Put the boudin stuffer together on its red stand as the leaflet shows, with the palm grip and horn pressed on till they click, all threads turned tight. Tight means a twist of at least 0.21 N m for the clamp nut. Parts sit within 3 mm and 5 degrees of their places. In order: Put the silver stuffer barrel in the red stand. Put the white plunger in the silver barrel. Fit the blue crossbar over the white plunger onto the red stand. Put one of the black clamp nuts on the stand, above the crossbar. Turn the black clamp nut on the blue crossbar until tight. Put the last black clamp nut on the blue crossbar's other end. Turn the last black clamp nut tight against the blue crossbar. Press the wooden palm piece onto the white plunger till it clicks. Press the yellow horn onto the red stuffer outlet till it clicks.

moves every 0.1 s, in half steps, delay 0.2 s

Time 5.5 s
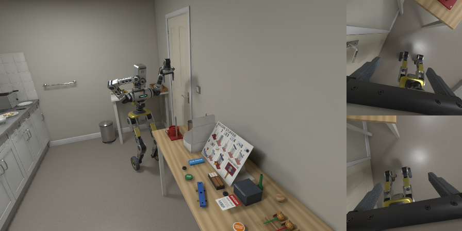C523 R400655749500600500418500443110e330615758 L479623797500600500418500443110e462603858

hold
R500496500 L500496500
R500486500e500486500 L500486500e500486500
R500472500e500470500 L500472500e501470502
R500460500e500460500 L500460500e500460500
R500450500e501458502 L500450500e496458495
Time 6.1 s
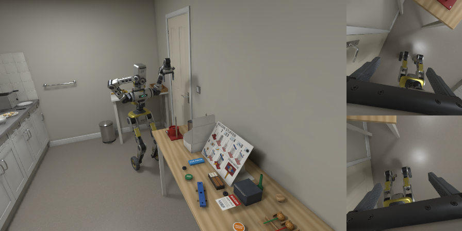C523 R400651749500600500418500443110e330612758 L479618797500600500418500443110e462600858

R500450500e501458502 L500450500e493456494
R500456500e500458500 L500454500e492456497
R500460500e500458500 L500458500e498458501
R500458500e500458500 L500458500e496456500
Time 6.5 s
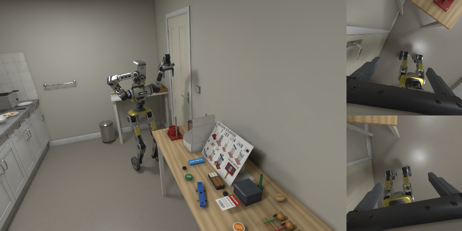C523 R400640749500600500418500443110e330603758 L479608797500600500418500443110e461590857

R500458500e500458500 L500460500e500458500
R500458500e500458500 L500458500e500458500
R500460500e500458500 L500460500e502460499
R500460500e500460500 L500460500e500460500
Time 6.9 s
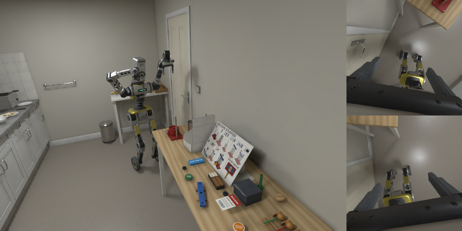C523 R400631749500600500418500443110e330593758 L479598797500600500418500443110e461581857

R500460500e500460500 L500462500e503460501
R500466500e499460498 L500466500e511462504
R500476500e496464497 L500476500e511464510
hold
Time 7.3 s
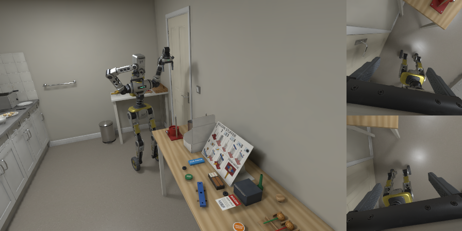C523 R400624749500600500418500443110e330584758 L479591797500600500418500443110e462572857

R500498500 L500498500
hold
hold
L500498500
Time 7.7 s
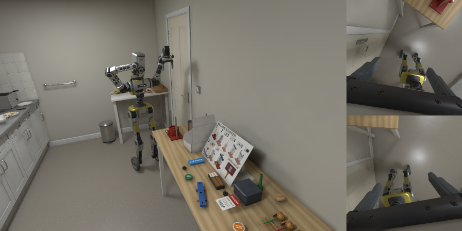C523 R400622749500600500418500443110e330582758 L479590797500600500418500443110e462570858

hold
B500500493
B500500481
B500500466
R497500499 B500500453
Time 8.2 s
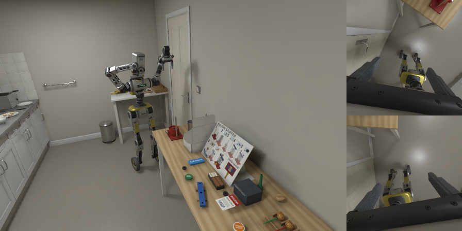C523 R398622749500600500417500445110e327582759 L478590795500600500417500445110e463570856

L496500497 B500500442
R497500499 B500500435
B500500430
B500500428
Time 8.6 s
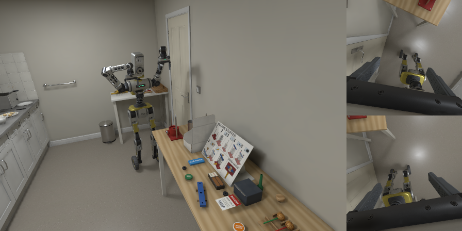C523 R380622748500600500409500459110e313582770 L467590779500600500409500459110e463570842

B500500430
B500500436
B500500444
B500500455
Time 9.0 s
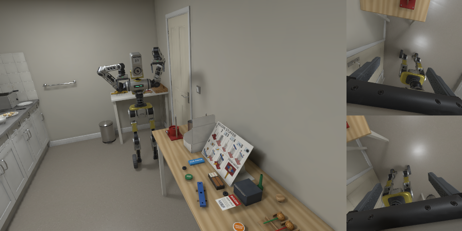C523 R359622750500600500402500480110e298582786 L451590762500600500402500480110e459570825

B500500468
R503500501 L503500501 B500500482
B502500493
B508500493
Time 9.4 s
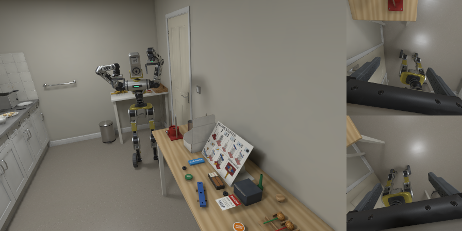C523 R349622753500600500400500490110e292582795 L441590755500600500400500490110e456570817

L502500499 B518500485
B529499474
B539499465
L497502495 B547498458
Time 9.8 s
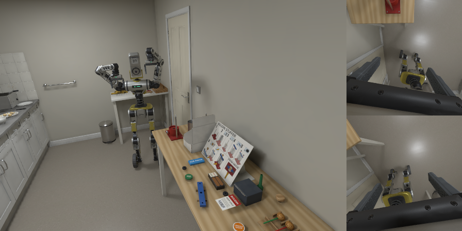C523 R345622748500600500400500494110e290582792 L438590746500600499400500495110e456570806

B553498452
B559497447
B563497444
L496500497 B566496441
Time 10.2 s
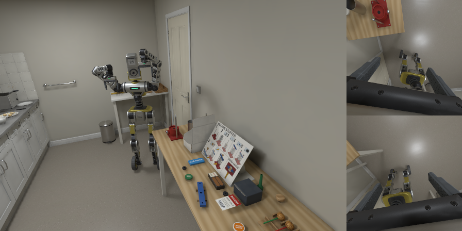C523 R332622731500600500400500509110e284582782 L423590716500600500400500509110e449570773

R497500499 B567496440
B566496440
B563497443
B560497446
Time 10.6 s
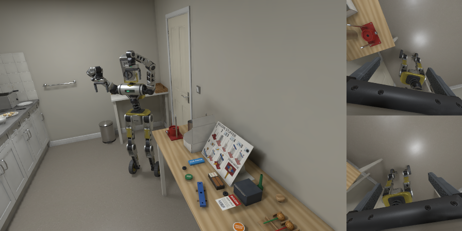C523 R308622710500600500404500529110e273582772 L395590677500600500404500529110e435570732

B555497451
B548498456
B540499463
R504498503 B532499471
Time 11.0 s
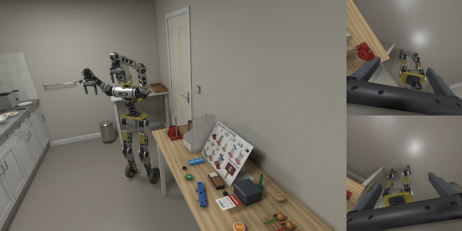C523 R291622699500600500409500541110e263582765 L373590655500600500409500541110e417570701

L505498502 B523499480
B512500489
B505500498
B506500508
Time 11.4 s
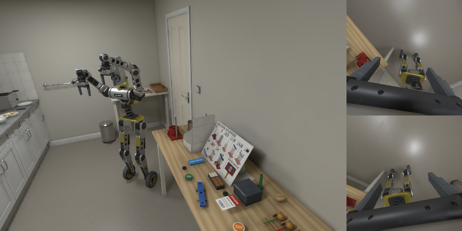C523 R282622695500600500412500547110e259582762 L360590645500600500412500547110e408570688

R503500501 B513500517
B522501525
R498502492 L499504494 B531501533
B538502541
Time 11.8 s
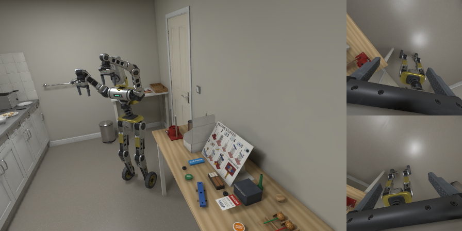C523 R283622688500600500410500543110e256582753 L364589642500600500410500543110e408570686

B545502548
B550502555
B555503561
R501502497 B560504567
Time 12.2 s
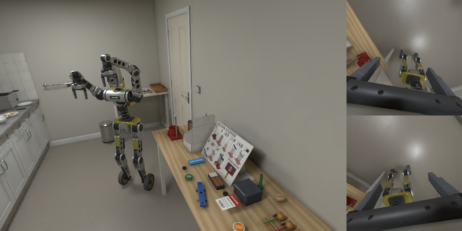C523 R288622655500600500404500527110e251582720 L374590623500600500404500527110e411570676

L504500498 B564504571
B566504574
B568505576
B570505578
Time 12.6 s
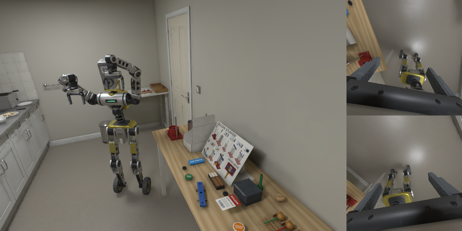C523 R299622619500600500400500509110e251582671 L390590605500600500400500509110e417570662

B571505579
B570505578
B568505576
L502500504 B565505573
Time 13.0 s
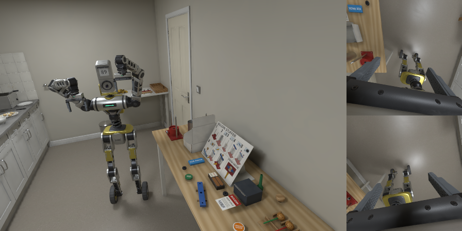C523 R322622579500600500401500485110e263582618 L415590587500600500401500485110e426570649

B562505570
B558504566
B554503560
B548502553
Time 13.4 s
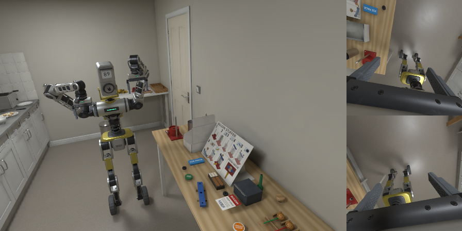C523 R352622549500600500407500464110e286582574 L440590576500600500407500464110e438570640

B542502547
B535501540
R499498503 B528501531
R496498502 L498498501 B520500522
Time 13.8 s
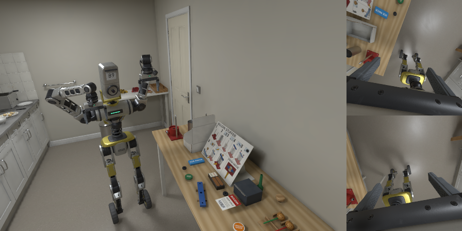C523 R375622532500600500413500450110e306582547 L458590572500600500413500450110e447570635

L496498500 B513500514
B505500507
B501500505
B502500511
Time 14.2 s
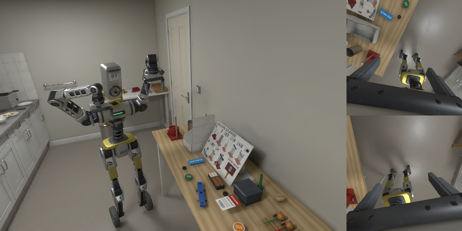C523 R383622527500600500416500446110e313582539 L464590571500600500416500446110e450570633

B505500520
B507500529
B509500538
L501500502 B511500545
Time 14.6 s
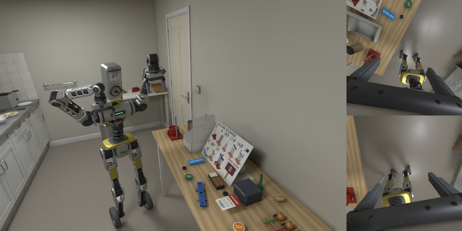C523 R391622527500600500420500440110e319582535 L469590576500600500420500440110e450570636

B512501552
B513501558
R503500501 B515501564
L501500502 B516501569
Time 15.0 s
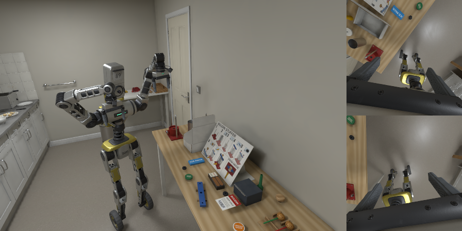C523 R408622527500600500429500430110e337582524 L478590588500600500429500430110e451570645

L501500502 B517501573
B517501576
R501500502 B518501579
B518501581
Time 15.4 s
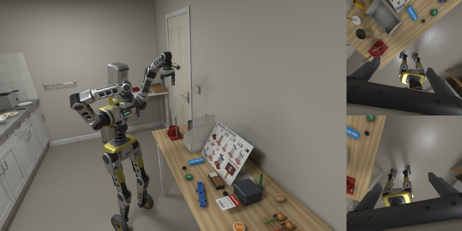C523 R437622534500600500449500414110e365582514 L490590610500600500449500414110e450570657

B519501581
B519502581
B518502580
B517501578
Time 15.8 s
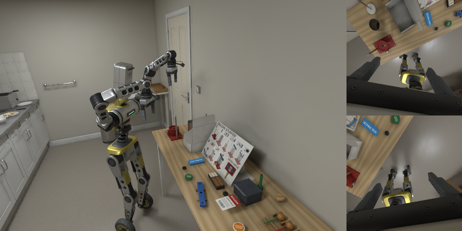C523 R463622548500600500472500404110e399582511 L495590635500600500472500404110e445570670

B517501575
B517501571
B515501566
B514501560
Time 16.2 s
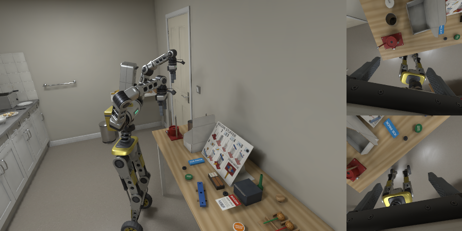C523 R481622563500600500491500400110e429582515 L495590655500600500491500400110e438570681

R497500499 B512501554
B511500548
B509500541
L501500497 B508500533
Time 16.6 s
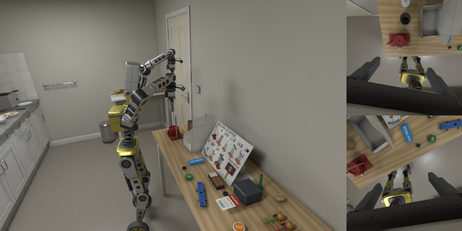C523 R493622579500600500508500400110e451582523 L492590672500600500508500400110e431570688

B506500525
R499500498 B504500516
L501500497 B501500508
hold
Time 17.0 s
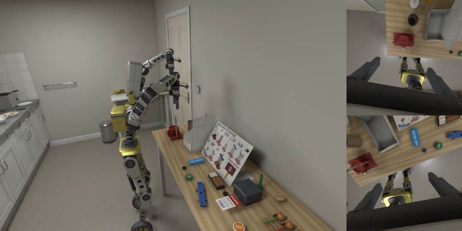C523 R499622587500600500516500401110e461582527 L490590679500600500516500401110e428570690

hold
hold
hold
L511524499e506508517
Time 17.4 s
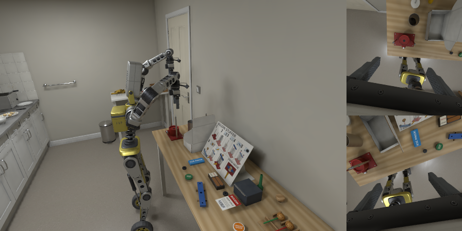C523 R498622587500600500517500401110e461582527 L490590679500600500517500401110e428570690

L522550499e514518535
L535572499500498500500e525528548
L542586500e534536550
L546592499500496500500e541544549
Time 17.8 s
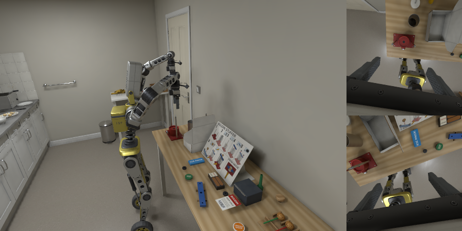C523 R498622587500600500517500401110e461582527 L494599679500600500517500401110e431573697

L545592497e541544540
L543592498500496500500e535534523
L543592498500496500500
L543592498499496498500e539540517
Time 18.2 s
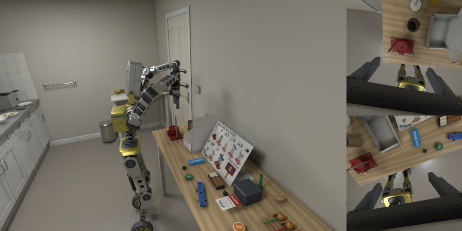C523 R499622587500600500517500401110e461582527 L504620679500600500520500402110e439582705

L543592498499496498500
L541592498500496500500
L543592498500496500500e543546507
L542592496500494500500
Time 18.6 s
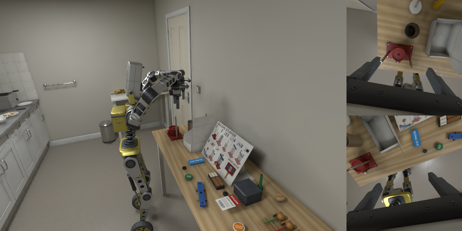C523 R499622587500600500517500401110e461582528 L513640678500600500523500403110e448590707

L543592498
L543592498499496498500
L543592498499494498500
L543592498500494500500
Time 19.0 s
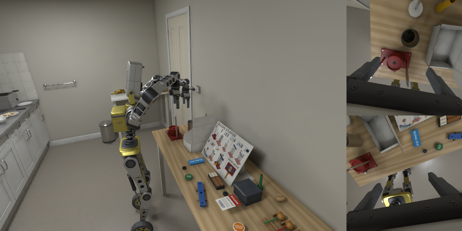C523 R498622587500600500517500401110e461582527 L524663678500600500527500404110e457601707

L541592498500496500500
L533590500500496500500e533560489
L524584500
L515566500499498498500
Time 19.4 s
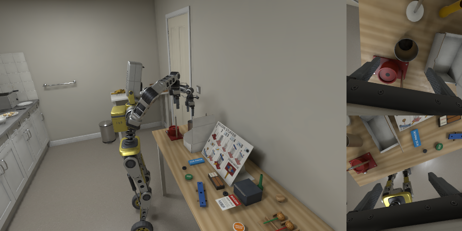C523 R499622587500600500517500401110e461582527 L532683678499600500531500405110e466613703

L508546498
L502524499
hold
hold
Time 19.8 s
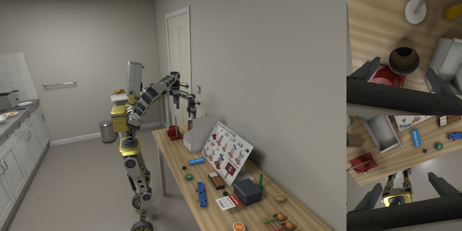C523 R499622587500600500517500401110e461582527 L534692677500600500531500405110e468620702

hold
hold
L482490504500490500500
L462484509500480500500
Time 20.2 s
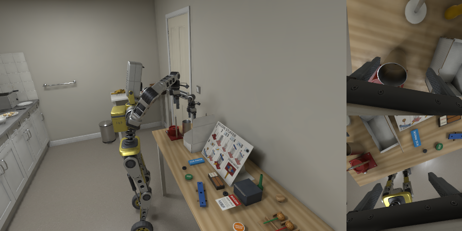C523 R498622587500600500517500401110e461582528 L534692677500600500531500405110e468620703

L447488509500472500500
L443502507501468502500e468486541
L459514506501474502500e479502532
L479520503500484500500
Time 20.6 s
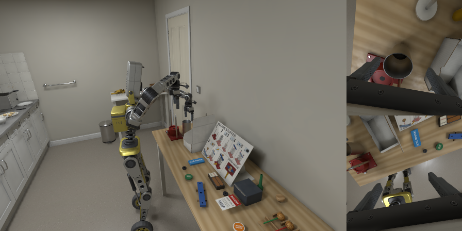C523 R498622587500600500517500401110e461582528 L523690679500600500549500413110e462615711

L491514500
hold
L500500500
hold
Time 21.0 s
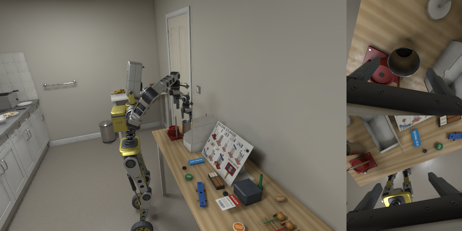C523 R498622587500600500517500401110e461582527 L520693679500600500555500417110e461616713

L500504500
L500518500
L501536502
L501548502
L500550500
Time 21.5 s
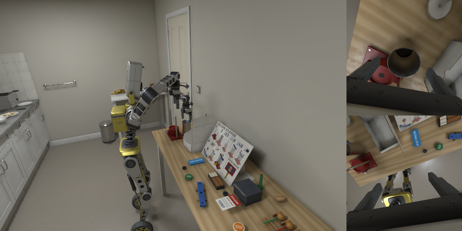C523 R498622587500600500517500401110e461582527 L520695679500600500555500416110e461618713

L499544498
L499534498
L500520500
hold
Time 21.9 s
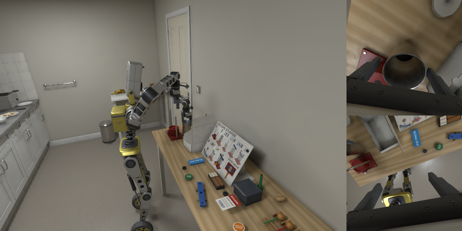C523 R499622587500600500517500401110e461582527 L520706679500600500555500417110e463623712

hold
L500500500500500500460
L500500500500500500460
L500500500500500500460
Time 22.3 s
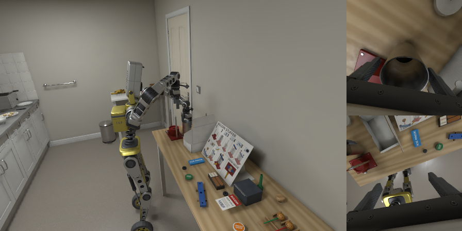C523 R498622587500600500517500401110e461582527 L521707679500600500555500416095e463623712

L500500500500500500460
L500500500500500500490
L500500500500500500490
L500500500500500500490
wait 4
L501476502
L503450501500498500500
L503420501500486500500e487456500
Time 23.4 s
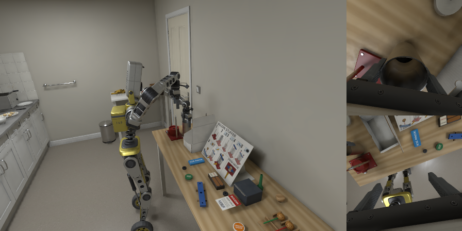C523 R499622587500600500517500401110e461582527 L520707679500600500555500416084e463622712

L495404504500470500500
L476402509502450499500
L450412510500432500500
L422438508500422500500e438466547
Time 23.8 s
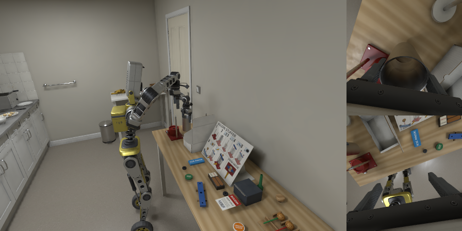C523 R499622587500600500517500401110e461582528 L520690680500600500568500427084e458612714

L402466504500418500500e434482553
L399490496500428500500e440498550
L409506490500440500500e451506541
L433516489500456500500e469506523
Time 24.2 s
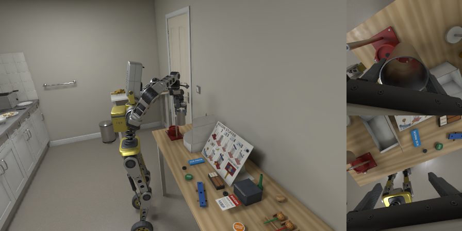C523 R498622587500600500517500401110e461582528 L499679681500600500598500481084e444607724

L460520490498470501500e486510513
L482514495498484501500e497512508
hold
hold
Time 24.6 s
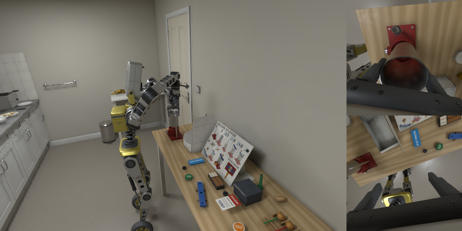C523 R499622587500600500517500401110e461582528 L489682679500600500600500505084e440609728

hold
L499512498
L499528498
L498532501
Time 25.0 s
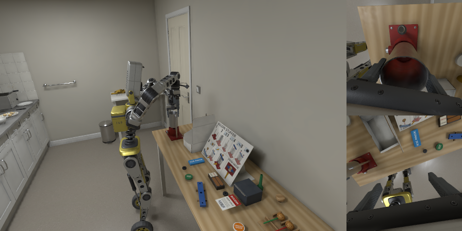C523 R499622587500600500517500401110e461582527 L489685679500600500600500506084e440610729

L500526500
L500514500
hold
hold
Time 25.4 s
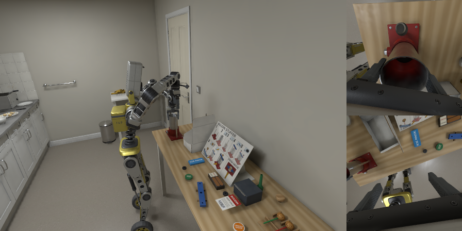C523 R499622587500600500517500401110e461582527 L489690679500600500600500506084e442612729

L500502500500500500512
hold
hold
hold
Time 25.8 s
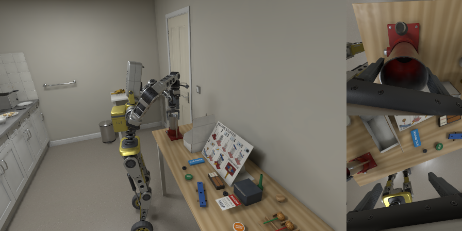C523 R499622587500600500517500401110e461582527 L489690679500600500600500506096e442612729

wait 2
L500474500
L500448500
L502438499501496497500
L509444500500490496460e487474495
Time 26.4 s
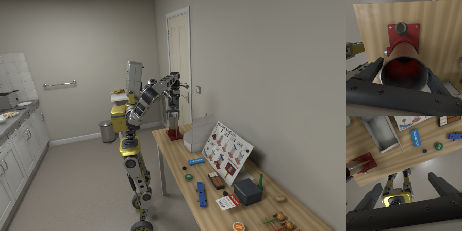C523 R499622587500600500517500401110e461582527 L489686679500600500600500506096e440611729

L537452503499470487460
L569462505499450478466
L594474507494438474500
L609484507491436471500
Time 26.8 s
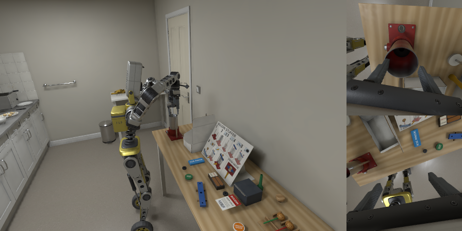C523 R498622587500600500517500401110e461582527 L495675680507600500597493522056e439606727

L614492508487436468500e532494474
L615496510485436467500e533496471
L613500511480436467500e536506472
L613502511477438469500e538512473
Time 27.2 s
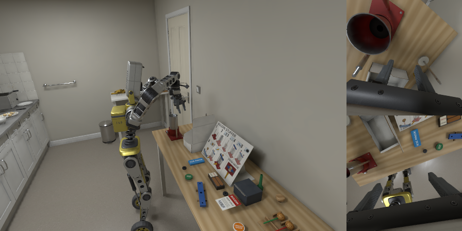C523 R498622587500600500517500401110e461582527 L521671682531595502567477570050e446605721

L613504511472442469500e542518472
L612506512472444469500
L606510510471448471500
L596512508472456473500
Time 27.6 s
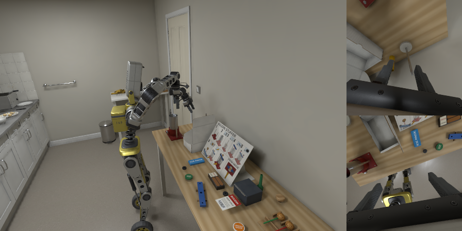C523 R498622587500600500517500401110e461582528 L543672684549587503529481594050e455608715

L571516506476466478500
L546518503483476483500
L521512501491488491500
L506504499
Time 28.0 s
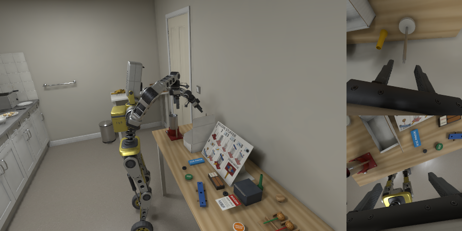C523 R499622587500600500517500401110e461582528 L561674686562578504497497600050e462615710

hold
hold
L510516502
L520530504
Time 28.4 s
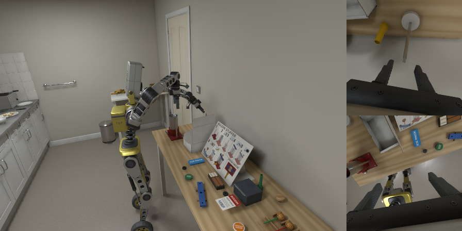C523 R498622587500600500517500401110e461582528 L563675686564577504494500600050e462615710

L526540503
L529542502
L529544500
L529542502
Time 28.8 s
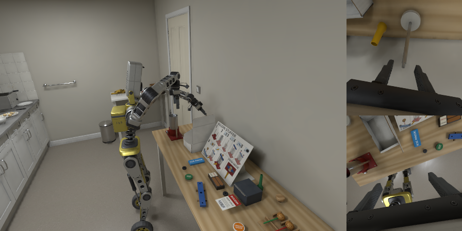C523 R498622587500600500517500401110e461582528 L569684687564577504494500600050e467622706

L525536502
L518526500
L509514500
L504504500
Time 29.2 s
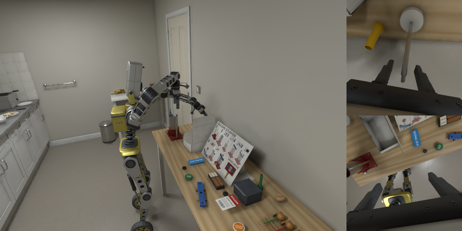C523 R499622587500600500517500401110e461582528 L573691687564577504494500600050e471629702

hold
hold
L498500501500500500460
L498500501500500500460
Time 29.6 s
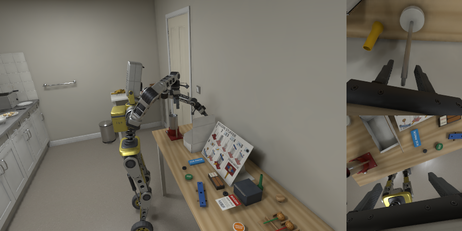C523 R498622587500600500517500401110e461582528 L574692687564577504494500600050e471630701

L500500500500500500460
hold
hold
hold
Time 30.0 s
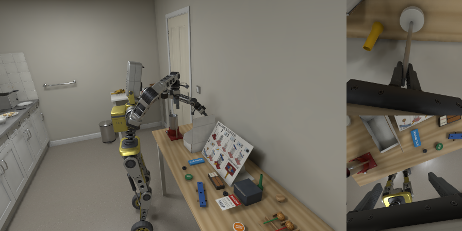C523 R498622587500600500517500401110e461582528 L574692687564577504494500600011e471630701

L497472499501504502500
L491442500502510504500
L472416497503522507500
L448408493506532513500
L432408492505538515500
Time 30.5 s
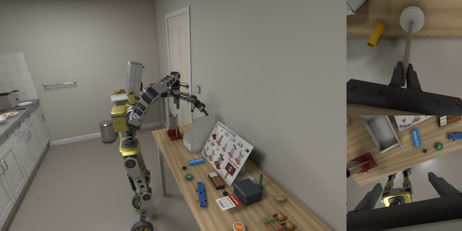C523 R499622587500600500517500401110e461582528 L569679686560580498506497600011e468625705

L422414490504542514500
L418420490503544512500
L416420491502546510500
L413422490500548509500
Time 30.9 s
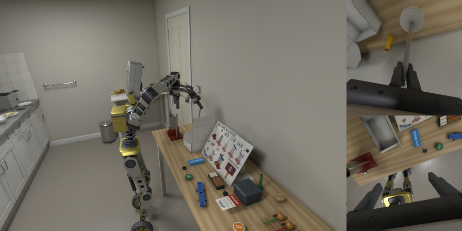C523 R499622587500600500517500401110e461582528 L552661684549586484537496593011e458615715

L412424490500548509500
L409426490497548508500
L406428487495550504500
L401436487492552502500e455492532
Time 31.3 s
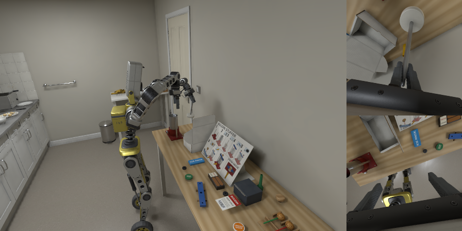C523 R499622587500600500517500401110e461582528 L535646682537588470564500577011e449611723

L397444486491554500500e453500533
L391456485488554499500e450508534
L388470482488552497500
L390486481487550495500
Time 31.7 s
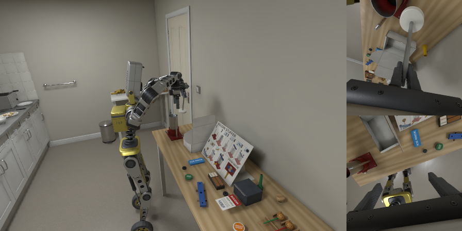C523 R499622587500600500517500401110e461582527 L510633678520585451591503542011e438611730

L398500484484548494500
L423512487484540494500
L452518492489530494500
L478512495494516496500
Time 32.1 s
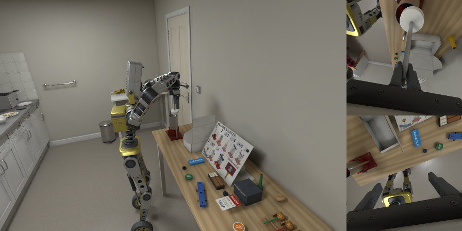C523 R498622587500600500517500401110e461582528 L491634675506578438599501511011e428618737

L493504499
hold
hold
L499512498
L499526498
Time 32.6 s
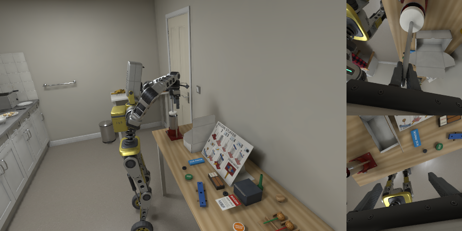C523 R499622587500600500517500401110e461582528 L489635675504577436600500506011e426620738

L498530501499500503500
L498530501
L500534500
L497548499
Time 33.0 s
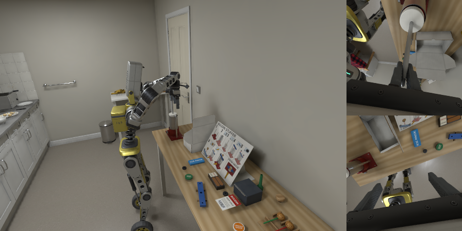C523 R499622587500600500517500401110e461582528 L489641675504576436600500506011e425623739

L498572501e487514506
L498592501
L500600500
L500596500
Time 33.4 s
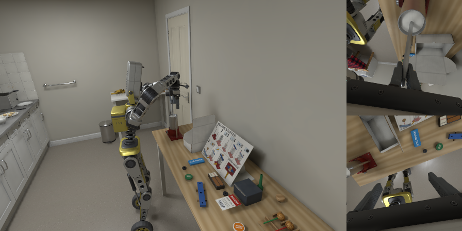C523 R498622587500600500517500401110e461582528 L489651675505576436600499506011e423626741

L498580501
L497560499
L497536499
hold
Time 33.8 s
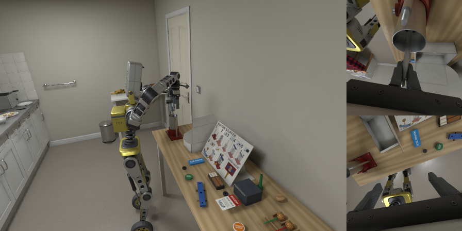C523 R498622587500600500517500401110e461582528 L489669674504576436600499506011e422631741

hold
hold
L498516501
L498524501
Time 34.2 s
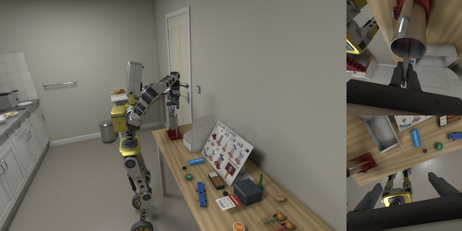C523 R498622587500600500517500401110e461582528 L489671674504577436600499506011e422631741

L498530501
L498528501
L498520501
hold
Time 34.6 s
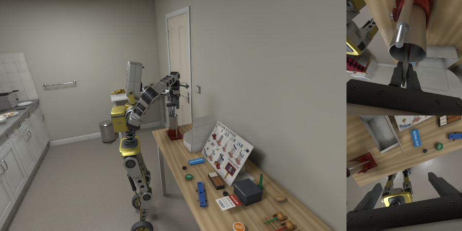C523 R498622587500600500517500401110e461582528 L489674674504576436600500506011e422632742

hold
L498512501
L498508501
L498504501
L498502501501502502529
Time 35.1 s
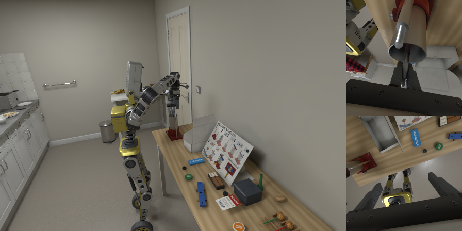C523 R498622587500600500517500401110e461582528 L489674674504576436600500506011e422632741

L498500501
hold
hold
hold
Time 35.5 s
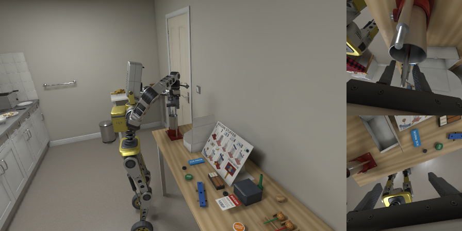C523 R498622587500600500517500401110e461582528 L489674674503577436600500505040e422632741

hold
R507520477498504501500 L500474500
R515542451498512501460 L500448500
R521558431497518499460 L501436497
R525566420496522500477e503548441 L499438503504498500500e501476497
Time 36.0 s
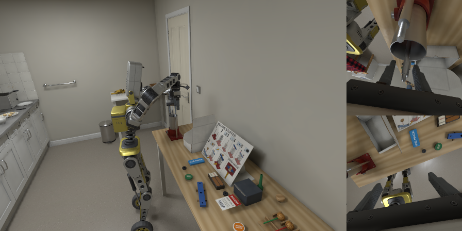C523 R501628580500600499511499401074e461585524 L489667675503577436600500506040e422631741

R525572417495528498500 L499452527519492498500e493472499
R525572417493532499500 L499468554531484496500
R525570416493532499500e499558450 L495478575540480495500
R525570416492534497500e498562453 L494482591543480493500
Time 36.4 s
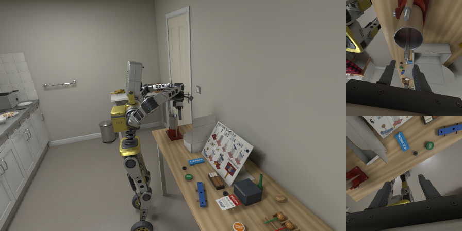C523 R506644562500600495489495401066e460595511 L489657682510586450599497514040e421626741

R525572416492538497500e494560459 L496482599544478490500
R525572417492540497500e492558464 L495482602543478489500
R525572417491540495500e492554468 L493480603543478489500
R525572416490542493500e491554471 L494478605542476487500
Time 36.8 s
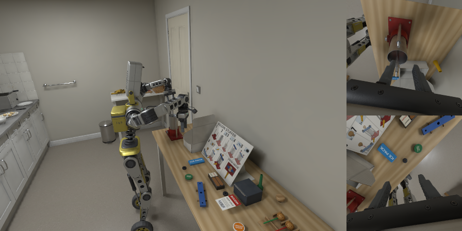C523 R511658546499600490465490407066e460609502 L487654701521595479596485525040e414625742

R525572416490544493500e490556474 L494476606542476485500
R525572416490544493500e493550481 L493474609541478483500
R525572417489544492500e492546484 L493472612540478481500
R525572417489544492500e491540486 L491470612538480482500
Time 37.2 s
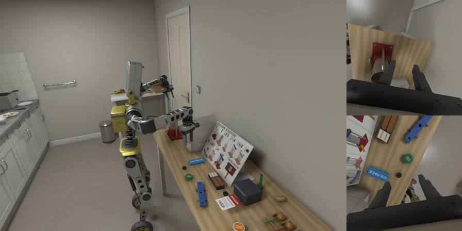C523 R518676525499598482433486427066e458620496 L485647728533593517586463535040e408626743

R525570416491544491500e496536491 L491470612535482481500
R525570417490542489500e500530496 L493470612533482480500
R525572417490542489500 L493472607529484482500
R527570417490542487500 L493474598524488485500
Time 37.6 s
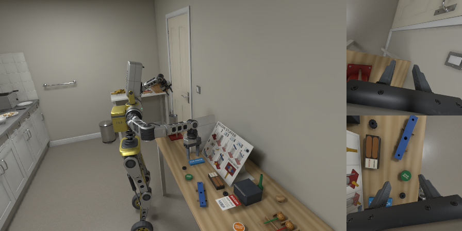C523 R522690509499597477414487451066e457628494 L483641749540581542576445535040e400631744

R525572417490542487500 L493480579517492490500
R523574421491542486500e519528507 L494486554511496495500
R522576428491538486500e523528511 L497492528505498497500
R517576437492532488500e529524515
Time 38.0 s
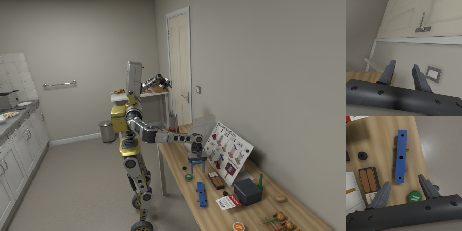C523 R528706491499595470402493482066e460633496 L482637767543571555569434531040e396634743

R513562457496524491500e525518515
R506546475497516493500
R504526489
hold
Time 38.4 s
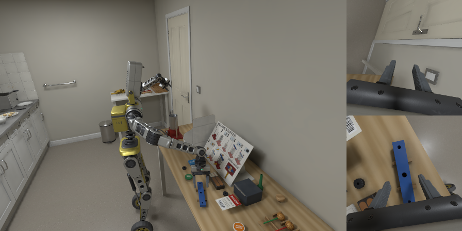C523 R530720480499594466400499502066e465638499 L482637768544571556568434531040e396634743

hold
hold
hold
R497518495
R495536489
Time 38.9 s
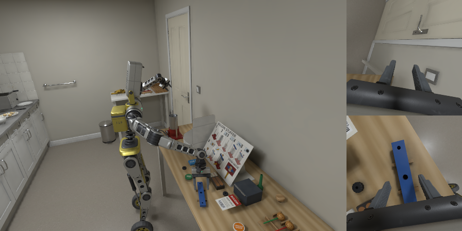C523 R531721480499594466400500502066e466638499 L481637768544571556568434531040e396634743

R494540487
R499532489
R499518494
R499506498
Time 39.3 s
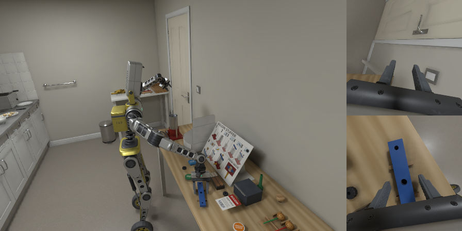C523 R530728477499594466400500502066e467641500 L481637768544571556568434531040e396634743

hold
R500500500500500500460
R500500500500500500460
R500500500500500500460
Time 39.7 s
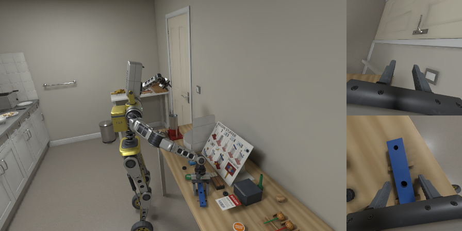C523 R530729477499594466400500502048e468642501 L481637768544571556568434531040e396634743

R500500500500500500490
R500500500500500500490
R500500500500500500490
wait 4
R499478503501506497500
R496456511504516494500
R488442536508532489500
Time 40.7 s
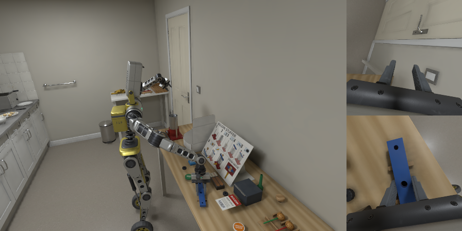C523 R530729477499594466400500502034e467641500 L482637768544571556568434531040e396634743

R477438564510546489500
R470440582512552488500 L500500500
R467444590512552488500
R467448595511550490500
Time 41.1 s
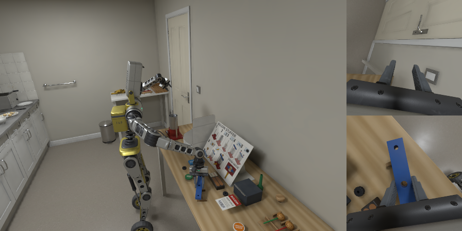C523 R526716487498596472405507529034e459636495 L482637768543571556568434531040e396634743

R466448598512550492500
R466450598512548492500
R465450596510548493500
R463450597511548495500e499484503
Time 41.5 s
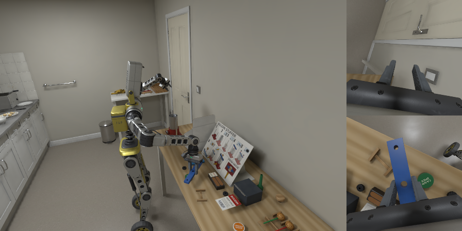C523 R519705507497598481423510563034e454635492 L482637767543571556568434531040e396634743

R466450598510548498500
R466448598510548498500
R467450599511548499500
R469450598511546499500
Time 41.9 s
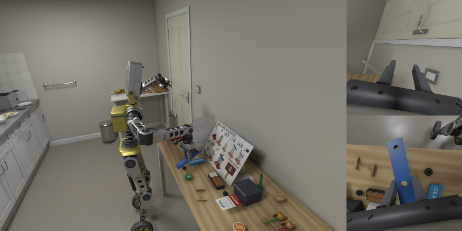C523 R511694528496599490451507587034e454632493 L482637767543571556568434531040e396635743

R471450599509546500500
R471452599510546502500
R472454601510546502500e538466529
R475454602508544503500
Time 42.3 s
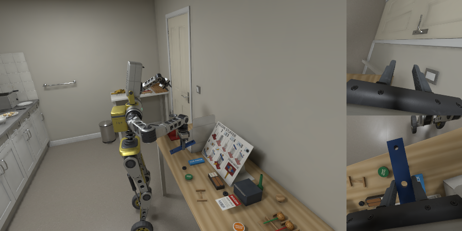C523 R504684549495600498484501599034e460628496 L482636767544571556568434531040e396635743

R478456603509544505500
R482458603509544505500
R485458604509542505500
R488460607507540506500e547458562
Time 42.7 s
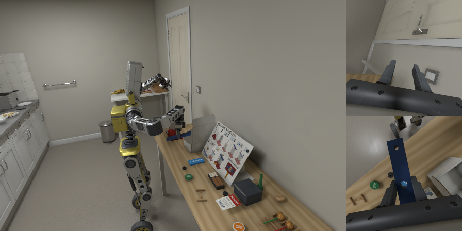C523 R498674571493600507518495598034e470620505 L482637767543571556568434531040e396635743

R489464609508540507500e543456568
R493466607508540507500e540460572
R495468608508538507500e537466575
R500472608508536507500e534468581
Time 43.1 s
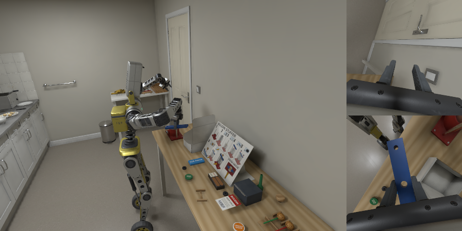C523 R495666595492599514547492588034e480611520 L482637768543571556568434531040e396634743

R502474609506534508500
R503476611505532506500
R503482611505532506500
R507486609506530508500
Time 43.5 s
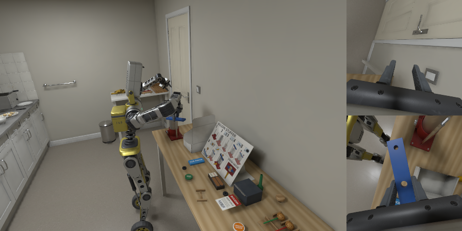C523 R495659622491597521571492570034e486604539 L482637767543571556568434531040e396634743

R510488610506528508500
R510492610505526506500
R510496610505524506500
R511500609505522506500
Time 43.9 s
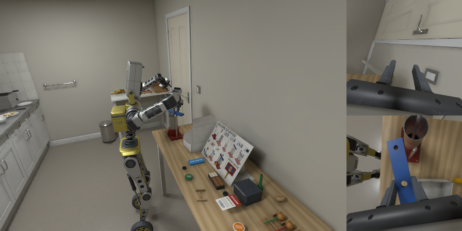C523 R496657643490596526584494554034e489603560 L482637767543571556568434531040e396634743

R513502609505522506500
R514508606503520505500
R512512601503516505500
R510512583504512503500
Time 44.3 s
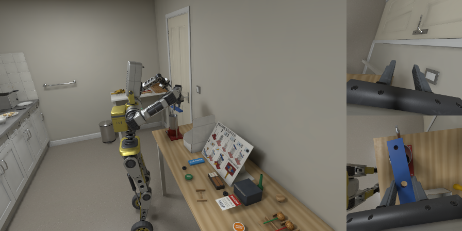C523 R498658667489595530592498539034e486607583 L482637767543571556568434531040e396634743

R509510562503508501500
R508504532
hold
R503500496
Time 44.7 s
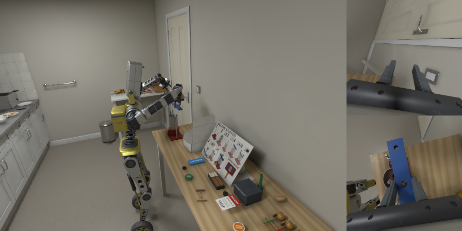C523 R499660684489594532595500532034e481612598 L482637768543571556568434531040e396634743

R501500497
hold
hold
R481500493
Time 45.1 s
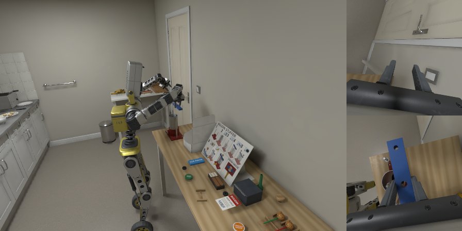C523 R500660684489594532595500532034e481612598 L482637767544571556568434531040e396634743

R462500485
R452498483
R452502483501500502500
R468514488
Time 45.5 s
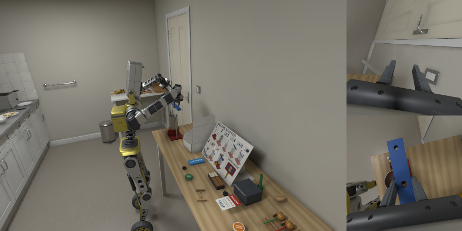C523 R495660682490594532595499532034e483609593 L482637768544571556568434531040e396634743

R487522495
R495528498
R499530498
R502526499
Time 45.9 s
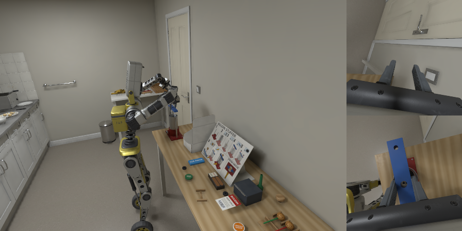C523 R489664680489594533595500532034e484609591 L482637767544571556568434531040e396634743

R502520499
R500518500
R500516500
R500510500
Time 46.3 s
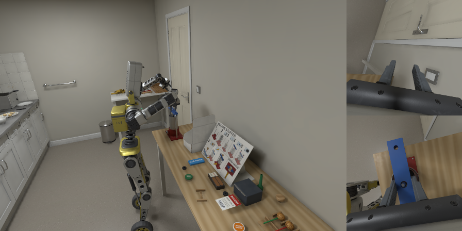C523 R489670680489594532595500532034e485611591 L482637767544571556568434531040e396634743

hold
hold
hold
R500508500
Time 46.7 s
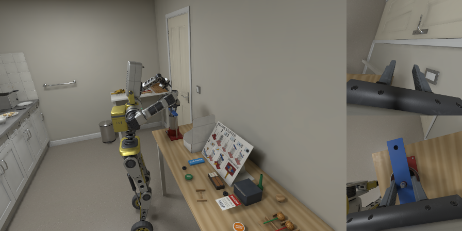C523 R489672680489594532595500532034e485611591 L482637767544571556568434531040e396634743

R500518500
R500522500
R500520500
R500512500
hold
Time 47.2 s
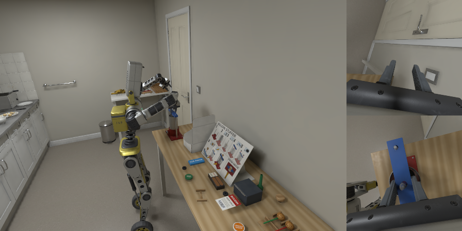C523 R489676680489594532595500532034e486613591 L482637767544571556568434531040e396634743

hold
R500502500500500500522
hold
hold
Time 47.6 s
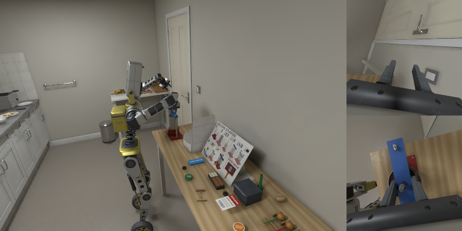C523 R489677680489594532595500532054e486613591 L482637767544571556568434531040e396634743

hold
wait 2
R500472500
R500442500
R500430500
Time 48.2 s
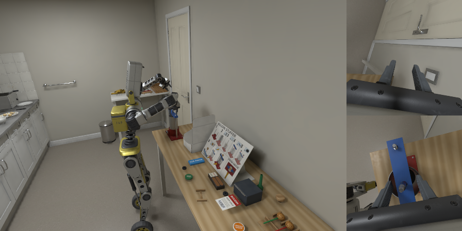C523 R489676680489594532595500532056e486613591 L482637767544571556568434531040e396634743

R500436496500498500500
R501456479498492496500
R502476457497486493500
R503494426496480491500
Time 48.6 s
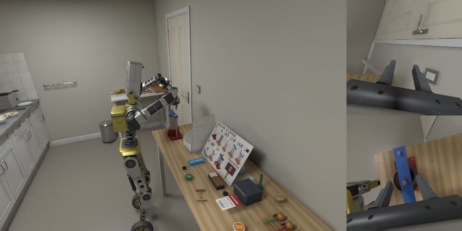C523 R489662679489594532594500533056e484607589 L481637768544571556568434531040e396634743

R504504401494476492500
R503512388494476492500
R500518387494476492500
R499522385494476492500
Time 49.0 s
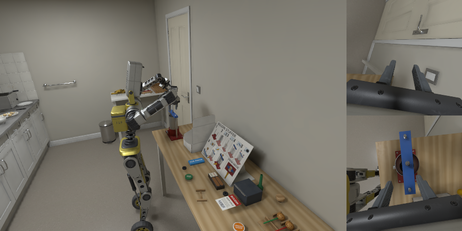C523 R490661662491596528588495547056e488603572 L482637767544571556568434531040e396634743

R498526386494478492500
R497528389495478494500
R498532391493478494500
R498534391493478494500
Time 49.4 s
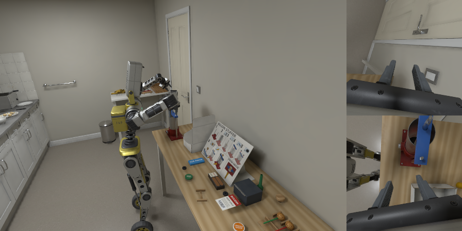C523 R490666637493597523578491562056e488604550 L482637767544571556568434531040e396634743

R498536391493478494500
R498538391493478494500e472520412
R498540393493478494500
R502542395495478494500
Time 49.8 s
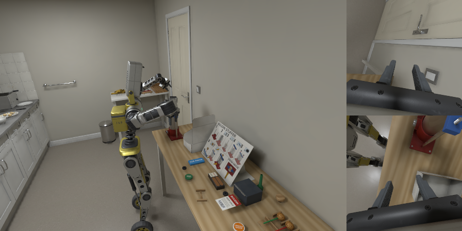C523 R489674613494598518566491575056e484608530 L482637767544571556568434531040e396635743

R505546396493478494500
R510550398493478494500
R515552400494478496500
R518554401494478496500e450540440
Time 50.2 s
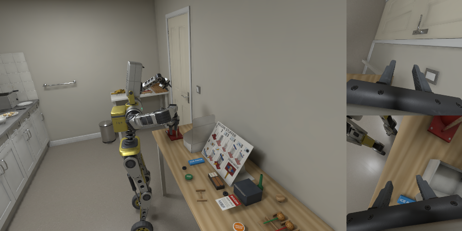C523 R490685587496599512550491586056e475617511 L482637767544571556568434531040e396635743

R524556405493478494500e453536451
R530560409493478494500e457536460
R534564411492478497500
R536566417492480497500e475540479
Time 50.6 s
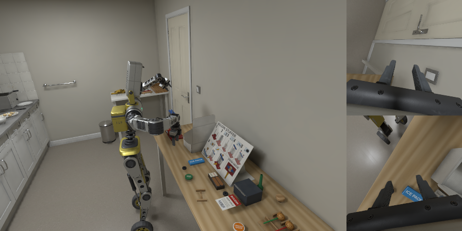C523 R496697566498600508535494594056e465626499 L481637767544571556568434531040e396634743

R539570422494480496500
R538576434494480496500
R533578447494482496500e504526500
R522566467496486497500e511526506
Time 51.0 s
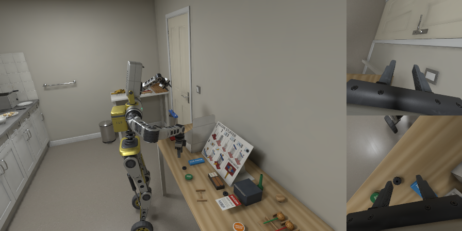C523 R503711550498600503522497598056e461633496 L482636767544571556568434531040e396634743

R512550483496490497500
R506526493
R501508497500498500500
hold
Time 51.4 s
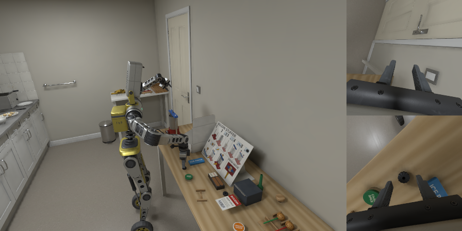C523 R507724544500600500512500599056e463637497 L482636767544571556568434531040e396634743

hold
R499514503
R499526503
R500528500
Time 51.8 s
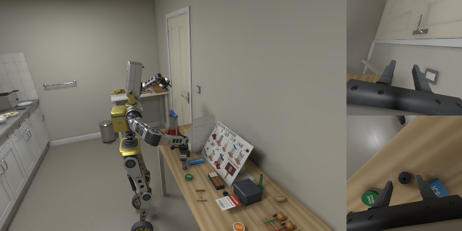C523 R507725544500600500512500599056e463637497 L481637767544571556568434531040e396634743

R500524500
hold
R500504500
hold
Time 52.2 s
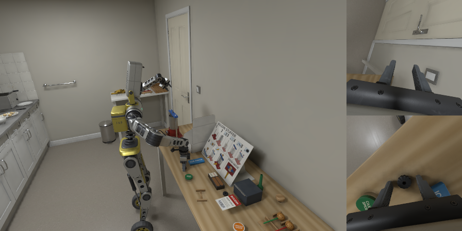C523 R507730544500600500512500599056e465639498 L482637767544571556568434531040e396634743

R500500500499500498460
R500500500499500498460
R500500500500500500460
hold
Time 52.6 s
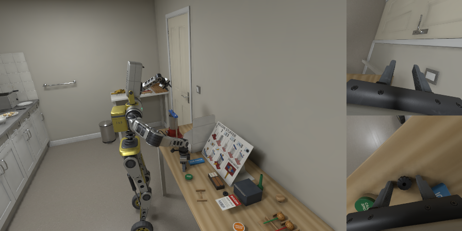C523 R507731544500600500512500599030e465639498 L482637767544571556568434531040e396634743

hold
hold
R499472503500494500500
R495440509500484500500
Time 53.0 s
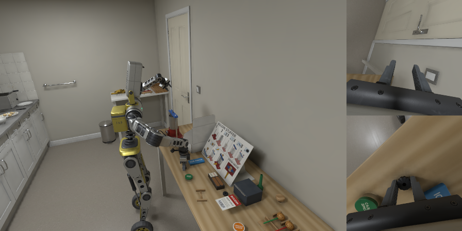C523 R507731544500600500512500599030e465639498 L482637767544571556568434531040e396634743

R485420525500468500500
R473412546500454500500
R466414560498448501500
R464422570499444503500e519470513
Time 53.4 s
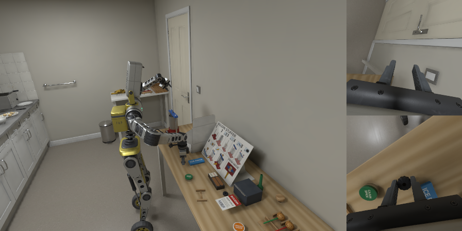C523 R504715550501600500489500599030e461635496 L481637767544571556568434531040e396634743

R466428578501444502500e535464528
R466432584500444500500
R471436589500442500500
R474440591501440502500
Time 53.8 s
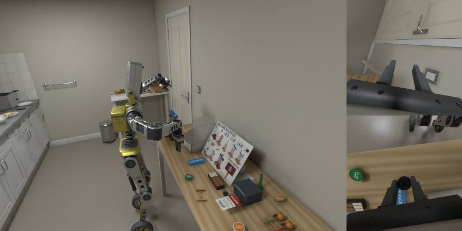C523 R495696569501600500444501583030e468628501 L482636767544571556568434531040e396634743

R480444595501438502500
R488448596500438500500e557458579
R491450599500438500500e551458586
R496450601501436502500e546466589
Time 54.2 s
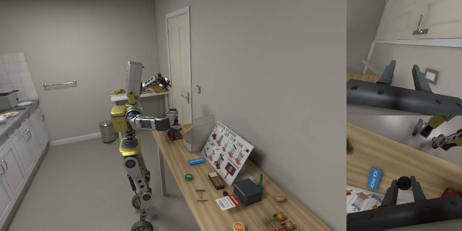C523 R491686587500600499415501553030e481620517 L482636767543571556568434531040e396634743

R500454604501436502500e540472596
R503458605502436499500
R506460603502436499500
R509460604500436500500
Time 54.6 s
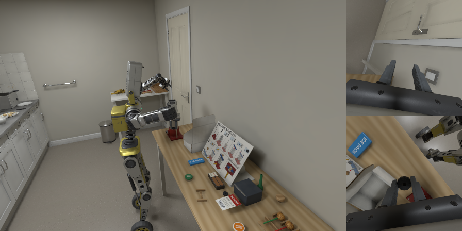C523 R491675609500600499400500507030e489613538 L482637767543571556568434531040e396635743

R511462605500438500500
R514466606502438499500
R516468605502436499500
R518468604500434500500
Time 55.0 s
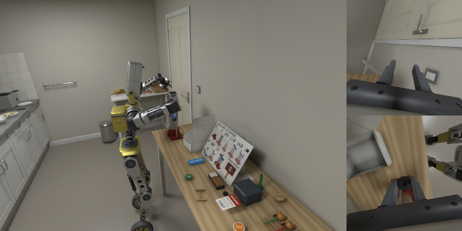C523 R493667633500600499408500460030e493612561 L482637767543571556568434531040e396635743

R519474602500432500500
R517482594502434499500
R515494566502446499500
R510502535502460499500
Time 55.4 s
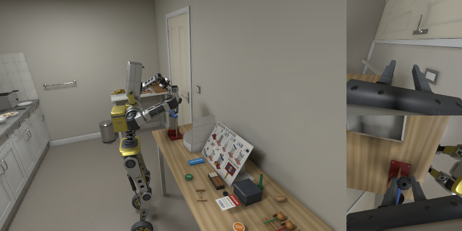C523 R496661657499600499443499418030e489614584 L482637768543571556568434531040e396635743

R506504513502478499500
R504502503
hold
hold
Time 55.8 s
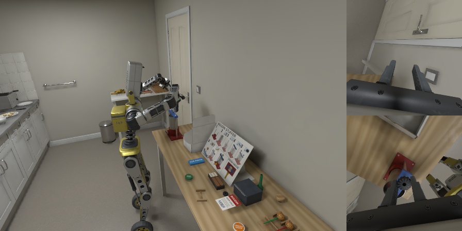C523 R497662660500600500455500411030e488615589 L482637767544571556568434531040e396635743

R493518503
R485534505
R488534503
R496526502
R500524500
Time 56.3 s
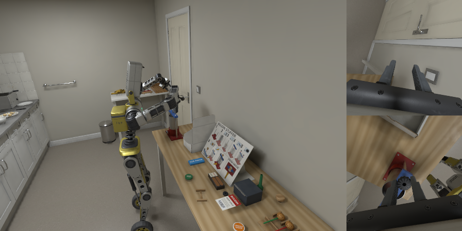C523 R495667660500600500455500411030e488617589 L482637768544571556568434531040e396635743

R500522500
R500514500
hold
hold
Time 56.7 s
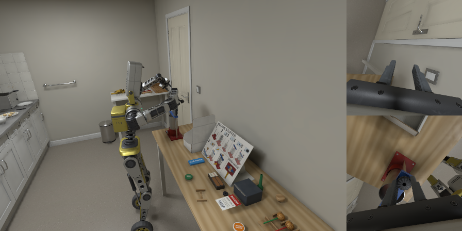C523 R495670660500600500455500411030e489619589 L481636767544571556568434531040e396634743

R503508501500544500500
R503508501500588500500e496486500
R503508501500604500500
R503508501500606500500
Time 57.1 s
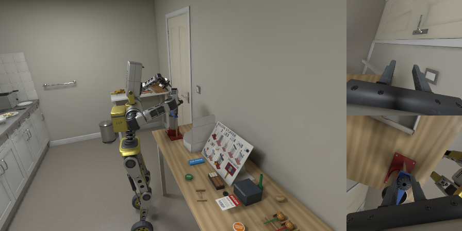C523 R495670660500600500429500429030e488617589 L481636767544571556568434531040e396635743

R503506501500608500500
R503506501500608500500
R503506501500608500500
R503506501500608500500
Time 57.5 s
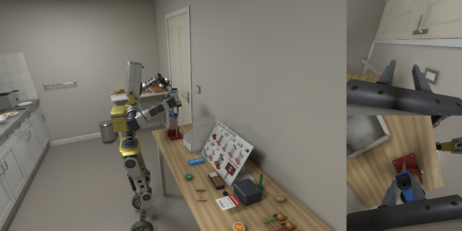C523 R495670660500600500401500511030e487615589 L481636767544571556568434531040e396635743

R503506501500608500500
R503506501500606500500
R503506501500606500500
R504506500500608500500
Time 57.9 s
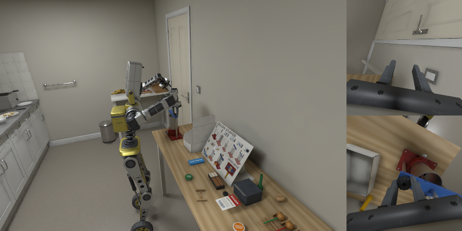C523 R495670660500600500438500579030e486612589 L481636767544571556568434531040e396635743

R504506500500608500500
R504506500500608500500
R504506500500608500500e487478506
R504506500500606500500
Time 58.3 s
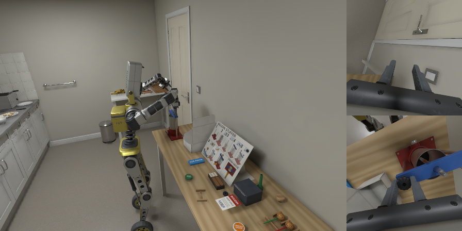C523 R495670660500600500504500600030e484608589 L481636767544571556568434531040e396635743

R504506500500606500500
R504506500500608500500
R504506500500608500500
R504506498500600500500
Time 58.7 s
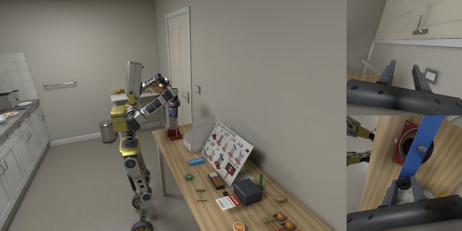C523 R495671660500600500580500560030e481604591 L481636767544571556568434531040e396635743

R504506498500564500500
R504506498500524500511
hold
hold
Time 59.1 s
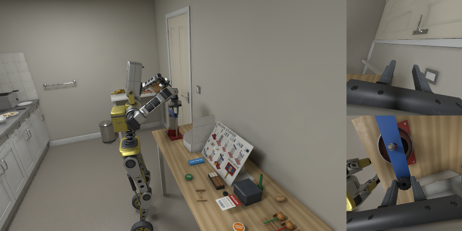C523 R495671660500600500597500525041e480601591 L481637767544571556568434531040e396635743

hold
R498498501500492500500
R498498501500456500500
R500500500500418500500
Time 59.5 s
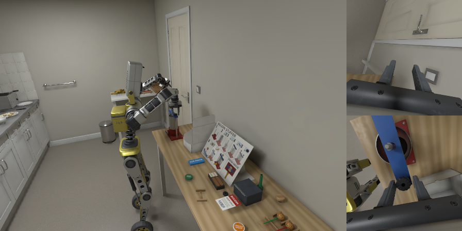C523 R495671660500600500595500532041e480602591 L481636767544571556568434531040e396635743

R502500499500400500500
R500500500500396500500
R501500502500394500500
R500500500499394498500
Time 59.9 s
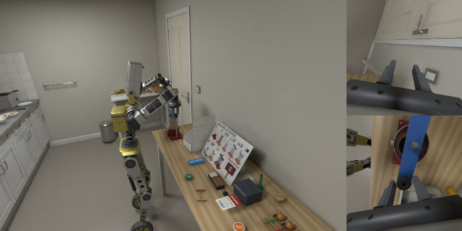C523 R495671660500600500556500583041e483605590 L482636767544571556568434531040e396635743

R500500500500396500500
R500500500500396500500
R500502500500396500500
R500502500500394500500
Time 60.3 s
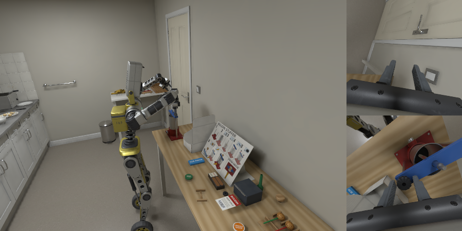C523 R495671660500600500471500596041e485610589 L482637767544571556568434531040e396635743

R500500500500394500500
R500500500500396500500
R500500500500396500500
R500500500500396500500
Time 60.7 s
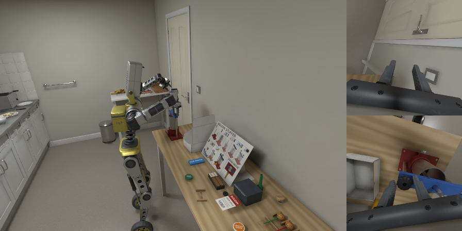C523 R495671660500600500416500555041e487613589 L482637767544571556568434531040e396635743

R500500500500396500500
R500500500500394500500e504510498
R500500500500394500500
R500500500500396500500
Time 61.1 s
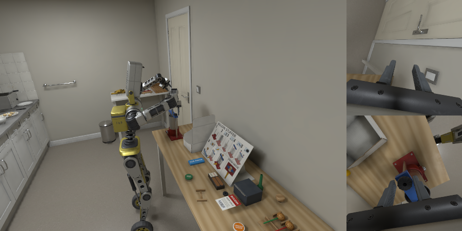C523 R495671660500600500405500469041e488616589 L482637767544571556568434531040e396635743

R500502500500396500500
R500500500500396500500
R500500500500396500500
R500500500500394500500
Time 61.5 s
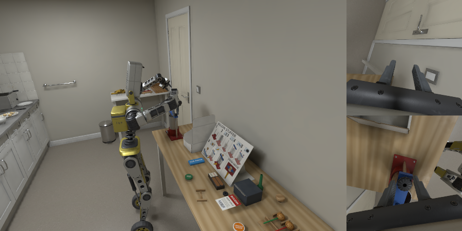C523 R495671660500600500446500416041e489619588 L482637767544571556568434531040e396635743

R500500500498394501500
R500500500500396500500
R498500501500396500500
R500500500500396500500
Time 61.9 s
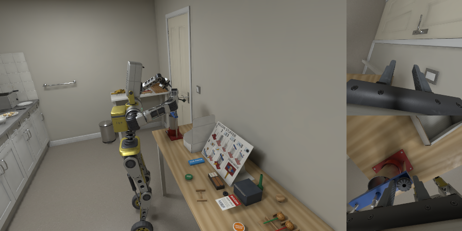C523 R495671660500600500522500402041e489622589 L482637767544571556568434531040e396635743

R500500500500394500500
R500500500500402500500
R500502500499440498500
R500502500499478498500
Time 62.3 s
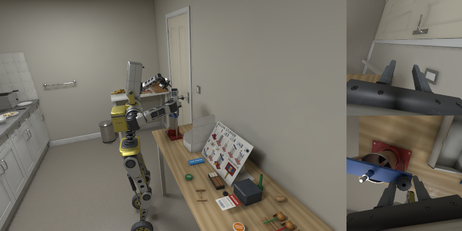C523 R495671660500600500584500445041e490623589 L482637767544571556568434531040e396635743

R500500500500496500500
hold
hold
R500500500500502500460
hold
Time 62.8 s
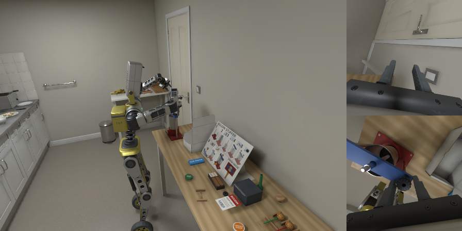C523 R495671660500600500589500454041e490624589 L482637767544571556568434531040e396635743

R500500500500500500500
hold
hold
hold
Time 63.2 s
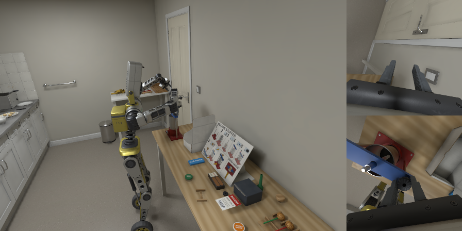C523 R495671661500600500589500454031e490624589 L481637768544571556568434531040e396635743

R502500499500544500500
R502500499500588500500e497486499
R502500499500604500500
R502500499500604500500
R502500499500604500500
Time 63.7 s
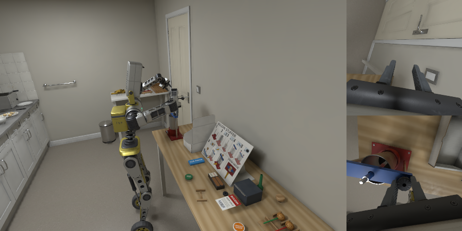C523 R495671660500600500545500411031e489622589 L481637767544571556568434531040e396635743

R502500499500606500500
R502500499500606500500
R502500499500604500500
R503500501500604500500
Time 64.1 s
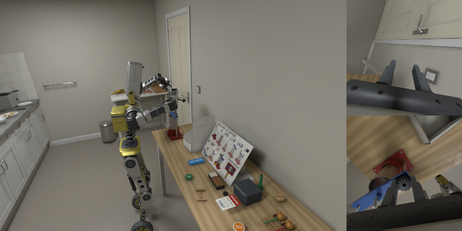C523 R495671660500600500478500403031e489620588 L481637767544571556568434531040e396635743

R503500501500606500500
R503500501500606500500
R503500501500606500500
R503500501500604500500
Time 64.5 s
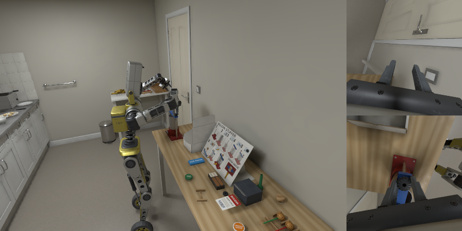C523 R495671660500600500410500456031e488618589 L481636767544571556568434531040e396635743

R503500501500604500500e494480501
R503500501500606500500
R503500501500606500500
R503498501500606500500
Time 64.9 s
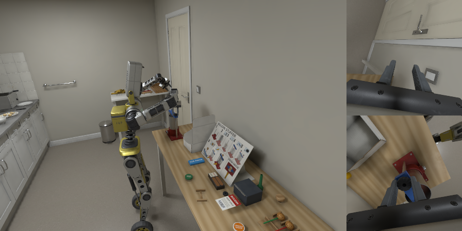C523 R495671660500600500403500523031e487614589 L481636767544571556568434531040e396634743

R503498501500604500500
R503498501500604500500
R504498500500606500500
R504498500500606500500
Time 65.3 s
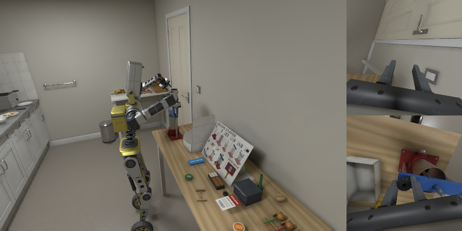C523 R495671660500600500448500585031e486611589 L481637767544571556568434531040e396634743

R504498500499606498500
R504498500499606498500
R504498500499604498500
R504498500499604498500
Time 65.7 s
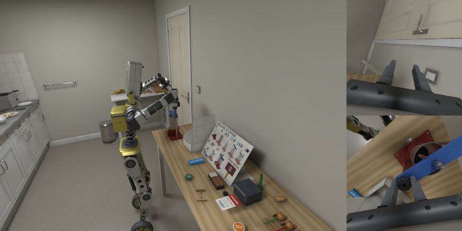C523 R495671660500600500525500597031e484608590 L481637767544571556568434531040e396634743

R504498500499606498500e481474507
R504498500499606498500
R504498498499598498500
R504498498499562498500
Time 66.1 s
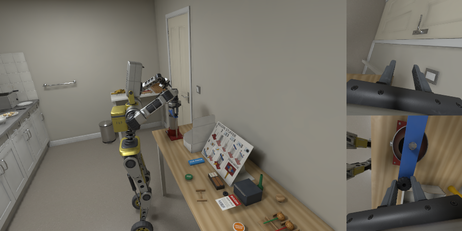C523 R495672661500600500586500551031e481603591 L481637767544571556568434531040e396635743

R504498498500522500510
hold
hold
hold
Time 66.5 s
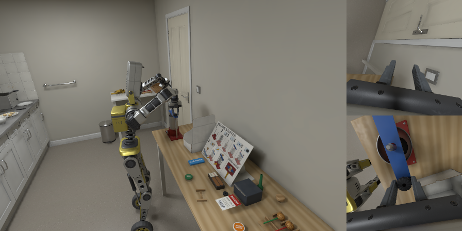C523 R496671660500600500597500525041e480602591 L482636767544571556568434531040e396635743

hold
hold
hold
R500500500500456500500
R498500501500412500500
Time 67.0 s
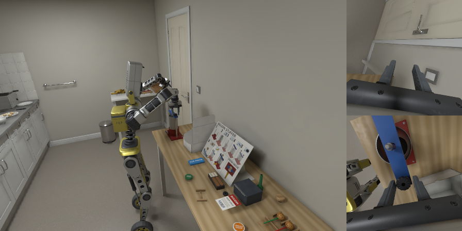C523 R495671660500600500597500525041e480602591 L482637767544571556568434531040e396635743

R500500500500396500500
R500500500499396498500
R500500500500396500500
R500500500500396500500
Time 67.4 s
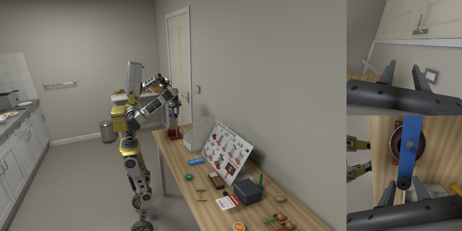C523 R495671660500600500564500577041e483606590 L482637767544571556568434531040e396635743

R500500500500396500500
R500500500500394500500
R500500500500394500500
R500502500500396500500
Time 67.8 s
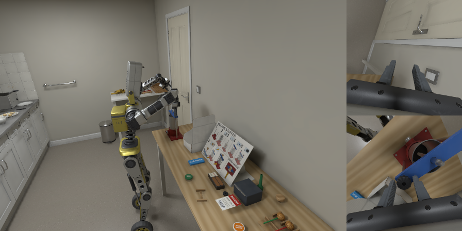C523 R495671660500600500491500600041e485610589 L482637767544571556568434531040e396635743

R500500500500396500500
R500500500500396500500
R500500500500396500500
R500500500500394500500
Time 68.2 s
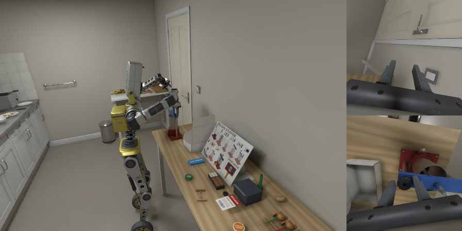C523 R495671660500600500422500563041e487614589 L482637767544571556568434531040e396635743

R500500500500394500500
R500500500500396500500
R500500500500396500500
R500500500500396500500
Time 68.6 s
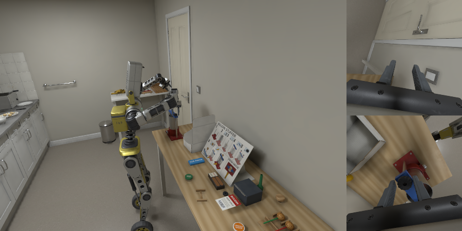C523 R495671660500600500401500489041e488617588 L482637767544571556568434531040e396635743

R500500500500394500500e502506504
R500500500500394500500
R500500500500396500500
R500500500500396500500
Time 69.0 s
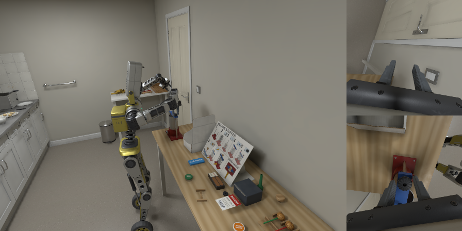C523 R495671660500600500438500421041e489619588 L482637767544571556568434531040e396635743

R500500500500396500500
R500502500500396500500
R500500500500394500500
R500500500500394500500
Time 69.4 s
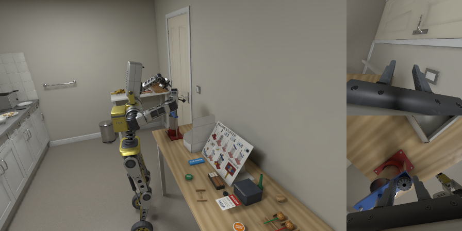C523 R495671660500600500512500401041e489621588 L482637767544571556568434531040e396635743

R500500500499396498500
R500500500500402500500
R498500501500438500500
hold
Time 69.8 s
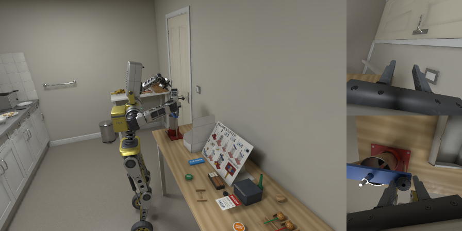C523 R495671660500600500584500446041e490623589 L482637767544571556568434531040e396635743

R500500500
hold
R500500500500500500460
hold
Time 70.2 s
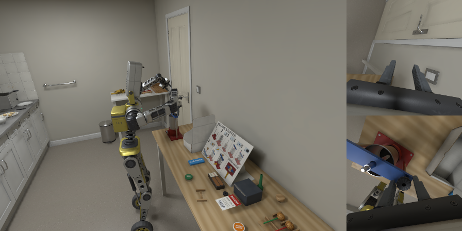C523 R495671660500600500589500454041e490623589 L482637767544571556568434531040e396635743

hold
hold
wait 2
R502500499500544500500
R502500499500588500500
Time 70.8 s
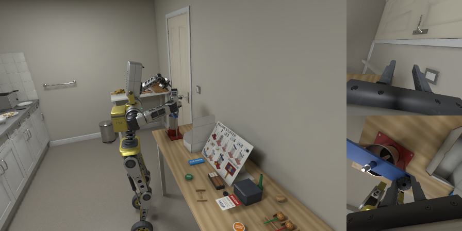C523 R495671660500600500589500454030e490624589 L481637768544571556568434531040e396635743

R502500499500604500500
R502500499500606500500
R502500499500606500500e496484502
R502500499500604500500
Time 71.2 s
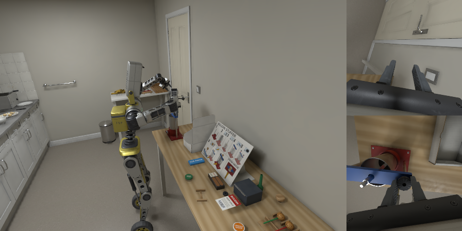C523 R495671660500600500536500407030e490622589 L481637768544571556568434531040e396635743

R502500499500604500500
R502500499500606500500
R503500501500606500500
R503500501500604500500
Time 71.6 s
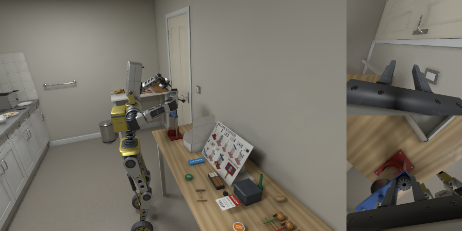C523 R495671660500600500469500405030e489619588 L481637767544571556568434531040e396635743

R503500501500604500500
R503500501500606500500
R503500501500606500500
R503500501500606500500
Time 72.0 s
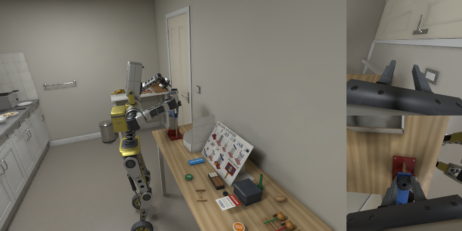C523 R495671660500600500410500456030e488617589 L481636767544571556568434531040e396635743

R503500501500606500500
R503500501500604500500
R503500501500604500500e492478502
R503500501500606500500
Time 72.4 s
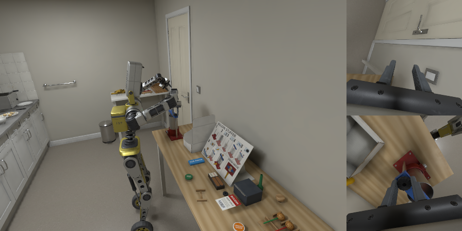C523 R495671660500600500406500533030e487615589 L481636767544571556568434531040e396635743

R503498501500606500500
R503498501500606500500
R504498500502604499500
R504498500502604499500
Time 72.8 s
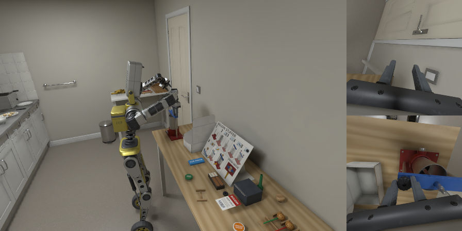C523 R495671660500600500457500590030e486611589 L481637767544571556568434531040e396634743

R504498500500606500500
R504498500499606498500
R504498500499606498500
R504498500499606498500
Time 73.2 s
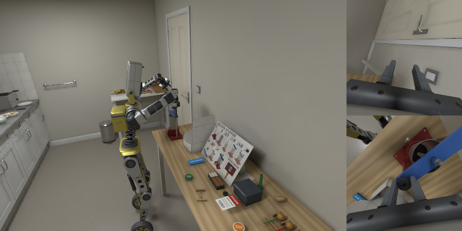C523 R495671660499600500534500594030e484607590 L481637768544571556568434531040e396634743

R504498500499604498500
R504498498500598500500
R504498498500562500500
R504498498499522498511
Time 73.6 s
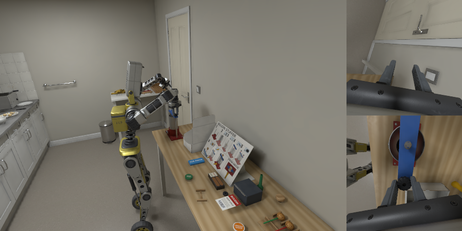C523 R495671660500600500590500543030e481603591 L481637767544571556568434531040e396634743

hold
hold
hold
hold
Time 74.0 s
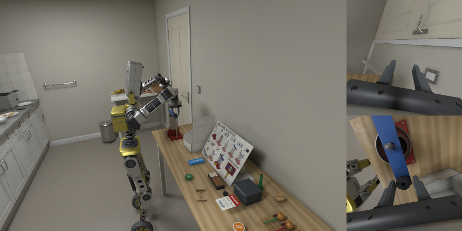C523 R496671660500600500597500525041e481602591 L482636767544571556568434531040e396634743

hold
hold
R498500501500456500500
R498500501500412500500
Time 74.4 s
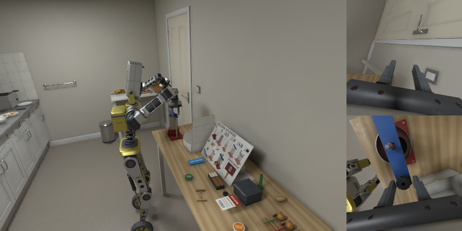C523 R495671660501600500597500525041e481602591 L482637767544571556568434531040e396634743

R500500500500396500500
R500500500500396500500
R500500500498396501500
R500500500498396501500
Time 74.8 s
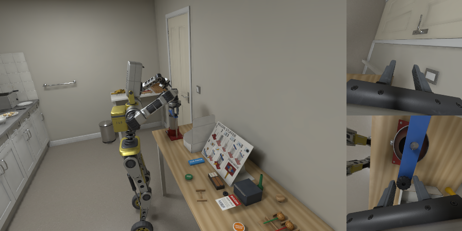C523 R495671660501600500556500583041e483606590 L482637767544571556568434531040e396634743

R500500500500394500500
R502500499500394500500
R500502500500396500500
R501500502500396500500
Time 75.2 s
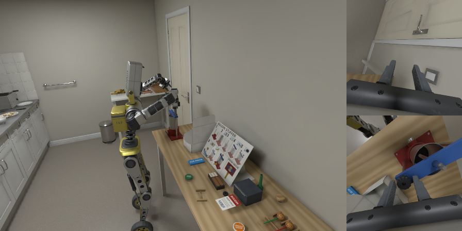C523 R495671660500600500480500598041e486611589 L482637767544571556568434531040e396634743

R500500500500396500500
R500500500500396500500e504508498
R500500500500394500500
R500500500500394500500
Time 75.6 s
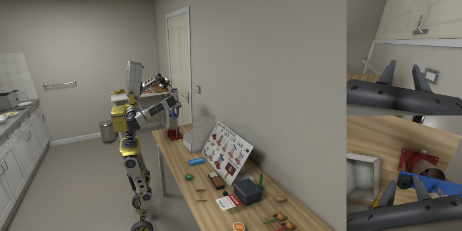C523 R495671660500600500417500555041e487614589 L482637767544571556568434531040e396634743

R500500500500396500500
R500500500500396500500
R500500500500396500500
R500500500500396500500
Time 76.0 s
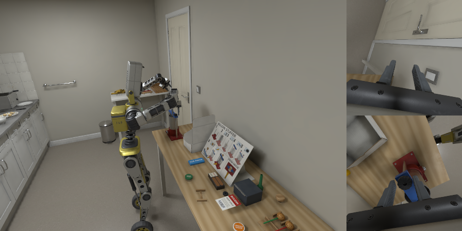C523 R495671660500600500405500470041e488617589 L482637767544571556568434531040e396634743

R500502500500396500500
R500500500500394500500
R500500500498394501500
R500500500498396501500
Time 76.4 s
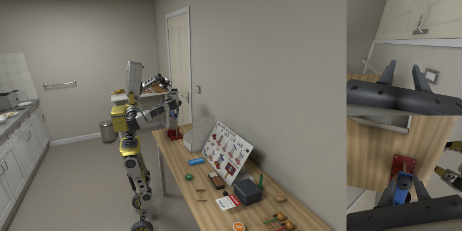C523 R495671660500600500455500411041e489619588 L482637767544571556568434531040e396634743

R500500500500396500500
R500500500500394500500
R500500500500394500500
R500500500500396500500
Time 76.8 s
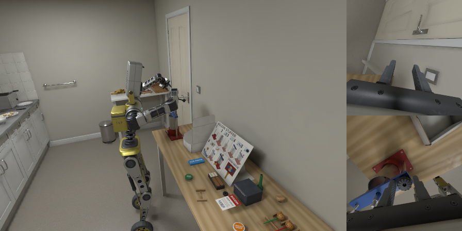C523 R495671660500600500522500402041e489622589 L482637767544571556568434531040e396634743

R500500500500396500500
R500500500500402500500
R500500500500438500500
hold
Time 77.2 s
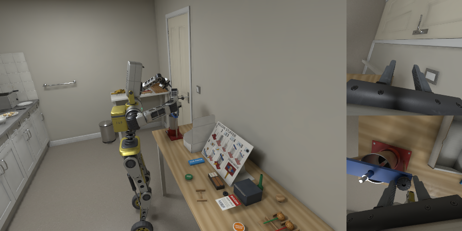C523 R495671660500600500587500450041e490624589 L482637767544571556568434531040e396634743

hold
hold
R500500500500500500460
hold
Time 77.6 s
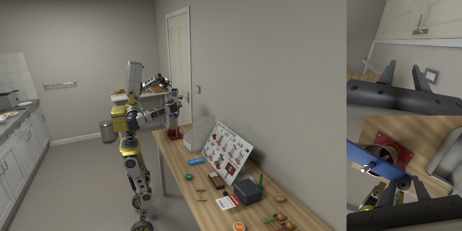C523 R495671660500600500589500454036e490624589 L482637767544571556568434531040e396634743

hold
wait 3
R502500499500544500500
R502500499500588500500
R502500499500604500500
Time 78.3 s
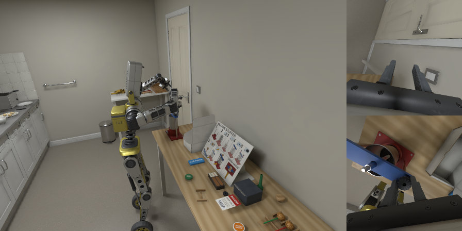C523 R495671661500600500587500450030e490624589 L481637768544571556568434531040e396634743

R502500499500606500500e497484499
R502500499500606500500
R502500499500606500500
R502500499500604500500
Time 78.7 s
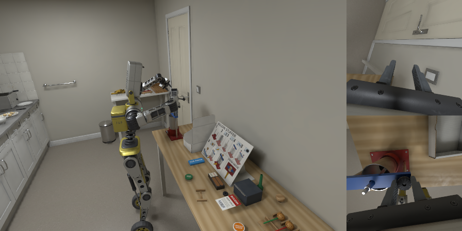C523 R495671660500600500527500404030e489621589 L481636767544571556568434531040e396634743

R500500500500604500500
R500500500500606500500
R501500502500606500500
R501500502500604500500
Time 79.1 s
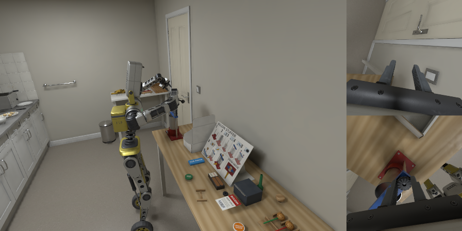C523 R495671660500600500450500413030e489619588 L481637767544571556568434531040e396634743

R501500502500604500500
R503500501500606500500
R503500501500606500500
R503500501500604500500
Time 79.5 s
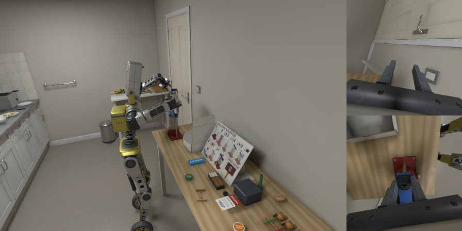C523 R495671660500600500403500474030e488617588 L481636767544571556568434531040e396634743

R504500503500604500500
R504500503500606500500e491480504
R504498503500606500500
R504498503500606500500
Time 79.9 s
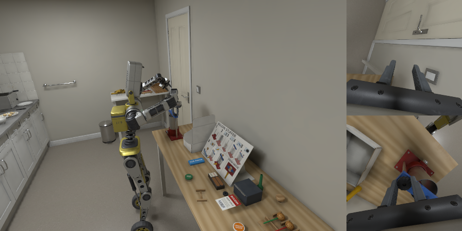C523 R495671660500600500419500559030e487614589 L481636767544571556568434531040e396634743

R505498502500606500500
R504498500502604499500
R504498500501604497500
R504498500499606498500
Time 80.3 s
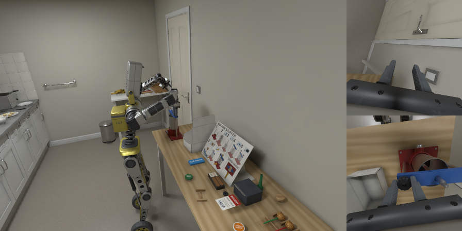C523 R495671660499600500476500597030e486610589 L481636767544571556568434531040e396634743

R504498500499606498500
R504498500499606498500
R504498500499606498500
R504498500499606498500
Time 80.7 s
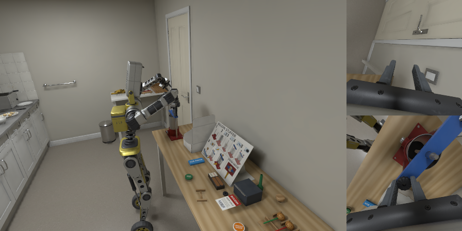C523 R495671660500600500552500586030e483607590 L481637767544571556568434531040e396634743

R504498498499598498500
R504498498499560498500
R504498498499522498511
hold
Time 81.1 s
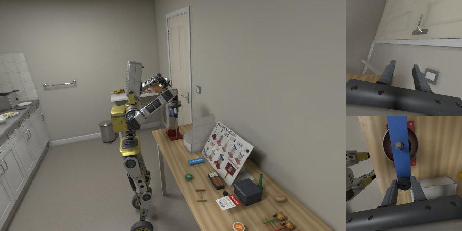C523 R495672661500600500596500529030e481603591 L481637768544571556568434531040e396634743

hold
R500500500500498500500
hold
hold
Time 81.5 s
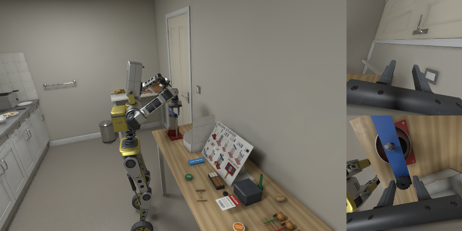C523 R496671660500600500597500525041e481603591 L482637767544571556568434531040e396634743

R498500501500456500500
R498500501500412500500
R500500500500396500500
R502500499500396500500
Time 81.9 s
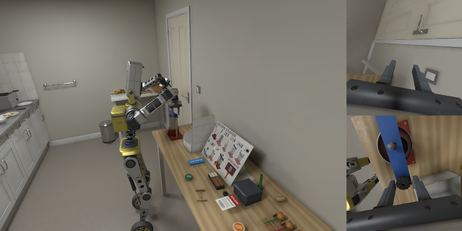C523 R495671660500600500589500546041e482605590 L481637767544571556568434531040e396634743

R500500500500396500500
R500500500500396500500
R500500500500394500500
R500500500500394500500e504510500
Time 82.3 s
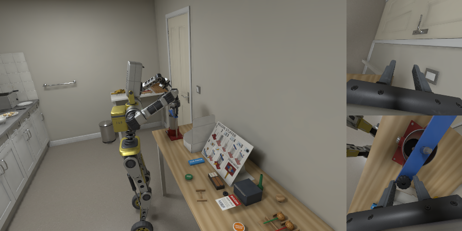C523 R495671660500600500530500595041e485609589 L482637767544571556568434531040e396634743

R500500500500396500500
R500500500499396498500
R500502500500396500500
R500500500500396500500
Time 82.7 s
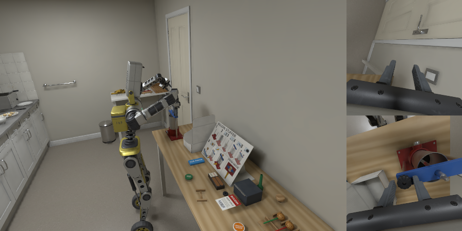C523 R495671660500600500453500588041e486612589 L481637767544571556568434531040e396634743

R502500499500396500500
R500500500500394500500
R500500500500394500500
R500500500500396500500
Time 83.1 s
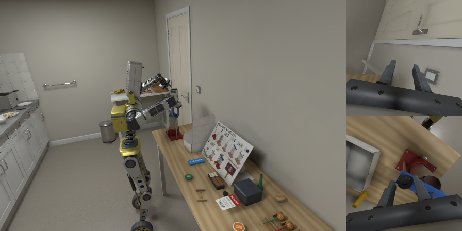C523 R495671660500600500404500528041e488616589 L482637767544571556568434531040e396634743

R500500500500396500500
R500500500500394500500
R500500500500394500500
R500500500500396500500
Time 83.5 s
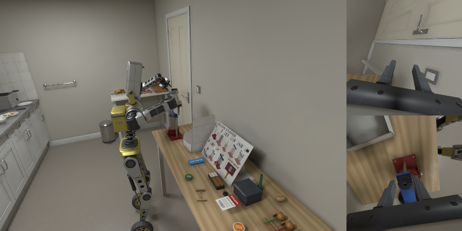C523 R495671660500600500413500452041e489618588 L482637767544571556568434531040e396634743

R500502500500396500500
R500500500500396500500
R500500500500396500500
R498500501498394501500
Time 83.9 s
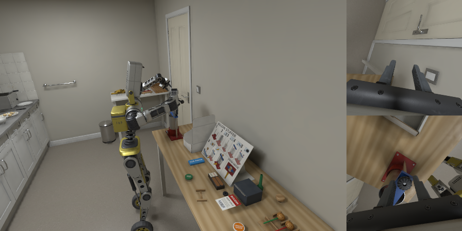C523 R495671660500600500473500404041e489621588 L482637767544571556568434531040e396634743

R500500500498394501500
R500500500500396500500
R500500500502396499500
R500500500500402500500
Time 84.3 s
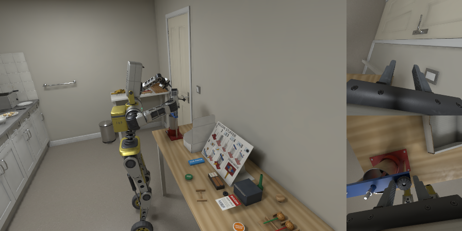C523 R495671660500600500550500413041e490623589 L482637768544571556568434531040e396634743

R500500500500438500500
hold
hold
hold
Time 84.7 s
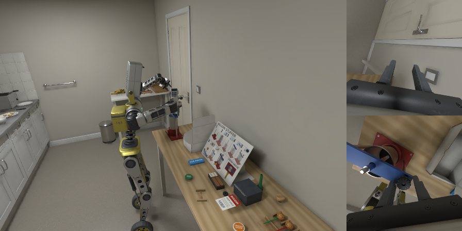C523 R495671660500600500589500454041e490624589 L482637768544571556568434531040e396634743

R500500500500500500460
hold
hold
hold
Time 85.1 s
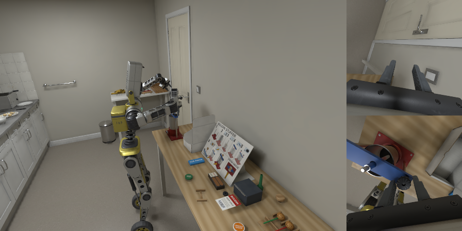C523 R495671661500600500589500454031e490624589 L481637768544571556568434531040e396634743

R502500499499524498500
R502500499499566498500
R502500499499594498500
R502500499498602501500e496484502
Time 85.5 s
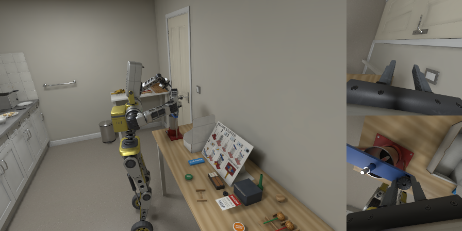C523 R495671660500600501576500435031e490624589 L481637767544571556568434531040e396634743

R502500499498602501500
R502500499499602498500
R502500499499604498500
R502500499500604500500
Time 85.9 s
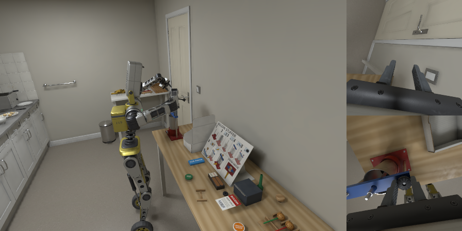C523 R495671660500600500510500400031e489621588 L481636767544571556568434531040e396634743

R502500499500604500500
R503500501500604500500
R503500501500602500500
R503500501500602500500
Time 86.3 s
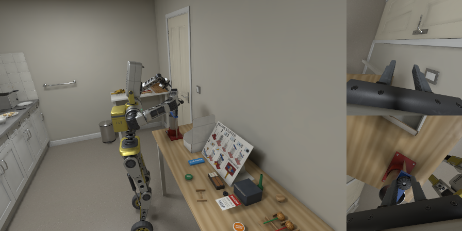C523 R495671660500600500436500423031e489619588 L481637767544571556568434531040e396634743

R503500501500604500500
R503500501500604500500
R503500501500604500500
R503500501500604500500
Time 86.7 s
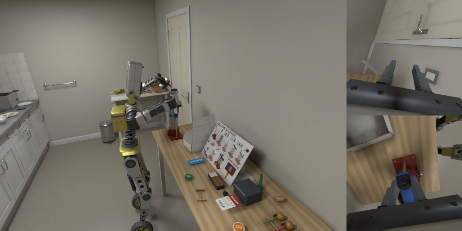C523 R495671660500600500401500489031e488617588 L481636767544571556568434531040e396634743

R503500501500602500500
R503498501500602500500e491480504
R503498501500604500500
R503498501500604500500
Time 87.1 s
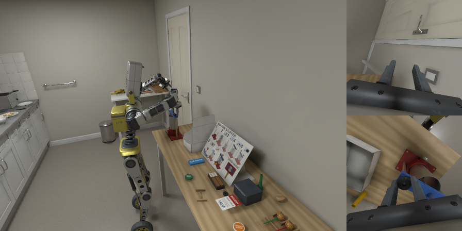C523 R495671660500600500421500562031e487614589 L481637767544571556568434531040e396634743

R504498500500604500500
R504498500500604500500
R504498500502604499500
R504498500502604499500
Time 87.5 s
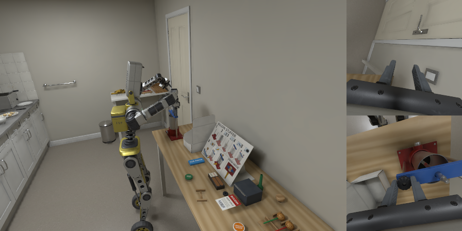C523 R495671660500600499488500599031e485611589 L481636768544571556568434531040e396635743

R504498500502594499500
R504498500500580500500
R500498500500564500500
R501498502500550500500
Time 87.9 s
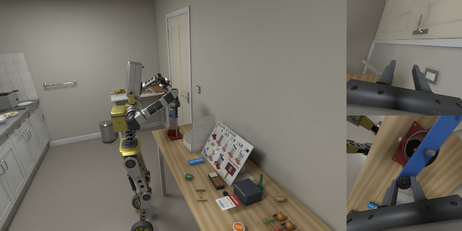C523 R495671660500600500558500581030e484608590 L482636767544571556568434531040e396635743

R501498502500534500500
R501498502500518500500
hold
hold
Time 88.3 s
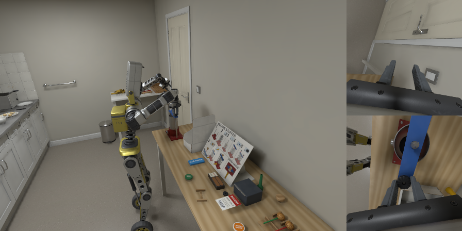C523 R495671660500600500572500570030e483606590 L482636767544571556568434531040e396635743

R501498502500504500516
hold
hold
hold
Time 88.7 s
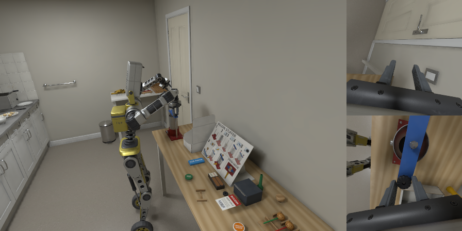C523 R496671660500600500573500569046e483606590 L482637767544571556568434531040e396635743

hold
hold
R500480500 L510504480495496498515
R500460496501502497500 L523510454488490497500
R505458473500510496500 L535516428479482497500
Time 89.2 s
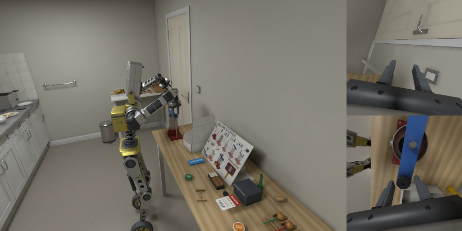C523 R495670660500600500573500568046e483606590 L482637766543571555567434533049e397634743

R512464446500518491500 L543522412471476496500
R520470420501522488500 L546522404468470497500
R522472401500522487500 L543522403465466496500e567456488
R523472394500522487500 L544522405465466496500e567454482
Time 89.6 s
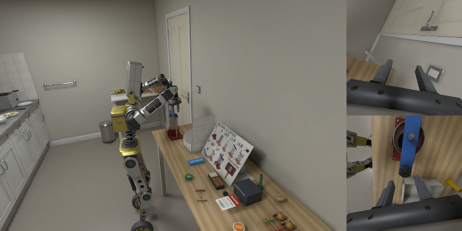C523 R497662652505600500579496561046e482597579 L490641751538579548560439552055e409627743

R521472393501522488500e481460403 L542520405468466497500e571464478
R523472394501522488500 L542520410471468500500e572472475
R523472394501520488500 L539520418476472500500
R523472394501520488500 L530514437485480500500
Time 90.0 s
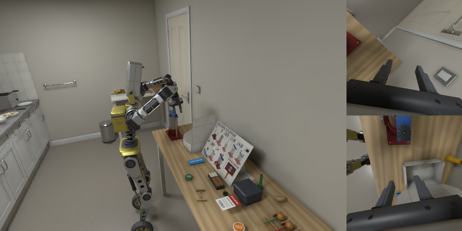C523 R503655626516599500588486545046e479589557 L501646728527590535539457581055e424619739

R522472395502518490500 L520510458491488500500
R522472395502518490500 L510504478
R523474394502516490500
R523476394503516492500
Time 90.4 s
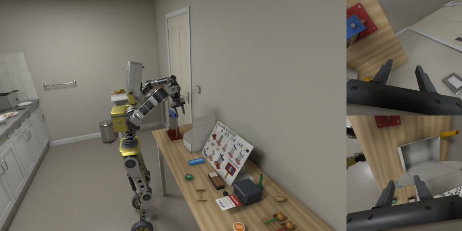C523 R508650606523597499592478533046e472588535 L505648718523592530530464588055e432616735

R523476394503514492500
R525476393503512492500e456526424
R524476396503512492500e458532429
R523478399502510495500e471550434
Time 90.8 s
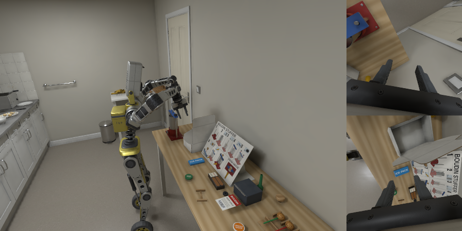C523 R513644583530595499593471522046e464593516 L506648717524592530531464588055e432617735

R523480403500508496500
R519484423500506496500
R512486446501504497500
R507494472
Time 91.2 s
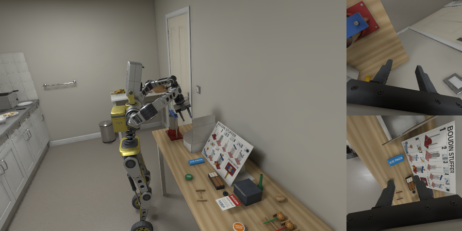C523 R518640561534594499593467515046e457603504 L506648717524592530531463588055e432617735

hold
R500500500
hold
hold
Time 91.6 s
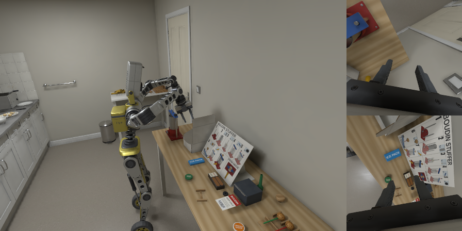C523 R520639556534594499593466513046e456604502 L506648717524592530531463588055e432617735

hold
B497500497
B489500488
B478500476
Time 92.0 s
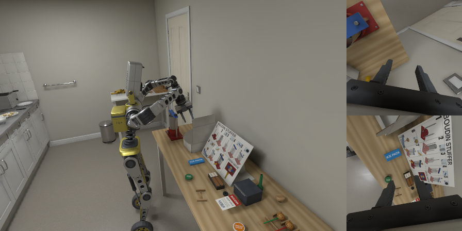C523 R519639555534594499593466513046e456604502 L506648717524592530531464588055e432617735

L496496497 B466501463
R494498496 L498496496 B456502452
R496498497499502498500 L498498496 B448503442
B441504436
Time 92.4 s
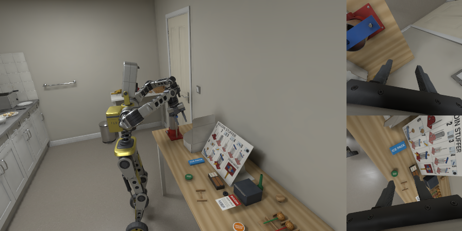C523 R499639542534594495594467503046e430604495 L503648704527592527540464584055e431616729

R497500499 B437504431
L498500501 B435504429
B436504428
B438504431
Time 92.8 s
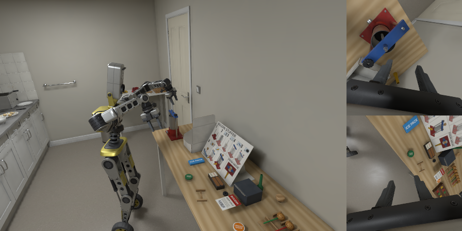C523 R449639519532594487592466481046e378605490 L490648675532592521558463572055e428616718

B443504436
B449503444
B457502453
L503502501 B467501463
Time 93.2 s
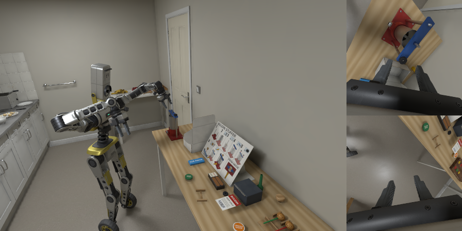C523 R410638510530594482587466465046e329605495 L478648658536592515570463561055e423616709

R504500500 B478501475
L504502503 B490500488
R507502501501498502500 B502500493
B514500487
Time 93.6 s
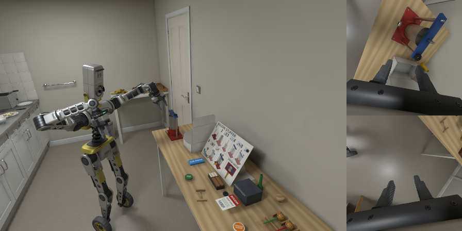C523 R391638509528594479584465458046e309604500 L470648650537592512575463556055e420616706

B525500474
R501502497 B535499462
R501502497500502500500 B544498451
R501502497 L502500495 B552497442
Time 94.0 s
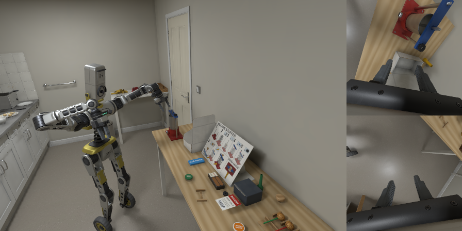C523 R392638498526594477581466451046e309604497 L484648632538592508579463549055e435617695

B558496435
R498502496 B562496430
B564495428
B565495428
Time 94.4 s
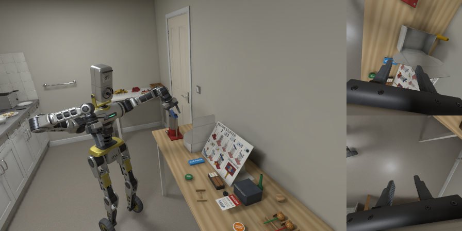C523 R389639477521594473570466438046e307605490 L503648592538592502587464534055e468616660

B563496430
B559496433
B553497440
R498498501 B546498449
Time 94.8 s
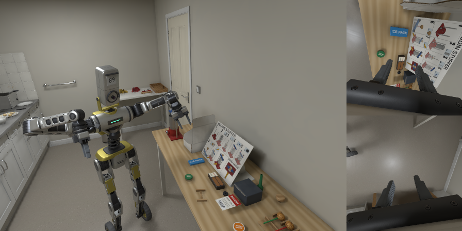C523 R379639450514594469554466423046e303605483 L517648535537592493592464512055e497616614

L499500503 B537498459
R502498504 B527499470
B515500482
R502498504 L499498507 B506500495
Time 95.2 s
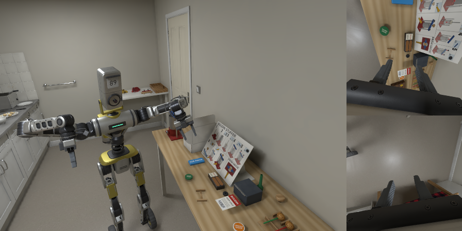C523 R372639438511594468545466417046e300604479 L519648508536592489593464502055e509616584

B508500509
B519501524
L505502496 B533501537
R507504492 B544502549
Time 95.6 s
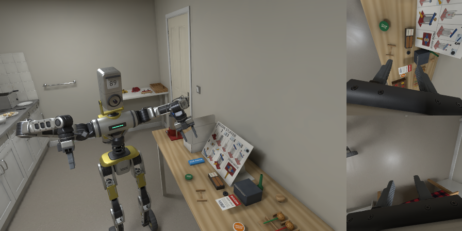C523 R377638435512594467547466419046e305604473 L522648508537592489593463505055e512617582

L504502498 B553503558
R503500501500498500500 B559503565
L503502501 B563503570
B563504572
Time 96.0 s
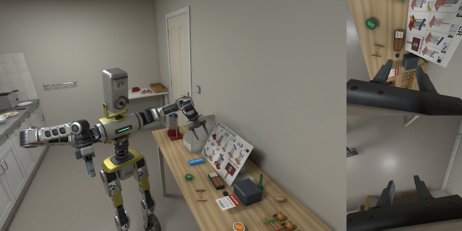C523 R413638417517594470560466428046e335604443 L543648514538592496591463520055e520617586

R503500501 L501502502 B562505570
B558504565
B551503558
B542502548
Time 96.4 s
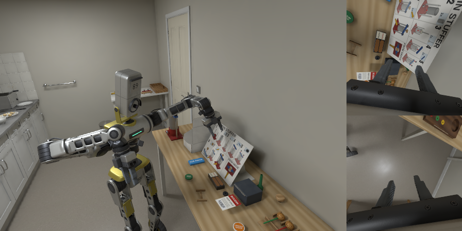C523 R462639405523594474575466443046e379604413 L568648527538592504585464539055e529617593

R494498501 B531501536
L498498501 B519501523
L497496499 B508500509
R494498501 L496496497
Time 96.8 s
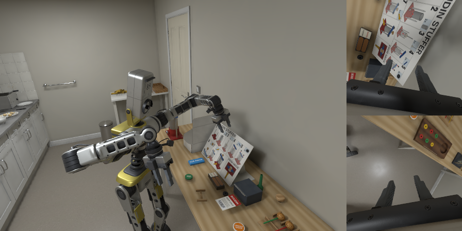C523 R488639402526594477581466452046e405604401 L580649537537592508579464549055e533617597

hold
hold
hold
hold
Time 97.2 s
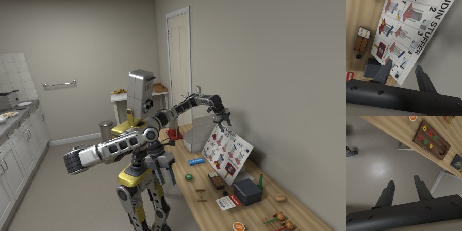C523 R487638402526594477581466452046e405604401 L579648536537592508579463549055e533617596

hold
hold
L496522482498498501500
L492548464497496504500
L489570448496492506500
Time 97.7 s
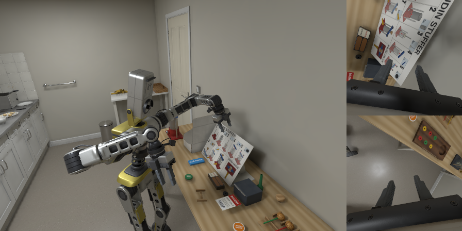C523 R488638402526594477581466452046e405604401 L579648536537592508579464549055e534617596

L486582436494488505500
L484586432493486508500
L484586432493484508500
L484588432492482511500
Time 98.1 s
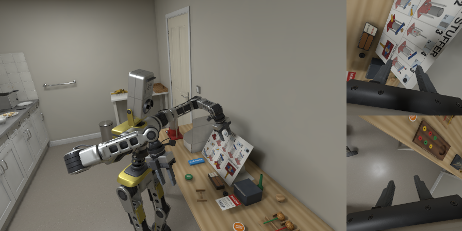C523 R488638402526594477581466452046e405604401 L576667522532594507576470557055e539621587

L482588433492482511500e518526443
L480588434492480511500
L480588434490478511500
L482588433491478513500
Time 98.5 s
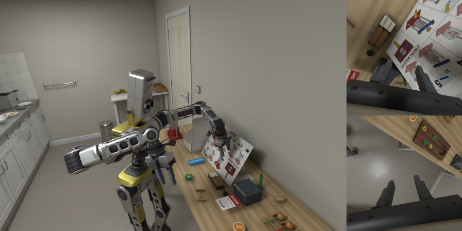C523 R488638402526594477581466452046e405604401 L572686507524597506569479569055e543627574

L484586432492478515500
L483586431492476515500
L485584430493474514500
L488580431495476513500
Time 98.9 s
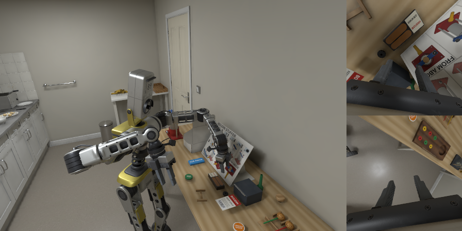C523 R488638402526594477581466452046e405604401 L569703494513599503559489580055e544638559

L491572438494478511500
L495558456494482511500
L499540474497486508500
L499520489499492503500
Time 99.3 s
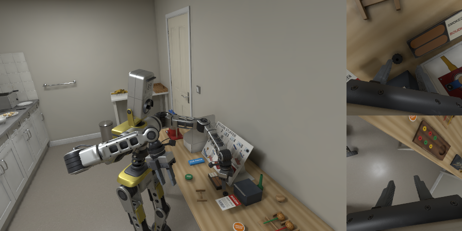C523 R488639402526594477581466452046e405604401 L567720480503600501544498590055e541649544

L498506496
hold
hold
L503514501
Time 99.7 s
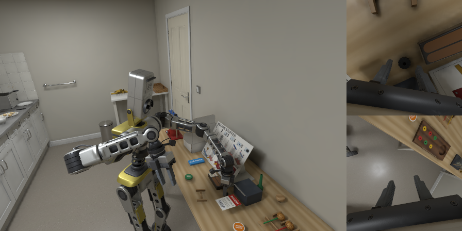C523 R488638402526594477581466452046e405604401 L567724477500600500540500592055e540651542

L503526501
L500530500
L500524500
L500514500
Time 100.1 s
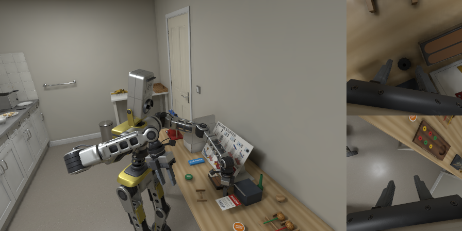C523 R488639402526594477581466452046e405604401 L567728477500600500540500592055e539653541

hold
hold
L500500500498500501460
L500500500498500501460
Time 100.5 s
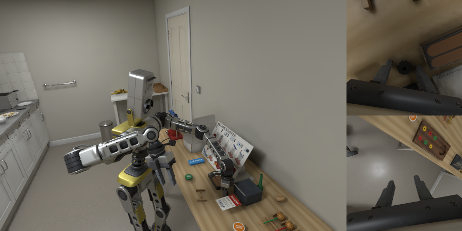C523 R488639402526594477581466452046e405604401 L567730478500600500540500592055e539654540

L500500500500500500460
L500500500500500500490
L500500500500500500490
L500500500500500500490
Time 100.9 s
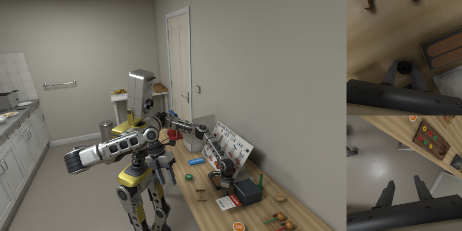C523 R488639402526594477581466452046e405604401 L567730477500600500540500592030e539654541

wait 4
L499476503
L494450505
L476430520
L458422533
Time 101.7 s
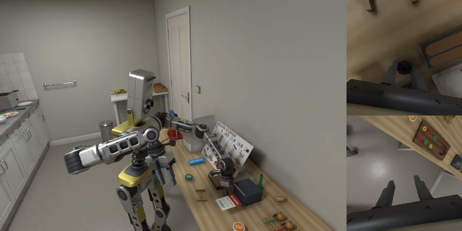C523 R488639402526594477581466452046e405604401 L566725478500600499540500592030e540651543

L450418543e519446564
L444418546
L442420545
L443418544
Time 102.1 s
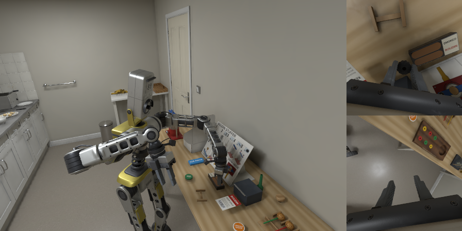C523 R488639402526594477581466452046e405605401 L556708486501600499540500592030e544640557

L444418546
L445418543
L443418544
L443418544
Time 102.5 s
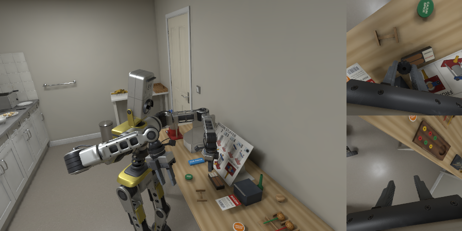C523 R488638402526594477581466452046e405605401 L544690496501600499540501592030e544631568

L444418546
L443420544
L447424542
L450428539e486460526
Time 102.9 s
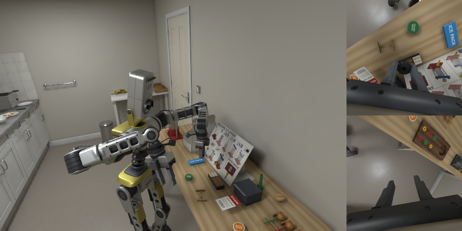C523 R488639402526594477581466452046e405605401 L531672505500600499540501592030e542624577

L460442532
L471458522
L485478511
hold
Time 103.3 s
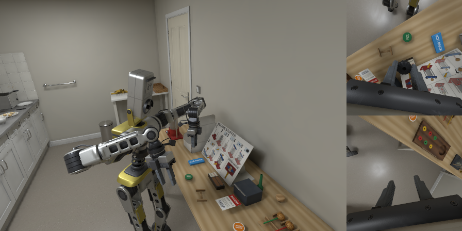C523 R488638402526594477581466452046e405605401 L522659513500600499540500592030e539617582

hold
hold
B498500500
B490500498
B476500496
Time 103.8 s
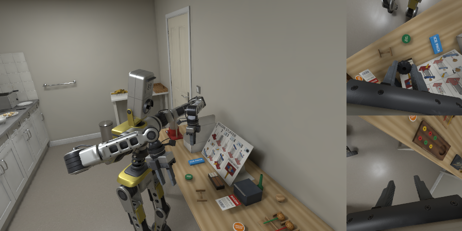C523 R488639402526594477581466452046e405605401 L522659513500600500540500592030e539617582

B463500494
B458500493
B465500494
B480500496
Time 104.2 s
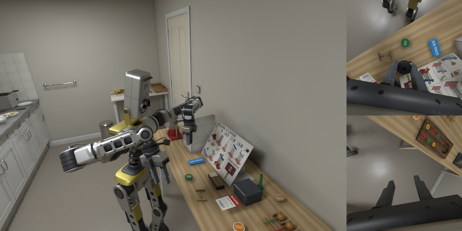C523 R476639407526594477580466451046e391604408 L512659517500600500541500591030e528617587

B500500493
B520500480
R505504496 B535500465
R502504495 B540499458
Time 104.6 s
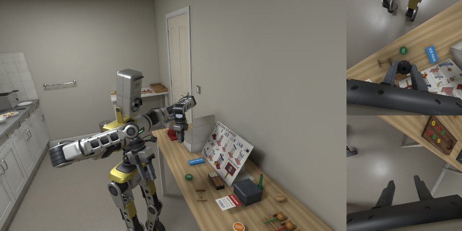C523 R468638408525594476578465448046e385605410 L507658517500600499544501590030e528617584

B534499463
B520499478
L495498504 B506500496
R498496505 B499500510
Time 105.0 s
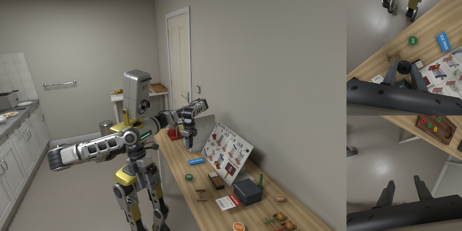C523 R467639395522594474573466440046e384605406 L517659499499600500553500585030e545617564

B499500519
B503500526
R504502498 L502500499 B505500534
B507500542
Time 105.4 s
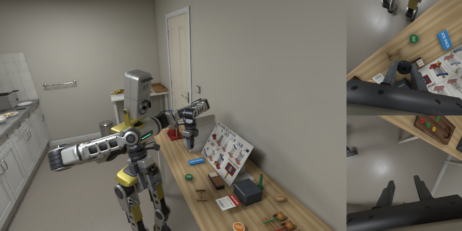C523 R472638397523594474575466443046e391605404 L518659502500600500550500586030e543617570

B507500549
L501500502 B508500555
B509501561
R501500502 B510501567
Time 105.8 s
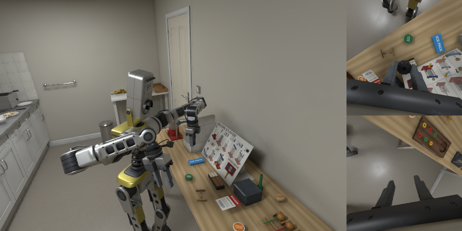C523 R491639402526594478582466453046e411604398 L522659513500600500538500592030e537617584

B511501572
B511500576
B511500578
R500500500 B512501580
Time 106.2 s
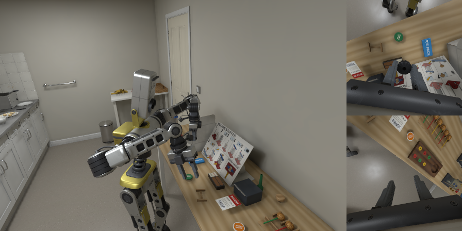C523 R522639417531594485590466474046e442604394 L526659533500600500515501599030e525617604

B512501581
B512501581
R500498500 B512501580
L498500501 B512501579
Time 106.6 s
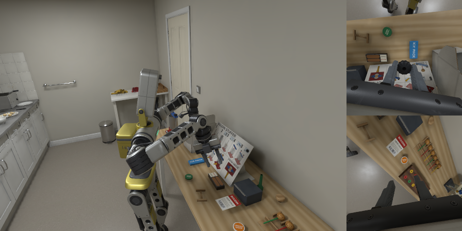C523 R546639437533594492594466494046e478604399 L525659551500600499493501600030e506617622

B511501576
B510501573
B510501568
B509500563
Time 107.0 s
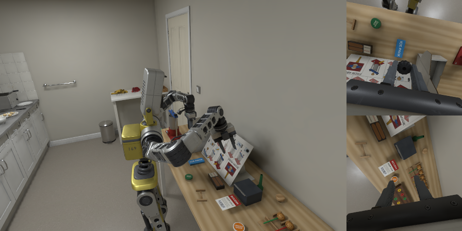C523 R569638469534594501592466519046e509604411 L519659573500600499467501594030e484617635

B508500557
L501500497 B507500551
R499500498 B507501544
B506500536
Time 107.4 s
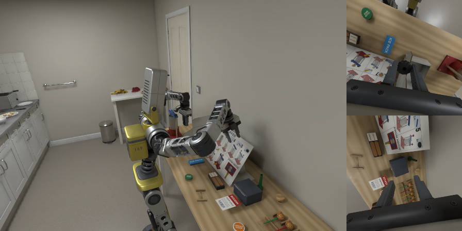C523 R579638492534594507587466535046e531604425 L511659585500600500451500587030e467617641

B504500528
R499500498 B502500520
R498500496 B501500511
hold
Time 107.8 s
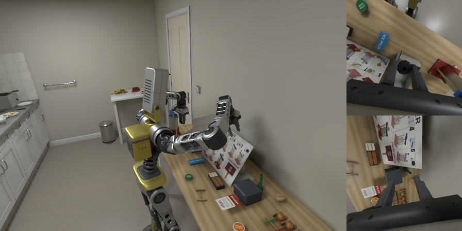C523 R583639504533594510584466543046e541604433 L507659591500600500444500583030e457617643

R501500497 L502500499
hold
hold
hold
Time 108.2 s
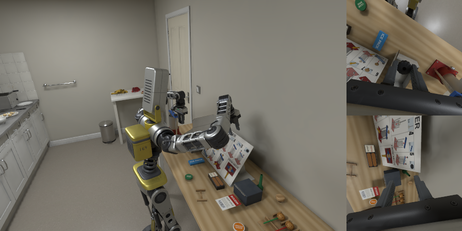C523 R583639505533594510583466544046e541605433 L507659592500600500443500582030e457617643

hold
L499500527500496500500
L498500556500492500500
L496500581500486500500
L498500596500482500500
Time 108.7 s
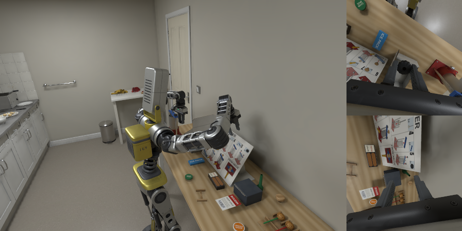C523 R583639505533594510583466544046e541605433 L506659596500600500441500581030e453619644

L497500603500478500500
L498500605503474501500
L498498605503472501500
L497498603500472500500
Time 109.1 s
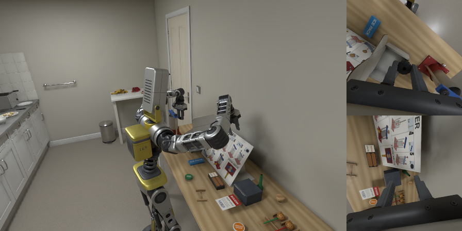C523 R583638505533594510583466544046e541605433 L506659617500600499430501571030e442623647

L495496604500470500500
L494492605502468499500e480500500
L493490603502466499500e488492499
L492488601502464499500
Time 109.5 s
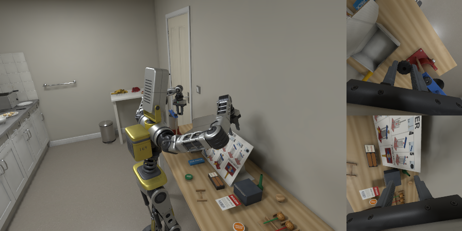C523 R583638505533594510583466544046e541605433 L504658640500600499416501554030e436625648

L490488602503464501500
L486488602503464501500
L480492600502462499500
L475494598502460499500
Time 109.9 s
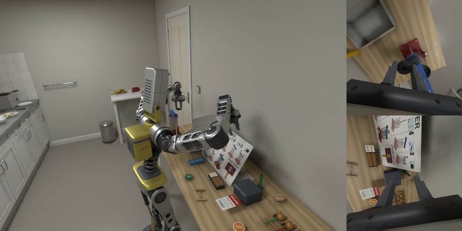C523 R583639505533594510583466544046e541605433 L501656665500600499403500526030e436624647

L465500596503458501500
L456506589503458501500
L448514577500460500500
L448522564500462500500
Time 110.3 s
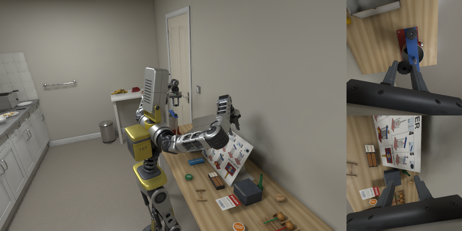C523 R583639505533594510583466544046e541605433 L493656686500600500400500495030e437624647

L461526545503468501500
L476524524503476501500
L489514510500486500500
hold
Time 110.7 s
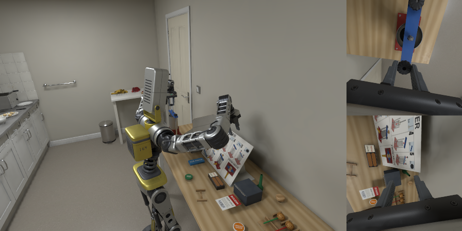C523 R583638505533594510583466544046e541605433 L484661696500600500404500471030e435626648

hold
L502500499
hold
hold
L495518504
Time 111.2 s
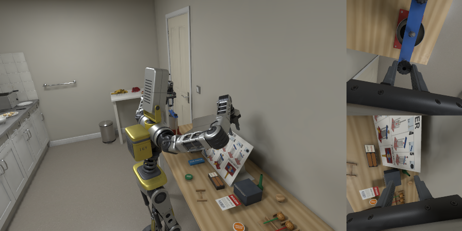C523 R583638505533594510583466544046e541605433 L484661696500600500405500469030e435626648

L493534508
L494536507
L497526504
L500522500
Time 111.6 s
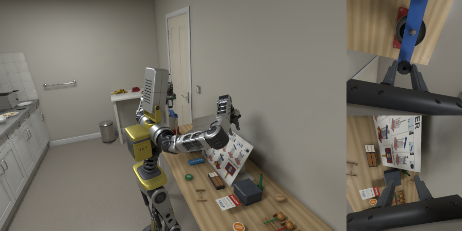C523 R583638505533594510583466544046e541605433 L483668697500600499405500469030e433628648

L500520500
L500512500
L500506500
hold
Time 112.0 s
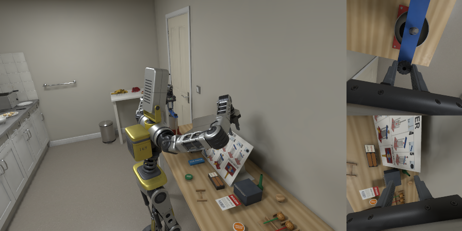C523 R583638505533594510583466544046e541605434 L483670697500600500405500469030e432630648

hold
L500506500500546500500
L500506500500590500500
L500506500500606500500e495496498
L500506500500608500500
L500506500500608500500
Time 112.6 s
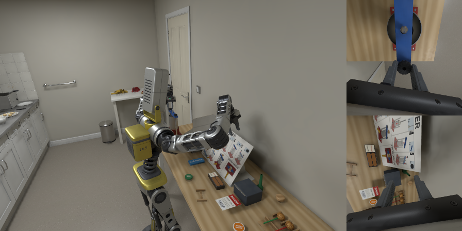C523 R583639505533594510583466544046e541605433 L483670697500600500401500511030e432629648

L500506500500610500500
L500506500500610500500
L500506500500608500500
L500506500500608500500
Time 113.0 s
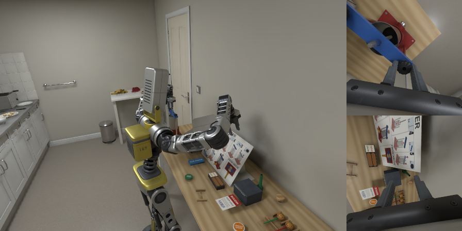C523 R583639505533594510583466544046e541605433 L483670697500600500439500579030e432629648

L500506500500608500500
L500506500500610500500
L500506500500610500500
L500506500498608501500e499492498
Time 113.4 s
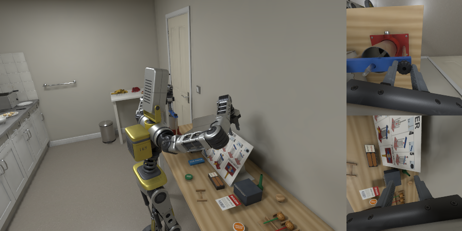C523 R583638505533594510583466544046e541605433 L483670697500600500515500599030e432630648

L500506500498608501500
L500506500500608500500
L500506500500610500500
L500506500498610501500
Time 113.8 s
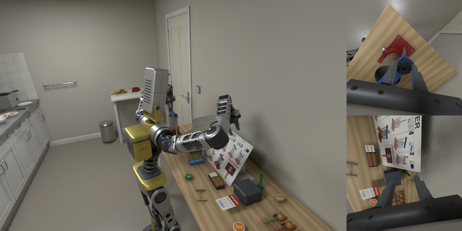C523 R583638505533594510583466544046e541605434 L483670697500600500587500549030e432629648

L500506500498608501500
L500506500500608500500
L500506500500602500500
L500504500500564500500
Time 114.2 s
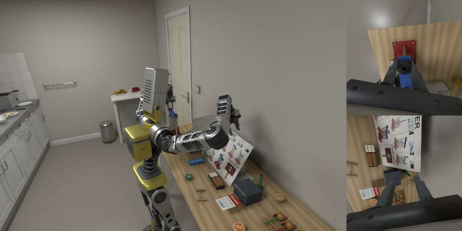C523 R583638505533594510583466544046e541605434 L483670697501600500596500471030e432629648

L500504500501524502510
hold
hold
hold
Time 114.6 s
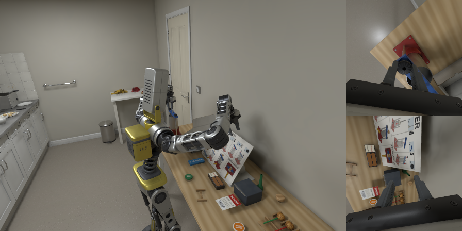C523 R583638505533594510583466544046e541605434 L483671697500600500583500445040e432630648

L500500500500492500500
L500500500500456500500
L500500500500418500500
L500500500500400500500
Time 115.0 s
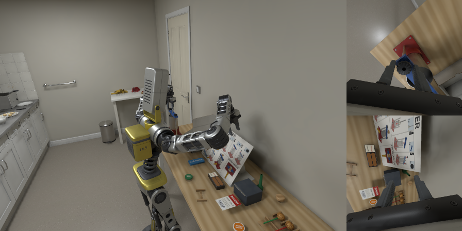C523 R583638505533594510583466544046e541605434 L483671697500600500587500450040e432630648

L500500500499396498500
L500500500499394498500e497494499
L500500500500394500500
L500500500501396502500
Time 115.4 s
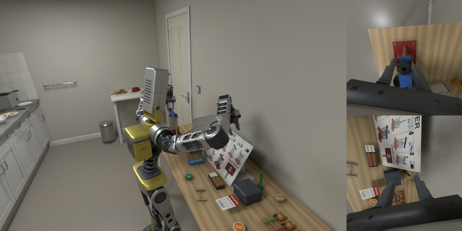C523 R583638505533594510583466544046e541605434 L483671697500600500597500522040e432630648

L500500500500396500500
L500500500500396500500
L500500500500396500500
L500500500500396500500
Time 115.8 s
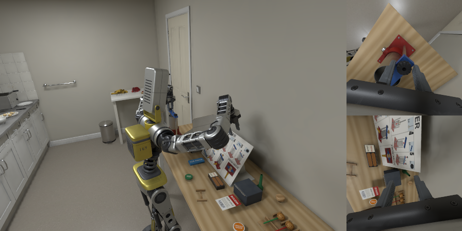C523 R583638505533594510583466544046e541605434 L483671697500600500544500590040e432630648

L500500500500394500500
L500500500500394500500
L500500500501396502500
L500500500501396502500e499494498
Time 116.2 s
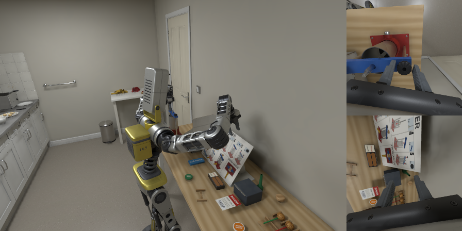C523 R583638505533594510583466544046e541605434 L483671697500600499467501594040e432630648

L500500500502396499500
L500500500502396499500
L500500500500396500500
L500500500500396500500
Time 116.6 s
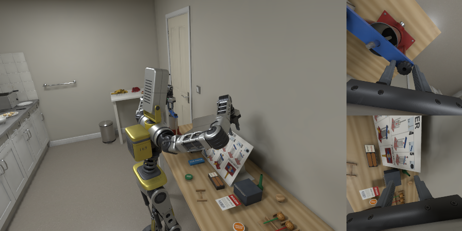C523 R583639505533594510583466544046e541605434 L483671697500600500414500552040e432630648

L500500500500394500500
L500500500500394500500
L500500500500396500500
L500500500500396500500e500494500
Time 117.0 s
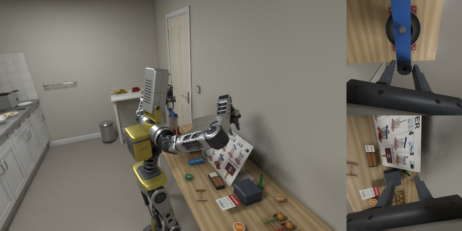C523 R583638505533594510583466544046e541605434 L483671697500600500406500466040e432630648

L500500500500396500500
L500500500500396500500
L500502500500396500500
L500500500500394500500
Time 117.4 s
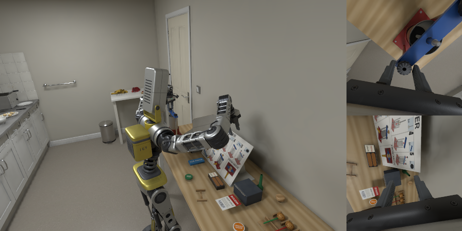C523 R583638505533594510583466544046e541605434 L483671697500600500449500414040e432629648

L500500500500402500500
L500500500500440500500
L500500500500478500500
hold
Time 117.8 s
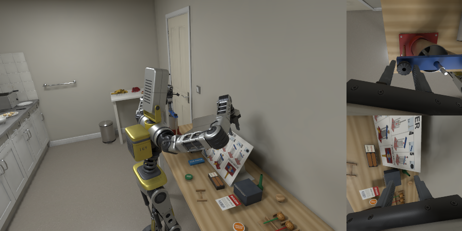C523 R583639505533594510583466544046e541605434 L483671697500600500521500402040e432630648

hold
L500500500500502500460
hold
hold
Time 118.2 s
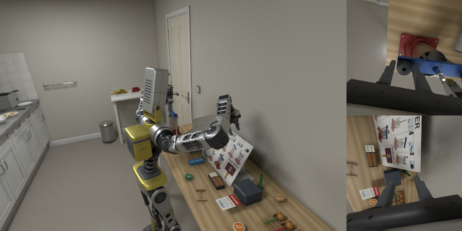C523 R583638505533594510583466544046e541605433 L483671697500600500523500403040e432630648

hold
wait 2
L500500500500544500500
L500500500500588500500
L500500500500602500500
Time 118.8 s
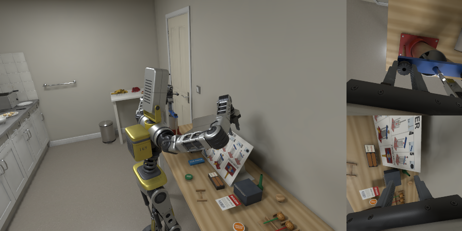C523 R583638505533594510583466544046e541605433 L483671697500600500519500402030e432630648

L500500500500604500500
L500500500500606500500e500494500
L500500500500604500500
L500500500500604500500
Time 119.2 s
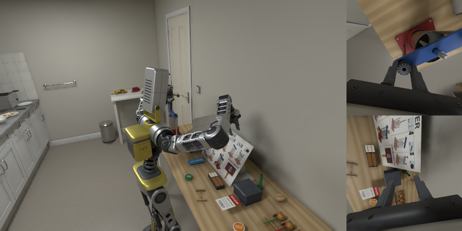C523 R583639505533594510583466544046e541605433 L483671697500600500437500423030e432630648

L500500500500604500500
L500500500500604500500
L500500500500606500500
L500500500500606500500
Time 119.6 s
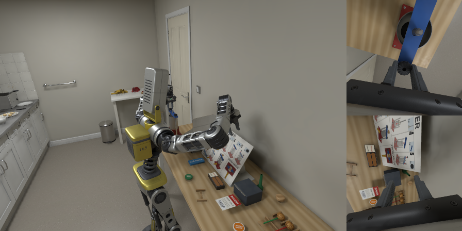C523 R583638505533594510583466544046e541605434 L483671697500600500402500480030e432630648

L500500500500604500500
L500500500500604500500
L500500500500606500500e500492500
L500500500500606500500
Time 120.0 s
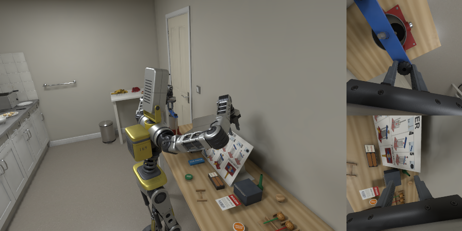C523 R583638505533594510583466544046e541605434 L483671697500600500417500556030e432630648

L500500500500604500500
L500500500500604500500
L500500500500604500500
L500500500500606500500
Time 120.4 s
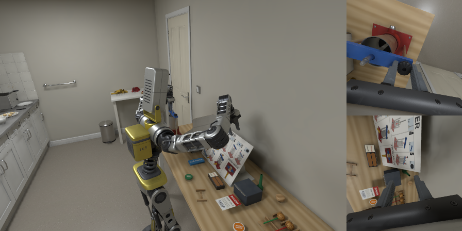C523 R583639505533594510583466544046e541605433 L483671697500600500481500598030e432629648

L502500499500606500500
L502498499500604500500
L502498499500604500500
L500498500500606500500
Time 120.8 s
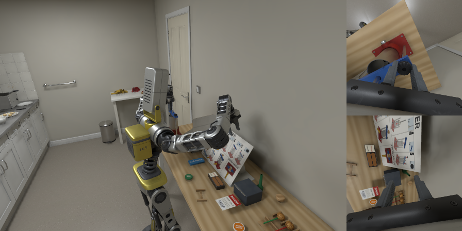C523 R583638505533594510583466544046e541605433 L483671697500600500564500577030e432630648

L500498500500606500500
L500498500500604500500e496494497
L500498500500604500500
L499498498500604500500
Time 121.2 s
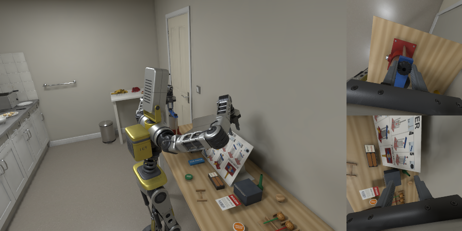C523 R583639505533594510583466544046e541605433 L483671698500600500598500518030e432630648

L499498498500598500500
L499498498500562500500
L499498498500522500511
hold
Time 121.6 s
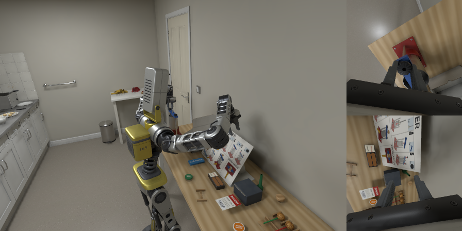C523 R583638505533594510583466544046e541605433 L483671698500600500585500448030e432630648

hold
hold
hold
hold
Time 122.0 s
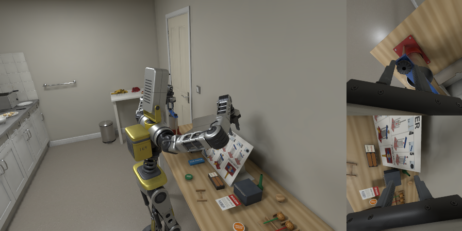C523 R583638505533594510583466544046e541605433 L483671697500600500583500444041e432630648

L500500500500456500500
L500500500500412500500
L500500500500396500500
L500500500500396500500
L500500500500396500500
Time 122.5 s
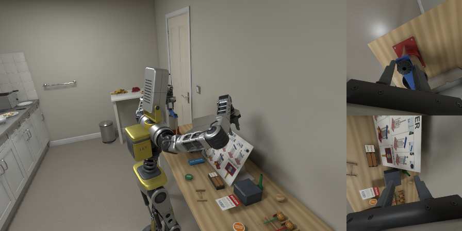C523 R583639505533594510583466544046e541605433 L483671697500600500599500483041e432630648

L501500502500396500500e502494499
L500500500500396500500
L502500499502394499500
L500502500500394500500
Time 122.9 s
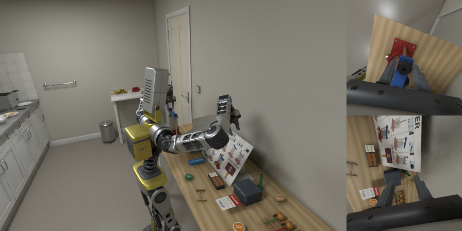C523 R583638505533594510583466544046e541605433 L483671697500600500575500566041e432629648

L500500500500396500500
L500500500500396500500
L500500500500396500500
L500500500500396500500
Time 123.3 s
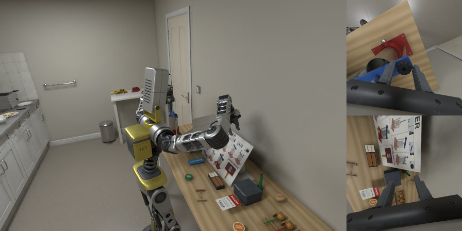C523 R583639505533594510583466544046e541605433 L483671697500600500506500600041e432630648

L500500500500396500500e500494500
L500500500500396500500
L500498500503394501500
L500500500501394502500
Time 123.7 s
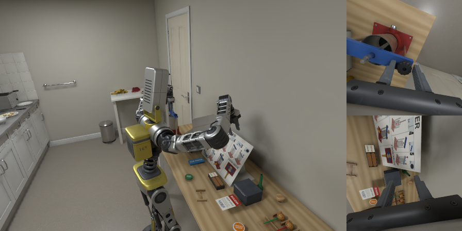C523 R583639505533594510583466544046e541605434 L483671697500600499441500581041e432629648

L500500500500396500500
L500500500500396500500
L500500500500396500500
L500500500500396500500
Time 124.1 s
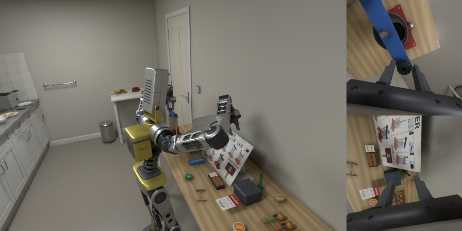C523 R583638505533594510583466544046e541605434 L483671697500600500401500515041e432630648

L500500500500396500500
L500500500500394500500e497494499
L500500500500394500500
L500500500500396500500
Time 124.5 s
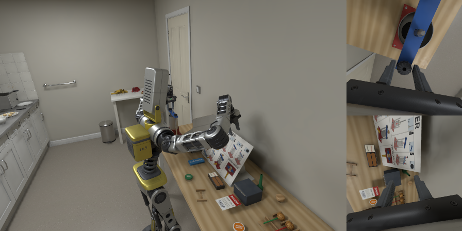C523 R583638505533594510583466544046e541604433 L483671697500600500420500440041e432630648

L500502500500396500500
L500500500500396500500
L498500501500402500500
L498500501500438500500
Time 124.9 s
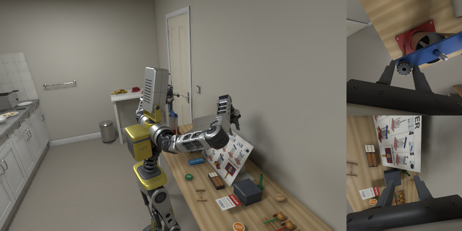C523 R583639505533594510583466544046e541604433 L483671697500600500486500401041e432630648

L500500500
hold
hold
L500500500500500500460
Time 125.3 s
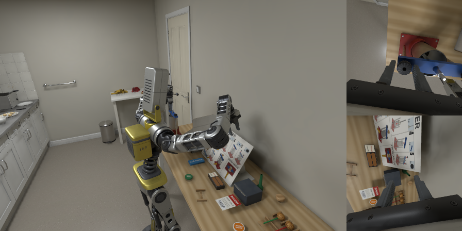C523 R583639505533594510583466544046e541604433 L483671697500600500523500403041e432630648

hold
hold
L500500500
hold
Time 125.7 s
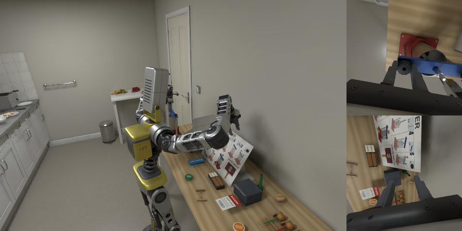C523 R583638505533594510583466544046e541604433 L483671697500600500523500403030e432630648

hold
L500500500500544500500
L500500500500588500500
L500500500500604500500
L500500500500604500500
L500500500500604500500e503494501
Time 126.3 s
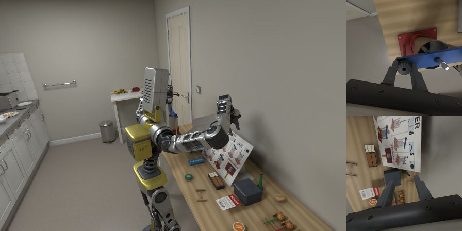C523 R583638505533594510583466544046e541604433 L483671697500600500472500404030e432630648

L500500500500606500500
L500500500500606500500
L500500500500604500500
L500500500500604500500
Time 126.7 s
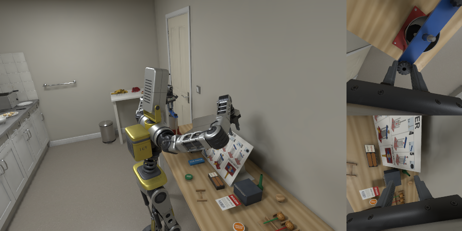C523 R583639505533594510583466544046e541605433 L483671697500600500412500453030e432630648

L500498500500604500500
L500498500500604500500
L500498500500606500500
L500498500500606500500
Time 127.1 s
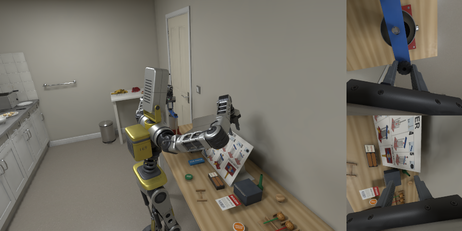C523 R583638505533594510583466544046e541605433 L483671697500600500404500529030e432630648

L500498500500604500500e496492497
L500498500500604500500
L500498500500606500500
L500498500500606500500
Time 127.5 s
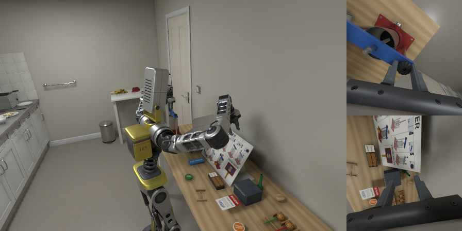C523 R583638505533594510583466544046e541604433 L483671697500600500453500588030e432629648

L500498500500604500500
L500498500500604500500
L500498500500604500500
L500498500500604500500
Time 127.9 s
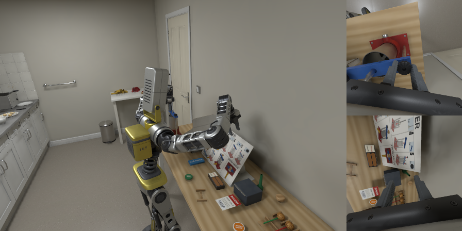C523 R583638505533594510583466544046e541604433 L483671697500600500530500595030e432630648

L500498500500606500500
L500498500500606500500
L500498500500604500500
L500498500500604500500
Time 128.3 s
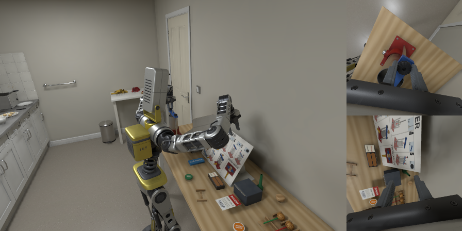C523 R583638505533594510583466544046e541605433 L483671697500600500589500546030e432630648

L500498500500604500500e503492501
L500498500500606500500
L500498500500598500500
L500498500500560500500
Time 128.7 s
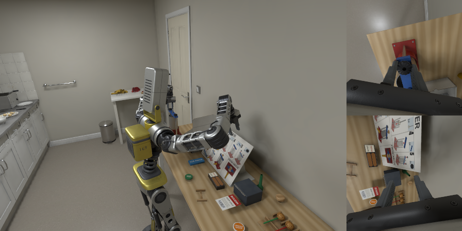C523 R583639505533594510583466544046e541605433 L483671697500600500595500469030e432629648

L500498500500522500510
hold
hold
hold
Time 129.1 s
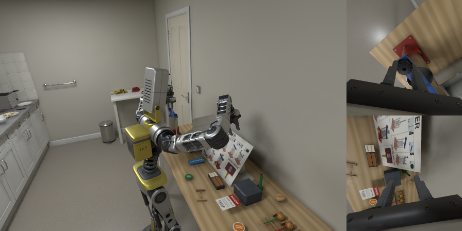C523 R583638505533594510583466544046e541605433 L483671697500600500583500444030e432630648

hold
hold
hold
hold
hold
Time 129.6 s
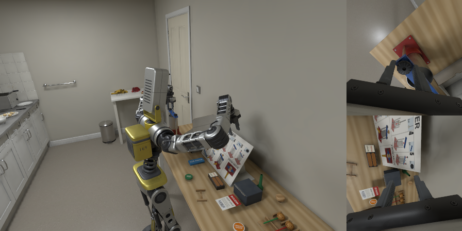C523 R583638505533594510583466544046e541605433 L483671697500600500583500445040e432630648

hold
L500500500500456500500
L500500500500412500500
L500500500500396500500
L500500500500396500500
L500500500500396500500
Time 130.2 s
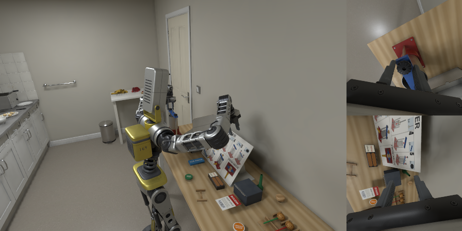C523 R583639505533594510583466544046e541605433 L483671697500600500599500484040e432630648

L500500500500396500500
L500500500500396500500e503494501
L500500500500396500500
L500498500500394500500
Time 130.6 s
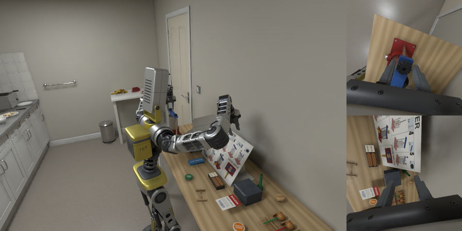C523 R583639505533594510583466544046e541605433 L483671697500600500581500558040e432630648

L499500498500394500500
L500500500500396500500
L500500500500396500500
L500500500500396500500
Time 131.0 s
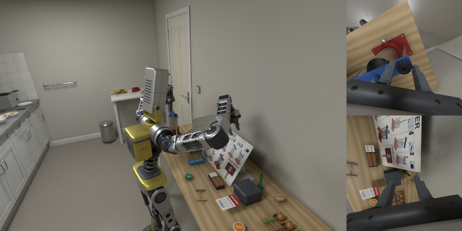C523 R583638505533594510583466544046e541605434 L483671697500600500506500600040e432630648

L500500500500396500500
L500500500500396500500e500494500
L500500500500396500500
L500500500502394499500
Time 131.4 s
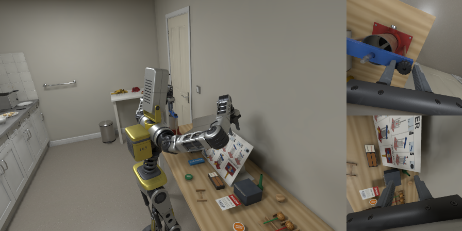C523 R583638505533594510583466544046e541605434 L483671697500600499441500581040e432630648

L500500500501394502500
L500500500500396500500
L500500500500396500500
L498500501500396500500
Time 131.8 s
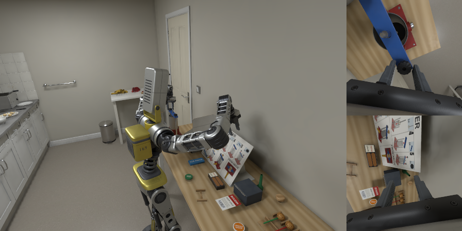C523 R583638505533594510583466544046e541605434 L483671697500600500401500515040e432630648

L500500500500396500500
L500500500500396500500
L500500500500396500500e500494500
L500500500500394500500
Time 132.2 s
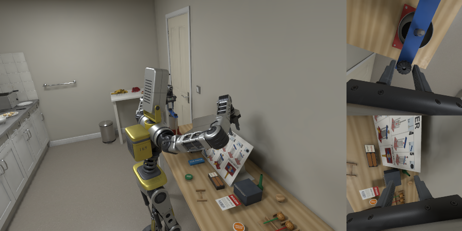C523 R583638505533594510583466544046e541605434 L483671697500600500420500440040e432630648

L500500500500394500500
L500500500500396500500
L500500500500404500500
L500500500500440500500
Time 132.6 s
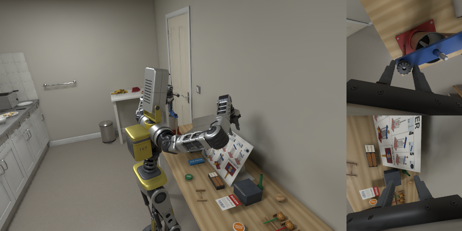C523 R583639505533594510583466544046e541605433 L483671697500600500496500400040e432630648

L500500500500478500500
L500500500
hold
L500500500500500500460
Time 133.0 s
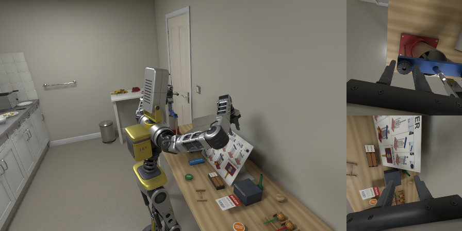C523 R583639505533594510583466544046e541605433 L483671697500600500523500403040e432630648

hold
hold
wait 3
L500500500500544500500
L500500500500588500500
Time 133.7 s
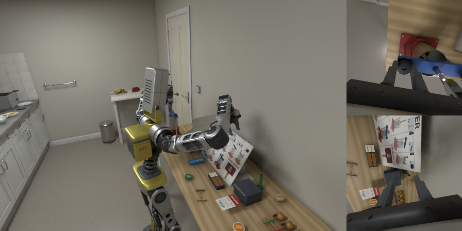C523 R583638505533594510583466544046e541605433 L483671697500600500523500403030e432630648

L500500500500604500500
L500500500500604500500
L500500500500604500500e500494500
L500500500500606500500
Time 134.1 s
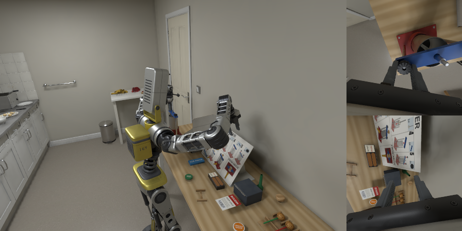C523 R583638505533594510583466544046e541605433 L483671697500600500462500407030e432630648

L500500500500606500500
L500500500500604500500
L500500500500604500500
L500500500500604500500
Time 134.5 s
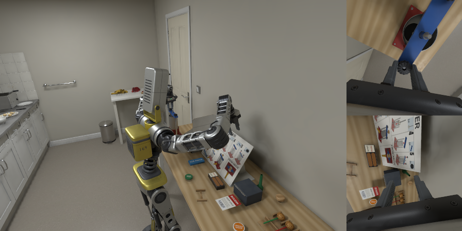C523 R583638505533594510583466544046e541605433 L483671697500600500404500471030e432630648

L500500500500606500500
L500500500500606500500
L500500500500604500500
L500500500500604500500e503494501
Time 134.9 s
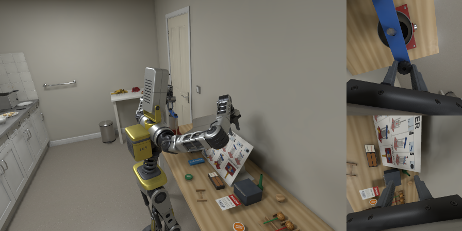C523 R583639505533594510583466544046e541605433 L483671697500600500408500539030e432630648

L500500500500604500500
L500500500500606500500
L500500500500606500500
L500500500500604500500
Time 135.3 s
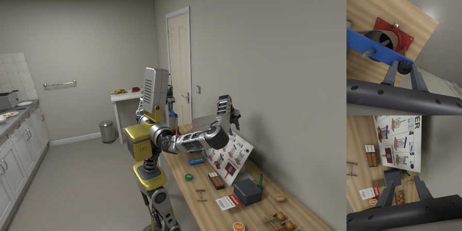C523 R583639505533594510583466544046e541605433 L483671697500600500462500593030e432630648

L500500500500604500500
L500500500500604500500
L500500500500606500500
L500498500500606500500
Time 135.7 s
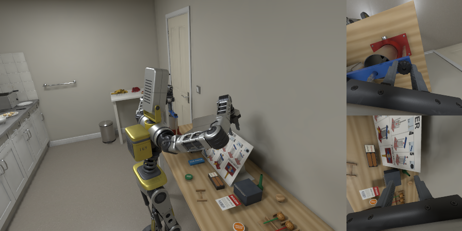C523 R583638505533594510583466544046e541605434 L483671697500600500539500592030e432630648

L500498500500604500500e500494500
L500498500500604500500
L500498500500604500500
L500498500500604500500
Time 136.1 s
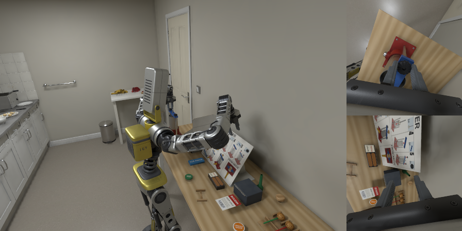C523 R583638505533594510583466544046e541604433 L483671697500600500593500537030e432630648

L500498500500606500500
L500498500500598500500
L500498500500560500500
L500498500500522500511
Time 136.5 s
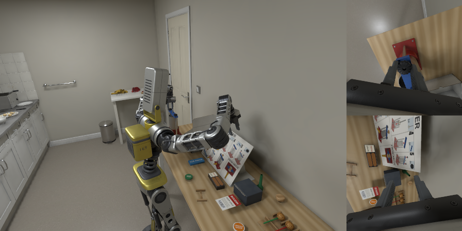C523 R583639505533594510583466544046e541605433 L483671697500600500592500460030e432630648

hold
hold
hold
L500500500500456500500
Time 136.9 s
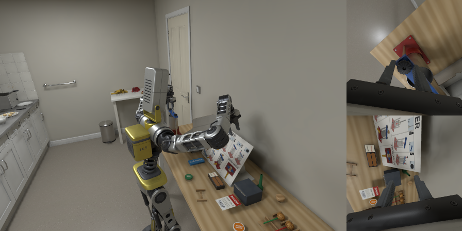C523 R583638505533594510583466544046e541605433 L483671697500600500583500444041e432630648

L500500500500412500500
L499502498500396500500e497494499
L500502500500396500500
L500498500500396500500
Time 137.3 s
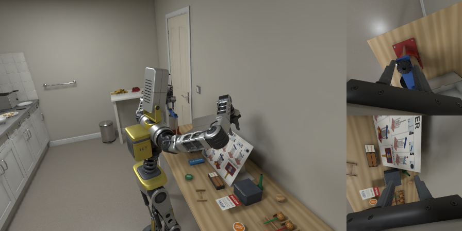C523 R583639505533594510583466544046e541605433 L483671697500600500600500493041e432630648

L500500500500396500500
L500500500500396500500
L500500500500394500500
L500500500500394500500
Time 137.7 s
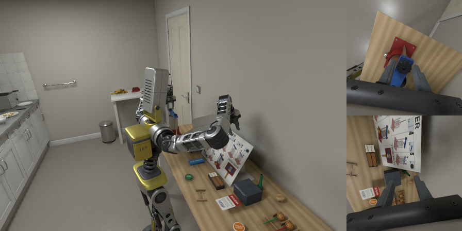C523 R583638505533594510583466544046e541605433 L483671697500600500575500566041e432630648

L500500500500396500500
L500500500500396500500
L500500500502396499500
L500500500502396499500e496494500
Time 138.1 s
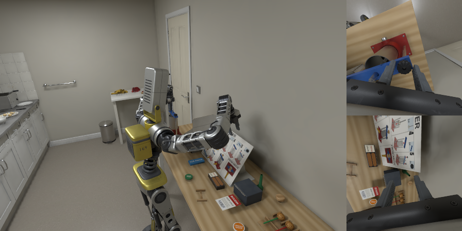C523 R583638505533594510583466544046e541605433 L483671697500600500506500600041e432630648

L500500500500396500500
L500500500500394500500
L500502500500394500500
L500500500500396500500
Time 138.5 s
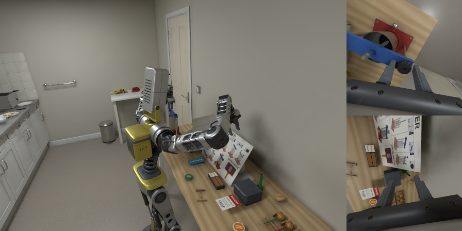C523 R583638505533594510583466544046e541605433 L483671697500600500433500574041e432629648

L500500500500396500500
L500500500500396500500
L500500500500396500500
L500500500500396500500
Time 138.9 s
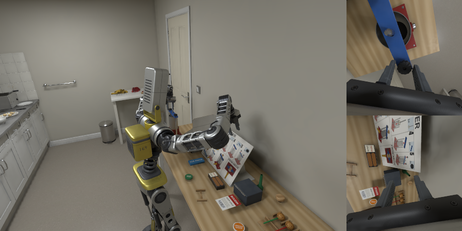C523 R583639505533594510583466544046e541605433 L483671697500600500400500505041e432630648

L500500500500394500500e500494500
L500500500500394500500
L500498500500396500500
L500500500500396500500
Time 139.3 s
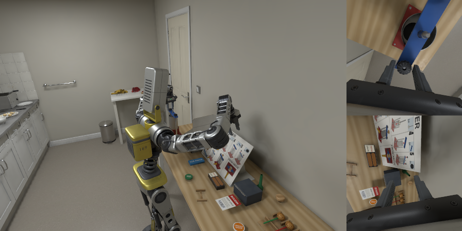C523 R583638505533594510583466544046e541604433 L483671697500600500426500432041e432629648

L500500500500396500500
L500500500500396500500
L500500500500402500500
L500500500500438500500
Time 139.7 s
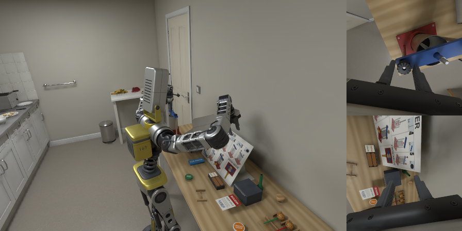C523 R583639505533594510583466544046e541604433 L483671697500600500496500400041e432630648

hold
hold
hold
L500500500500500500460
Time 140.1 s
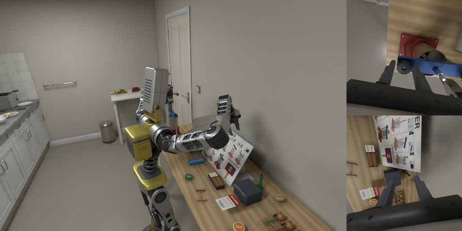C523 R583639505533594510583466544046e541604433 L483671697500600500523500403041e432630648

hold
hold
hold
L500500500500524500500
L500500500500564500500
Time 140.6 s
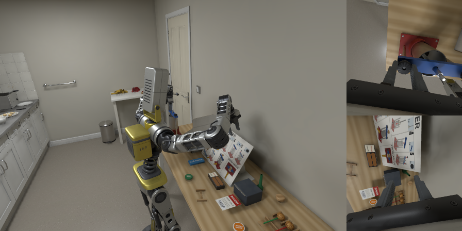C523 R583638505533594510583466544046e541604433 L483671697500600500523500403030e432630648

L500500500500592500500
L500500500500602500500e500494500
L500500500500604500500
L500500500500604500500
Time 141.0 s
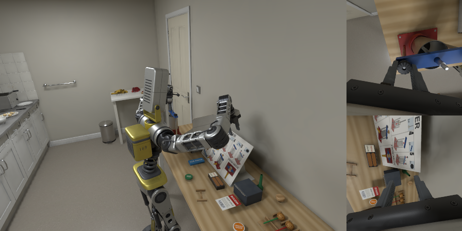C523 R583639505533594510583466544046e541604433 L483671697500600500473500404030e432630648

L500500500500602500500
L500500500500602500500
L500500500500604500500
L500500500500604500500
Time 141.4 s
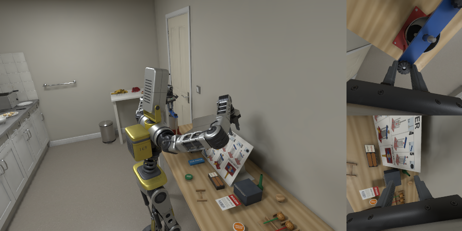C523 R583638505533594510583466544046e541605433 L483671697500600500413500450030e432630648

L500500500500602500500
L500500500500602500500
L500500500500602500500e503494501
L500500500500604500500
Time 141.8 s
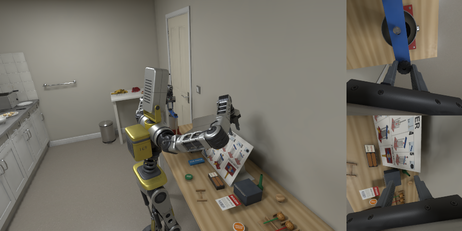C523 R583638505533594510583466544046e541605433 L483671697500600500403500526030e432630648

L500500500500604500500
L500500500500602500500
L500500500500602500500
L500500500500604500500
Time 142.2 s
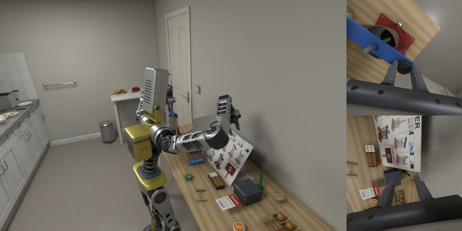C523 R583638505533594510583466544046e541605434 L483671697500600500449500586030e432630648

L500500500500604500500
L500500500500602500500
L502500499500602500500
L502500499500604500500e503492501
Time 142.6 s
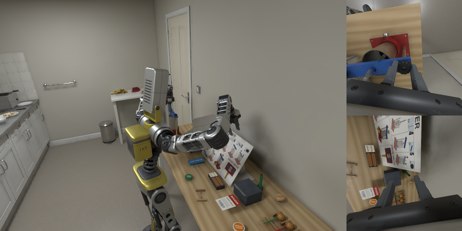C523 R583638505533594510583466544046e541605434 L483671697500600500533500594030e432630648

L500498500500604500500
L500498500500604500500
L500498500500594500500
L500498500500580500500
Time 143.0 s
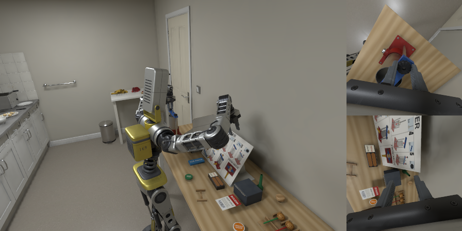C523 R583639505533594510583466544046e541605433 L483671698500600500590500544030e432629648

L500498500500564500500
L499498498500550500500
L499498498500534500500
L500498500500518500500
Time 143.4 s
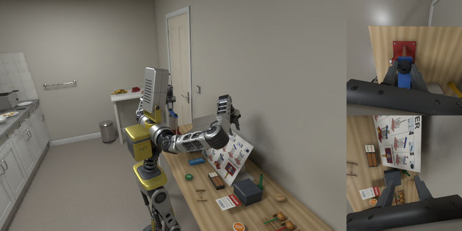C523 R583639505533594510583466544046e541605433 L483671698500600500600500502030e432630648

hold
hold
hold
hold
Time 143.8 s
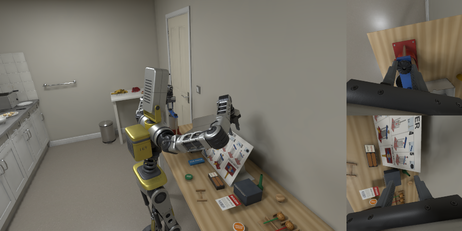C523 R583638505533594510583466544046e541605433 L483671697500600500600500491030e432630648

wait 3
L500498500500518500500
L500498500500532500500
L501498497500532500500
L499498498500524500500
L500498500500514500500
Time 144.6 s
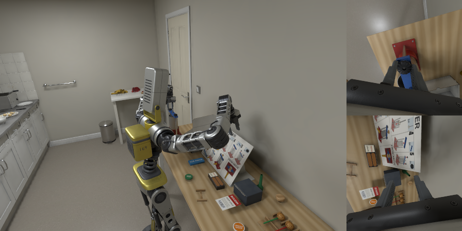C523 R583638505533594510583466544046e541605433 L483671697500600500597500475030e432630648

L500498500
hold
hold
L500498500500532500500
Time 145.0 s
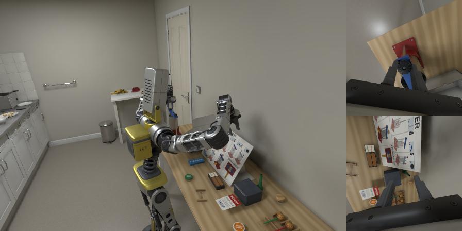C523 R583638505533594510583466544046e541605433 L483671697500600500595500470030e432630648

L500498500500558500500
L499498498500544500500
L499498498500520500511
hold
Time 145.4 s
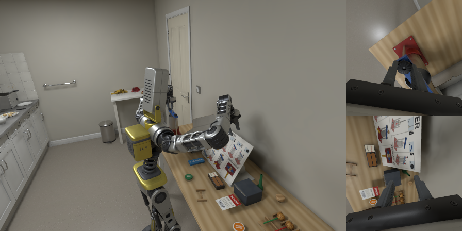C523 R583639505533594510583466544046e541605433 L483671698500600500585500447030e432630648

hold
hold
L500500500500494500500
L500500500500466500500
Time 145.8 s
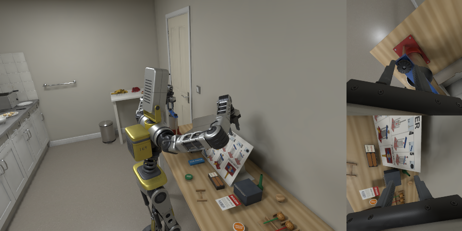C523 R583639505533594510583466544046e541605433 L483671697500600500583500445041e432630648

L500500500500434500500
L500500500500420500500
L500500500500424500500e500494500
L500502500500452500500
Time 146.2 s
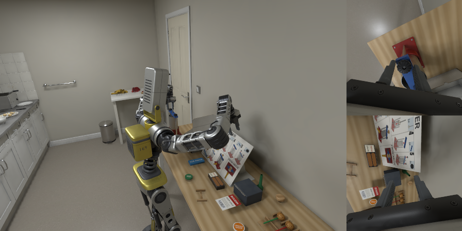C523 R583639505533594510583466544046e541605433 L483671697500600500598500482041e432630648

hold
L500500500500498500500
hold
L500500500500500500460
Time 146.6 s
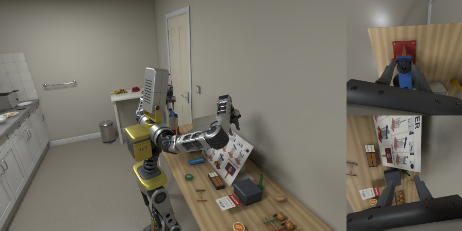C523 R583638505533594510583466544046e541605433 L483671697500600500600500504041e432629648

hold
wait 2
L500500500500506500500
L500500500500516500500
L500500500500522500500
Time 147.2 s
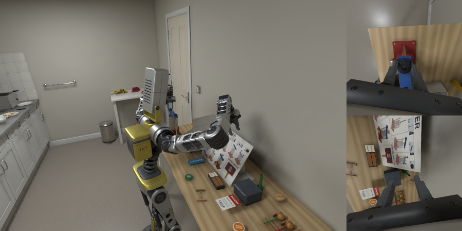C523 R583638505533594510583466544046e541605434 L483671697500600500600500504030e432629648

L500500500500522500500
L500500500500516500500
L499500498500510500500
hold
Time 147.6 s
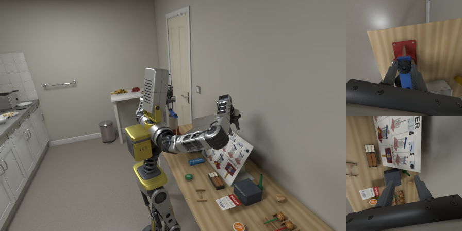C523 R583639505533594510583466544046e541605433 L483671698500600500600500493030e432629648

hold
L499500498500506500516
hold
L500500500
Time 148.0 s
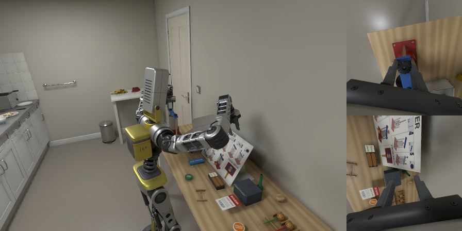C523 R583639505533594510583466544046e541605434 L483671697500600500600500491039e432629648

hold
hold
hold
hold
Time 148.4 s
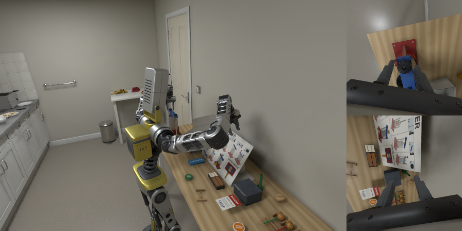C523 R583638505533594510583466544046e541605433 L483671697500600500599500490046e432629648

hold
L500502500
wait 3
R516520486503506501530 L500480500
R532542470505512502500 L503460496500502500500
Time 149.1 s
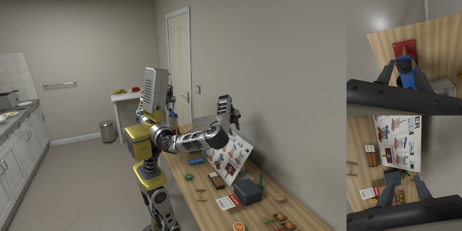C523 R583639505533594510583466543046e541605433 L483671697500600500599500490046e432630648

R546562456508518503500 L515452480503514496500
R553572449511524504500e502558471 L527454463506526493500
R556576445513530505500 L540458444507532490500
R558578444513534505500 L550460428508536489500
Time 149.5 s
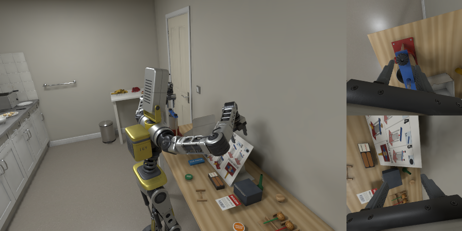C523 R592651497532594511589466530076e541614428 L486662693503600502598497479046e431627648

R559578446513538505500 L555462419508538489500
R559578446516540506500 L554466417508538489500
R559578446516542506500 L554470417511536490500
R557578447517544508500 L556470417511534490500e508486498
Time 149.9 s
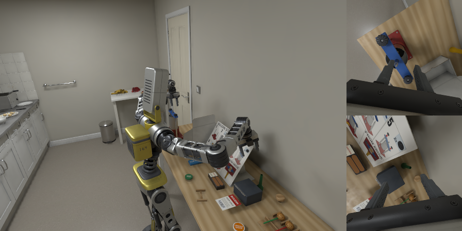C523 R605668485531594513595468500076e541624424 L497654677512599507588493453046e429626647

R558576449519546507500e507528501 L556472417510534493500e519482498
R558578449519546507500e511528506 L554474417510534493500e528482498
R558580449518546509500 L556474417510530493500e530482497
R559578452518546509500 L556474417510528493500
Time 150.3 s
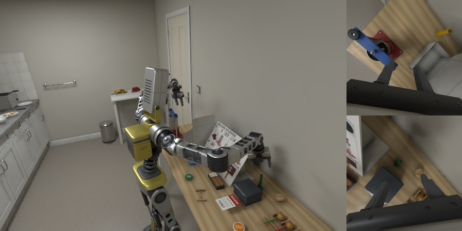C523 R618686473530594515590477464076e542630424 L509647658520597512572493431046e433623647

R558580455518548509500 L553476416511526495500
R558582460517546508500 L553478416511524495500
R555582467517544508500 L552478418509520496500
R549578477517540508500 L547480425505516497500
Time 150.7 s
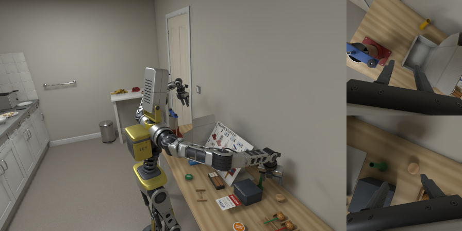C523 R632706462529594517570491429076e549633431 L523641638528595516555498417046e442618646

R536564492511530506500 L536486441504512498500
R521548503506518504500 L525490460504508498500
R510524507504508500500 L513494481
hold
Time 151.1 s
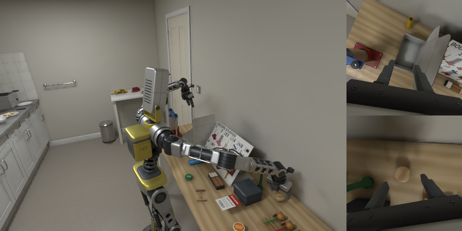C523 R639718460528594518556500417076e556641442 L530639627530594517549500413046e452614643

hold
hold
hold
hold
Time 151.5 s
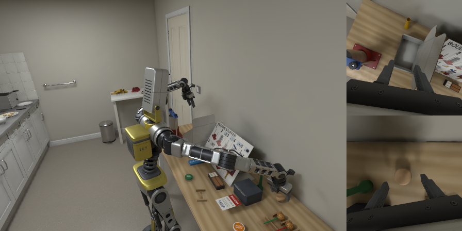C523 R639719460529594519555500416076e556642442 L531638626530594517548500412046e453614643

R507520506
R513540514498500501500
R513546514
R511538510
R506522504 L499500498
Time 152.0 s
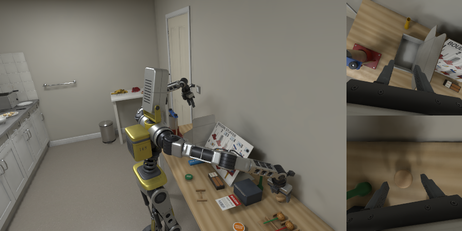C523 R641724462528594518555500416076e559647449 L531638626530594517548500412046e453614643

hold
hold
R500500500500500500460
R500500500500500500460
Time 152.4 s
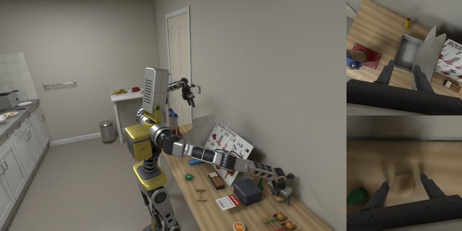C523 R642728463528594518555500416076e559650452 L531638626530594517548500412046e453614643

R500500500500500500460
R499500498500500500460
R499500498500500500490
R500500500500500500490
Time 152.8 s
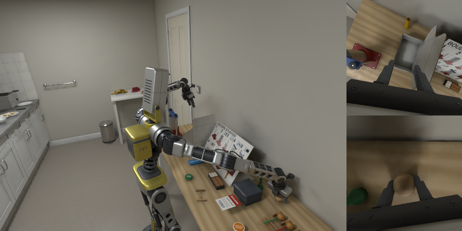C523 R642728463528594518555500416046e559650452 L531638626530594517548500412046e453614643

R500500500500500500490
hold
R500500500
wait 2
R498474501500496500500
R495446503498492501500
R478424510496484502500
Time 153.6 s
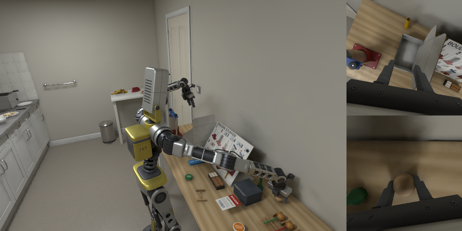C523 R642726463528594519556500417045e559649451 L531638626530594517548500412046e453614643

R459416521497474504500
R445414528497468504500
R438418533497466504500
R435422535497466504500
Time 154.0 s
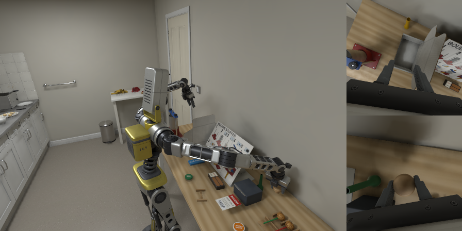C523 R632706467523595521572498430045e554636439 L531638626530594517548500412046e453614643

R434424538498466505500
R434424542498464505500
R434426544499464503500e478478477
R436426547499464503500
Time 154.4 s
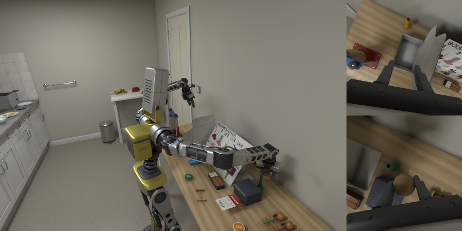C523 R620692475515596524586499448045e547630429 L531638626530594517548500412046e453614643

R436428552502464504500
R439430557502464504500
R443432562501464502500
R448436568503464501500
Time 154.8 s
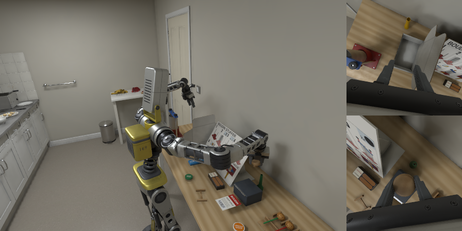C523 R604674487506596527597500476045e544627427 L531638626530594517548500412046e453614643

R451440576504466503500
R457444582505468502500
R464448588504470500500e523462544
R469454590504472500500
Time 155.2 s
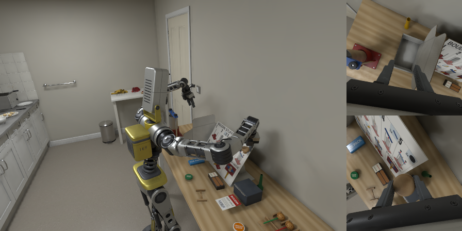C523 R595663502499595530600501499045e548621432 L531638626530594517548500412046e453614643

R472456592504476500500
R476460591504480500500
R480464584504482500500
R484472569504488498500
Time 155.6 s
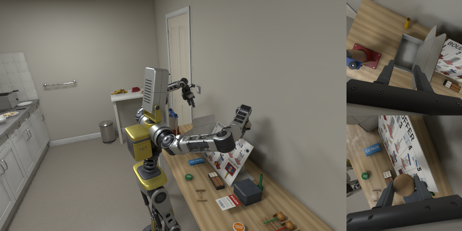C523 R588653521493595532598501517045e553614445 L531638626530594517548500412046e453614643

R490482549502492499500
R494490525
hold
hold
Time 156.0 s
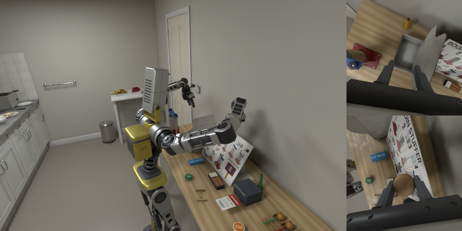C523 R586648533491594533597501524045e555610453 L531638626530594517548500412046e453614643

hold
hold
B494500506
B484500518
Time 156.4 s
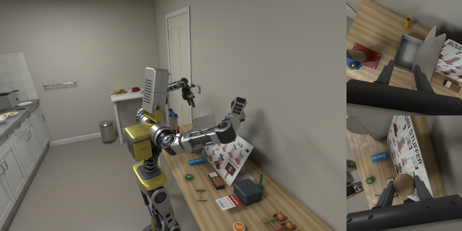C523 R586648533491594533597500524045e555611453 L531638626530594517548500412046e453614643

B472499531
R494496501 L491496500 B462498543
B453498553
B445497561
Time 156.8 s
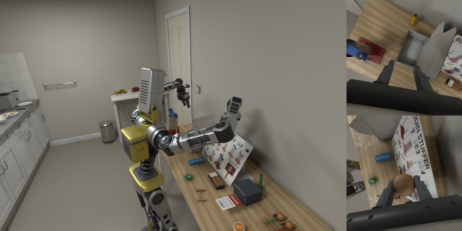C523 R575648539488594532595501533045e551610457 L512638627528594519556500417046e433614637

R498498501 L497500499 B440497567
B436496572
L497500499 B435495574
B435495573
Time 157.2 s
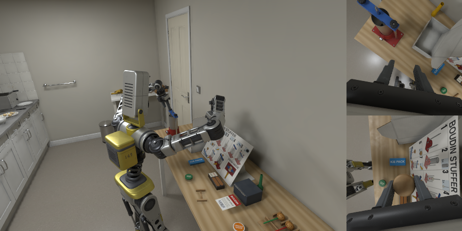C523 R547648549482594529586501551045e541610464 L467638622524594524571500430046e388614616

B438496570
B442497565
L503500501 B449497558
B457497549
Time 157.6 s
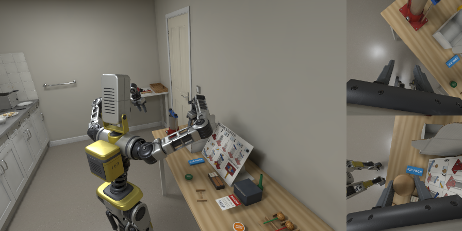C523 R516648552477594524573500568045e528610468 L422638607518594529585500447046e346614584

L505500502 B466498539
R504502500 B477500527
L504502503 B488500514
R503502501 B499500507
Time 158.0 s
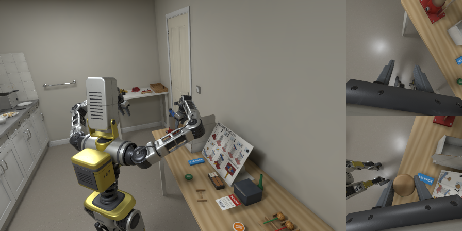C523 R498648551474594522564500577045e521610469 L398638594515594531591500458046e326614562

L505502502 B511500512
B523501524
R499502507 B534501538
L496504506 B543502550
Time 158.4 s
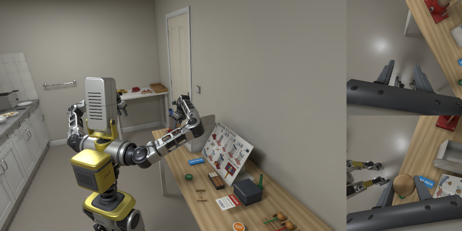C523 R496648558473594521561500579045e522611477 L395638597513594532592500462046e323614562

R498502505 B551503559
B557504566
B562504572
L498500501 B564504574
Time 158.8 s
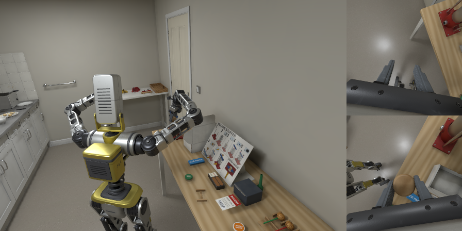C523 R485648595470594515546500589045e524610520 L378638615507594534598500478046e314614568

B564504574
B562505572
B558504567
B552503560
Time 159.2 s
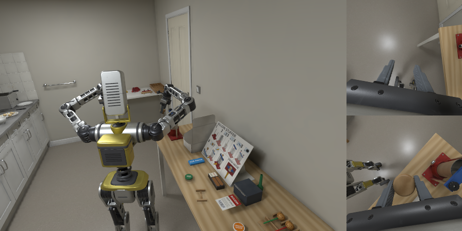C523 R461648638467594508525501597045e517610573 L353638634500594534600500501046e301614573

B544502551
R503498496 B535502540
L501498497 B524501528
B512500515
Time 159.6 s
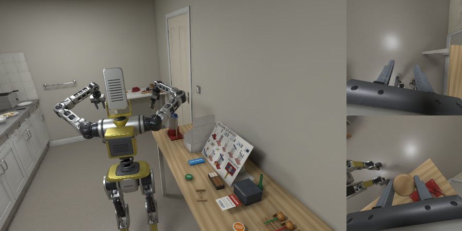C523 R439649665466594502509501600045e504610610 L333638643494594534599500517046e291614575

R505498496 L505498497 B506500500
L505498497 B512500485
B526499470
R501504506 L500504509 B541498456
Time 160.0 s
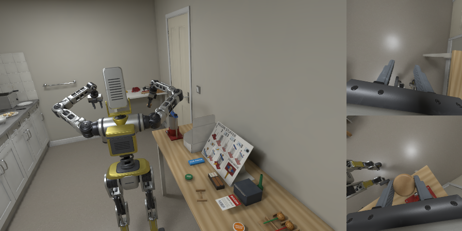C523 R437648669466594503509500600045e503611615 L331638647494594534598500517046e290614579

B552497445
R504502503 L504502505 B558497438
L503500501 B560497435
B558497436
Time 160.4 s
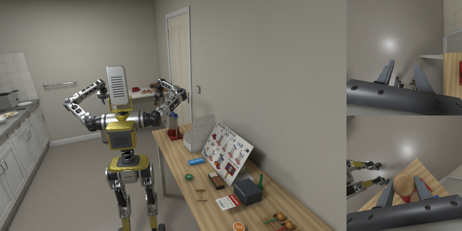C523 R456648684467594508524500597045e512611620 L347638679499594534600500502046e296614618

B553497441
B544497450
B533498463
B520499478
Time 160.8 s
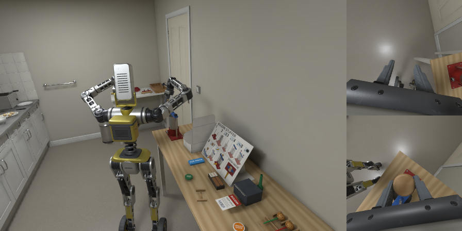C523 R479649697469594513541501591045e522611623 L372639712505594534599500484046e310614661

R496498497 L496498495
R495498498
L496498495
hold
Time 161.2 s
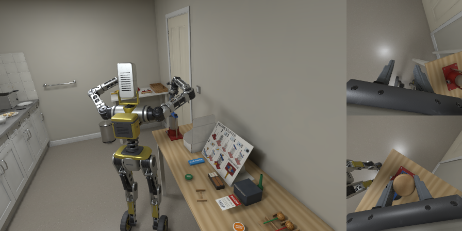C523 R484648699469594515545501590045e525611624 L377638717507594533598500480046e314614669

hold
hold
hold
hold
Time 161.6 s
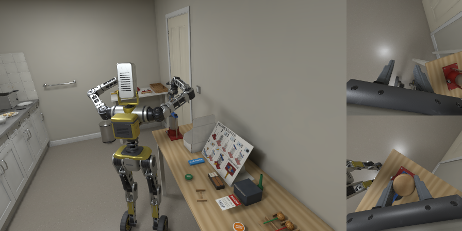C523 R484648698470594515545500590045e525611624 L377638717507594534598500480046e314614669

hold
R502500475
R502498448
R505496431
R504500428
R503510446
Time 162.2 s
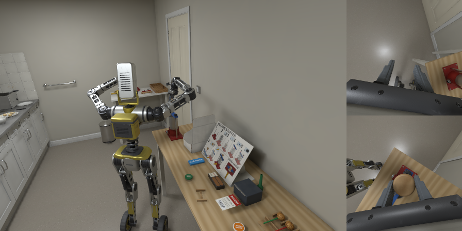C523 R485648691470594515545500589045e529612616 L377638717507594534598500480046e314614669

R501516469
R500512487
hold
hold
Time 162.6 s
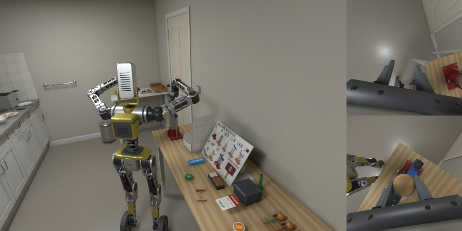C523 R485650681470594515545500589045e533615609 L377638717507594534598500480046e314614669

hold
R507522497
R514540493
R513542494
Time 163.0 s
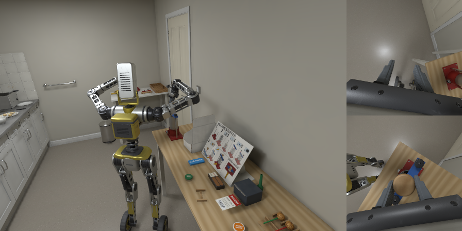C523 R486652681470594515545500589045e533616609 L377638717507594534598500480046e314614669

R507534497502500499500
R502530499
R500524500
R500514500
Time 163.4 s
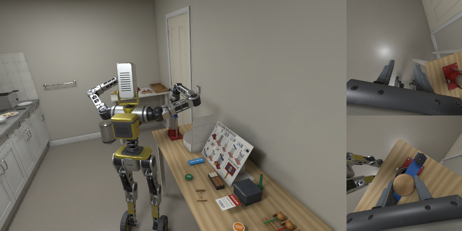C523 R488660680470594515545500589045e535620607 L377638717507594534598500480046e314614669

hold
R500500500
hold
R500502500
R499510498
R499518498498500501500
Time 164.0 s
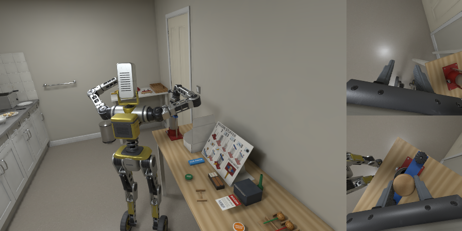C523 R488662680470594515545500590045e535620606 L377638717507594534598500480046e314614669

R501524497496500500500
R500532496
R500532496495500498500
hold
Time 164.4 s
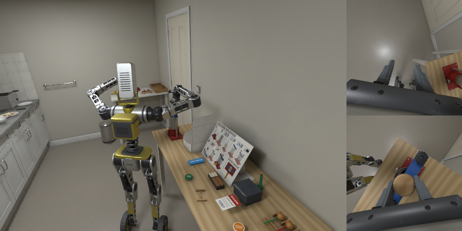C523 R488663679469594516545499589045e535621606 L377638717507594534598500480046e314614669

hold
R500518500496500500500
R501508502497500499500
R501504502
R501500502e498492501
R500498500500500500500e497490499
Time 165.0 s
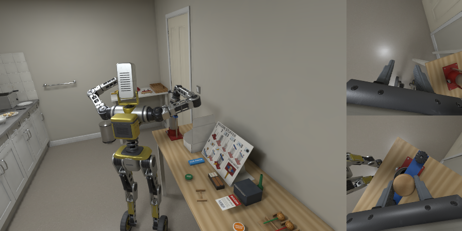C523 R488663679470594516545499589045e535621606 L377638717507594534598500480046e314614669

R500496500
hold
hold
R500498500
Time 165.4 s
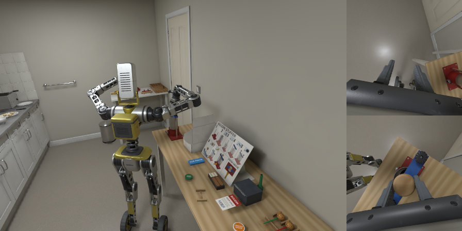C523 R488663680470594516545500589045e535620606 L377638717507594534598500480046e314614669

R500500500500500500523
hold
hold
hold
hold
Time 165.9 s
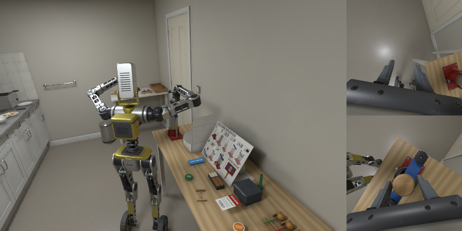C523 R488663680470594516545499589068e535620606 L377638717507594534598500480046e314614669

hold
R500478500
R500456500
R502454499501494497500
R506468499499486494492
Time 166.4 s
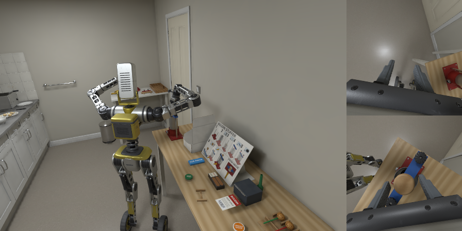C523 R488657680470594516544499590068e534618606 L377638717507594534598500480046e314614669

R526484494497468484500
R549498491497450475500
R567514488494438472500
R579526485491434471500
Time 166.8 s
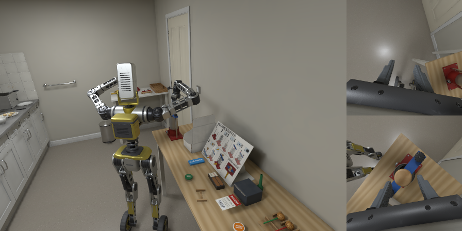C523 R493654678478597508523497597060e533616609 L377638717507594534598500480046e314614669

R585536484488434475500
R588540485485434476500e500506509
R587544488481432478500e498502510
R586546491478432482500
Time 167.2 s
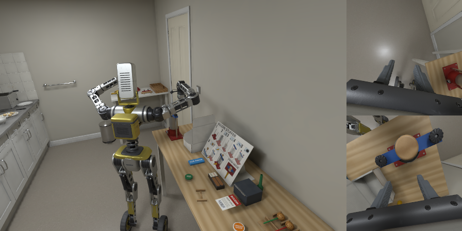C523 R512661675497600493473506596060e533618611 L377638717507594534598500480046e314614669

R586548491475434485500
R584550492474434486500
R582552491468434488500
R580550491465436492500
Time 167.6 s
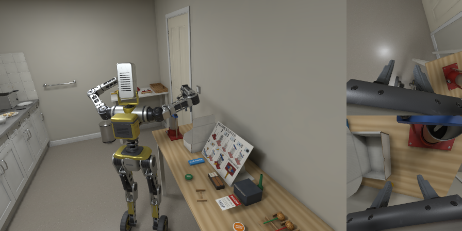C523 R533673673519595476429530563060e532620614 L377638717507594534598500480046e314614669

R580550491464438495500
R577548490461440496500
R575544489457442498500
R573540490454442501500
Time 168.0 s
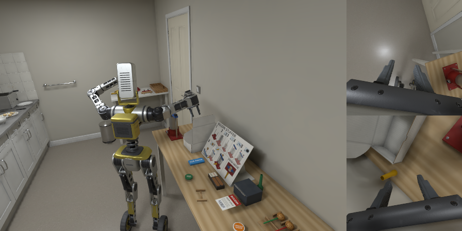C523 R548682671534587464412544521060e531624620 L377638717507594534598500480046e314614669

R572536489453446504500e486516535
R570532485450448506500e484516536
R566528485448450507500e487528533
R563526484446454507500e489540525
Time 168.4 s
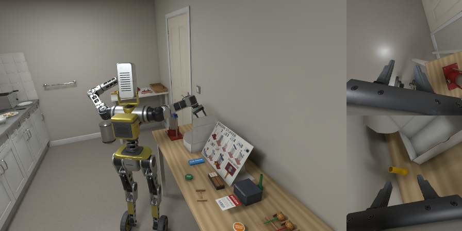C523 R566691668552570451415537463060e528628628 L377638717507594534598500480046e314614669

R558524482445458510500e490544522
R551524481445464510500e489542518
R536522483456472510500e490534516
R521518488469482505500e493526508
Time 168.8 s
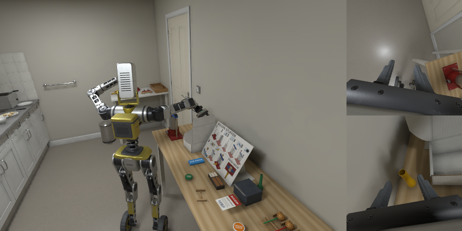C523 R577696665562554443428513432060e525637633 L377638717507594534598500480046e314614669

R511510495484490503500e495514504
Re499506498
hold
hold
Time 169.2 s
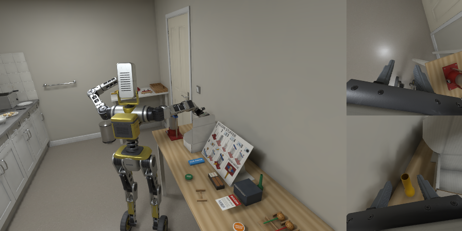C523 R580699663566547441434500425060e524641634 L377638717507594534598500480046e314614669

R507518490
R516536482
R520548477
R521552479e499540494
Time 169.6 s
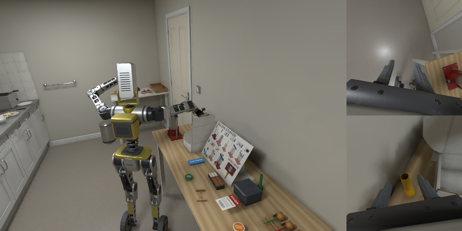C523 R582702661566547441434500425060e524643633 L377638717507594534598500480046e314614669

R520554482
R522552481
R517546485
R514536487
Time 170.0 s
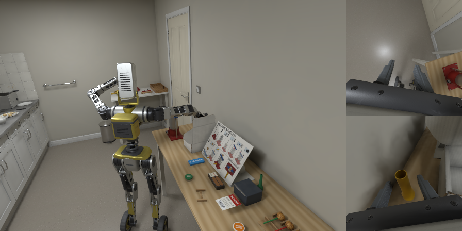C523 R587714657566547441434500425060e523652633 L377638717507594534598500480046e314614669

R508520494
hold
R500500500
R500500500500500500460
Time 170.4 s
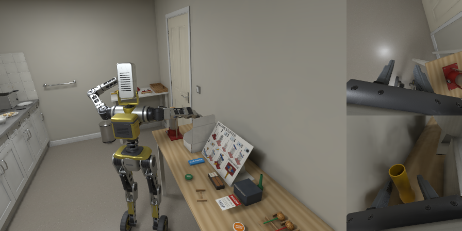C523 R588719655566547441434500425060e521656634 L377638717507594534598500480046e314614669

R500500500500500500460
R500500500500500500460
R500498500500500500473
hold
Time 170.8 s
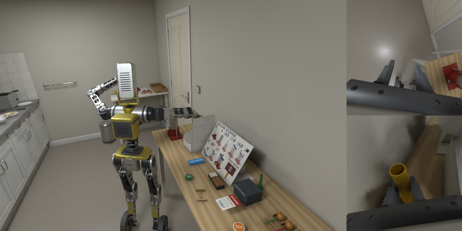C523 R588719655566547441434500425026e521656634 L377638717507594534598500480046e314614669

hold
hold
R498474501505502497500
R495446504514506493500
R477426513529514486500
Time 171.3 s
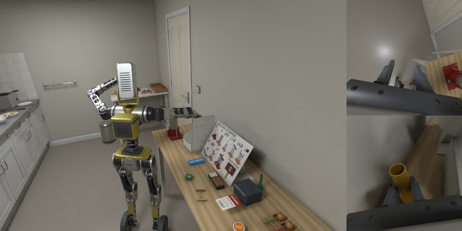C523 R588717655566547442433501425026e523653633 L377638717507594534598500480046e314614669

R457418520541520483500
R441418521543522482500
R430424515541522483500
R423430510537520485500
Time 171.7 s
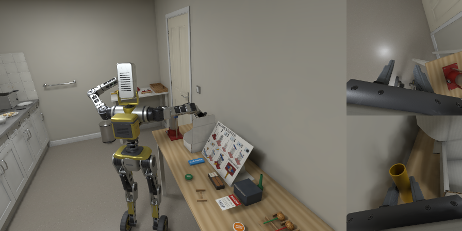C523 R582702659565554447427524436026e531639624 L377638717507594534598500480046e314614669

R418432503533520487500
R413436499530520488500
R412440497526518490500e503466483
R411442493525516493500e495442494
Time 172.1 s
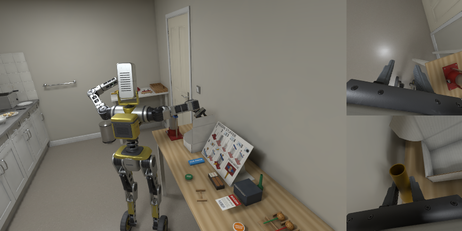C523 R565686660564561454423548457026e534632616 L377638717507594534598500480046e314614669

R407444490525516493500e487426500
R406446489523518493500e481424502
R407448486522518494500e478428504
R406450484522518494500e474434506
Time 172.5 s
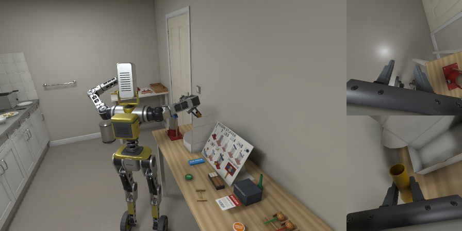C523 R545674658563566460423560477026e532618614 L377638717507594534598500480046e314614669

R405454485523518493500e471440509
R401458487523518493500e468446513
R398462486522518496500e466452518
R397468486522520496500e465456521
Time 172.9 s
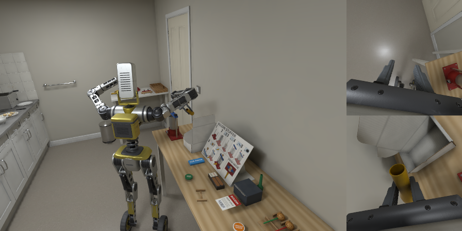C523 R525663655562570464425566498026e526605615 L377638717507594534598500480046e314614669

R395474487524520495500e460458528
R393482488524520495500e453460533
R390492492527522496500e447462538
R390508496528522498500e439466544
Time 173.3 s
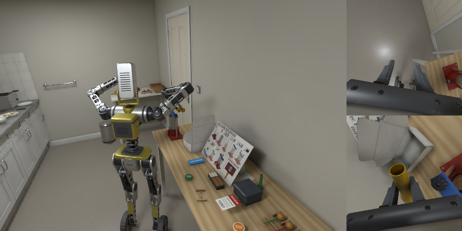C523 R499656651560574470429567523026e517595621 L377638717507594534598500480046e314614669

R392524500528522498500e432472552
R401546504528524498500e428484558
R410564511526524499500e428496562
R424580516524522500500
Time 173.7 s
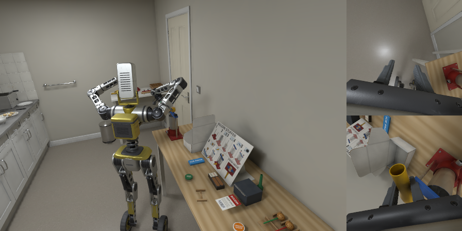C523 R479659650559577476436562545026e503589631 L377638717507594534598500480046e314614669

R434590520524520500500
R445596524522518501500
R454598524521518501500
R463600524521518501500
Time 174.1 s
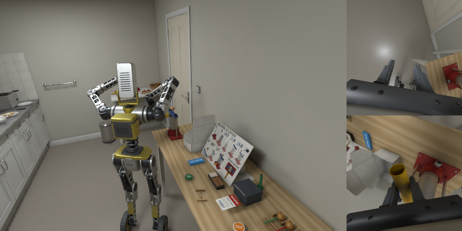C523 R463679654556581482447552567026e488594645 L377638717507594534598500480046e314614669

R468602526521516501500
R473602528518514500500
R480602527518514500500
R486598526519516502500
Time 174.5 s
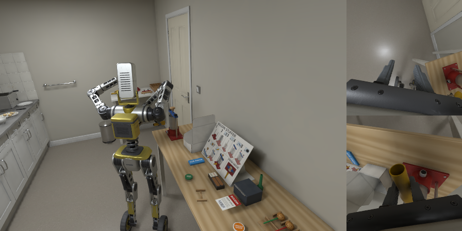C523 R456699659554583486456542579026e477606656 L377638717507594534598500480046e314614669

R491590524519516502500e481566525
R499568521516514501500e501562517
R503546516513512500500e518548509
R504522509509508500500e515526504
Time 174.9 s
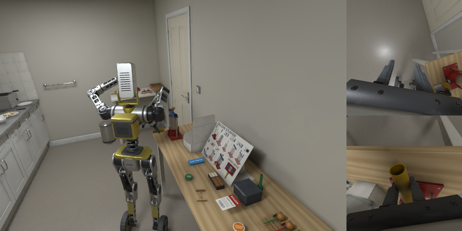C523 R453719665552585491465531589026e473621661 L377638717507594534598500480046e314614669

hold
hold
hold
R513500505e519506498
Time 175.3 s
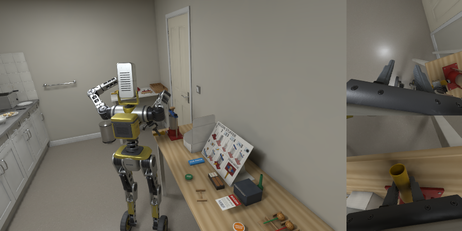C523 R454724666552585493470526592026e474624662 L377638717507594534598500480046e314614669

R524500509e538514496
R526500508e541514494
R523500507e531510495
R520500506e526506494
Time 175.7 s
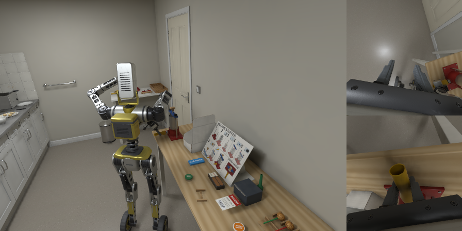C523 R457724667552585493470526592026e480626661 L377638717507594534598500480046e314614669

R520500506e528506494
Re518506496
R504498503
hold
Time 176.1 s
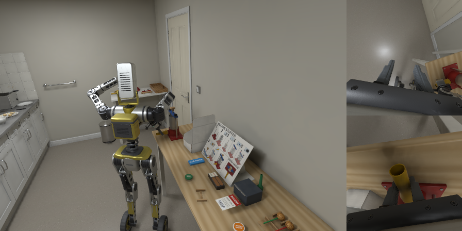C523 R461724669551585493469526592026e485628660 L377638717507594534598500480046e314614669

hold
R513500505503500496500
R524500509e514504496
R533498513504502494500e523512493
R541498516505504491500e523512493
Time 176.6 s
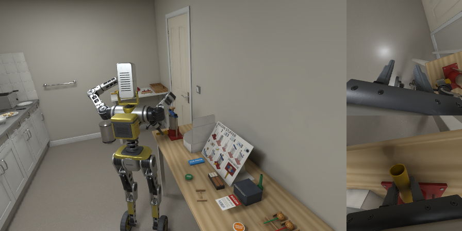C523 R461724669552585493469526592026e486629660 L377638717507594534598500480046e314614669

R541498516e515504495
hold
R541498516504502489500
hold
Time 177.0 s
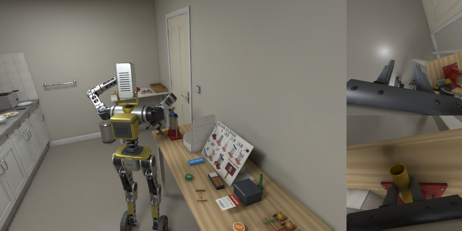C523 R462724669551586493470525592026e488631660 L376638717507594534598500480046e314614669

R540498514
R532498512503502492500
R522498510502500495500e514508496
R513498505501500497500e514516496
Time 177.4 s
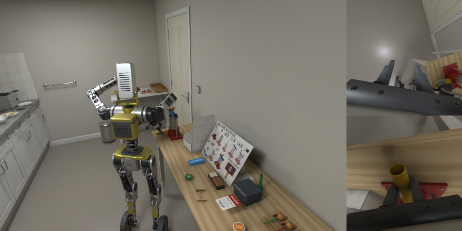C523 R462724669551586493470525592026e488631660 L376638717507594534598500480046e314614669

R505498502499498498500e512512497
R501498502
R497498499
R496498500
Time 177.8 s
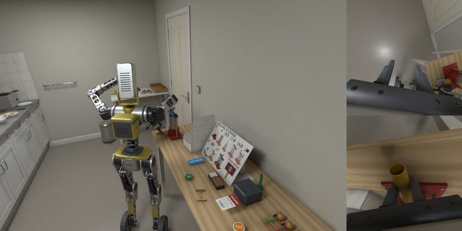C523 R462724669552585493470526592026e490634659 L378638717507594534598500480046e314614669

R496498500500500500500
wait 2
R498498501
R498498501500498500524
R500498500
R500498500
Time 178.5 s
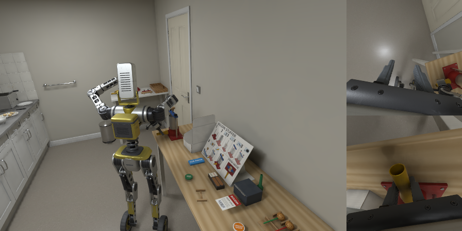C523 R462724669552585493469526592035e490634659 L377638717507594534598500480046e314614669

hold
hold
hold
R487480501
R475456503
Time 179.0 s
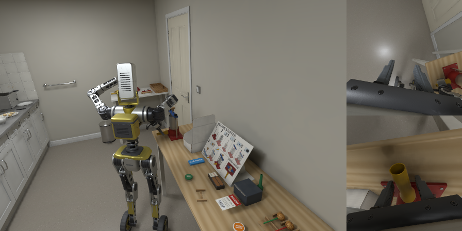C523 R462724669552585494469526592050e490634659 L377638717507594534598500480046e314614669

R466434503
R462420500
R466410494
R472408491
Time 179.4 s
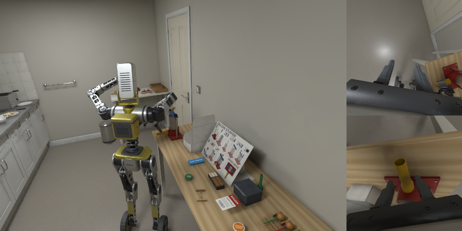C523 R454708669552585494469525592050e487627659 L377638717507594534598500480046e314614669

R475414489
R478422490
R481440493
R489460494e488466493
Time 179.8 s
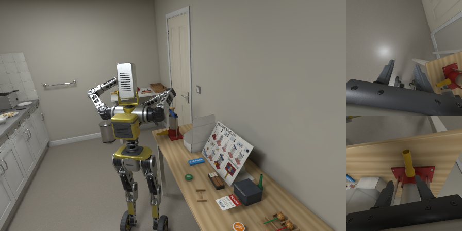C523 R449691667552585494469525592050e486616657 L377638717507594534598500480046e314614669

R495480498e490472493
hold
hold
hold
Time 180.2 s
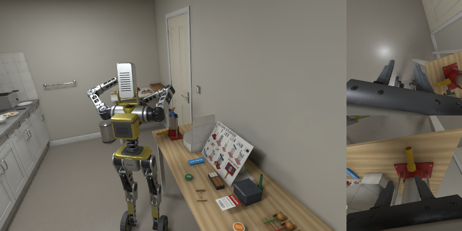C523 R447686666552585494469526592050e484611656 L377638717507594534598500480046e314614669

hold
hold
hold
hold
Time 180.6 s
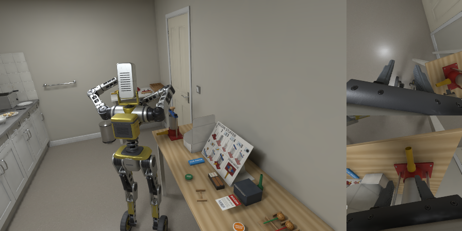C523 R448686666552585494469526592050e484611656 L377638717507594534598500480046e314614669

hold
hold
hold
hold
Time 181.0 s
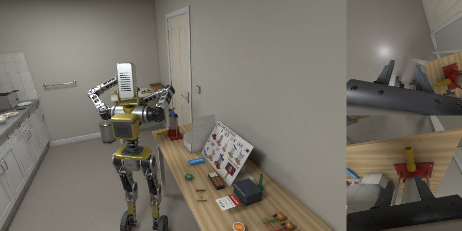C523 R448686666552585494469526592050e484611656 L377638717507594534598500480046e314614669

done
